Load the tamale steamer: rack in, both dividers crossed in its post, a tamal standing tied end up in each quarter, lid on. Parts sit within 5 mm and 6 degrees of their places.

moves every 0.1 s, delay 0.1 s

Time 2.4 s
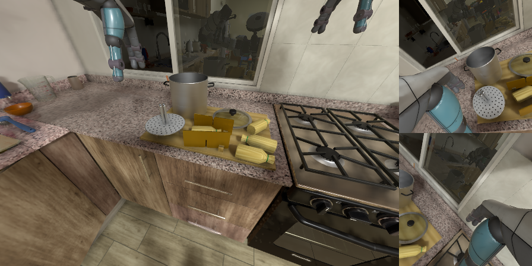C538 R599497375500600500497500600119t521486652i530630654m506630655e644470246 L452520348500600500504500400119t521514652i530370654m506370654e355510278

hold
B500498500
B498494500
B497488500
B495482500
B494476499
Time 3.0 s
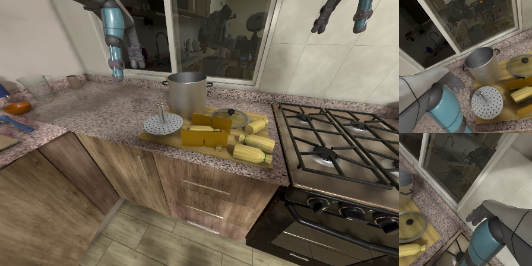C538 R599497375500600500497500600119t521486652i530630654m506630655e643470246 L452520348500600500504500400119t521514652i530370654m506370654e355510278

B493472499
B492469500
B491467500
B491465500
B491465499
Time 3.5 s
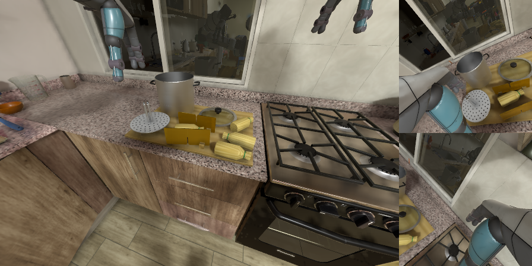C538 R599497375500600500497500600119t521486652i530630654m506630655e644470246 L452520348500600500504500400119t521514652i530370654m506370654e355510278

B491466499
B491468499
B492470500
B493474500
B495479500
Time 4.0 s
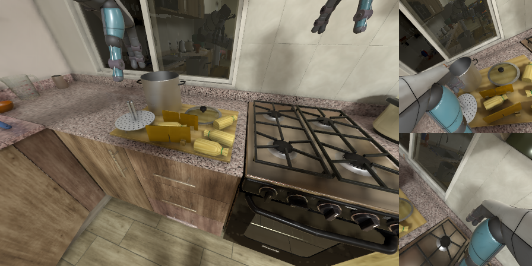C538 R599497375500600500497500600119t521486652i530630654m506630655e643470246 L452520348500600500504500400119t521514652i530370654m506370654e355510278

B496485500
B498491500
B499496500
hold
hold
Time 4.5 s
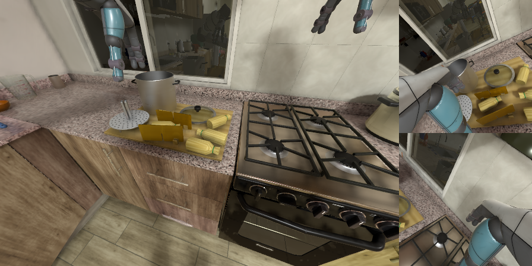C538 R599497375500600500497500600119t521486652i530630654m506630655e644470246 L452520348500600500504500400119t521514652i530370654m506370654e355510278

hold
hold
hold
L496503505500499500500t500497501i500503501m500503500
L489507512500497500500t500494501i500507501m500507500
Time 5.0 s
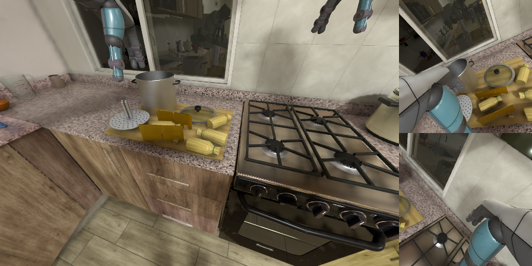C538 R599497375500600500497500600119t521486652i530630654m506630655e644470246 L452520348500600500504500400119t521514652i530370654m506370654e355510278

L479513522500495500500t500491501i500510501m500510500
L472518530500493500500t500490500i500510500m500511500
L468521534500492500500t500489500i500509500m500511500
L468523535500491500500t500489500i500509500m500510500e494511496
L469525535501491500500t500489500i500510500m500510500e495511497
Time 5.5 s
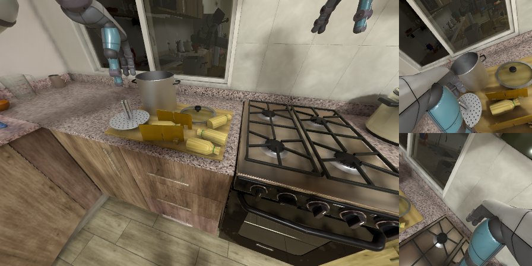C538 R599497375500600500497500600119t521486652i530630654m506630655e644470246 L438529362500600499516499401092t522499653i530386655m506386654e353516277

L469527534501491500500t500489500i500510500m500511500e497511499
L469529533501491500500t500489500i500510500m500511500
L470532533501492501500t500489500i500510500m500511500
L472532531501492501500t500490500i500511500m500511500
L476531528501492500500t500491500i500505500m500505500
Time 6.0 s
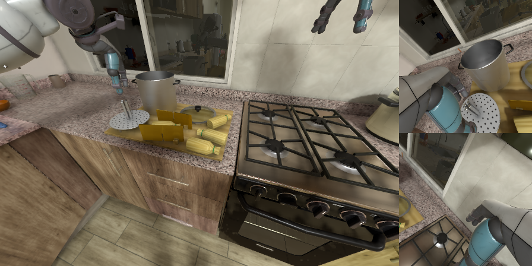C538 R599497375500600500497500600119t521486652i530630654m506630655e644470246 L420546382500600499533499406055t522480653i530404655m506405655e351524277

L482523520501494500500t500498500i500505500m500505500
L489515512501496500500t500498500
L495506506i500504500m500502500
Lt500490498i500508498m500503499
Lt500499500i500501500m499500500
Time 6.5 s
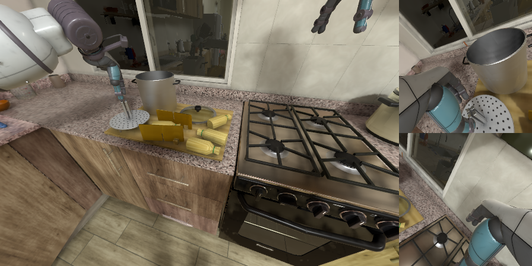C538 R599497375500600500497500600119t521486652i530630654m506630655e644470246 L414553388500600500539500408043t522474653i530412654m506410654e351528278

Li500498500
L500501500m500499501e500497500
L500505500e498499499
L500510499e499502499
L500517499e498505498
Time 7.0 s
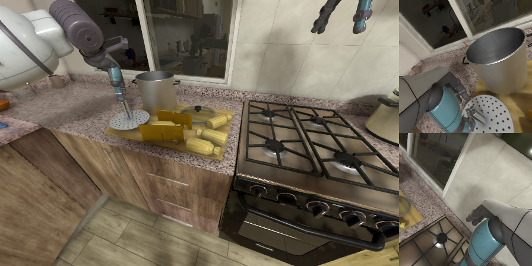C538 R599498375500600500497500600119t521486652i530630654m506630655e644470246 L414556388500600500539500408045t522475653i530410655m506409655e351528277

L500518500500499500500
L500518500
L500515500
L500510500
L500506500
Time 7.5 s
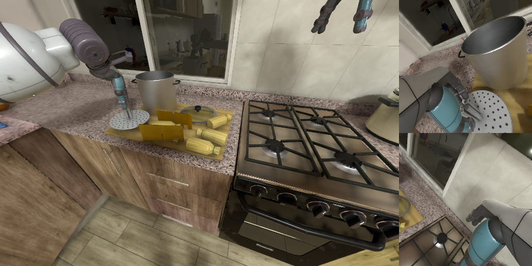C538 R599497375500600500497500600119t521486652i530630654m506630655e644470246 L414564388500600500540500408045t522475653i530410655m506409655e350531277

hold
hold
Lt500498500i500501500m500503499
Lt500494500i500505500m500506499
hold
Lt500495500i500505500m500505500
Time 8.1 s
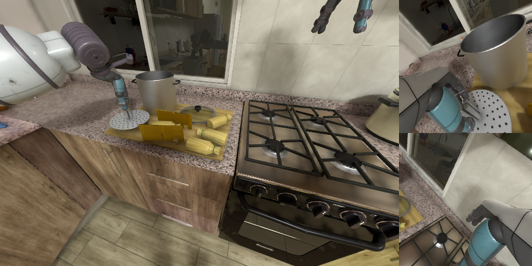C538 R599497375500600500497500600119t521486652i530630654m506630655e644470246 L414565388500600500540500408038t522471653i530413655m506414654e350531277

Lt500496500i500505500m500504500
Lt500496500i500505500m500504500
Lt500496500i500505500m500504500
Lt499496500i500505500m500504500
Lt499496500i501500500m500504500
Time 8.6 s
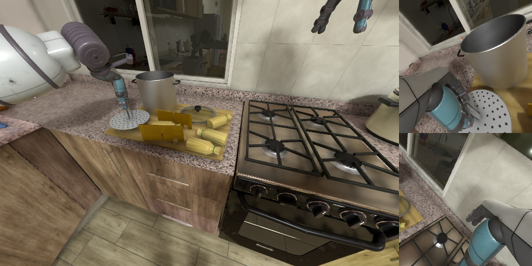C538 R599497375500600500497500600119t521486652i530630654m506630655e644470246 L414565388500600500540500408025t522465653i530420655m506420654e350531277

Lt500499500i500498500m500504500
Lt500497499i500503499m500500499
Lt501490497i500508498m500502499
Lt501487497i500510498m500503499
Lt501488497m500504499
Lt501488497
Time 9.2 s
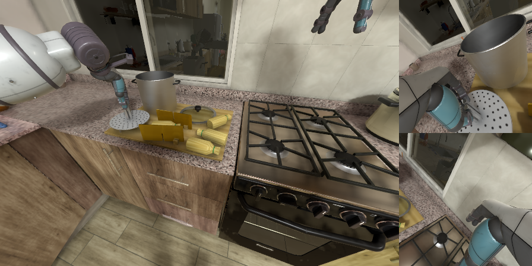C538 R599497375500600500497500600119t521486652i530630654m506630655e644470246 L414565388500600500540500408020t522462653i530422654m506422654e350531277

hold
Lt501487497i499508498
hold
Lt501486496i500509497m500504498
Li500509497
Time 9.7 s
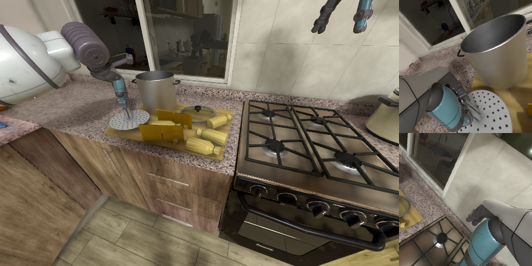C538 R599497375500600500497500600119t521486652i530630654m506630655e644470246 L414565388500600500540500408020t521462653i530422655m506422654e350531277

L500499500t502486496
L500493500i499509497
L500484500500501500500t502485496i499510497
L501470500500503500500t502484495i500511496m501505498
L501456500500505500500e505483502
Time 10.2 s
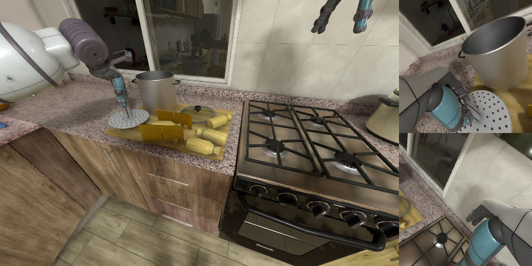C538 R599497375500600500497500600119t521486652i530630654m506630655e644470246 L414562388500600500539500408019t521462653i530422654m505422654e350530277

L501447501500507500500e505477502
L502444502500508500500i499511497
L502443502500508500500
L501445502500508500500
L501446502500508500500e510478506
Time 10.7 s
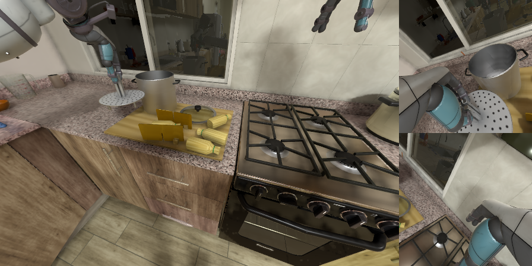C538 R599497375500600500497500600119t521486652i530630654m506630655e644470246 L415531389500600500526500403019t521462653i530423654m506422654e355518280

L501449502500508500500e510478505
L501460501500506500500e509483505
L500475500500503501500e506490503
L500488501e503495501
L500497501500501500500e500499499
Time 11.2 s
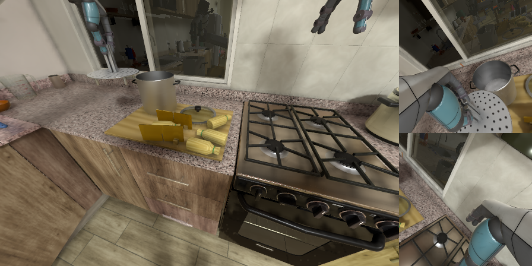C538 R599498375500600500497500600119t521486652i530630654m506630655e644470246 L415511389500600500516500401019t521462653i530423654m506422654e358511282

hold
hold
L504499506
L508501514501502500500
L515503527501504500500
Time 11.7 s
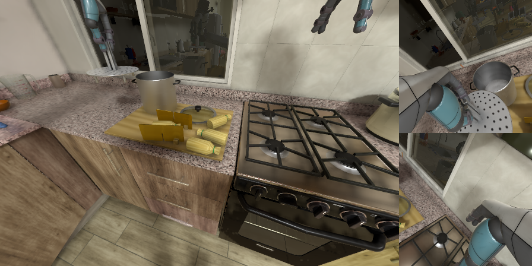C538 R599497375500600500497500600119t521486652i530630654m506630655e644470246 L416511392500600500514500401019t521462653i530423654m506422654e361510284

L520504538500505500500
L524505544500506500500e530496527
L525506546501506500500e533497528
L525505546502506499500e535498528
L525505546502506499500e539499529
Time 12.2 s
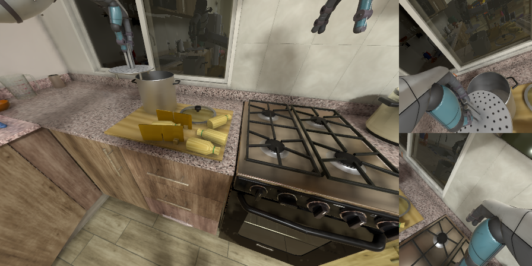C538 R599498375500600500497500600119t521486652i530630654m506630655e644470246 L426513410500600500505500400019t521462653i530423654m506422654e373509296

L524504545502506500500e542498528
L523504541502506500500e541499525
L517503531502504500500e532499518
L510502519502502500500e520500511
L504500508502501500500e507499503
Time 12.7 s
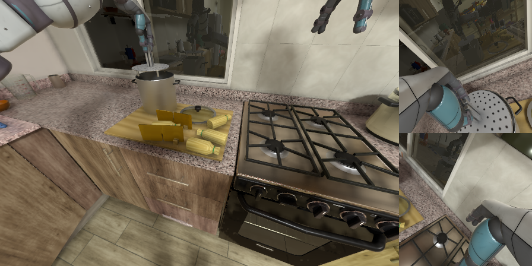C538 R599498375500600500497500600119t521486652i530630654m506630655e643470246 L438516434501600500494501400019t521462653i530423654m506422654e396508311

hold
hold
L500498500
hold
hold
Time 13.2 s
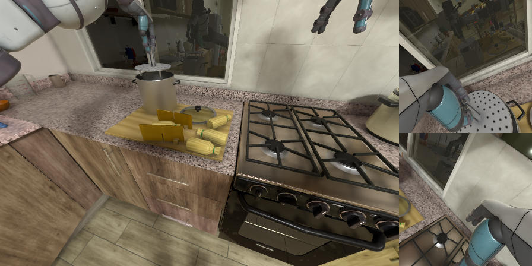C538 R599497375500600500497500600119t521486652i530630654m506630655e644470246 L439516435501600502494502400019t521462653i530423654m506422654e397508311

L500502499
L499505499
L499512499500499499500
L499519500
L500529500
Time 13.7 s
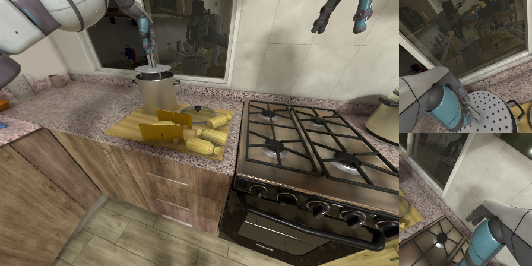C538 R599497375500600500497500600119t521486652i530630654m506630655e644470246 L439520435502600502494502400019t521462653i530423654m506422654e394512311

L500535500499500500500
L500537500t503484495e489517498
L500537499e487518496
L500537499e488518497
L500538500
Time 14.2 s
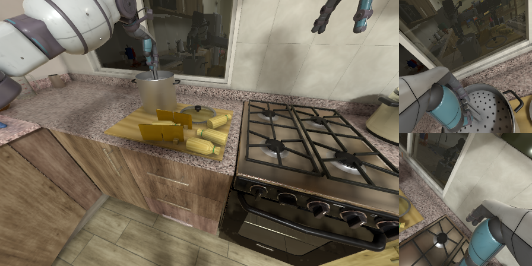C538 R599497375500600500497500600119t521486652i530630654m506630655e644470246 L439540435502600501494502400019t522462653i530422654m506422654e388522310

L500538500
L500536500
L499530500
L500523499
L500515499e496504498
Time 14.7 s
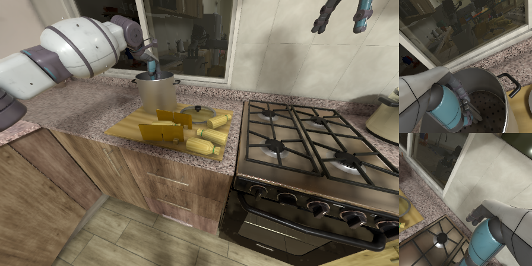C538 R599497375500600500497500600119t521486652i530630654m506630655e644470246 L439558435502600501494501400019t522462653i530422654m506422654e385530309

L501510499
L501505499
L500503500
hold
L500500500
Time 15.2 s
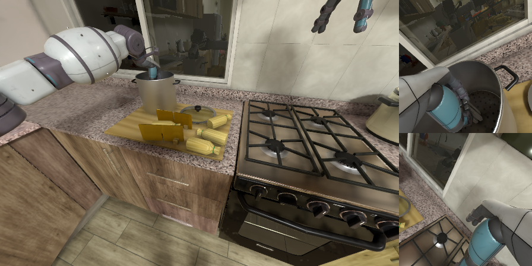C538 R599497375500600500497500600119t521486652i530630654m506630655e644470246 L439563435502600501494501400019t522462653i530422654m506422654e383532308

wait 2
L500500500t501492498i500506498m500502499
L500501500t500501500i500501500m500501500
Li500499500m500499500
hold
Lt500500499i500499500m500498500
Lt500501500i500499500
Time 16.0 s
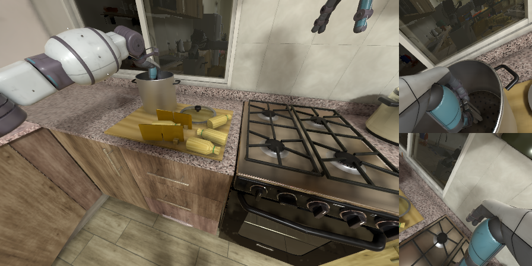C538 R599497375500600500497500600119t521486652i530630654m506630655e644470246 L439563435502600501494501400023t521464653i530421655m506421654e383532308

Lt500505500i500494500m500495500
Lt500508500i500492499m500493500
Lt500506500i500494500
hold
hold
hold
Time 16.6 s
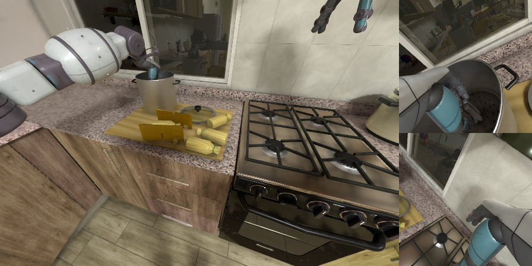C538 R599497375500600500497500600119t521486652i530630654m506630655e644470246 L439564435502600501494501400037t521471653i530413655m506414654e383532308

hold
hold
L500496500
L500490500
L500481500
L500473500
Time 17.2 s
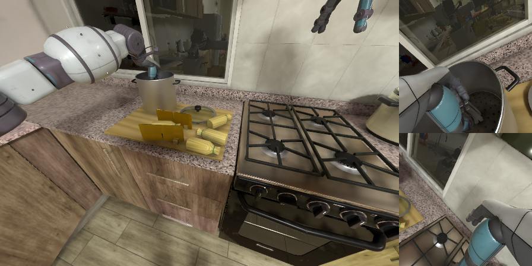C538 R599497375500600500497500600119t521486652i530630654m506630655e644470246 L439562435502600501494501400038t521471653i530413655m506413654e384531308

L501463499
Re500499500 L502456498e507477501
L504459491500501500500e503479499
L506465483t500499501i500502500m500501501e497483496
L510477473500502500500t500495501i500505500m500504501e487491490
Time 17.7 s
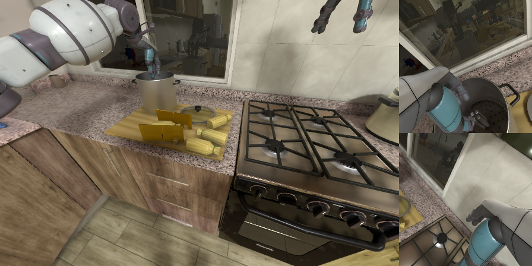C538 R599497375500600500497500600119t521486652i530630654m506630655e644470246 L440542433502600501494502400038t521471653i530413655m506413654e386523309

L514487464500504500500i500505500m500505500e480495486
L517496457499505501500t500494500i500505500m500506500
L519497454499505501500t500494500i500505500m500506500
L519501455499505500500t500498500i500501500m500501500
L518508457498505500500t501493498i500505499m500503499e483504488
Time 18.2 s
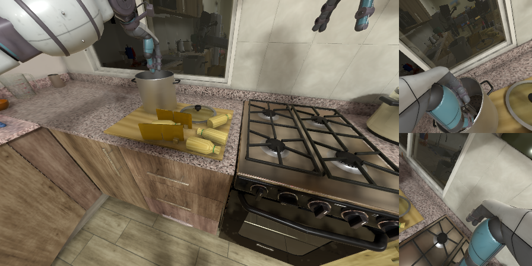C538 R599496375500600500497500600119t521486652i530630654m506630655e644469246 L448534413501600502487502401024t521464654i530420655m506420655e376519301

L516516462498505500500t500498500i500501500m500501500e483505487
L514523467499505500500t500494498i500504499m500503499
L511533472498506500500t500490497i500506498m500504498
L510537476498506500500t500502500i500499500m500499500
L508542480499505500500i500497501m500498501
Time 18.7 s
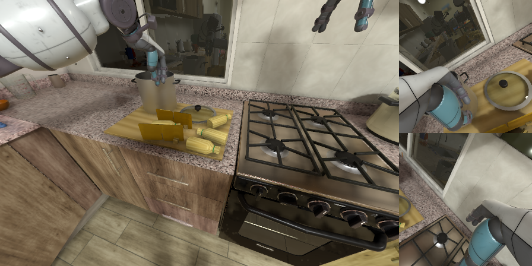C538 R599497375500600500497500600119t521486652i530630654m506630655e644469246 L456544394500600501478501403011t522456652i530425653m506424653e367524295

L507540484499504500500e489518492
L505531488499503500500e493510494
L503520493499502500500
L502509497
hold
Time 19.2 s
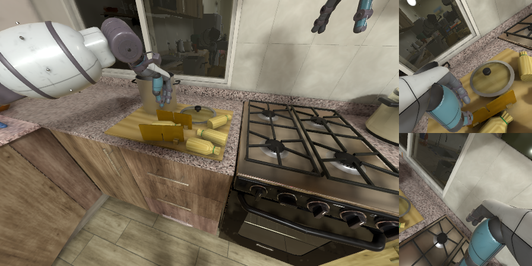C538 R599497375500600500497500600119t521486652i530630654m506630655e644470246 L459563386499600500471500404019t522461653i530423654m506422654e363533292

hold
hold
hold
hold
L500505500
L500511500
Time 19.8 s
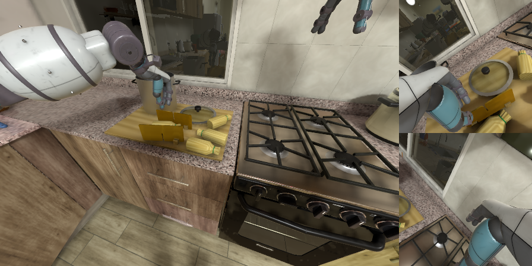C538 R599498375500600500497500600119t521486652i530630654m506630655e644470246 L460564386500600500471500404019t522462653i530423654m506422654e363533292

L499516500
L499519500
L499519500
L500515500
L500510500
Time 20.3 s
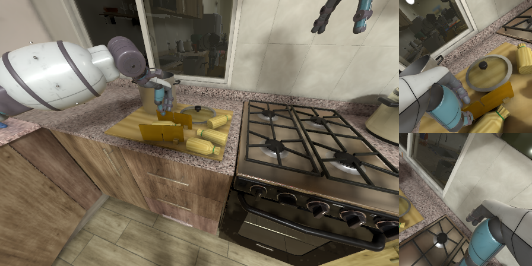C538 R599498375500600500497500600119t521486652i530630654m506630655e644470246 L459572386500600500471500404019t522462653i530423654m506422654e362538291

L500507499
hold
hold
Lt500499500i500501500m500502500
L500500501t500496500i500504500m500505500
hold
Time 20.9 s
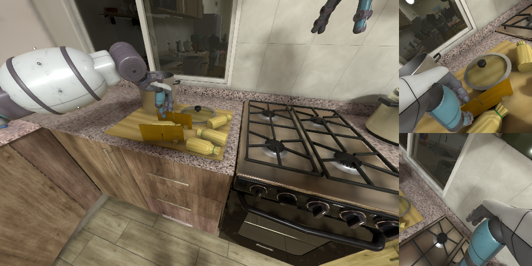C538 R599498375500600500497500600119t521486652i530630654m506630655e644470246 L459575386500600500471500404017t522461653i530423654m506423654e362539291

Li500504500m500505500
Lt500497500i500504500m500505500
Li500504500m500505500
Lt499497500i500505500m500505500
Lt499497500i500505500m500505500
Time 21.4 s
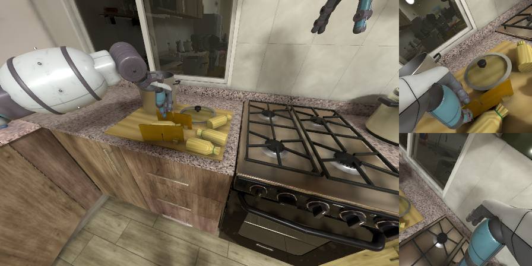C538 R599498375500600500497500600119t521486652i530630654m506630655e644470246 L459575386500600500471500404005t522456653i530430655m506431655e362539291

Lt500497501i500505500
Lt500497499i500502499m500502499
Lt502487495i499508496m500504497
Lt503477490i499514493m501508495
Lt503475489i499515493m501509495
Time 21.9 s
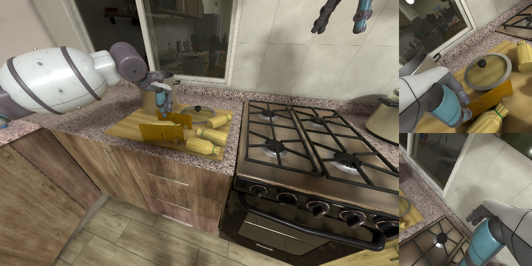C538 R599498375500600500497500600119t521486652i530630654m506630655e644470246 L459575386500600500471500404000t521453652i530435654m506434654e362539291

Li499515493
hold
Lt503476491
hold
L500499499
L500497499
L500493500
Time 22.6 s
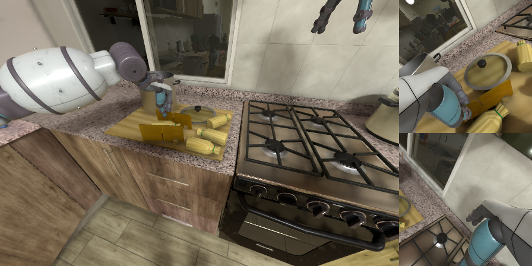C538 R599498375500600500497500600119t521486652i530630654m506630655e644470246 L459575386500600500471500404000t521452652i528435653m506434654e362539291

L500486500e500491500
L500478500e500488500
L500466499e504484503
L500456500e505480503
L501450500500499500500e506477504
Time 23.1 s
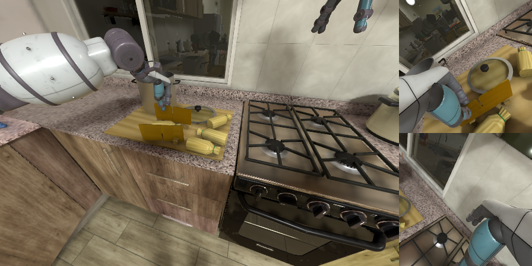C538 R599497375500600500497500600119t521486652i530630654m506630655e644469246 L459563386499600500471500404000t521452652i528434653m506435654e363532292

L501448500500497500500e508478505
Re501501500 L501449500500497500500e509477505
L500446501500497500500e511473505
L500451499500497500500e511477505
L500455500500497500500e511477504
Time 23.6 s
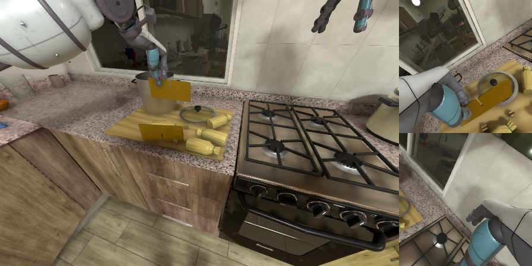C538 R599497375500600500497500600119t521486652i530630654m506630655e644470246 L459535386500600500475500403000t521452652i528434653m506435654e368519294

L500466501
L501479500500499500500
L500490500
hold
hold
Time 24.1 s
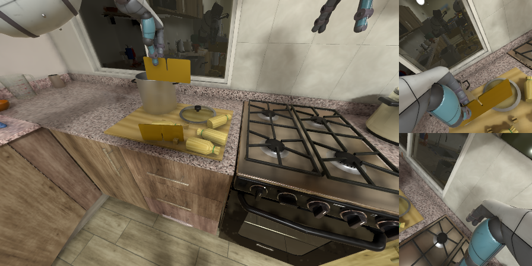C538 R599497375500600500497500600119t521486652i530630654m506630655e644470246 L460521386500600500478500402000t521452652i528434653m506435654e370513295

hold
L497500506
L493501513
L486502524500499499500
L480503533500498499500e505502505
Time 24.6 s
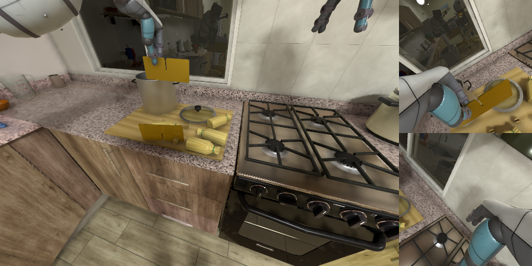C538 R599497375500600500497500600119t521486652i530630654m506630655e644470246 L458521389500600500478500402000t521452652i528434653m506435654e371514296

L477504540500498499500e507501506
L476503542501498499500t502476490e510502509
L475503543501498499500e511503509
L475503543501498499500e514502511
L475504543501497499500e517501513
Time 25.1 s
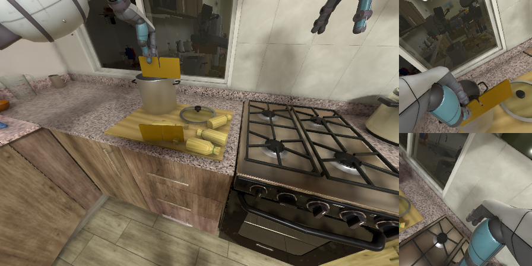C538 R599498375500600500497500600119t521486652i530630654m506630655e644470246 L444524412502600499482500402000t521452652i528434653m506435654e378516302

L476503543e520500514
L477503541502498500500e521500514
L479503537502498500500e522498514
L484502527e517498509
L491500517501499500500
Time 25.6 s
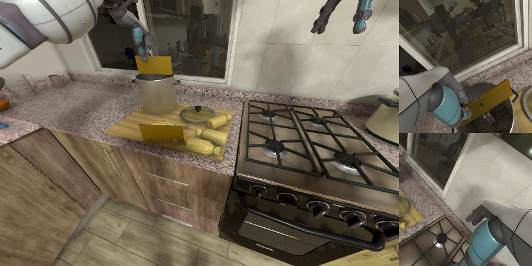C538 R599498375500600500497500600119t521486652i530630654m506630655e644470246 L432526431503600500485500401000t521452652i528434653m506435654e387515308

L496499508
hold
L500499500501500500500
hold
hold
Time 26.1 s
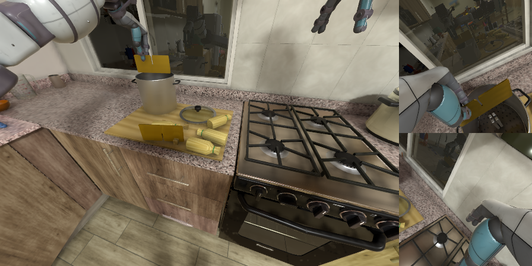C538 R599497375500600500497500600119t521486652i530630654m506630655e644470246 L430526436503600500486501401000t521452652i528434653m506435654e391514310

L501503500
L501508500500499500500
L500516500
L500522500
L500524500
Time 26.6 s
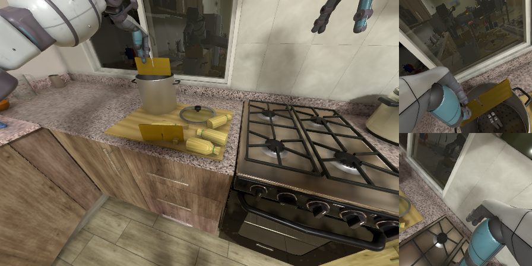C538 R599497375500600500497500600119t521486652i530630654m506630655e644470246 L430531436503600501487501401000t521452652i528434653m506435654e389518310

L499523500
L500517500
L501510500e496503499
L501504500
L500500499
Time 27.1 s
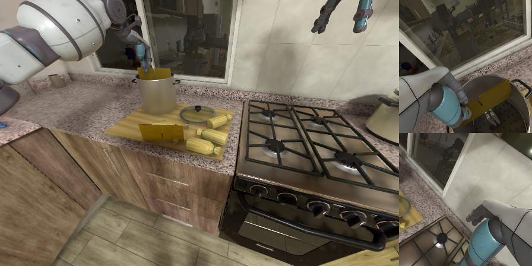C538 R599497375500600500497500600119t521486652i530630654m506630655e644470246 L430540436503600501487501401000t521452652i528434653m506435654e386522309

hold
hold
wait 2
L500500500
L500501500500500499500
L499503499
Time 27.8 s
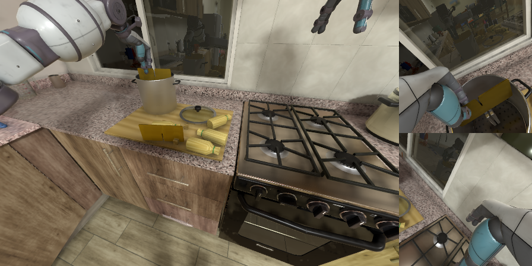C538 R599497375500600500497500600119t521486652i530630654m506630655e644470246 L430541436503600501487501401000t521452652i528434653m506435654e386523309

L498505499
L499506500
L500509500
L500515500
L500522500
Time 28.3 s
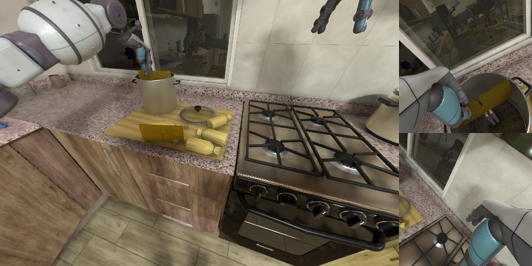C538 R599497375500600500497500600119t521486652i530630654m506630655e644470246 L430544436504600501487501401000t521452652i528434653m506435654e385525308

L500526500
L500528500e492511495
L500529500
L500526499
L500521499501500499500
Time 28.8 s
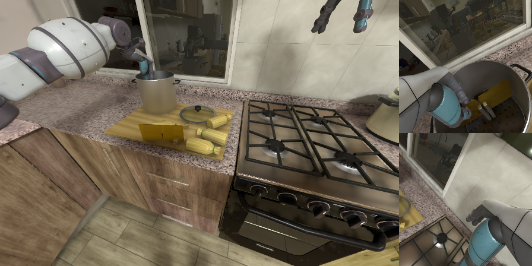C538 R599497375500600500497500600119t521486652i530630654m506630655e644470246 L430559436504600501487501401000t521452652i528434653m506435654e381532307

L500516500
L500509500
L500505500
hold
hold
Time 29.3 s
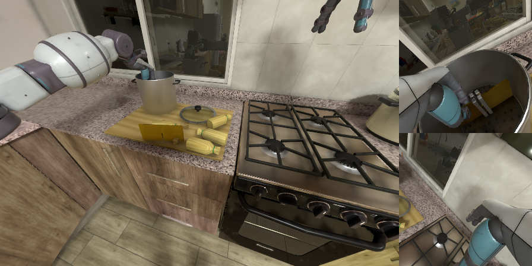C538 R599497375500600500497500600119t521486652i530630654m506630655e644470246 L430565436504600502487502401000t521452652i528434653m506435654e380535306

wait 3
L500501500t500488495i501508497m500504498
L500502500t500499500i500501500m500501500
Lt500501500i500499500m500499500
hold
L500502500t500500499i500499500m500499500
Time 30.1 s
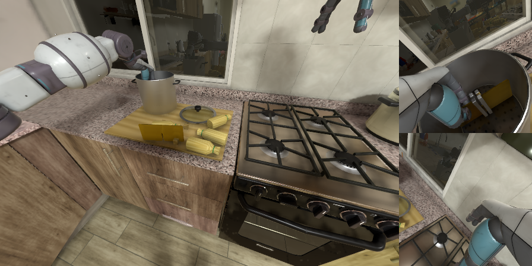C538 R599497375500600500497500600119t521486652i530630654m506630655e644470246 L430566436504600502487502401001t520454653i528433654m506433654e380535306

Li500499500m500499500
Lt500504500i499495500m500494500
Lt501506501i500493500m500491500
Li501494500m500493500
Lt501502501i502497501
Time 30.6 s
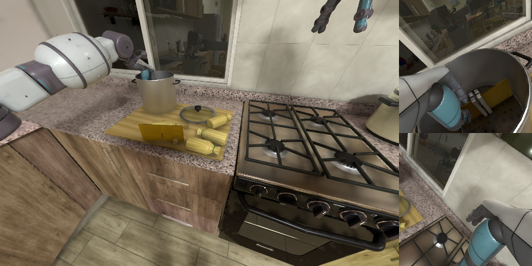C538 R599497375500600500497500600119t521486652i530630654m506630655e644470246 L430566436505600502487502401011t521458652i528427654m506426654e380536306

L500499500
L500495500
L500490500m500501500
L500481500
L500472500
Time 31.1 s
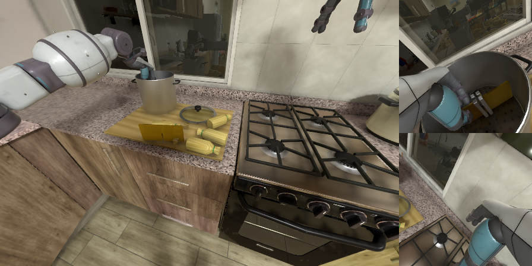C538 R599497375500600500497500600119t521486652i530630654m506630655e644470246 L430563436504600501487502401014t522459653i529425655m506425654e380535306

L501460500e507478502
L502453498e508473502
L504455493
L507465485499500499500t500502500i500498500m500498501
L512476475499500497500m500497501
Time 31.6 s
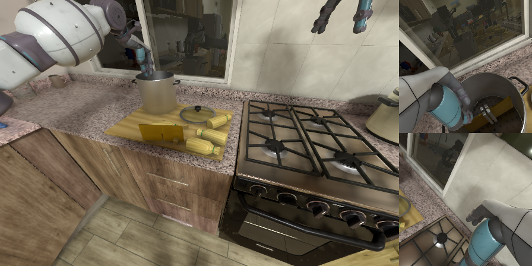C538 R599497375500600500497500600119t521486652i530630654m506630655e644470246 L431542434505600502487502401014t522459653i529425655m506425654e383525307

L516488466499499495500
L520495459499499494500m500499500e474503482
L522500454498499493500e473504480
L524503453498499493500e475507481
Re500502500 L524507453498499493500e477510482
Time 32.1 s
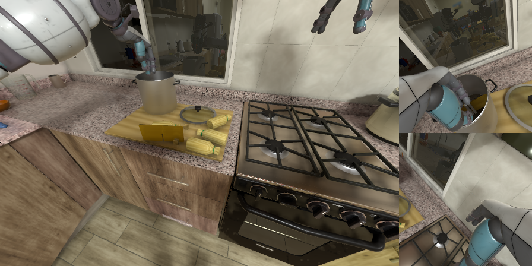C538 R599497375500600500497500600119t521486652i530630654m506630655e644470246 L442537413515599501489502401018t521461653i529423655m506423655e372524299

L523510455498499493500e478511481
L522513456498500493500e479511481
L522518456497500493500
L522524457497499493500
L522523459498499493500
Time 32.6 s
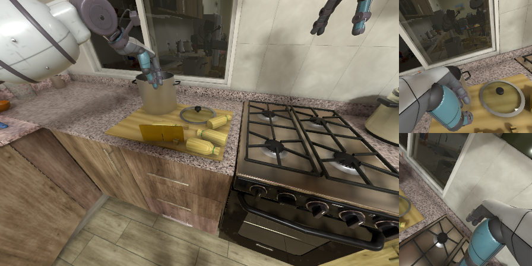C538 R599498375500600500497500600119t521486652i530630654m506630655e644470246 L456545387528596499491502400018t521461653i529423655m506423655e358532287

L521527458498499493500e483515482
L521526458498499493500e484512482
L520526458498500493500e487514484
L520525460498500493500e487513484
L518525464498499494500
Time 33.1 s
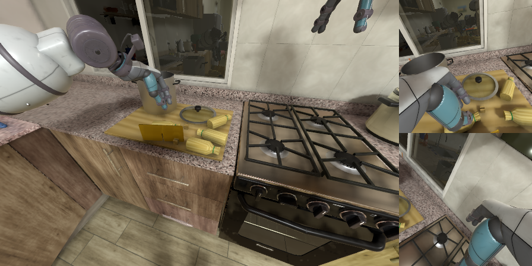C538 R599497375500600500497500600119t521486652i530630654m506630655e644470246 L467557366538592498493501400018t521461653i529423655m506423655e352538280

L514517473499499495500
L509511483499500497500
L504505492
hold
hold
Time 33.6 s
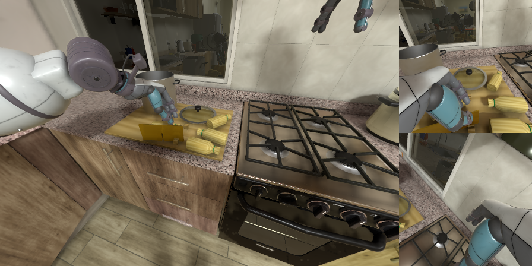C538 R599497375500600500497500600119t521486652i530630654m506630655e644470246 L473563356544590498494500400018t521461653i529423655m506423655e349542275

L500506500
L501511500
L501516501
L500519501
L500519501
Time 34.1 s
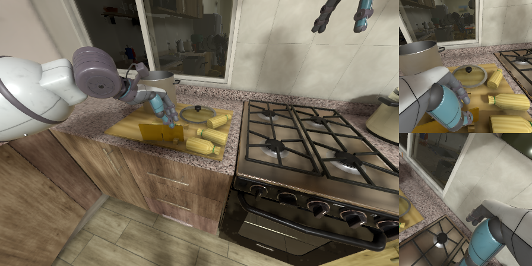C538 R599497375500600500497500600119t521486652i530630654m506630655e644470246 L473570356543590497494500400018t521461653i529423655m506423655e348545275

L500515500e498503497
L500510500
L500506500
hold
hold
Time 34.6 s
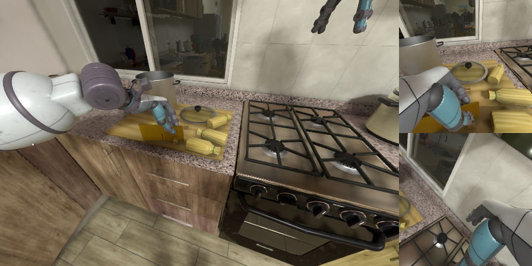C538 R599497375500600500497500600119t521486652i530630654m506630655e644470246 L473575356543590497494500400018t521461653i529423655m506423655e348547274

Lt500498500i500502500m500502500
Lt500495500i500506500m500506500
Lt500495500
Lt500495500i500506500m500506500
Lt500496500i500506500m500506500
Lt500496500i500506500m500506500
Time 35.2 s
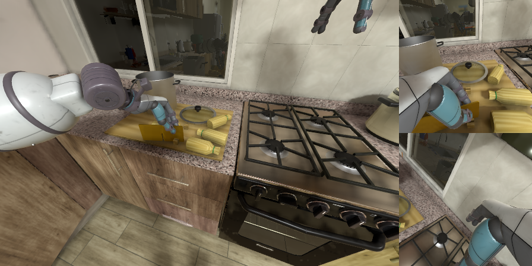C538 R599497375500600500497500600119t521486652i530630654m506630655e644470246 L473575356543590497494500400005t522455653i529430655m506430655e348547274

Lt500496500i500505499m500505499
Lt500496499i500504499m500502499
Lt501485494i500510496m500504497
Lt503475490i500516493m501508496
Lt503473488i499518491m501509495
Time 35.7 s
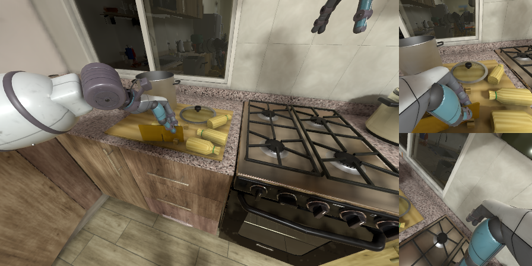C538 R599497375500600500497500600119t521486652i530630654m506630655e644470246 L473575356543590497494500400000t522453653i530434655m506433655e348547274

Li499518492m501509495
Lt503474489i499518492
hold
hold
hold
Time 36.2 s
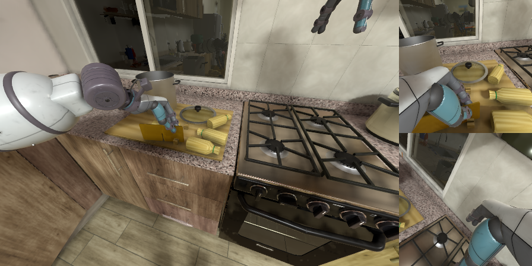C538 R599497375500600500497500600119t521486652i530630654m506630655e644470246 L473575356543590497494500400000t522452653i532435654m506434654e348547274

L500497500
L500492500
L500485500
L500477500
L499466503500498500500
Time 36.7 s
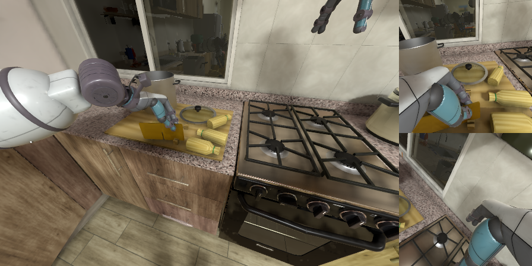C538 R599497375500600500497500600119t521486652i530630654m506630655e644470246 L473572356544590497494500400000t522452653i532435654m506434654e348546274

L497457508500495500500e505481508
L494457515500489500500e508478511
L492460522500484501500e512477515
L491461526500482501500
L491461527500481501500
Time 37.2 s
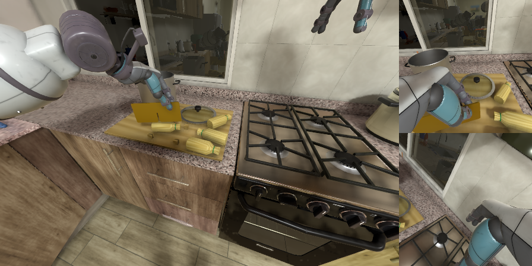C538 R599497375500600500497500600119t521486652i530630654m506630655e644470246 L470551363544590504509500400000t522452653i532435654m506434654e352536279

L491462527500481500500
L491461527501481500500e518476518
L491462526501482501500e520474517
L493465523500483501500e520475516
L495474518500487501500
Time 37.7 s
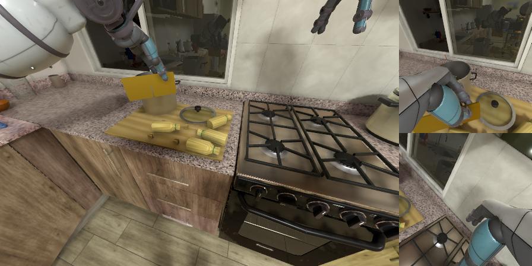C538 R599498375500600500497500600119t521486652i530630654m506630655e644470246 L465530378540590518542500409000t522452653i532435654m506434654e361524289

L497484512500492501500
L498493506500496501500
hold
L499500500t504474489i497518492m500510495
hold
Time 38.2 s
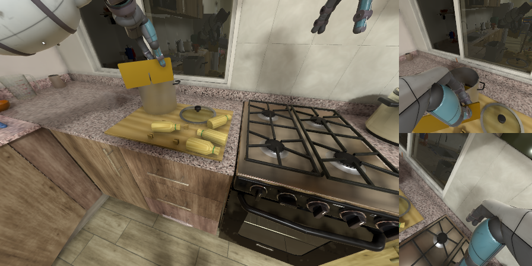C538 R599498375500600500497500600119t521486652i530630654m506630655e644470246 L463522383537590523554499416000t522452653i532435654m506434654e366519293

hold
Lt502473489i494518491
L499500502500498500500
L497500507500496501500
L495501516500493501500
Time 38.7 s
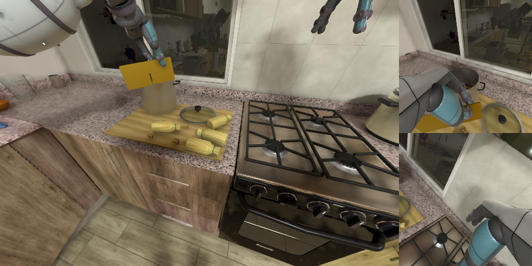C538 R599498375500600500497500600119t521486652i530630654m506630655e644470246 L463522384536590524556500417000t524453653i537437654m505433654e367518294

L492502526500489501500
L489503533499485501500i492518491m501511495e517494513
L488503537499483501500e520491514
L487503538499482502500e525491517
L487503538500482502500t504472489i497518492e527493518
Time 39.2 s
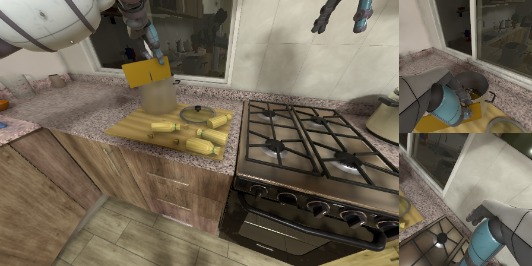C538 R599497375500600500497500600119t521486652i530630654m506630655e644470246 L457523398530591530572499431000t523453653i532436654m505434655e374516299

L487503538500482502500e529493518
L487503539500482502500e532494519
L487502539500482502500i492519490e534495519
L487503539500482502500e537495519
L487503539500482502500e541493518
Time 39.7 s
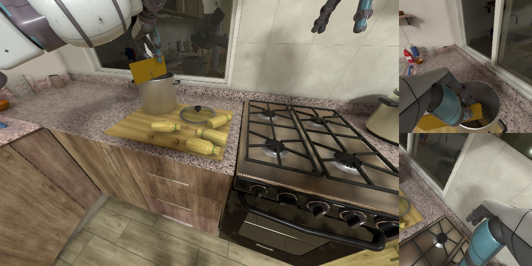C538 R599498375500600500497500600119t521486652i530630654m506630655e644470246 L449525420516592536591500458000t523453653i535438654m506434655e390513309

L488504540500482502500t507472488i499516493e546495518
L488503539500482502500i500514493e551494517
L489502537500483502500
L491502530500486502500t506472488i498517492
L494501520501491502500
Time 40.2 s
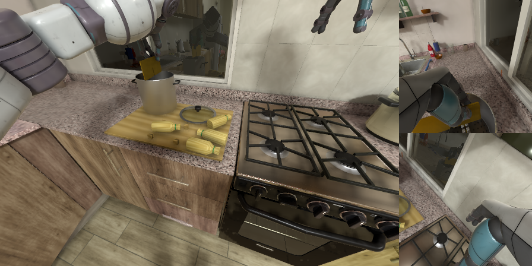C538 R599497375500600500497500600119t521486652i530630654m506630655e644470246 L441527442501593537600502492000t521452653i529435654m505435654e423509320

L496501511501495501500
hold
hold
L499500500501500501500
L500500500
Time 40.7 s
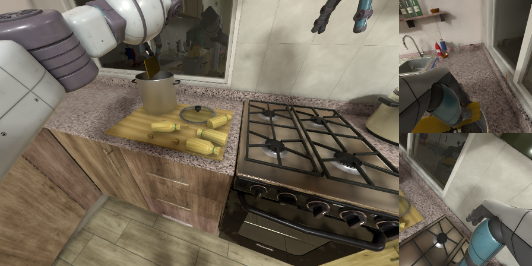C538 R599497375500600500497500600119t521486652i530630654m506630655e644470246 L439527446498593538600503499000t522452653i531435654m506435654e428509322

hold
L501501500
L502503501499502502500
L503509502499503504500
L503516502499503504500
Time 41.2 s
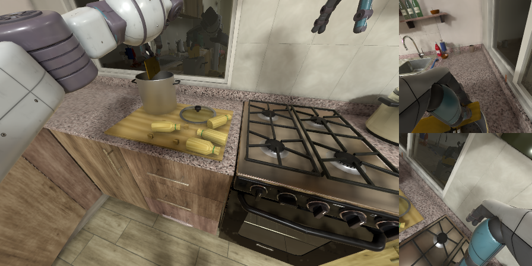C538 R599497375500600500497500600119t521486652i530630654m506630655e644470246 L440528447497593538600505497000t522452653i531435654m506435654e428510322

L502521502500502503500
L501522501
L500519500500501500500
L500512499
L500505499
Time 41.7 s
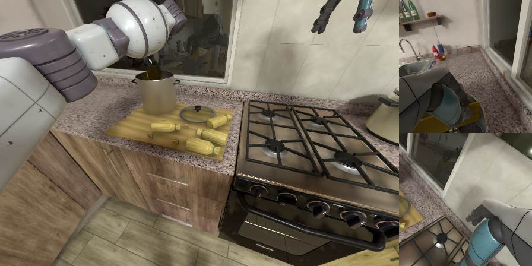C538 R599497375500600500497500600119t521486652i530630654m506630655e644470246 L441538447494592538599509494000t522452653i531435654m506435654e425516322

L500502499
hold
hold
hold
L500500500
hold
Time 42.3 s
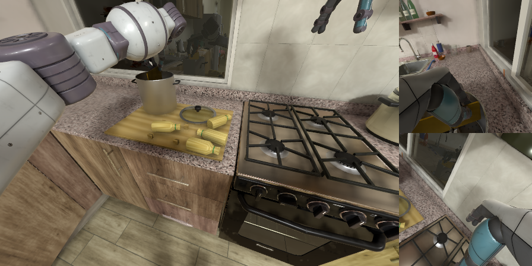C538 R599497375500600500497500600119t521486652i530630654m506630655e644470246 L441540447494592538599509494000t522452653i531435654m506435654e424517322

L500500500
L499501500e499498499
L499504500e499499500
L499506500499501500500e498502500
L500508500e497502499
L500511500e497504500
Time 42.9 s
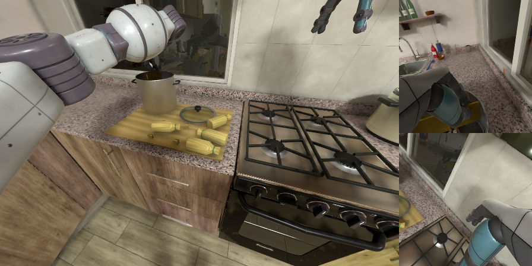C538 R599497375500600500497500600119t521486652i530630654m506630655e644470246 L440542447494593537599509493000t522452653i531435654m506435654e423517322

L500516500
L500521500
L500521500t507472488m501510494
L500520500
L500517499
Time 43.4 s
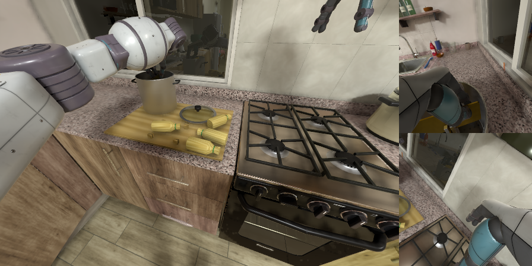C538 R599497375500600500497500600119t521486652i530630654m506630655e644470246 L440551447494593537599509493000t522452653i531435654m506435654e421521323

L500514499
L500514500
L500516500
L500517500
L500515500e498505500
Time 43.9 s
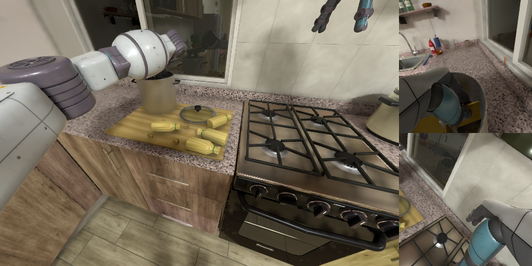C538 R599497375500600500497500600119t521486652i530630654m506630655e644470246 L440560447494593537599509493000t522452653i531435654m506435654e419527323

L500510500e499502500
L500505499e500502501
L501502499e500501500
hold
hold
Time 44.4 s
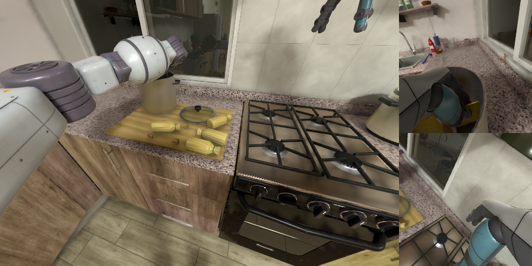C538 R599497375500600500497500600119t521486652i530630654m506630655e644470246 L440565447494593537599509493000t522452653i531435654m506435654e418529323

L500500500
Lt505479492i498514494m501507496
L500501500t502493498i499505498m500503499
Lt500501500i501500500m499500500
Li501499500m500499500
hold
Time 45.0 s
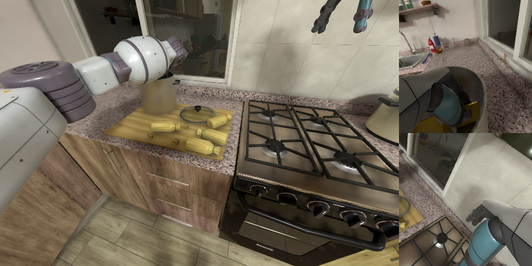C538 R599497375500600500497500600119t521486652i530630654m506630655e644470246 L440565447494593537599509493000t522454653i531434655m505434655e418529323

Lt500500499i500499500m500499500
Lt500502500i500497500m500497500
Lt500507500i500492500m500491500
Lm500493500
Lt500503500i499495500
L500498500t500499500
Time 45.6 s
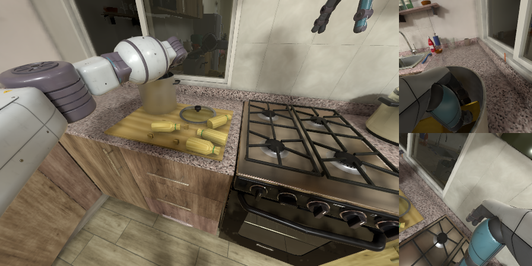C538 R599497375500600500497500600119t521486652i530630654m506630655e644470246 L440565447494593537599509493015t522461653i530425655m506425655e418529323

L500495500
L500489500
L500482500
L500472500
L500463500
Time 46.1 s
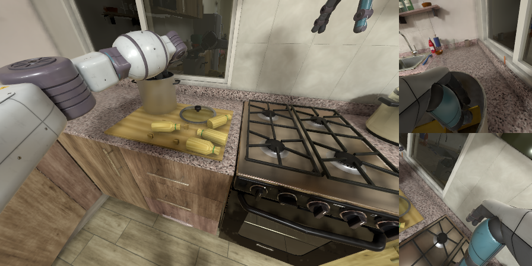C538 R599497375500600500497500600119t521486652i530630654m506630655e644470246 L440557447495593537599509493013t522459653i530425655m505425655e419525323

L500458500e509477499
L500458500e510475497
L500463500
L500476500
L500485501
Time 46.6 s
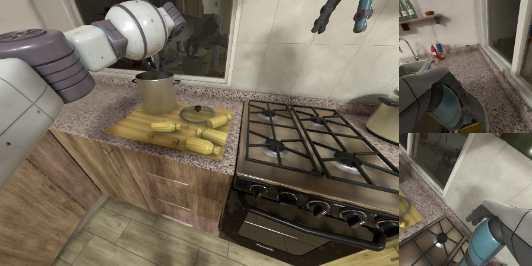C538 R599497375500600500497500600119t521486652i530630654m506630655e644470246 L440537447495593537599509493013t522459653i530425655m505425655e424514322

hold
hold
hold
hold
Lt500501501i500498501
Lt499511503i499486503m501506496
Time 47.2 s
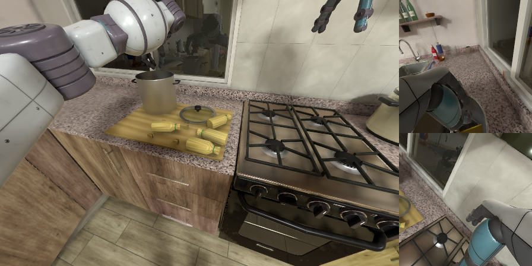C538 R599497375500600500497500600119t521486652i530630654m506630655e644470246 L440536447494593537599509493013t522459653i530425655m505425655e425514322

Lt499530503i496467503m502521473
Lt500541501i494456499m502520453
Lt501542496i493462495m502512452
Lt501527495m501500468
hold
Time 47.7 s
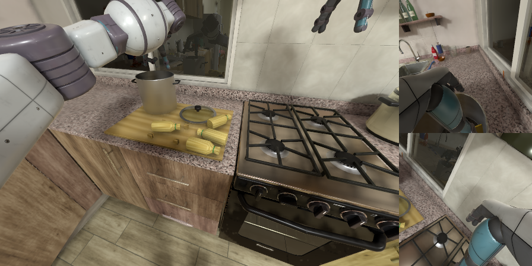C538 R599497375500600500497500600119t521486652i530630654m506630655e644470246 L440536447494593537599509493074t521506654i523375654m508447602e425514322

hold
hold
Lm500500499
L500500499t500494502i500502501
L502500495499502501500t500490501i500506501
L503500490498505501500t500488501i500509501
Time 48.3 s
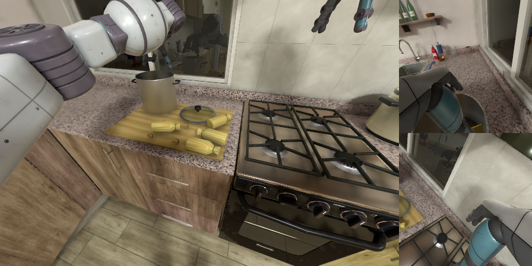C538 R599497375500600500497500600119t521486652i530630654m506630655e644470246 L441536446494593537599509492077t522508653i522376654m508446593e424514322

L505499482496509502500t500489500i500510500
L507499474493513502500t500490500i500509500
L509499470492515502500t500489500i500509500e467496490
L510500469492515503500t500489500i500510500e470493489
L511500468491516503500t500489500i500511500
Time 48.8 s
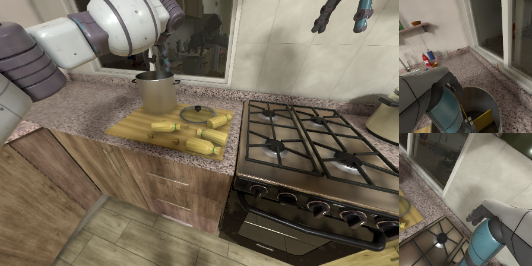C538 R599497375500600500497500600119t521486652i530630654m506630655e644470246 L444536434497596529595512471054t522492653i522390655m508446593e411514318

L511500468491516503500t500490500i500511500
L511500468491516502500t500501500i500501500
L511500469491516502500t500494499i500508499m500500498
L511500469490516503500t499501500i499502500m500500501e484494491
L511501469491516503500t500497500i500504500m500500501
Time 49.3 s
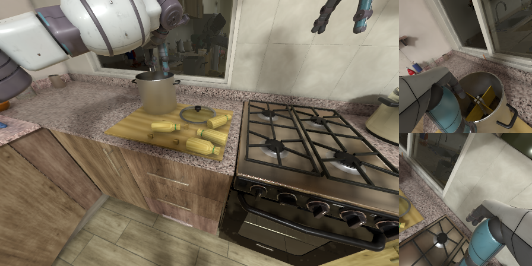C538 R599497375500600500497500600119t521486652i530630654m506630655e644470246 L451537415497599513579510440036t522482653i522404654m508446592e395512311

L511503469491515503500t500495500i500505500m500500501
L511507471492515504500t501484498i502515498m500500496
L510511474493516505500t500499500i500499500m500500499
L510515475493516505500m500500501e488500493
L509519476494515506500i499492501e489502494
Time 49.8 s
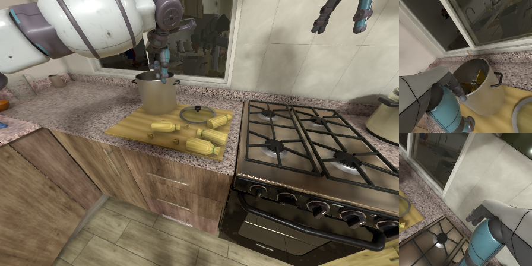C538 R599497375500600500497500600119t521486652i530630654m506630655e644470246 L456541400491600502560507420027t522475653i522409654m508446591e389512308

L509521477495515507500e489506495
L509525479495516507500e490508496
L508526480495516507500e491506496
L508528479495515507500
L508526479496515507500
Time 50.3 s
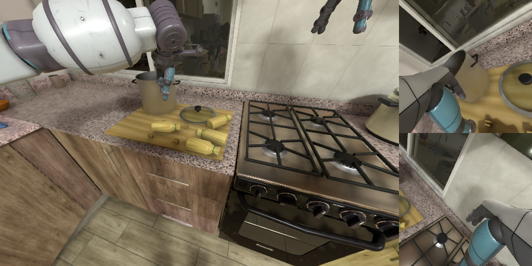C538 R599498375500600500497500600119t521486652i530630654m506630655e644470246 L461555387475597498530506405034t522480653i522404655m508446593e383516305

L508527479496516508500
L508526479496515508500
L508526480496514507500e495506498
L507523483497513506500e496504498
L505516487497510504500e496503498
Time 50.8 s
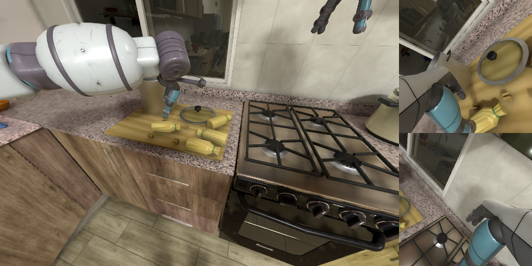C538 R599498375500600500497500600119t521486652i530630654m506630655e644470246 L464569376461592501502502400034t522480653i522404655m508446593e380520304

L503510492498506502500
L501504496
hold
hold
hold
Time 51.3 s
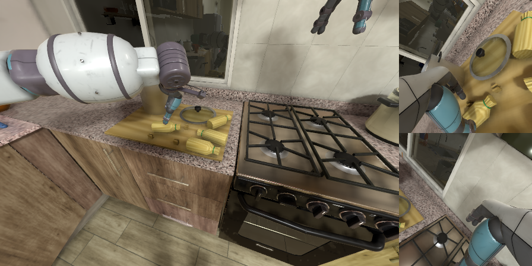C538 R599498375500600500497500600119t521486652i530630654m506630655e644470246 L465572374459591502497500400034t522480653i522404655m508446593e379521304

hold
L500505500
L500510501
L499518501500501500500
L499523501
L499523501e499510501
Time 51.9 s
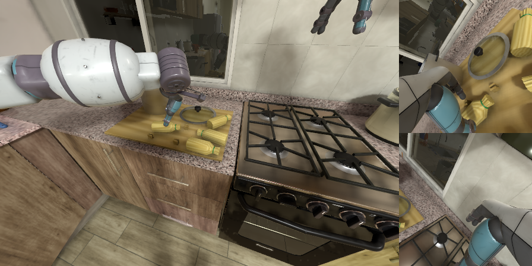C538 R599498375500600500497500600119t521486652i530630654m506630655e644470246 L465576374459591502496500400034t522480653i522404655m508446593e379523304

L500520501e500506501
L500514500
L500508500
L500504500
hold
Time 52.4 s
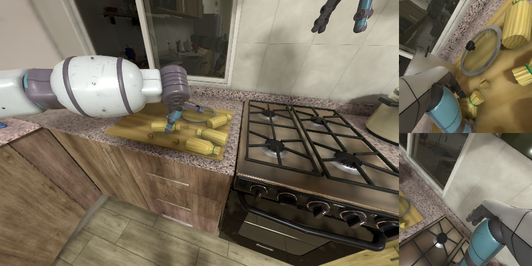C538 R599497375500600500497500600119t521486652i530630654m506630655e644470246 L465585375459591502496500400034t522480653i522404655m508446593e378526304

hold
Lt500495500i500503500
Lt500494500i500505500
hold
Lt500496500i501505500
Lt500501500i500501500
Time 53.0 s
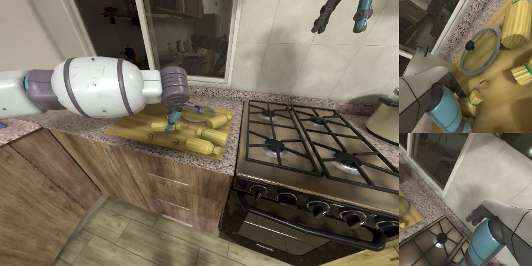C538 R599497375500600500497500600119t521486652i530630654m506630655e644470246 L465585375459591502496500400027t522475653i522408655m508446593e378527304

Lt500497499i500504499m500500499
L500498500m500500496
L499495500t500495499
L497489500m500500496
L496482500m500500496
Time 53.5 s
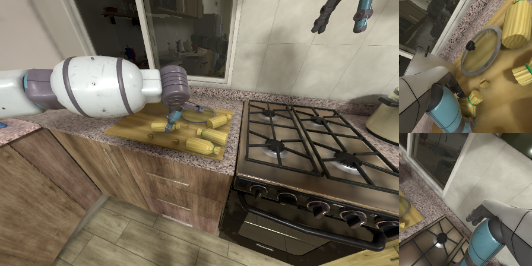C538 R599497375500600500497500600119t521486652i530630654m506630655e644470246 L465584375459591502496500400026t522474653i522409654m509446589e378526304

L495478500500500498500m500500496
L494479500499500495500
L492483500499500491500e483497487
L491488500499500487500e478501483
L491491500499500484500
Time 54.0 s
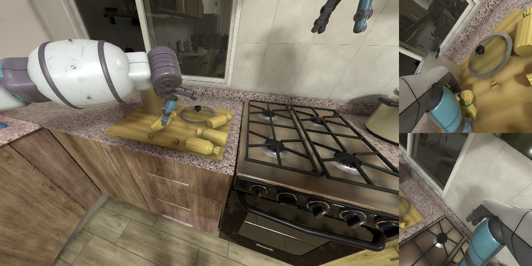C538 R599498375500600500497500600119t521486652i530630654m506630655e644470246 L462574375469595501496500400026t522474653i522409654m509446585e371524298

L491494500499500483500
L492494501499500482500
L494495500499499482500
L495496500500499482500
L495497500500500482500e479513478
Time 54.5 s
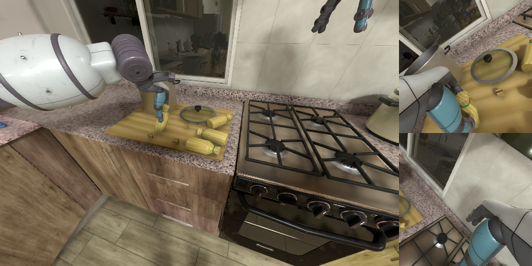C538 R599497375500600500497500600119t521486652i530630654m506630655e644470246 L459571375497600500496499400026t522474653i522409654m509446585e360530289

L495499500499500482500e480513478
L496499500499500483500e483513480
L496501500499500483500e485515481
L497501501499500483500e486513481
L498503500499500486500
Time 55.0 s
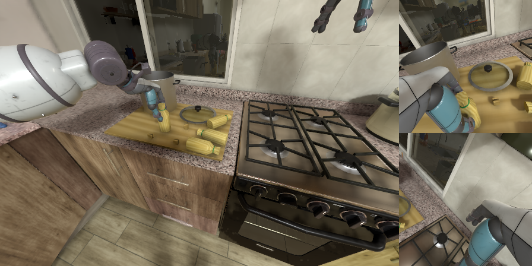C538 R599497375500600500497500600119t521486652i530630654m506630655e644470246 L458570375529596499496500400026t521474653i522409654m509446585e351537278

L499501500500500491500
L499502500500500495500
hold
hold
hold
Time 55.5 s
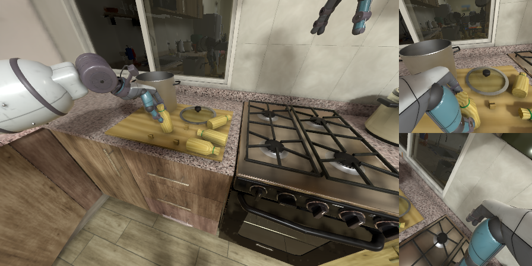C538 R599498375500600500497500600119t521486652i530630654m506630655e644470246 L458572375544590498496500400026t521474653i522409654m509446585e347542273

L500502500
L501504500
L503504499
L505504498
L506503498
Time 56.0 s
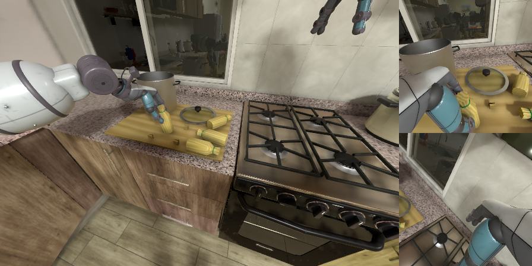C538 R599498375500600500497500600119t521486652i530630654m506630655e644470246 L459573375544590498496500400026t521474653i522409654m509446585e348542274

L505503499t501497500
L503502500t500499500i500501500
L501500500t500501500i500499500
hold
L500498500t500501500i500499500
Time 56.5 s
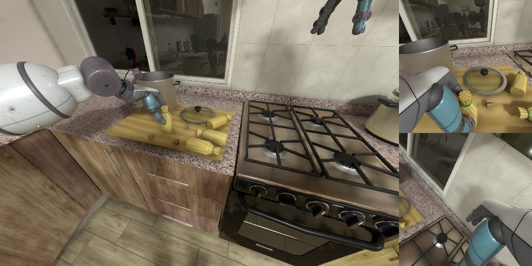C538 R599498375500600500497500600119t521486652i530630654m506630655e644470246 L461574375544590498496500400027t522475653i522408654m509446585e348543275

L500496500t500501500i500499500
L500493500t500503500i500497500
L499490500500501501500t500504500i500496500
L498487500500503502500t500498500i500501500m500500508
L499488501501508504500t500495500i500504500
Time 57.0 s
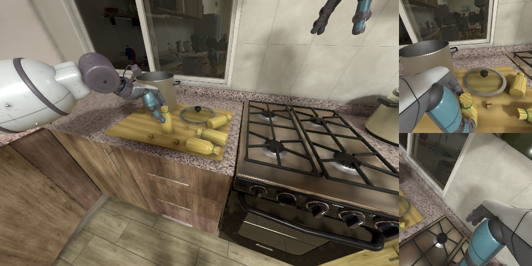C538 R599498375500600500497500600119t521486652i530630654m506630655e644470246 L461571375543590498495500400032t522478653i522405654m509446585e348542275

L501491502502512507500
L502493502502514509500i500504500e507490510
L502494502502515509500t500501500i500499500
L502494502502514509500t500498500i500503500m500500499
L502494501502513508500t499500500i500500501m500500501
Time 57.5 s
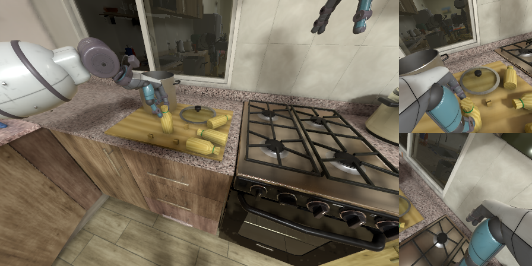C538 R599498375500600500497500600119t521486652i530630654m506630655e644470246 L460566375530595493474501404025t522473653i522409654m509446592e351537279

L501496501502510506500t500501500i500499500
L501498501501506504500t500496500i500503500m500500499
L500499500500503502500t500499500i500503500m500499500
Lt500498500i500503500m500500499
Lt500501500i500501500m500500501
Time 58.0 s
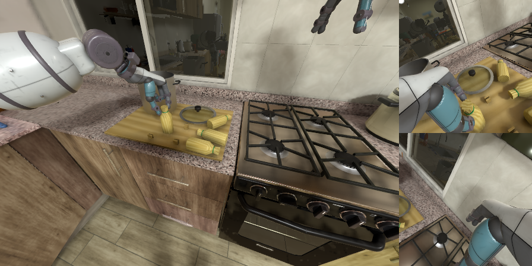C538 R599498375500600500497500600119t521486652i530630654m506630655e644470246 L461564375519598491458500409022t522471653i522412655m509446592e354536283

hold
hold
L502500499500502500500
L503500499500504500500t500499500i500502500
L502500500500503500500t500496500i501505500
hold
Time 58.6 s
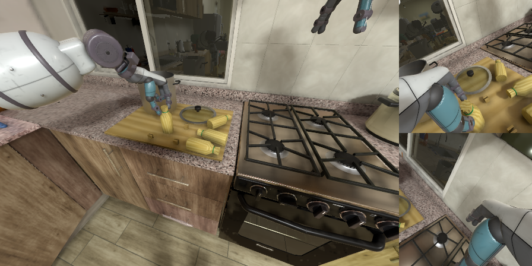C538 R599497375500600500497500600119t521486652i530630654m506630655e644470246 L461564375518598490455500411022t522471653i522413655m509446593e354536283

Lt500496500i501505500
Lt499496500i500505500
Li500505500
Lt500496500i500505500
Lt500496500i500505500
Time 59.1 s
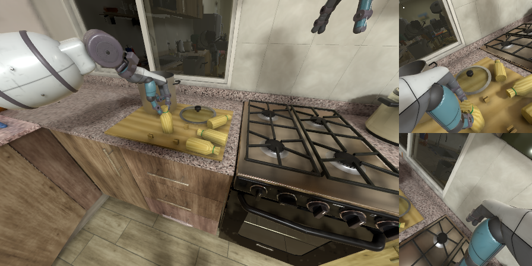C538 R599497375500600500497500600119t521486652i530630654m506630655e644470246 L461564375518598490455500411011t521465653i523421655m509446593e355536283

Lt500496500i500501500
Li501504499m500500499
Lt501492498i501509497m500500496
Lt501489497i502514496
Li502513496m500500496
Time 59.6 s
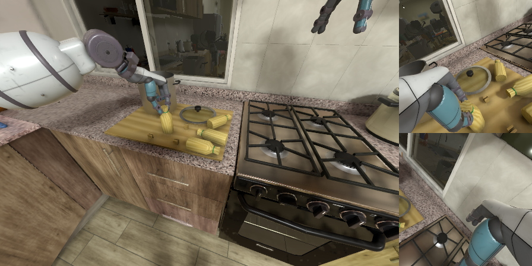C538 R599497375500600500497500600119t521486652i530630654m506630655e644470246 L461564375518598490455500411008t521463653i523423655m509446590e355536283

Lt501487496i502514496m500500496
Lm500500496
Lm500500496
hold
L500499500t502487497i502513496m500500496
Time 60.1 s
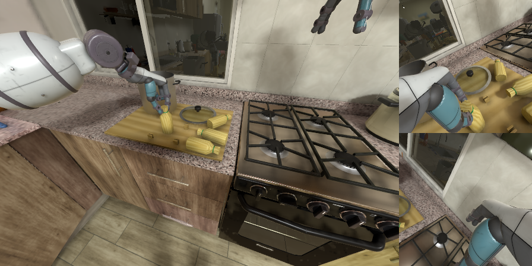C538 R599497375500600500497500600119t521486652i530630654m506630655e644470246 L461564375518598490455500411008t521463653i524424655m509445584e355536283

L500493500
L500484501m500500496
L498471507e505487505
L496460514500501500500m500499498e509482509
L496452519e513478512
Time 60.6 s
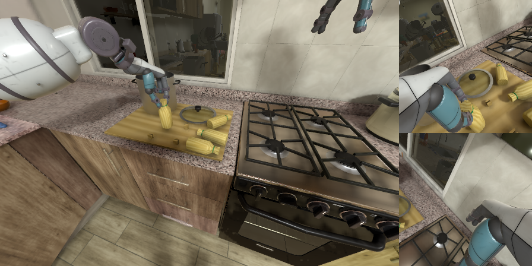C538 R599497375500600500497500600119t521486652i530630654m506630655e644470246 L461555377519598490455500411008t521463653i524424655m509445579e356533284

L495451522
L495450523
L494453523
L493452524e520477514
L493456525501501501500e522475514
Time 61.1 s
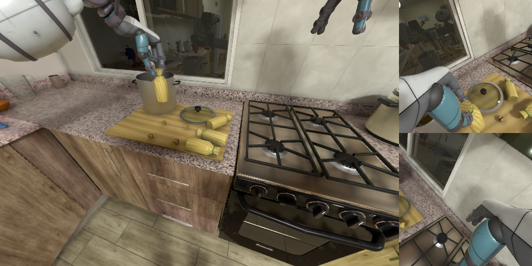C538 R599498375500600500497500600119t521486652i530630654m506630655e644470246 L457526391519598490454499411008t521463653i524424655m509445579e367520294

L493462528e524479515
L492470533e526482516
L490482538
L489491543
L488501546
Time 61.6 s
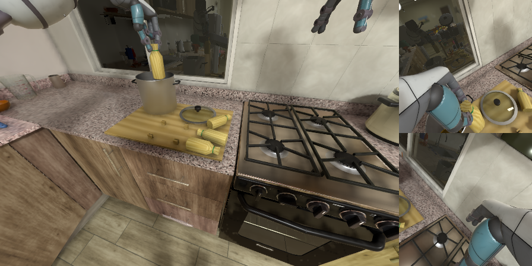C538 R599497375500600500497500600119t521486652i530630654m506630655e644470246 L452512407518598490453499412008t521463653i524424655m509445579e378512301

L488506545501500500500
L491507535
L494505522t503487497e519495510
L497502510e508496503
hold
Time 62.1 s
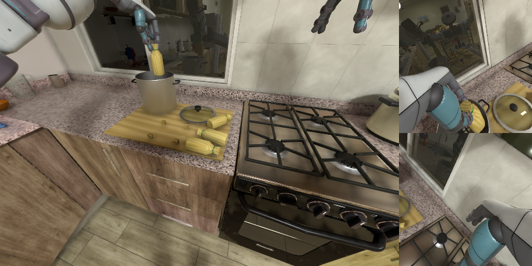C538 R599497375500600500497500600119t521486652i530630654m506630655e644470246 L448514425519598489453499412008t521463653i524424655m509445579e395509310

hold
hold
hold
hold
L500504500500501500500
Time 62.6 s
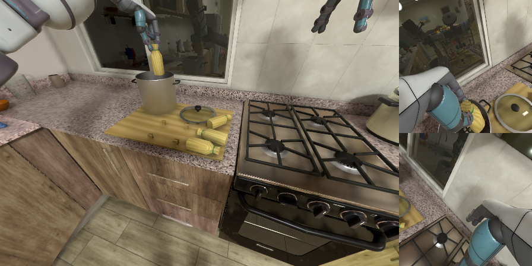C538 R599497375500600500497500600119t521486652i530630654m506630655e644470246 L447514425518598490453500412008t521463653i524424655m509445579e395509311

L499509500
L498518501499501500500
L498526501499501500500
L499533501
L500535500500501499500e486520497
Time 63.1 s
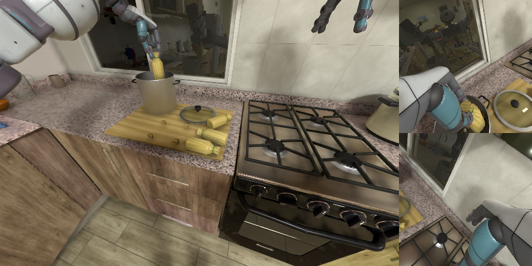C538 R599497375500600500497500600119t521486652i530630654m506630655e644470246 L447525425518598489452499412008t521463653i524424655m509445579e391516311

L500536500e486518496
L500536499
L500536499
L500535500
L500530501
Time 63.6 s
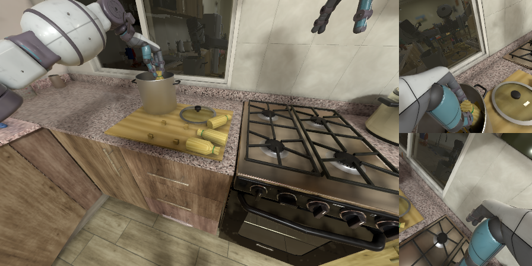C538 R599497375500600500497500600119t521486652i530630654m506630655e644470246 L447544425518598489451499413008t521463653i524424655m509445579e386525309

L499524500
L500517499
L500511499e497503499
L500506500
L500503500
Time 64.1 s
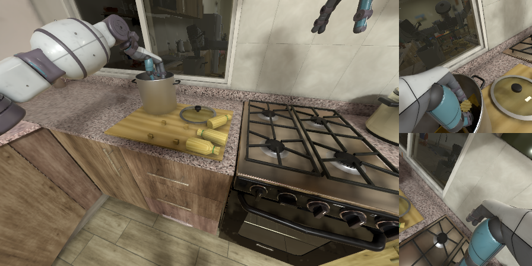C538 R599497375500600500497500600119t521486652i530630654m506630655e644470246 L447554425518598489451499413008t521463653i524424655m509445579e383532308

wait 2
L500502500t502490498i501509498
Lt501497499i501503499
Lt500501500i500499500
hold
Lt500501500
Lt500501500i500499500
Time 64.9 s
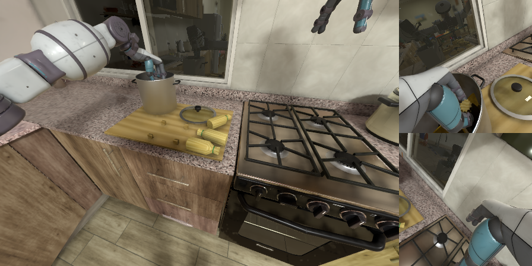C538 R599497375500600500497500600119t521486652i530630654m506630655e644470246 L447555425519598489451499413011t521465653i524422655m509445579e383532308

L500500500t500503500i499497500
Lt500505500i499494500m500501503
Lt500504500m500500507
Lt500501500m500500507
L500498500m500500504
L500494500m500502505
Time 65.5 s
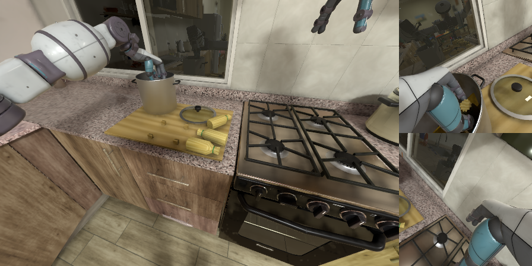C538 R599497375500600500497500600119t521486652i530630654m506630655e644470246 L447555425519598489451500413018t521469653i523416655m509445585e383532308

L500486500m500502505
L500477500m500500506
L502470498m500500503
L506465494m500499502e505480501
L513469486500500501500t500503500i499497500
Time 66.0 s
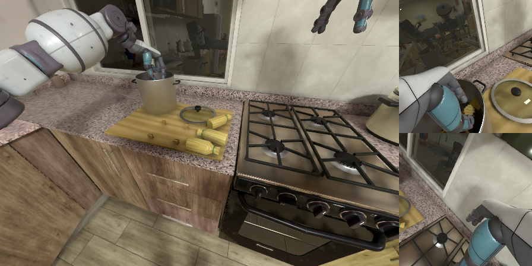C538 R599497375500600500497500600119t521486652i530630654m506630655e644470246 L447546425519598489451500413017t521468653i523416655m509447592e385528309

L523483474500499501500t500506500i499494500
L531497466500499501500t500509500i499491500
L534505463t500508500i499492500e483500489
L534510463500499500500
L534515463500499500500
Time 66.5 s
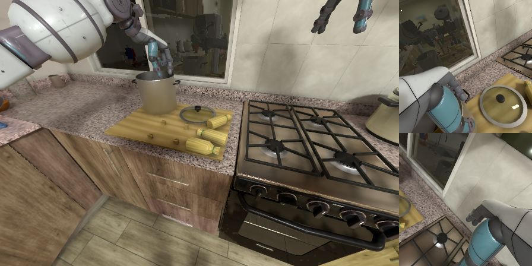C538 R599497375500600500497500600119t521486652i530630654m506630655e644470246 L462539409517598490452499412031t521478653i521406655m509446593e378524303

L534518464500500500500
L532522464500500501500
L532524465e494504496
L532525465500499500500
L532525465500499500500
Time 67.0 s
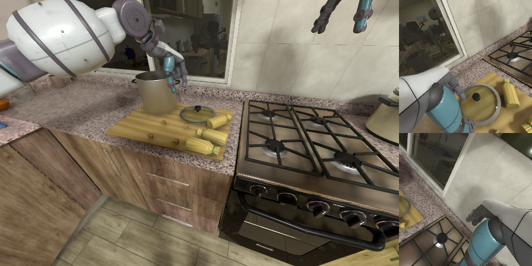C538 R599497375500600500497500600119t521486652i530630654m506630655e644470246 L478549392516598491453500412033t521479653i521405655m509446593e374527301

L531526465
L532525466500499501500e503504503
L532525466e506503505
L531524466e508503506
L530524467500500500500
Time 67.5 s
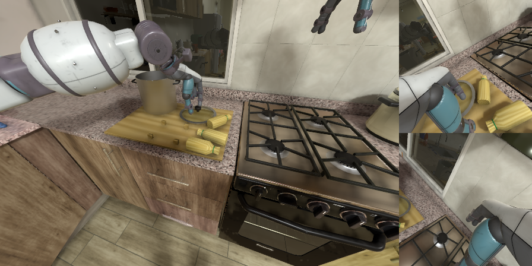C538 R599497375500600500497500600119t521486652i530630654m506630655e644470246 L498564371515599493455500411033t521479653i521405655m509446593e375530302

L526520472
L518515481500500501500
L510508490
L504503496
hold
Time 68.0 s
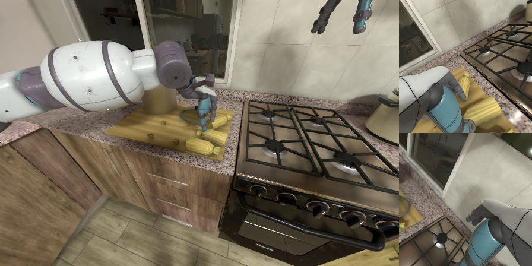C538 R599498375500600500497500600119t521486652i530630654m506630655e644470246 L508572360514599493455500410033t521479653i521405655m509446593e378532305

hold
hold
L500504500
L501510500
L501517500
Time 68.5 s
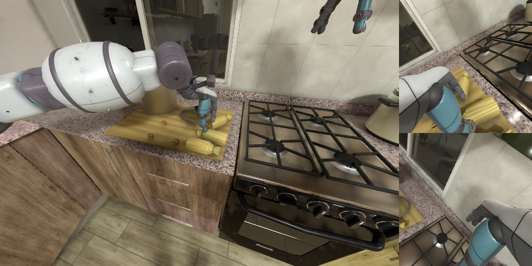C538 R599498375500600500497500600119t521486652i530630654m506630655e644470246 L508573360514599493455500411033t521479653i521405655m509446593e379534305

L501521500e499508500
L501521501
L500518500
L500513500
L500508500
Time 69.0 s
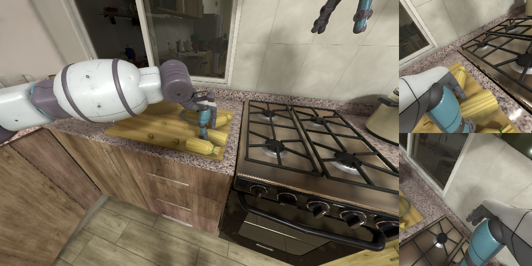C538 R599497375500600500497500600119t521486652i530630654m506630655e644470246 L508583360514599493455500411033t521479653i521405655m509446593e378538305

hold
hold
Lt500497500i500503500
Lt501493500i501506500
Li501506500
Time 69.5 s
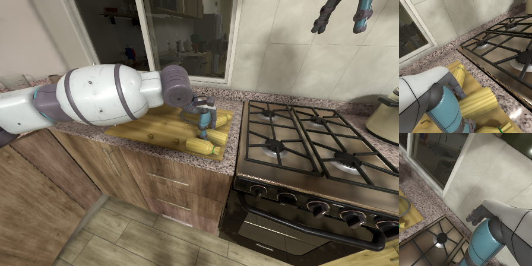C538 R599497375500600500497500600119t521486652i530630654m506630655e644470246 L508585360514599493455500411029t521476653i522408655m509446593e378539305

Li501507500
Lt500499500i500504499
Lt500497500i500505499m500500497
Lt500496499m500501496
L499495500t500494499i500505499m500501496
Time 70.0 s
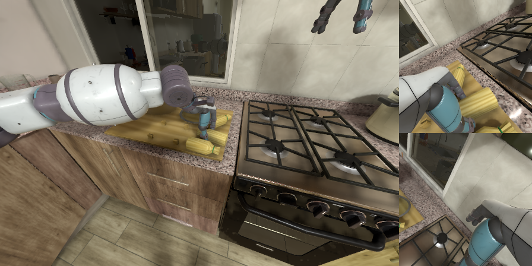C538 R599497375500600500497500600119t521486652i530630654m506630655e644470246 L508585360514599493455500411026t521475654i522410655m509446590e378539305

L498489501m500500496
L499483501501500502500
L500481500502500505500
L504484498505500510500m500499498e514476508
L507489497507500514500e523471512
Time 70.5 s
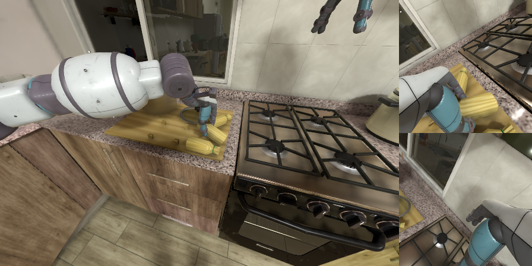C538 R599497375500600500497500600119t521486652i530630654m506630655e644470246 L508578360509600495455500410026t521475653i522411655m509446586e380535306

L509490495508500516500
L508491495508500516500
L508492496508500516500
L507494497508500517500
L508494497508500517500
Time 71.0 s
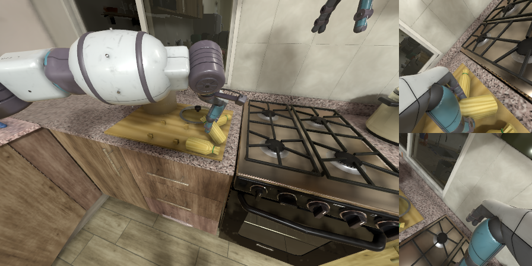C538 R599497375500600500497500600119t521486652i530630654m506630655e644470246 L511573359476596512456500410026t521475653i522411655m509445585e397518314

L508496496508500516500e533474508
L507497496508500516500
L506497497508500516500
L506498497508500516500
L506500497508500516500
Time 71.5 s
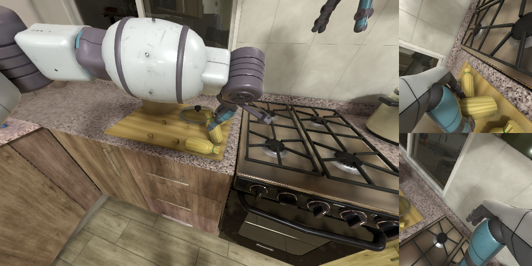C538 R599497375500600500497500600119t521486652i530630654m506630655e644470246 L513570358449582525456500410026t521475653i522411655m509445585e415506318

L506502497508500516500
L505504497508500516500
L504504498508501516500e534487502
L504503498507501514500e533487500
L503502498505500510500
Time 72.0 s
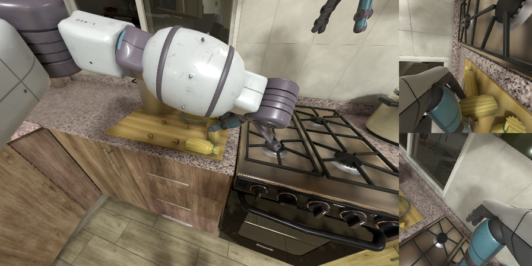C538 R599497375500600500497500600119t521486652i530630654m506630655e644470246 L515571357430562535455500411026t521475653i522411655m509445585e430501319

L502502499503500507500
hold
hold
hold
hold
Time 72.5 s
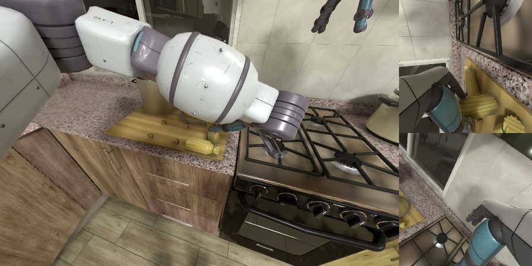C538 R599497375500600500497500600119t521486652i530630654m506630655e644470246 L515571357425554537455500411026t521475653i522411655m509445585e438498319

L500501499
L499503499
L499505500
L499504500t501496500i501504500
Lt500499500i500501500
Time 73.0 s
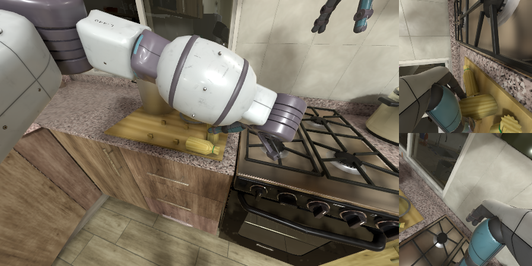C538 R599497375500600500497500600119t521486652i530630654m506630655e644470246 L515573357425555537455500411027t521475653i522411655m509445585e437499320

Lt501500500i500499500
L500500501t500501500
L500499501i500499500
L501496500t500501500i500499500
L501493499t500503500i499497500
L501489499500501499500t500506500i499494500m500500502
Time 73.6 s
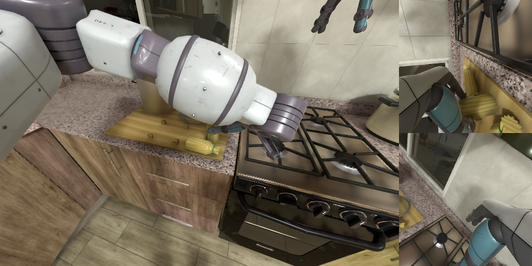C538 R599497375500600500497500600119t521486652i530630654m506630655e644470246 L515572357425555537455500411029t521477653i522409655m509445585e437499319

L501487499499502499500t500497500i500503500m499500508
L499490500495506497500t500496500i500503500e481494496
L497494501493511494500t501493499i501506499m500500503e468496494
L496495501492513492500t500497500i500502500m500500502
L495496500491514492500t500499500i500501500m500500501
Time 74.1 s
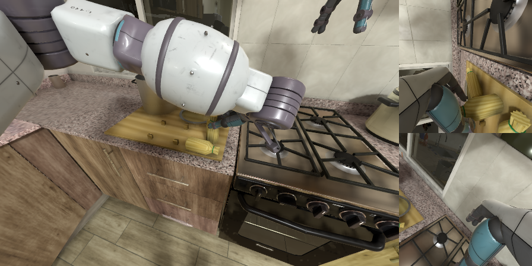C538 R599498375500600500497500600119t521486652i530630654m506630655e644470246 L515567357431560541447497415027t521475653i522409655m508446592e429497318

L496496501491514492500t500497500i500503500m500500499
L496496502491514492500t500499500i500501500m500500501
L496496501491514492500t500498500i500502500m500500501
L496496501491514492500i500501500
L496497502491513492500e463511489
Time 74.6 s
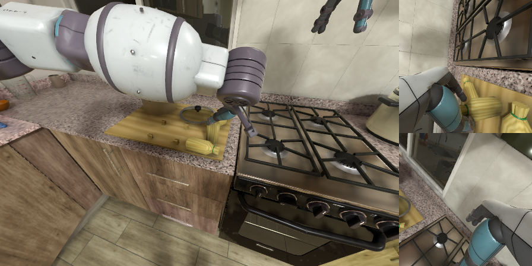C538 R599497375500600500497500600119t521486652i530630654m506630655e644470246 L514565357454577545425493435023t522472653i522412655m509446593e403503312

L496497503491513492500
L496496503491514492500
L496497503491514492500
L496498502491513492500
L496497502492512492500
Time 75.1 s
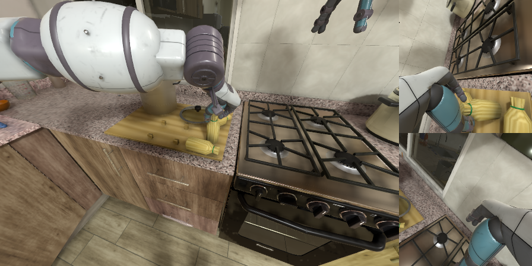C538 R599497375500600500497500600119t521486652i530630654m506630655e644470246 L513564358477589540410496457022t522472653i522412655m509446593e388511307

L497497503494509494500
L498499502496505497500
L500500501498502498500
L501500500500501499500e500498499
hold
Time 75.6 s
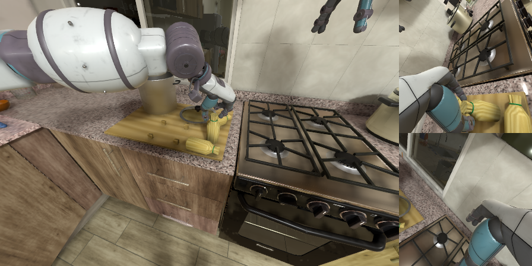C538 R599497375500600500497500600119t521486652i530630654m506630655e644470246 L513563359488593535405500468022t522472653i522412655m509446593e383514305

hold
hold
hold
L499501500
L499501500
hold
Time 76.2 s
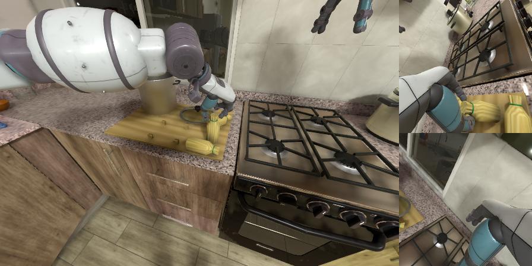C538 R599497375500600500497500600119t521486652i530630654m506630655e644470246 L513564359488593536405500468022t522472653i522412655m509446593e383514305

hold
L499500498
L499499496500499500500t500498500i500502500
Lt500495500i501505500
hold
Lt499495500i500505500
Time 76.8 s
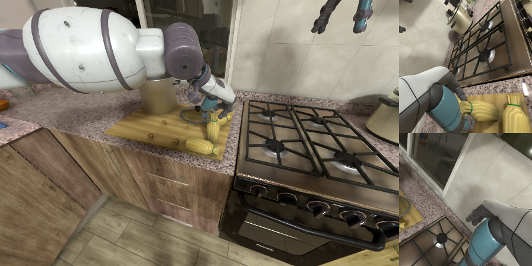C538 R599497375500600500497500600119t521486652i530630654m506630655e644470246 L512563358488593536406500467019t522470653i523414655m509446593e383514305

Lt499496500i500504500
Lt500496500i500505500
Lt500496500i500505500
Lt500495500i500501500
Lt500497499i500503499
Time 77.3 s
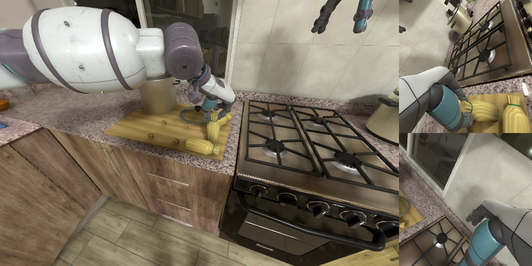C538 R599497375500600500497500600119t521486652i530630654m506630655e644470246 L512563358488593536406500467010t521464654i523420655m508446593e383514305

Lt501493498i501508498m500500497
Lt501489496i502513496m500501496
Lt501488496i502513496
Lt501487497m500500496
Li502512497m500500496
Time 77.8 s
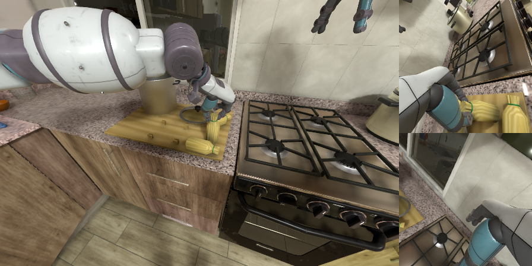C538 R599497375500600500497500600119t521486652i530630654m506630655e644470246 L512564358488593536406500467007t521462653i523422654m509446589e383514305

Lm500500496
Lm500500496
hold
Lm500500496
hold
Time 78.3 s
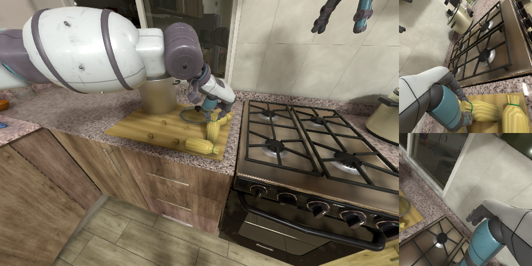C538 R599497375500600500497500600119t521486652i530630654m506630655e644470246 L512563358488593536406500467007t521462653i524422655m509446583e383514305

Lm500499497
L500499500
hold
Lt502488497m500499499
hold
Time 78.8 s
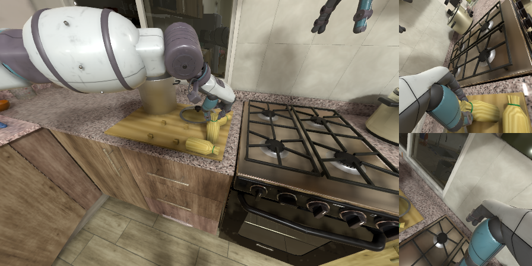C538 R599497375500600500497500600119t521486652i530630654m506630655e644470246 L512563358488593536406500467008t521462653i524422655m509445579e383514305

hold
L500493500
L499485501
L493477508500499500500
L485471517500498500500
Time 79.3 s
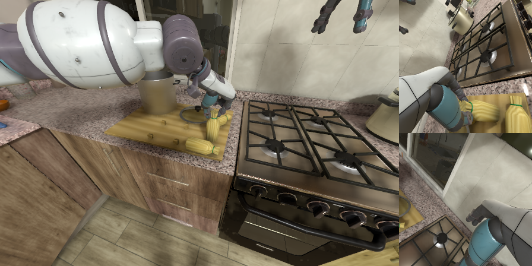C538 R599497375500600500497500600119t521486652i530630654m506630655e644470246 L512559358488593536406500467008t522462653i524422655m509444579e383513304

L477469525499497500500e492488491
L473469529499496500500
L472468531500496500500
L472469531501496500500
L472469531500496500500e497490494
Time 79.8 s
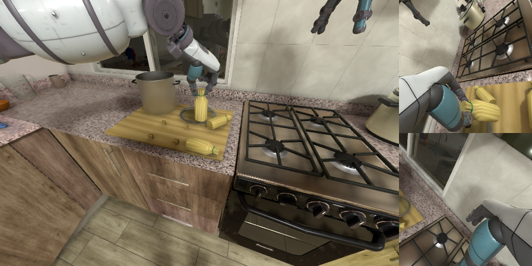C538 R599498375500600500497500600119t521486652i530630654m506630655e644470246 L498543373486593534408500461008t522462653i524422655m509444579e379508301

L473469531500496501500
L473468531501496501500
L473469531501496500500
L472469531500496500500
L472469531500496501500e506490500
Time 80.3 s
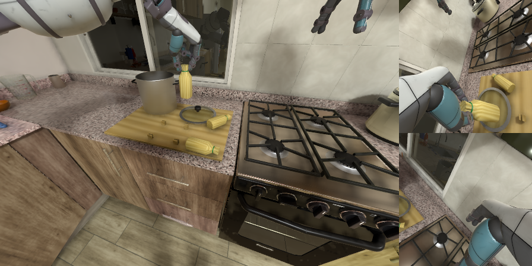C538 R599497375500600500497500600119t521486652i530630654m506630655e644470246 L481524392483593532411500454008t522462653i524422655m509444579e379504299

L472471531501496501500e507488500
L471474532501496500500e507491501
L470481533501496500500
L469486535501496500500
L468492536501496501500
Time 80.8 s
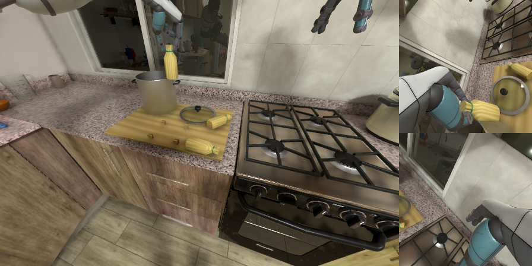C538 R599497375500600500497500600119t521486652i530630654m506630655e644470246 L464512409481593531415500448008t522462653i524422655m509444579e384500301

L467497537501496501500e511501508
L467502538501496501500e512501508
L466504538501495500500e513501509
L466505538501495500500
L465505539501496501500
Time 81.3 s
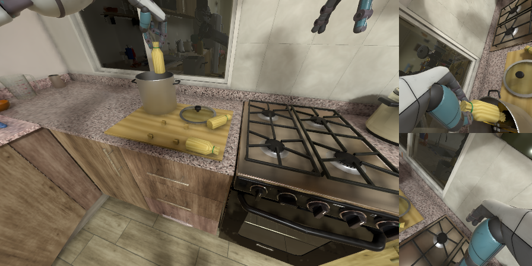C538 R599497375500600500497500600119t521486652i530630654m506630655e644470246 L445512430479593529419500441008t522462653i524422655m509444579e391502306

L467505538501496501500
L471505534501496501500
L478504525
L487501516501498501500
L494500507
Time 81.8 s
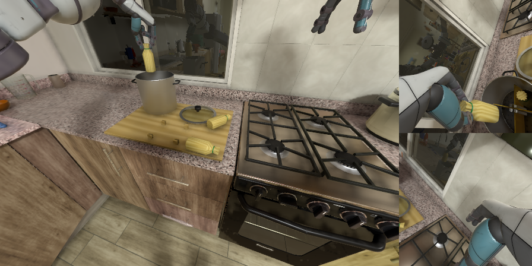C538 R599497375500600500497500600119t521486652i530630654m506630655e644470246 L432514444477593528422500438008t522462653i524422655m509444579e403503312

hold
hold
hold
L500504500
L500509500501500500500
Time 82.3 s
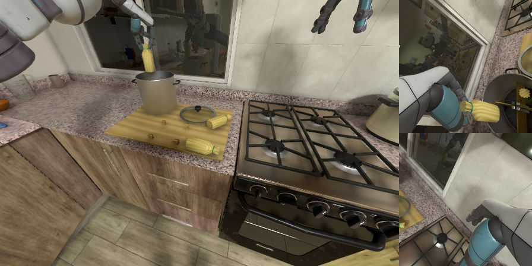C538 R599497375500600500497500600119t521486652i530630654m506630655e644470246 L431515445476593529423500437008t522462653i524422655m509444579e405503313

L499517500e485508496
L499525500501500500500e481511494
L498531500501500500500
L499534500
L500536500
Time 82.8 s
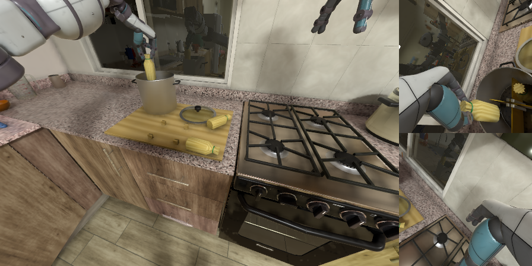C538 R599497375500600500497500600119t521486652i530630654m506630655e644470246 L430529446476592530423500437008t522462653i524422655m509444579e396511311

L501536500
L500535500e488514497
L500533499
L500529499
L500524499
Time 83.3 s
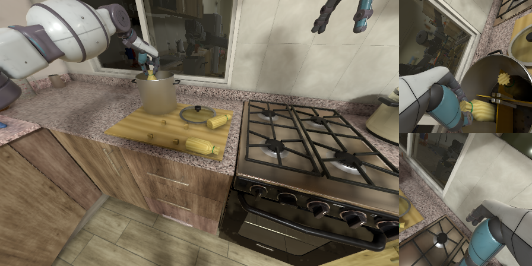C538 R599497375500600500497500600119t521486652i530630654m506630655e644470246 L430548446476592530423500437008t522462653i524422655m509444579e389519310

L500516500
L500510500
L501505499
L500503499
L500501500
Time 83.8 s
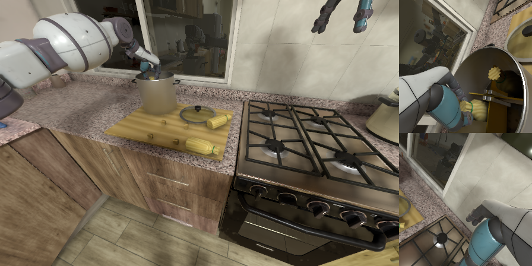C538 R599497375500600500497500600119t521486652i530630654m506630655e644470246 L430554445476592530423501437008t522462653i524422655m509444579e388523310

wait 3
L500501500t501494498i501506498
Lt499500500i500501500
Lt500501500i500499500
L500501500
Lt501501500i500499500
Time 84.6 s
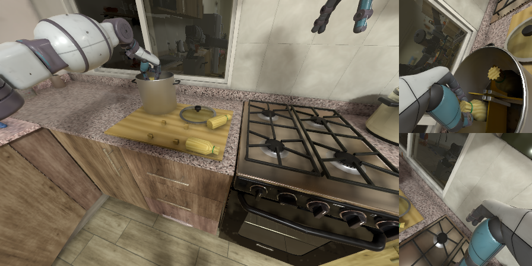C538 R599497375500600500497500600119t521486652i530630654m506630655e644470246 L430554446476592530423501437011t521464653i523420655m509444579e388523310

Li500499500
Lt500505500i499495500m500500501
Lm500501506
Lt500503500i500497500m500502509
L500498500m500502509
L500494500m500502505
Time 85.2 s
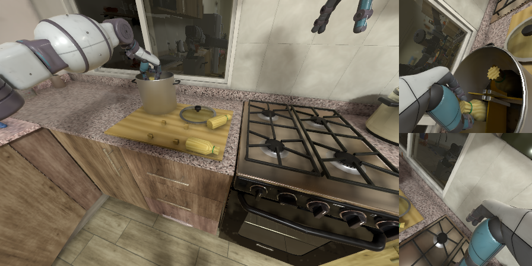C538 R599497375500600500497500600119t521486652i530630654m506630655e644470246 L430554446476592530423501437017t521468653i523415655m509446585e388523310

L500487500i499500500m500500503
L500478500m500499503
L502470497e505482499
L505464492500499501500m500499502
L512467483500497501500t500502500i500498500
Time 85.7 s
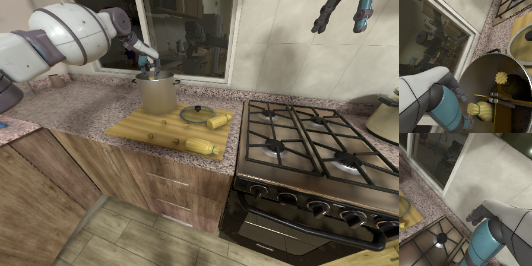C538 R599497375500600500497500600119t521486652i530630654m506630655e644470246 L431543445476592530423501437017t521468653i522415655m509446592e390516309

L521481471500496500500t500506500i499495500
L527494461500495500500t500509500i499492500
L530501457500495500500t500509500i499492500e476491482
L531501456500494500500e481486483
L532502455499494500500
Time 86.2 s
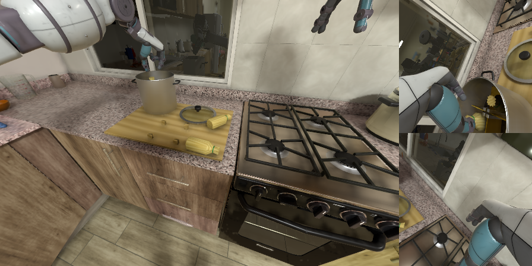C538 R599497375500600500497500600119t521486652i530630654m506630655e644470246 L444537427472592529429501430031t521478653i521406655m509446592e379509301

L532503455499495500500
L532505457499495500500e493491491
L530507458499494500500e496490493
L530511458499494500500e497493495
L530514458499494500500e500495498
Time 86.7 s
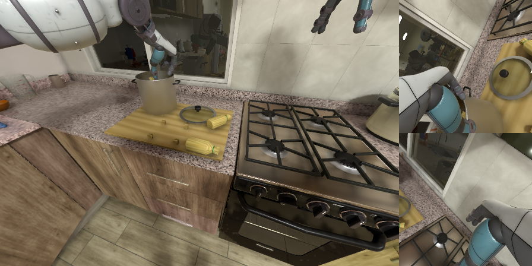C538 R599497375500600500497500600119t521486652i530630654m506630655e644470246 L459539405469591526436500423033t521479653i521405655m509446592e375505296

L530518459499494500500e502496500
L529521460499495500500e504497502
L529521460499495500500e507496504
L529522459499494500500e510495506
L529522460499494500500e513495508
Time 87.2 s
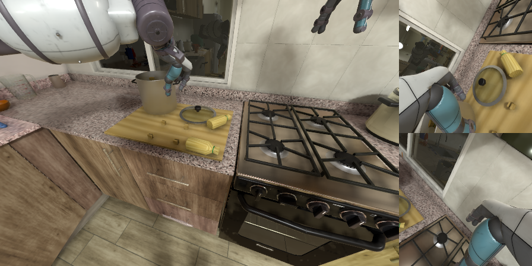C538 R599497375500600500497500600119t521486652i530630654m506630655e644470246 L475549382467591523444501417033t521479653i521405655m509446592e376503296

L529521460499494500500
L529522460499494501500
L528522460499494501500e523496514
L528522460499495500500e526495514
L529521460500495500500e530497516
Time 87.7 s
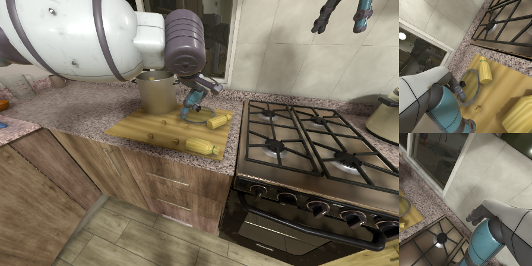C538 R599497375500600500497500600119t521486652i530630654m506630655e644470246 L491561360464591519454500411033t521479653i521405655m509446592e386501302

L528521461500494501500e532496517
L524519467499495501500
L517513477499497500500
L510508486499498500500
hold
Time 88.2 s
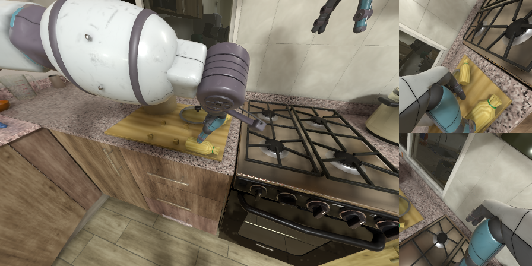C538 R599497375500600500497500600119t521486652i530630654m506630655e643470246 L504571342462591516462500407033t521479653i521405655m509446592e400500310

hold
hold
L500500500
L500502500
L500506500
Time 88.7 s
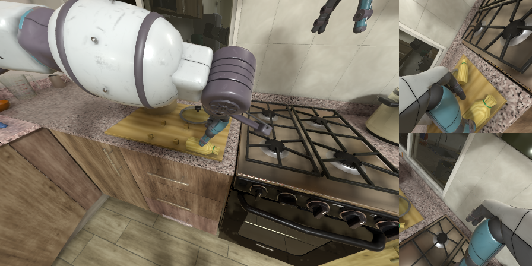C538 R599497375500600500497500600119t521486652i530630654m506630655e644470246 L506571340462591515463500407033t521479653i521405655m509446592e402500311

L500511501
L500519502e503508504
L500524502e504511505
L500523501500499500500e503511505
L500519500
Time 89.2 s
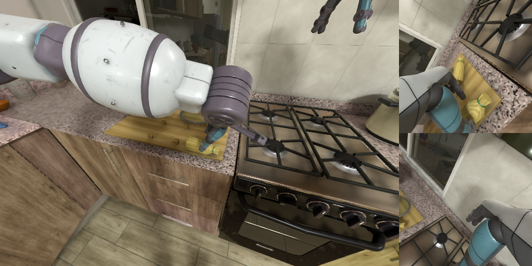C538 R599497375500600500497500600119t521486652i530630654m506630655e644470246 L506580341462591514464500407033t521479653i521405655m509446592e404505313

L501512500
L501507500
hold
hold
Lt500497500i500503500
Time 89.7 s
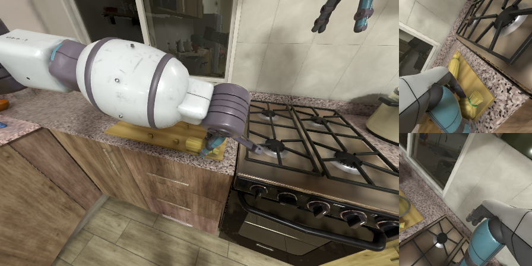C538 R599497375500600500497500600119t521486652i530630654m506630655e644470246 L506585341462591514464500407033t521479653i521405655m509446592e404507314

Lt500493500i501506500
Li501507500
Lt500495500i501507500
Lt500499499i500504499
Lt500496499i500505499m500500497
Lm500501496
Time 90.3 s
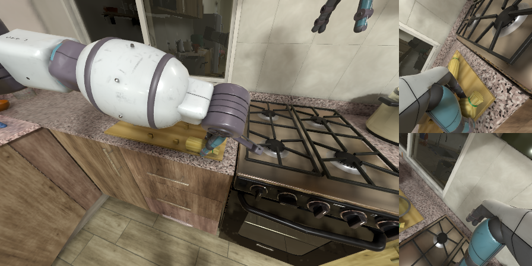C538 R599497375500600500497500600119t521486652i530630654m506630655e644470246 L506585341462591514464500407027t521476653i522411655m509446592e404507314

L499497500t501494499i501505499m500500496
L498493500m500500496
L497487501
L496481502t500495500m500500497
L495478504499500497500e486490491
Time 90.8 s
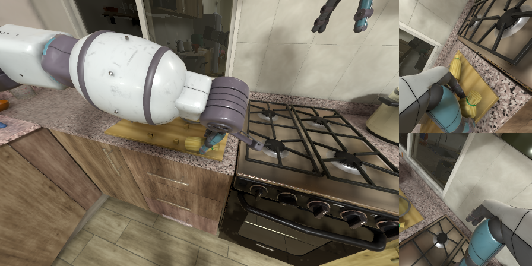C538 R599497375500600500497500600119t521486652i530630654m506630655e644470246 L505581341462591514464500407026t522475653i522411655m509446586e403506313

L494480505498500494500
L494484506496500490500
L493489507494500487500
L493492510494500485500
L494493510494500484500e466517485
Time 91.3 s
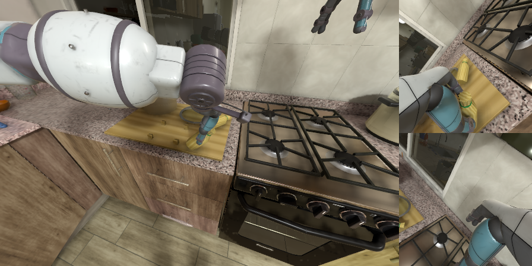C538 R599497375500600500497500600119t521486652i530630654m506630655e644470246 L502573344478597508464499407026t522475654i522411655m509446585e391507308

L496494511494500483500
L498495512494500483500
L498497512493500483500
L498497513493500483500
L499499514494500484500
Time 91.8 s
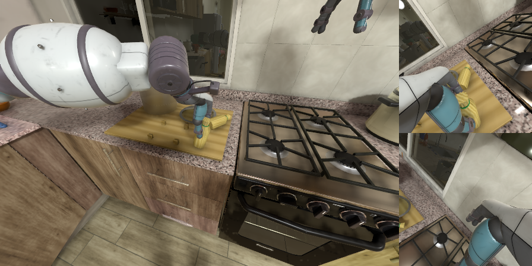C538 R599497375500600500497500600119t521486652i530630654m506630655e644470246 L502571350512599495463499407026t521475654i522411655m509446585e373521299

L501500514494499484500e485519491
L502501513494499484500
L501502512494500485500
L501503509496500488500
L501501507498500492500
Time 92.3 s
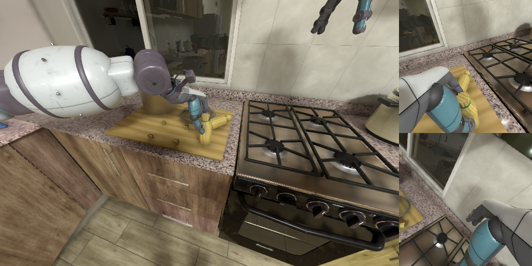C538 R599498375500600500497500600119t521486652i530630654m506630655e644470246 L504571357538591485464500407026t521475654i522411655m509446585e367532296

L501500503499500496500
hold
hold
hold
L500501500
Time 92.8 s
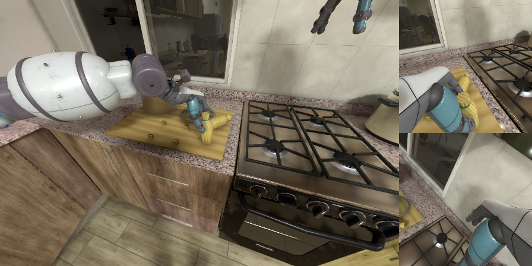C538 R599498375500600500497500600119t521486652i530630654m506630655e644470246 L504571358541590484464500407026t521475653i522411655m509446585e366534295

L501502500
L502503499
L503504498
L503504498
L502504499t501496500i500503500
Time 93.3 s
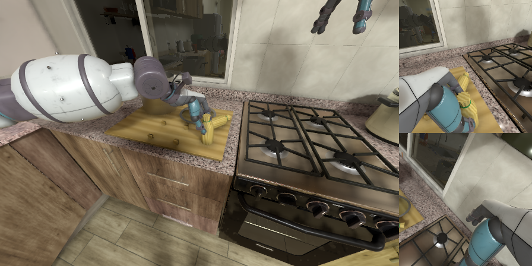C538 R599498375500600500497500600119t521486652i530630654m506630655e644470246 L505573357541590484464500407026t521475654i522411655m509446585e366534296

Lt500499500i500501500
L500501500t499500500i500499500
L499499500t499501500
Lt499501500i500499500
L499496500t500502500i500499500
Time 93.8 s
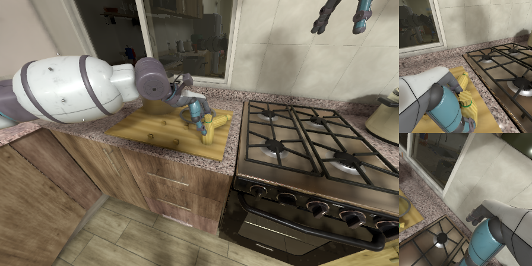C538 R599498375500600500497500600119t521486652i530630654m506630655e644470246 L505573357541590484464500407028t521476654i522409655m509446585e367535296

L499493500t500503500i500497500
L499489501500499501500t500506500i499494500m500500503
L499487500500497503500t500496500i500502500m500500508e504485502
L500489499501494507500t500495499i500503499
L501492498502491511500t500492499i500506499m500500502
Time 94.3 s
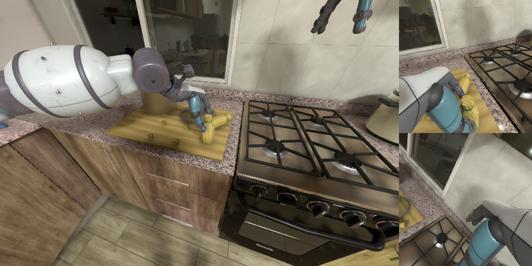C538 R599498375500600500497500600119t521486652i530630654m506630655e644470246 L505568357538591486467499406031t521478654i522407655m509446590e367531296

L503494498502490513500t500497500i500502500m500500502
L503495498503489514500t500501500i500499500
L502496498503489515500t500498500i500502500m500500499
L502495499503489515500t500499500i500500501m500499500e530470514
L502495499503489514500t500499500i500499500e532470513
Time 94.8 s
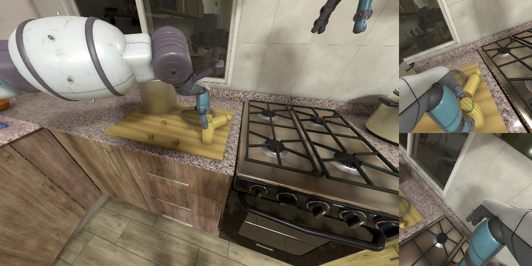C538 R599497375500600500497500600119t521486652i530630654m506630655e644470246 L505565356515599496489498401024t521473653i522410655m509446592e380515303

L502496498502490513500t500496500i500503500m500500499
L502497498502492510500t500499500i500502500m500500501
L501498499501495506500t500497500i500505500m500500499
L500499500501498503500t500502500i500501500m500500501
Li500499500
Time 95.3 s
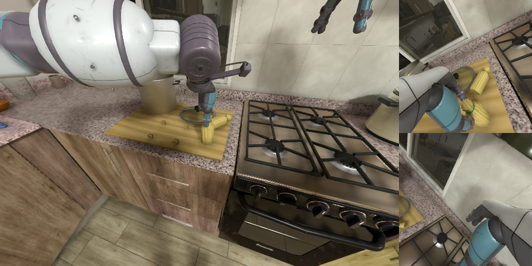C538 R599498375500600500497500600119t521486652i530630654m506630655e644470246 L504564356500600500501500400020t522470653i522413655m509446592e390507307

hold
Li500499500
L501500500
L502500501499499500500
L503500501
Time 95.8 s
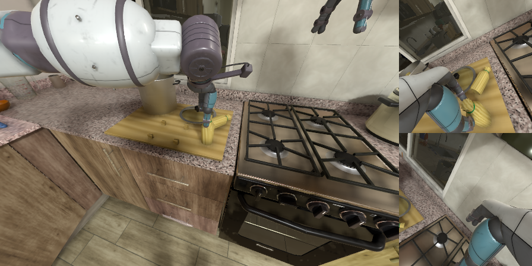C538 R599497375500600500497500600119t521486652i530630654m506630655e644470246 L505564356500600500502500400023t521472653i522412655m509446593e391507308

L504500501500499500500
L504500500
L502500500500499500500
hold
hold
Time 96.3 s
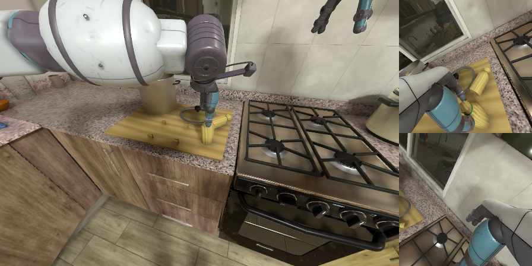C538 R599497375500600500497500600119t521486652i530630654m506630655e644470246 L506564356500600500503500400023t521472653i522412655m509446593e393507309

Lt500498500i500502500
Lt500495500i500505500
hold
Lt500496500i501505500
Lt500496500i501505500
Lt500496500i501505500
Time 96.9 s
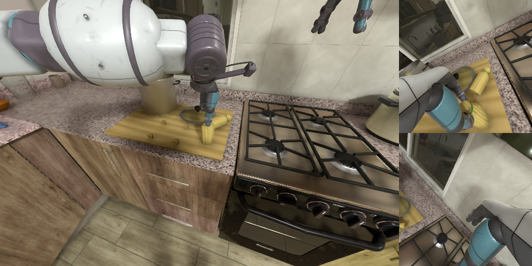C538 R599497375500600500497500600119t521486652i530630654m506630655e644470246 L506564356500600500503500400014t522467653i523418655m509446593e393507309

Lt499496500i500505500
Lt500496500i500505500
Lt500501500i500502500
Lt501496499i501504499
Lt501491497i502509497m500500496
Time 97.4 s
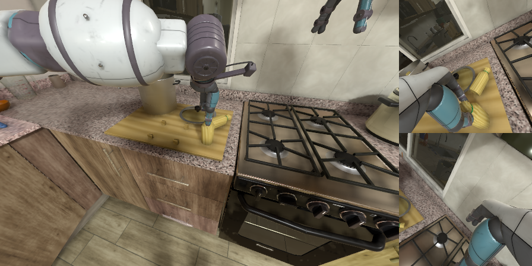C538 R599497375500600500497500600119t521486652i530630654m506630655e644470246 L506564356500600500503500400010t521464653i524423655m509446593e393507308

Lt501486496i502512496
Lm500500496
Lm500500496
Lt501488497m500500496
Lm500500496
Lm500500496
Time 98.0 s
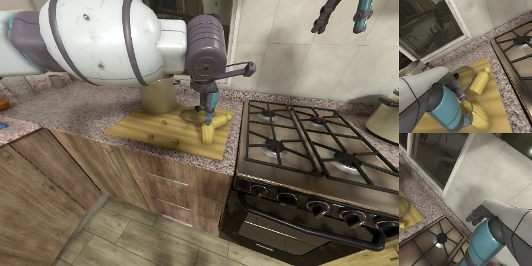C538 R599497375500600500497500600119t521486652i530630654m506630655e644470246 L506564356500600500503500400008t522463653i524424654m509445585e393507309

L500499500
L500493500m500500496
L499486501
L492478507500499500500e495488493
L484471515500498500500m500499499
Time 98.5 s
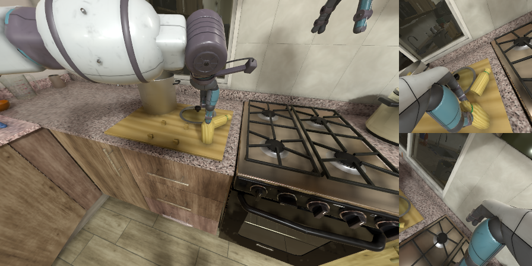C538 R599498375500600500497500600119t521486652i530630654m506630655e644470246 L506561356500600500503500400008t522463653i524424654m509445580e392506308

L476467521500498500500
L471467525500497500500
L469468527500497500500e487490488
L470468528501497500500
L471468527501497500500
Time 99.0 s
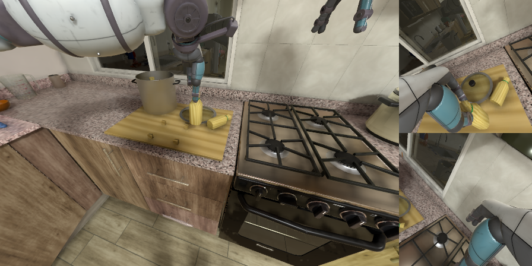C538 R599497375500600500497500600119t521486652i530630654m506630655e644470246 L493544368500600499508499400008t522463653i524424654m509444579e386500302

L471468527500497501500
L470468527500497501500
L470469527501497500500e496491493
L470469527501497500500e498489493
L470468527501497500500
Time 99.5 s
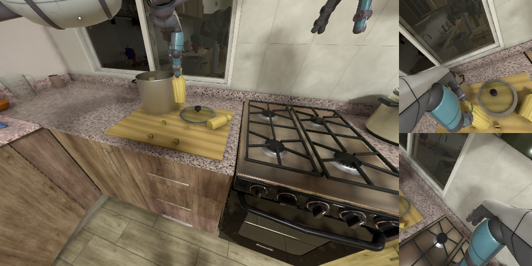C538 R599498375500600500497500600119t521486652i530630654m506630655e644470246 L475526384500600499514499401008t522463653i524424654m509444579e382495297

L470471527500497500500
L469475528501497500500
L468481530501497501500
L466486531501497501500e503497501
L465493531501497500500e501500501
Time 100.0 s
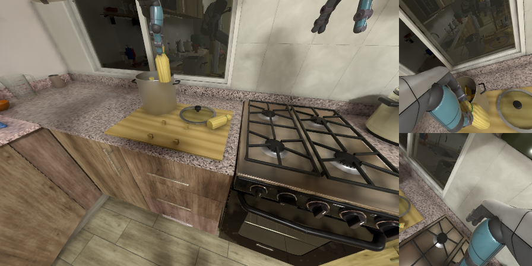C538 R599497375500600500497500600119t521486652i530630654m506630655e644470246 L459513398500600499519499402008t522463653i524424654m509444579e383494297

L464498532501497500500e502503503
L463503533501497500500e503505505
L464505534501497500500e504505506
L465506533501497501500
L468506530501497501500
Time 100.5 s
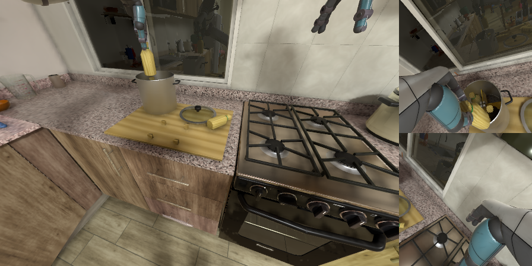C538 R599497375500600500497500600119t521486652i530630654m506630655e644470246 L437512417500600499525499403008t522463653i524424654m509444579e386496300

L476504522
L485502513501498500500
L494500505
hold
L501499500
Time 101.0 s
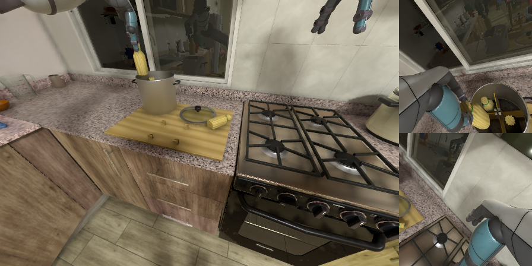C538 R599498375500600500497500600119t521486652i530630654m506630655e644470246 L427514426500600499528499404008t522463653i524424654m509444579e388498302

L501500500
hold
hold
L500504500500501500500
L501509500
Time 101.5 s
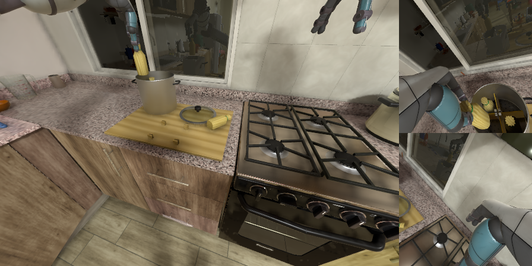C538 R599498375500600500497500600119t521486652i530630654m506630655e644470246 L428514426500600500528500404008t522463653i524424654m509444579e388498302

L501518501501502500500
L500525502501503499500e489510497
L499532501
L499535500
L501537499
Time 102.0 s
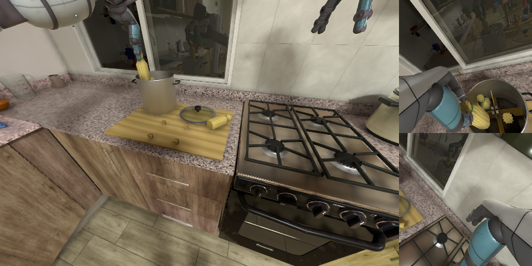C538 R599497375500600500497500600119t521486652i530630654m506630655e644470246 L428527426501600501525500403008t522463653i524424654m509444579e382505302

L500536499
L500536500e491514498
L500535500e492513498
L500530499e494512500
L500524499e495509499
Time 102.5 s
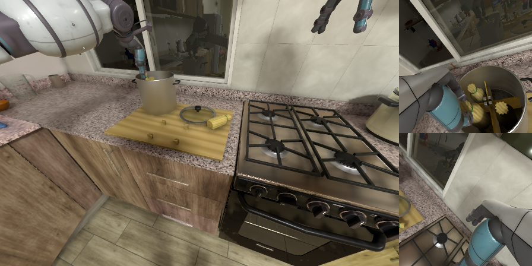C538 R599497375500600500497500600119t521486652i530630654m506630655e644470246 L428545426501600501525501403008t522463653i524424654m509444579e378512301

L500517500
L500510500
L500505500
L500503500
hold
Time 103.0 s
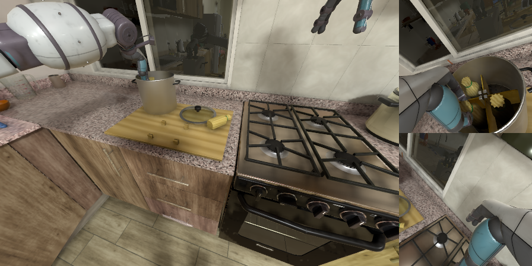C538 R599498375500600500497500600119t521486652i530630654m506630655e644470246 L428554426501600501525500403008t522463653i524424654m509444579e376516301

hold
L500501500t501491498i501509498
L500502500t500497499i500503499
Lt500501500i500499500
hold
Lt500501500i500499500
Lt500501500
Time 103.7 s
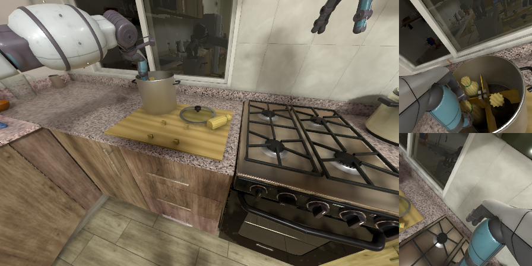C538 R599498375500600500497500600119t521486652i530630654m506630655e644470246 L428555426501600501525500403011t521464653i524422655m509444579e376516301

Lt500503500i500497500
Lt500504500i499496500
Lm500501502
Lt500501500i499497500m500501507
L500498500i500498500m500500507
L500494500m500500507
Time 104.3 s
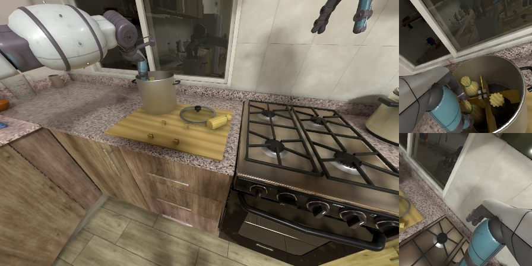C538 R599498375500600500497500600119t521486652i530630654m506630655e644470246 L428555426501600501525500403016t521468653i523417655m509446582e376516301

L500486500m500500503
L500476500m499500503
L503468498m499500503
L509463497500499501500e511480502
L520468493500498501500t500504500i499496500m500500503e513480503
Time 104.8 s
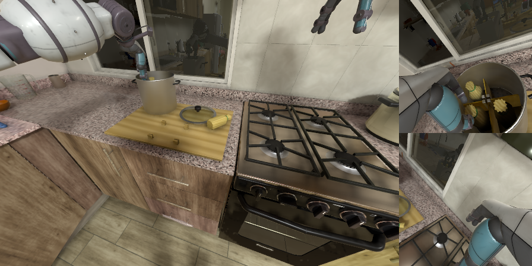C538 R599497375500600500497500600119t521486652i530630654m506630655e644470246 L429543426501600501525500403017t521468653i523416655m508446590e379510301

L534481487499497501500t500507501i499493500e514484504
L545495483499495502500t500510501i498490500m500500502e516488506
L550500481499495502500t500508500i499492500e519490509
L551503481499495502500e521492510
L550504481499495502500e523491510
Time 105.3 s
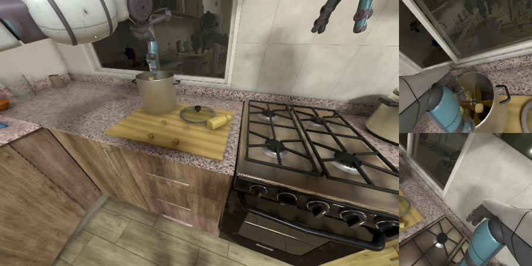C538 R599497375500600500497500600119t521486652i530630654m506630655e644470246 L447536419499600500531500405031t521477654i521406655m508446593e386505304

L550508481499495501500e525492511
L549511481499494501500e526496512
L547515482499494501500e529498514
L546519483498495502500e529500513
L545523483498495502500e530502513
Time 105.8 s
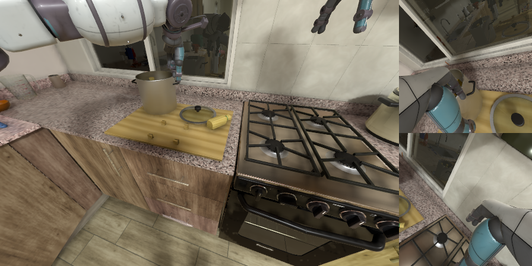C538 R599497375500600500497500600119t521486652i530630654m506630655e644470246 L477542408496600499542501409033t521479653i521404655m508446593e403502312

L545526483499495501500e531503513
L545527483499495501500e532506513
L544527483499495502500e534508513
L544527483498495502500e537507512
L545527483498495501500e539506511
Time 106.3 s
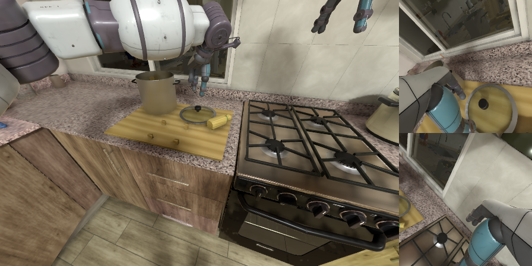C538 R599497375500600500497500600119t521486652i530630654m506630655e644470246 L499555400494600497550500413033t521479653i521404655m508446593e417504317

L544527483499495501500
L542525484499495501500
L536522486499495501500
L525515490
L514508495500499501500
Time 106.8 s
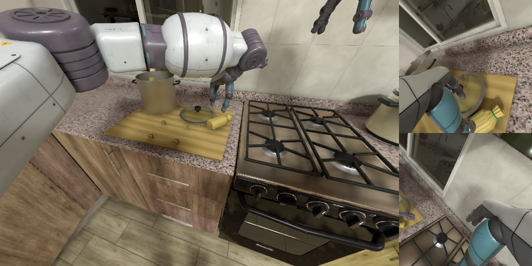C538 R599498375500600500497500600119t521486652i530630654m506630655e644470246 L523570390492599494559500419033t521479653i521404655m508446593e439510323

L505503498
hold
hold
hold
L500504500
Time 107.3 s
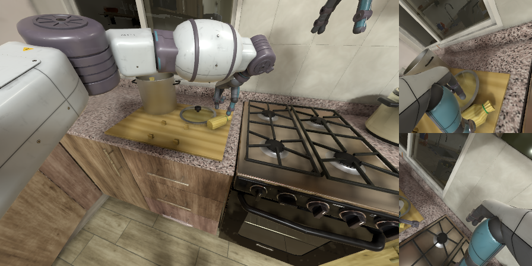C538 R599498375500600500497500600119t521486652i530630654m506630655e644470246 L525572390491599494559500419033t521479653i521404655m508446593e441511323

L500510500e499502500
L500518500e499506501
L501522500e500509502
L501523500
L500519500
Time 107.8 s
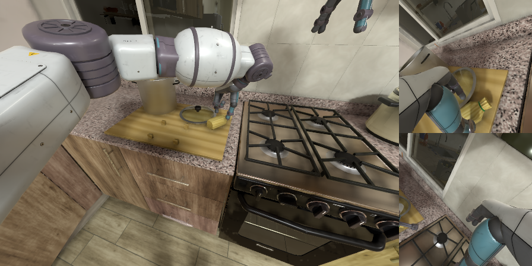C538 R599497375500600500497500600119t521486652i530630654m506630655e644470246 L525578390491599494559500419033t521479653i521404655m508446593e441513324

L500514500
L500508500
L500504499
hold
hold
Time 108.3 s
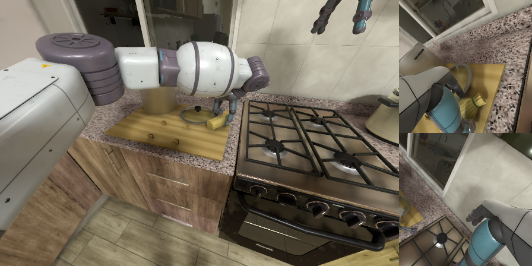C538 R599498375500600500497500600119t521486652i530630654m506630655e644470246 L525585389491599494559500419033t521479653i521404655m508446593e441518325

Lt500497500i500502500
Lt500494500i500505500
Li500505500
Lt500496500i500506500
Lt500501500i500502500
Lt501497499i501505499m500500498
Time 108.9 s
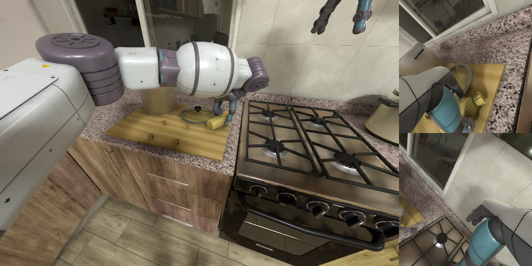C538 R599498375500600500497500600119t521486652i530630654m506630655e644470246 L525585389491599494559500419027t521474653i522409655m508446593e441518325

L500499500m500501496
L499496500t500495499
L498491499t500495500m500500496
L496483497m500500496
L494476496501500499500e491485496
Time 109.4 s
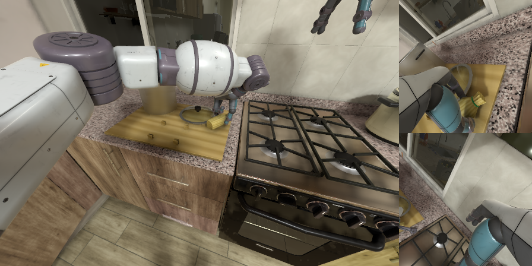C538 R599498375500600500497500600119t521486652i530630654m506630655e644470246 L525584389491599494559500419026t521474653i522410655m508446588e440517325

L493476495503500496500m500499497
L493481495505500493500
L492487495507500489500
L492492495509500486500
L492495495510500485500
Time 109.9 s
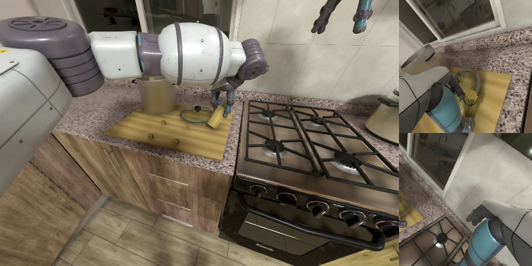C538 R599498375500600500497500600119t521486652i530630654m506630655e644470246 L522573387502600502559500419026t521474653i522409655m508445584e430512323

L494495496511500484500e462508493
L495496496511500484500e463509492
L496498496511500484500e467514493
L496499498511500484500e469516493
L497501499510500485500
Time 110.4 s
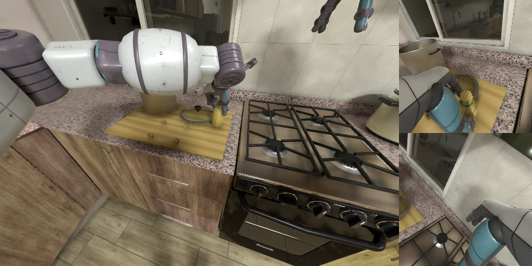C538 R599497375500600500497500600119t521486652i530630654m506630655e644470246 L520570386530593522559500419026t521474653i522409655m508445584e410517319

L498503499510500485500
L499504499510500486500
L499503499507500489500
L500502499504500493500e491509497
L500500499503500496500
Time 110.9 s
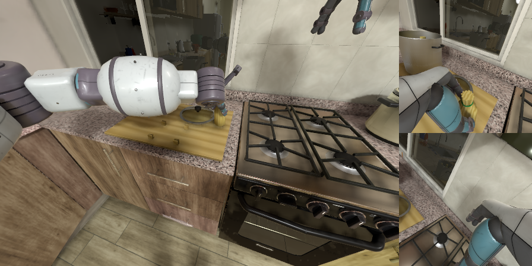C538 R599498375500600500497500600119t521486652i530630654m506630655e644470246 L520571386552577537559500419026t521474653i522409655m508445584e397528315

hold
L500499500500500500500
hold
hold
L500501501
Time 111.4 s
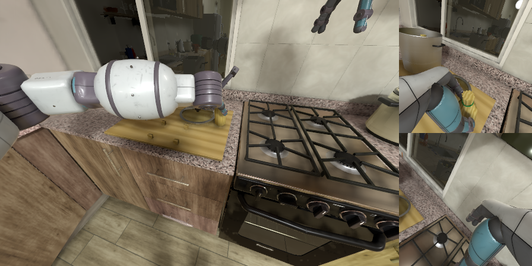C538 R599497375500600500497500600119t521486652i530630654m506630655e644470246 L520571386554574539559500419026t521474653i522409655m508445584e396529315

L500503501
L502504501
L504504502
L504503502
L504503501t501497500i500503500
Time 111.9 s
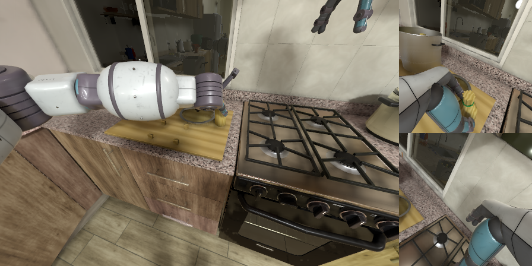C538 R599497375500600500497500600119t521486652i530630654m506630655e644470246 L521572386554574539559500419026t521474653i522409655m508445584e397530316

L503501501t500499500i500501500
Lt499500500i500499500
L500499500t499501500
L499498500i500499500
L499496499t500502500i500499500
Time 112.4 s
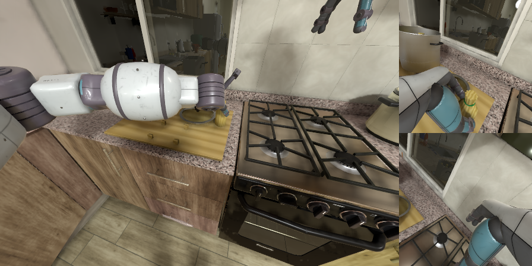C538 R599497375500600500497500600119t521486652i530630654m506630655e644470246 L522573387554574539559500419028t521475653i522408655m508445584e398530316

L499493499t500504500i500497500
L499489499499501502500t500506500i499495500m500500503e500490499
L499486500498503504500t501497500i500502500m500500509e500483498
L500487501497506508500t501493500i500505500
L501491502495509512500t500493500m500500505
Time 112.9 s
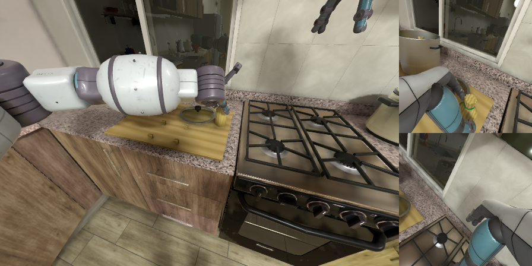C538 R599497375500600500497500600119t521486652i530630654m506630655e644470246 L522568386553577537557500418033t521479654i522405655m508446588e398526315

L502494502494511513500t500499500i500501500
L501495503493511514500t500496499i500504499m500500498
L501494503493511514500t500499500i500502500m500500501e512481501
L502494502494511514500t500499500m500500501e513481501
L502494502494511513500t500497500i500503500m500500498e513483501
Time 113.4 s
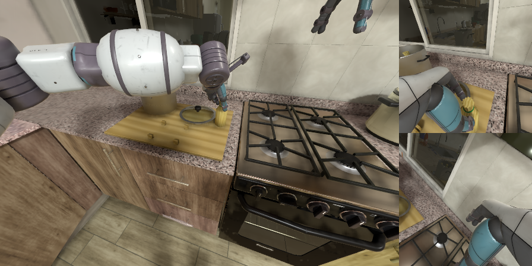C538 R599497375500600500497500600119t521486652i530630654m506630655e644470246 L522565387536592517538502407022t522471653i522411654m509446592e404514316

L502494502494510512500t500500499i500501500m500500501e515485502
L502496501496507509500t500501500m500500501
L501498501498504506500
L500500500499502503500
hold
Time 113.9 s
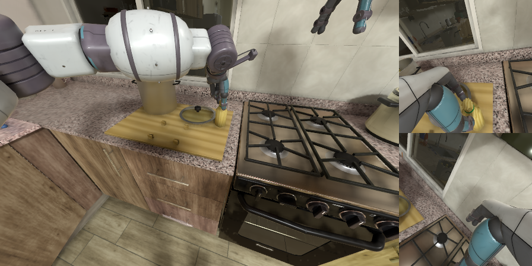C538 R599498375500600500497500600119t521486652i530630654m506630655e644470246 L522564387521598505525500403022t521472653i522412655m509446593e408510317

L499500501500500500500
hold
hold
L501500501
L502500502500501500500
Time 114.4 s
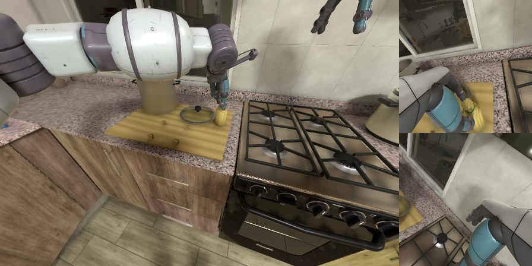C538 R599498375500600500497500600119t521486652i530630654m506630655e644470246 L522564387520598505524500403023t521472653i522412655m509446593e409510317

L503500502
L502500502500501500500
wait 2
L500500500t500498500i500501500
Lt500495500i501505500
hold
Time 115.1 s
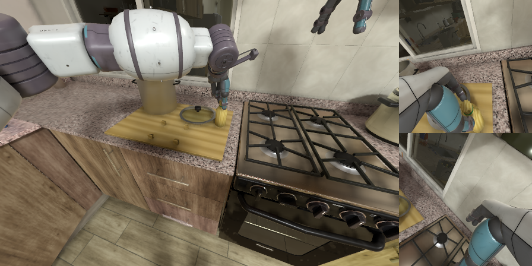C538 R599498375500600500497500600119t521486652i530630654m506630655e644470246 L523564388520598505523500403022t521472653i522412655m509446593e410510317

Lt500496500i501505500
Lt500496500i500504500
Lt500496500i500504500
Lt500496500i500504500
Lt499496500i500504500
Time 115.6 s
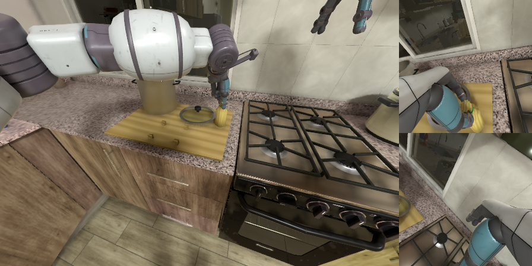C538 R599498375500600500497500600119t521486652i530630654m506630655e644470246 L523564388520598505523500403011t522464653i523420655m509446593e410510317

Lt500501500i501504500
Lt500497499i500503499m500500499
Lt501492498i501507498m500500497
Lt501486497i501510497m500501496
Lt501487497i501511497m500500496
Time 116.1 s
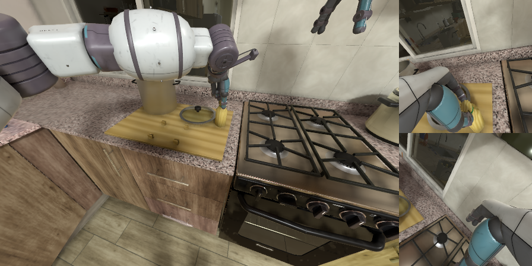C538 R599498375500600500497500600119t521486652i530630654m506630655e644470246 L523564388520598505523500403009t521463653i523422655m509446592e410510317

Lt501487497i502512497m500500496
Lm500500496
Lm500500496
Lm500500496
L500499500
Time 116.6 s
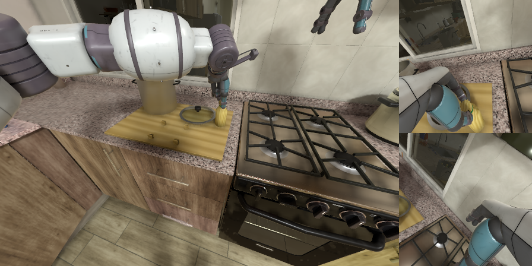C538 R599498375500600500497500600119t521486652i530630654m506630655e644470246 L523564388520598505523500403007t521462653i524422655m509446585e410510317

L500493500m500500496
L499486501
L492477506500497500500e499488496
L483470512500494500500t503488496m500499498e497484494
L476466518500491500500e496483493
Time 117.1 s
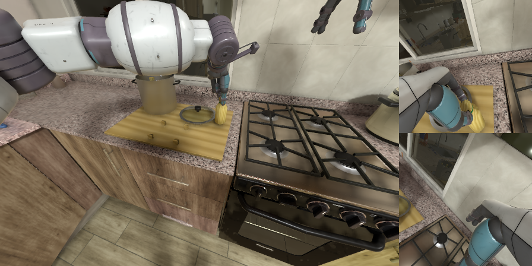C538 R599498375500600500497500600119t521486652i530630654m506630655e644470246 L521558389520598505525500403007t521462653i524422655m509446580e409507316

L472466521500489500500
L469467523500488500500
L469466523500489500500
L470466522500489501500e501484494
L470466522500489501500e504482494
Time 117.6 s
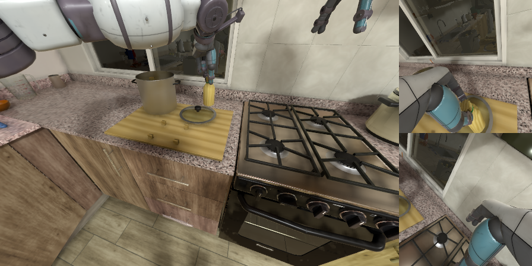C538 R599498375500600500497500600119t521486652i530630654m506630655e644470246 L504538402519598509545499411008t522461653i524422655m509445579e408498312

L471465522501488501500
L470466523501488501500
L470467523500489500500
L469469523500489500500e510487498
L468474524501488501500e511488498
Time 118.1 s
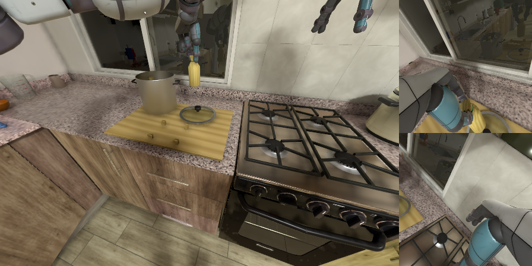C538 R599497375500600500497500600119t521486652i530630654m506630655e644470246 L487519414517598512563499422008t522461653i524422655m509445579e412491311

L467479525501488501500e512492500
L465487527501488501500e512497502
L464492528501488501500e512499502
L463499529501489501500
L461503529501489501500
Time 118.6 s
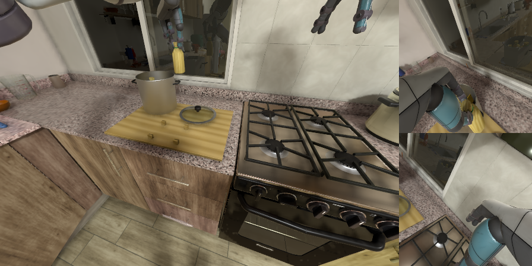C538 R599497375500600500497500600119t521486652i530630654m506630655e644470246 L470511427514598515577499437008t522461653i524422655m509445579e417489311

L462506528501489500500
L466506526501490500500
L475505520501492501500
L485503513501495501500
L494502506
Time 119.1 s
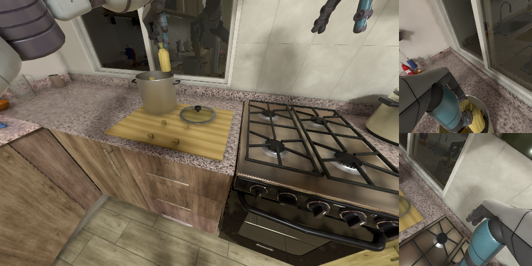C538 R599497375500600500497500600119t521486652i530630654m506630655e644470246 L450513441511598518588499453008t522461653i524422655m509445579e427494316

hold
hold
hold
L500504500500499501500
L500510499501499502500e494500500
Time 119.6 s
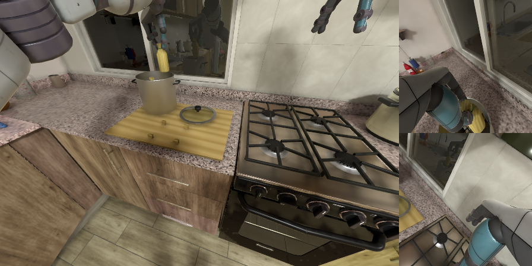C538 R599497375500600500497500600119t521486652i530630654m506630655e644470246 L449514442510598518589500453008t522461653i524422655m509445579e427494316

L501518499502499504500e489503500
L501524499502498504500e489507501
L501532499e488511502
L500535500e486513502
L500536500e486516502
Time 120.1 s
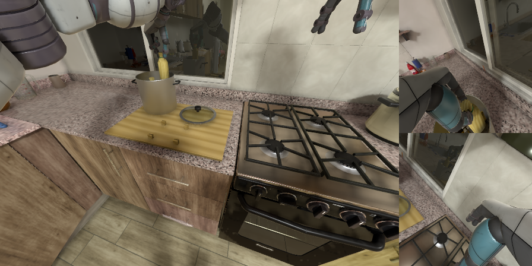C538 R599497375500600500497500600119t521486652i530630654m506630655e644470246 L449527442504598521590506456008t522461653i524422655m509445579e421499317

L500536499e487515502
L499536499e488516502
L500534500e492514503
L500529500
L500523499
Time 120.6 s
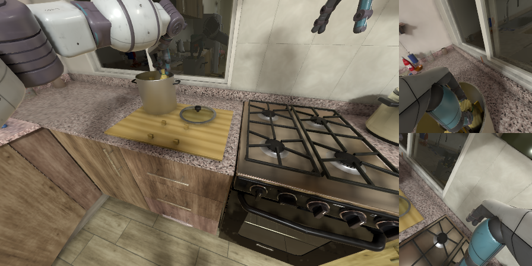C538 R599497375500600500497500600119t521486652i530630654m506630655e644470246 L449545442504598521590506456008t522461653i524422655m509445579e416506318

L500516499
L501510500
L500506500
L500503500
L500501500
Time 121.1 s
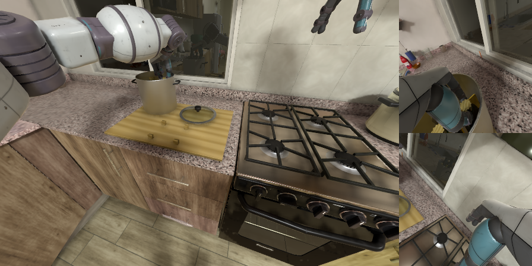C538 R599497375500600500497500600119t521486652i530630654m506630655e644470246 L449554442504598521590505456008t522461653i524422655m509445579e414510318

hold
Lt502489498i502513496
L500500500
L500501500t501492498i501510497
Lt500497499i500503499
L500502500t500500499i500499500
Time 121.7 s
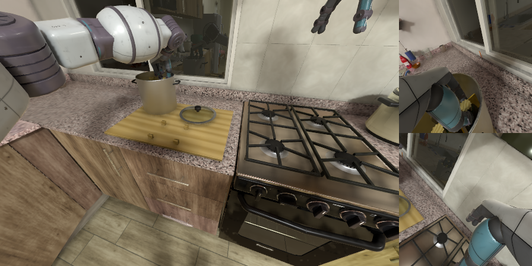C538 R599497375500600500497500600119t521486652i530630654m506630655e644470246 L449554442505598521590505456008t522462653i524422655m509445579e414510318

hold
Lt500501500i500499500
Lt500501500
Lt500503500i500497500
Lt500504500i500496500
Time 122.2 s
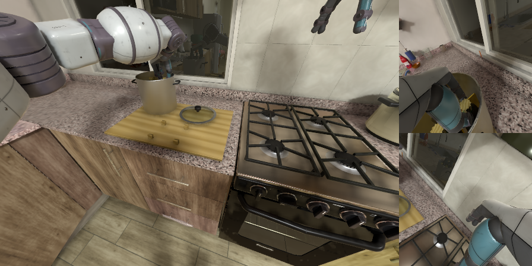C538 R599497375500600500497500600119t521486652i530630654m506630655e644470246 L449554442504598521590505456011t522464652i523419655m509445579e413510318

Lt500503500m500500501
L500499500m500501507
L500496500t500501501m500500507
L500491500t500501501m500500507
L500482500m500500507
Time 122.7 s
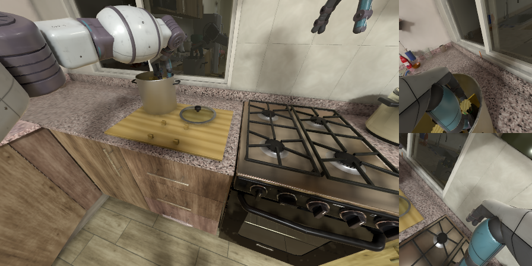C538 R599497375500600500497500600119t521486652i530630654m506630655e644470246 L449553442504598521590505456017t522468653i523416655m509445586e414510318

L501474500t500501500i499500500m500501506e507486498
L504467497500501500500e507482497
L510465493499503501500t500502500i500499500m500500502e507482496
L521476486498507501500t500505500i500496500e502485496
L532489480497511501500t500508500i499492500
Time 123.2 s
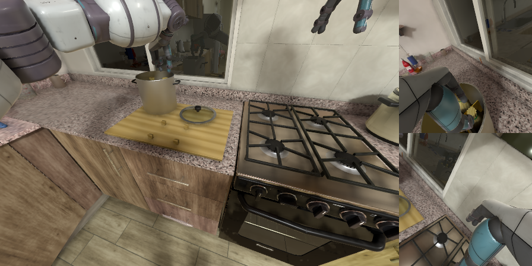C538 R599497375500600500497500600119t521486652i530630654m506630655e644470246 L452538440505598520588505453018t521469653i523415655m509446592e416503317

L537500475496514502500t500507500
L539506474496515502500
L538512475495515502500e495500498
L536517477495515501500e496501499
L533524479496515502500e497504501
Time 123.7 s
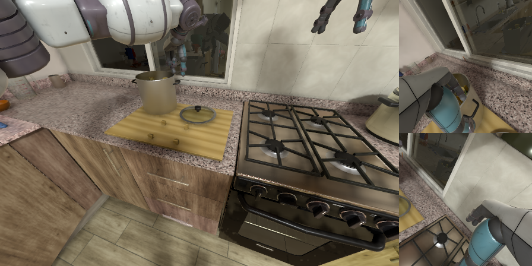C538 R599497375500600500497500600119t521486652i530630654m506630655e644470246 L473540427505599511572504431029t521477653i522407655m509446592e414500315

L531530481496515502500
L528536482496515502500
L526540483496515502500
L524540484496515502500e498514504
L522536486496513502500e501512504
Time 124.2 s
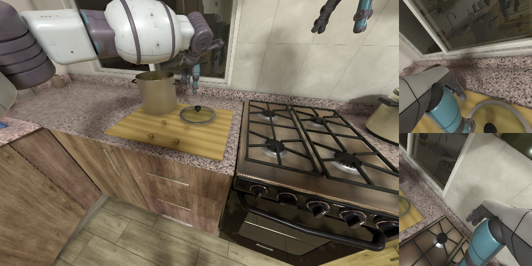C538 R599497375500600500497500600119t521486652i530630654m506630655e644470246 L489559416502600503550502413029t521477653i522407655m509446592e412506316

L517526490498510501500e500510503
L511517494499506500500
L504508497499503500500
hold
hold
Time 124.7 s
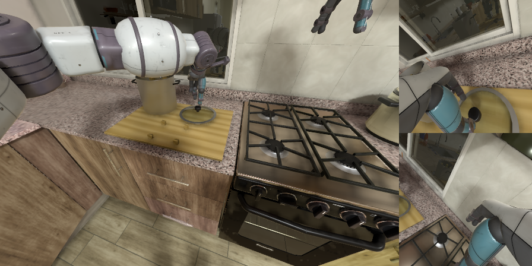C538 R599497375500600500497500600119t521486652i530630654m506630655e644470246 L495569412500600500538500407029t521477653i522407655m509446593e412510318

hold
L501505500
L501511499
L502516499
L501518500
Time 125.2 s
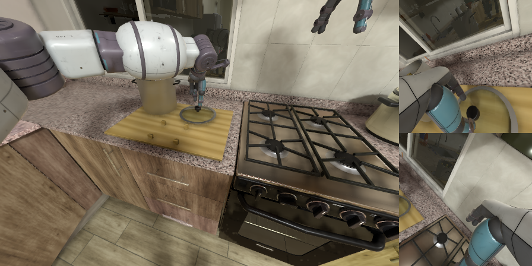C538 R599497375500600500497500600119t521486652i530630654m506630655e644470246 L495572412500600500538500407029t521477653i522407655m509446593e412512318

L501517500
L500514500
L500509500e500500500
L500506500e501498500
hold
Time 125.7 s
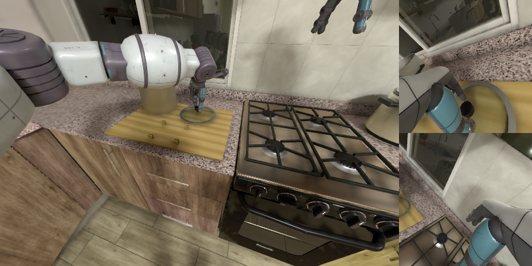C538 R599498375500600500497500600119t521486652i530630654m506630655e644470246 L496580412500600500538500407029t521477653i522407655m509446593e412516319

L500502499
Lt500497500i500503500
Lt500493500i501506500
Lt500494500i501506500
Lt500495500i501506500
Lt500496500i500506500
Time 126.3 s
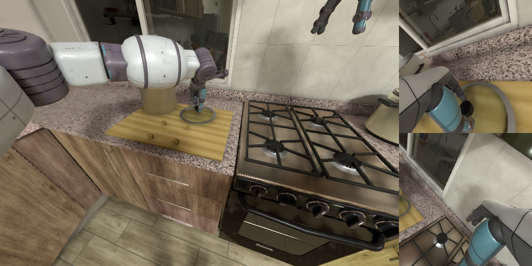C538 R599498375500600500497500600119t521486652i530630654m506630655e644470246 L496581412500600500538500407021t521471653i523413655m509446592e412516319

Lt500496500i500506500
Lt500496500i500501500
Lt500495498i501507498
Lt501484496i503517495m500500497
Lt502474492i504527491m500501496
Lt503472491i505528490m500500496
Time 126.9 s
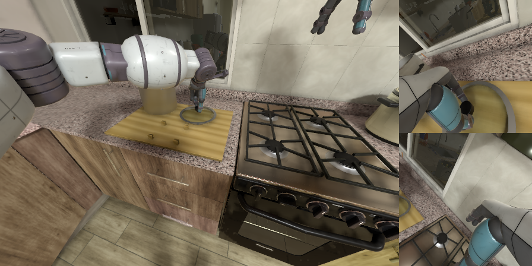C538 R599498375500600500497500600119t521486652i530630654m506630655e644470246 L496581412500600500538500407015t522468653i523418655m509446591e412516319

Lt503471491i505528490m500500496
Lm500500496
Lm500500496
Lm500500496
L500499500
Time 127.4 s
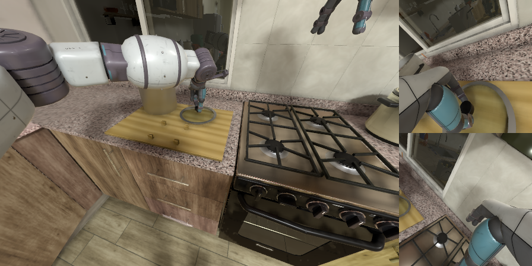C538 R599498375500600500497500600119t521486652i530630654m506630655e644470246 L496581412500600500538500407014t521467653i524419655m509446584e412516319

L500493500m500500496
L500485500
L500471500
L500458500m500498498
L500449500e504477495
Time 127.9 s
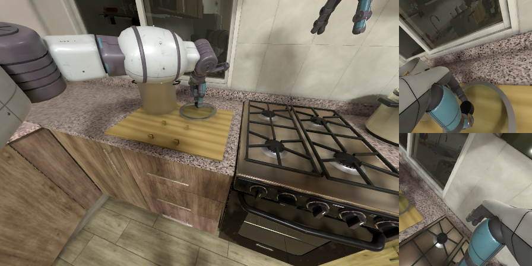C538 R599498375500600500497500600119t521486652i530630654m506630655e644470246 L496569412500600500538500407014t521467653i524419655m509445579e412511318

L499448500e506473494
L500447500e507474494
L499447501e506478494
L499448501e508478494
L499448500e510477494
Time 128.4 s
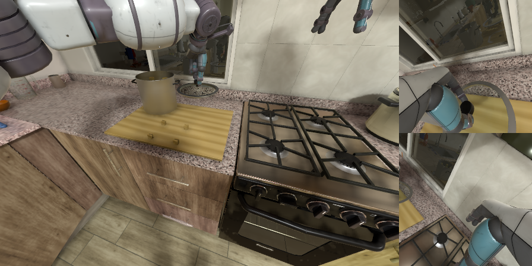C538 R599497375500600500497500600119t521486652i530630654m506630655e644470246 L495541412500600500538500407015t521467653i524419655m509444578e415498315

L500449500e511478494
L500454500e510481494
L500466500e509486496
L500479500e506491497
L500491501
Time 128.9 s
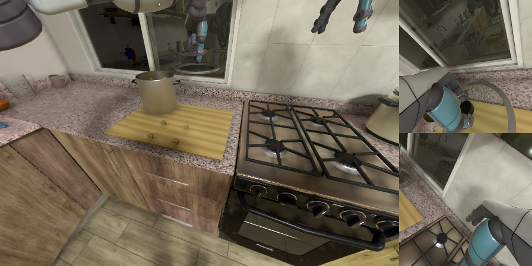C538 R599497375500600500497500600119t521486652i530630654m506630655e644470246 L495520412500600500538500407015t521467653i524419655m509444578e420489312

L500496501t505472491
hold
hold
L493500502
L485502506
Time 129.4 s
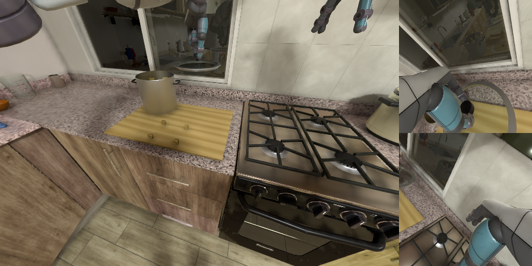C538 R599497375500600500497500600119t521486652i530630654m506630655e644470246 L495519412500600500538500407015t523467653i524419655m509444578e420489312

L472505511
L462507515e479507497
L455509518e477508497
L453509519e478509497
L452509520e479510497
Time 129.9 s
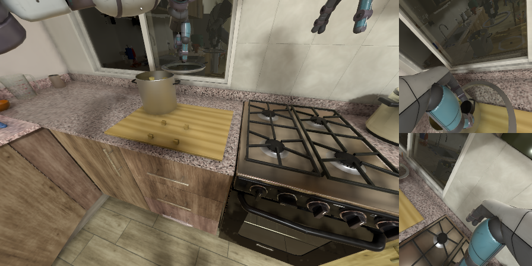C538 R599497375500600500497500600119t521486652i530630654m506630655e644470246 L477523420500600500538500407015t523467653i524419655m509444578e412492311

L453508520e480512497
L454507519e482511497
L453508519e484510497
L455508518e486509497
L458507517e489508498
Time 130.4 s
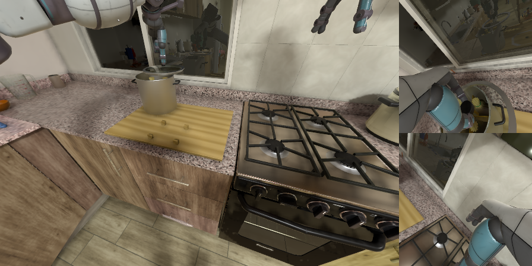C538 R599497375500600500497500600119t521486652i530630654m506630655e644470246 L448528431500600499538499407015t523467653i524419655m509444578e400499309

L470505512
L481503508
L492500503
hold
hold
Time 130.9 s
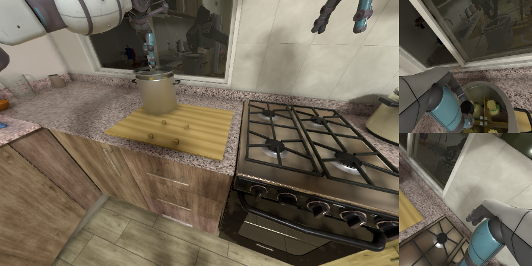C538 R599497375500600500497500600119t521486652i530630654m506630655e644470246 L438530435500600499538499407015t523467653i524419655m509444578e398501309

hold
L500501500
L500503500
L501505499500500501500
L501506499
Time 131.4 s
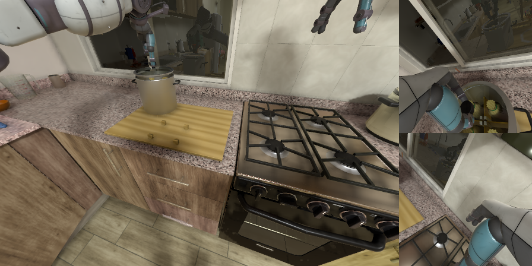C538 R599497375500600500497500600119t521486652i530630654m506630655e644470246 L439532435499600500538500407015t523467653i524419655m509444578e398502309

L501507499
L501507500
L500506500
L500506500
L500504500
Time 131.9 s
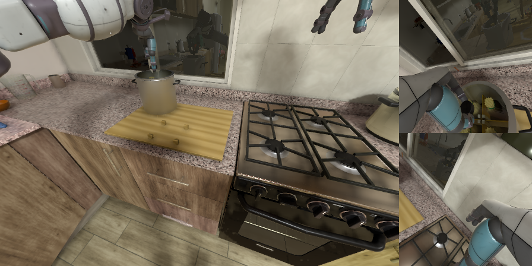C538 R599497375500600500497500600119t521486652i530630654m506630655e644470246 L439536435499600500538500407015t523467653i524419655m509444578e397504309

L500502500
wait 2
L500502500t501486496i502515496
Lt500499500i500501500
Lt500501500i500499500
hold
Lt501500500i500499500
L500502500t500501500
Lt500505500i499496500m500500501
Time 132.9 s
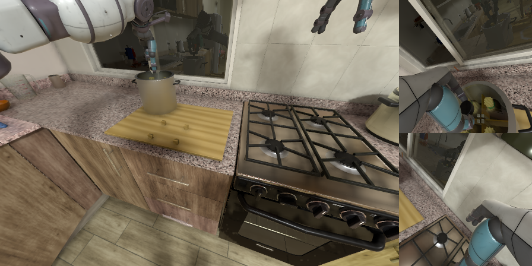C538 R599497375500600500497500600119t521486652i530630654m506630655e644470246 L439536435499600500538500407019t523469653i524416655m509444578e396504310

Lt499508500i498491500m500501506
Lm500500507
Lt499503500i499496500m500500507
Lm500500507
L500495500m500501506
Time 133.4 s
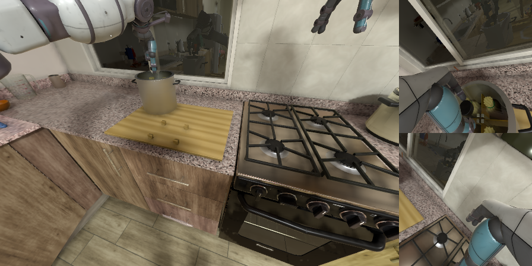C538 R599497375500600500497500600119t521486652i530630654m506630655e644470246 L439537435499600500538500407030t522476653i522407655m509444585e396504310

L500488500m500501505
L499479496e503486497
L499473491
L497471481
L494476471
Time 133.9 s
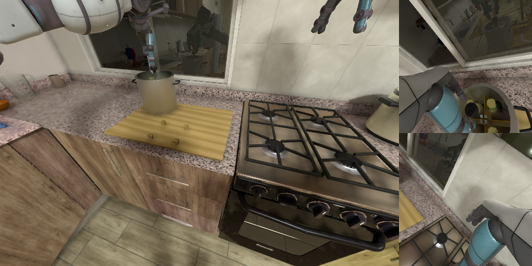C538 R599498375500600500497500600119t521486652i530630654m506630655e644470246 L438527432499600500538500407029t521476653i522407655m509446592e395499307

L492479464
L492482460e471489477
L493486466
L495491477
L498496489
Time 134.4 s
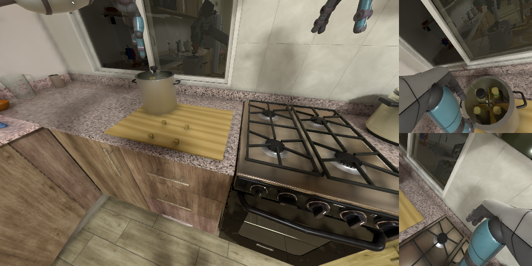C538 R599497375500600500497500600119t521486652i530630654m506630655e644470246 L435517415499600501538501407029t521476653i522408655m509446592e384494298

hold
hold
hold
hold
hold
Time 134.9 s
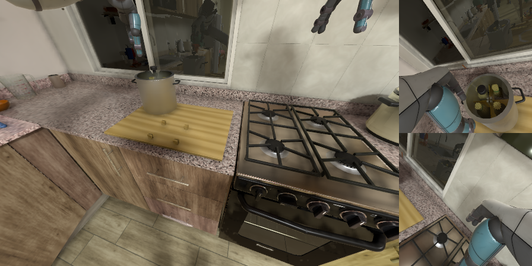C538 R599497375500600500497500600119t521486652i530630654m506630655e644470246 L435516412499600500538500407029t521476653i522408655m509446592e382494296

hold
hold
hold
hold
hold
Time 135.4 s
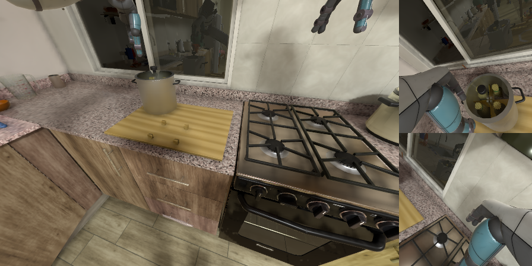C538 R599497375500600500497500600119t521486652i530630654m506630655e644470246 L435516412499600500538500407029t521476653i522408655m509446592e382494296

hold
hold
hold
hold
hold
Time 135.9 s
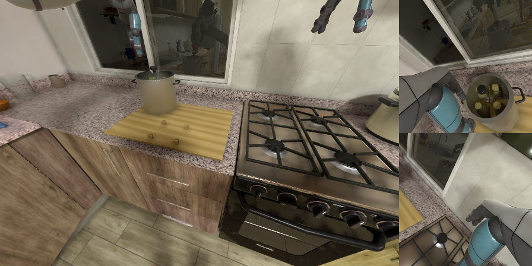C538 R599497375500600500497500600119t521486652i530630654m506630655e644470246 L435516412499600500538500407029t521476653i522408655m509446592e382494296

done
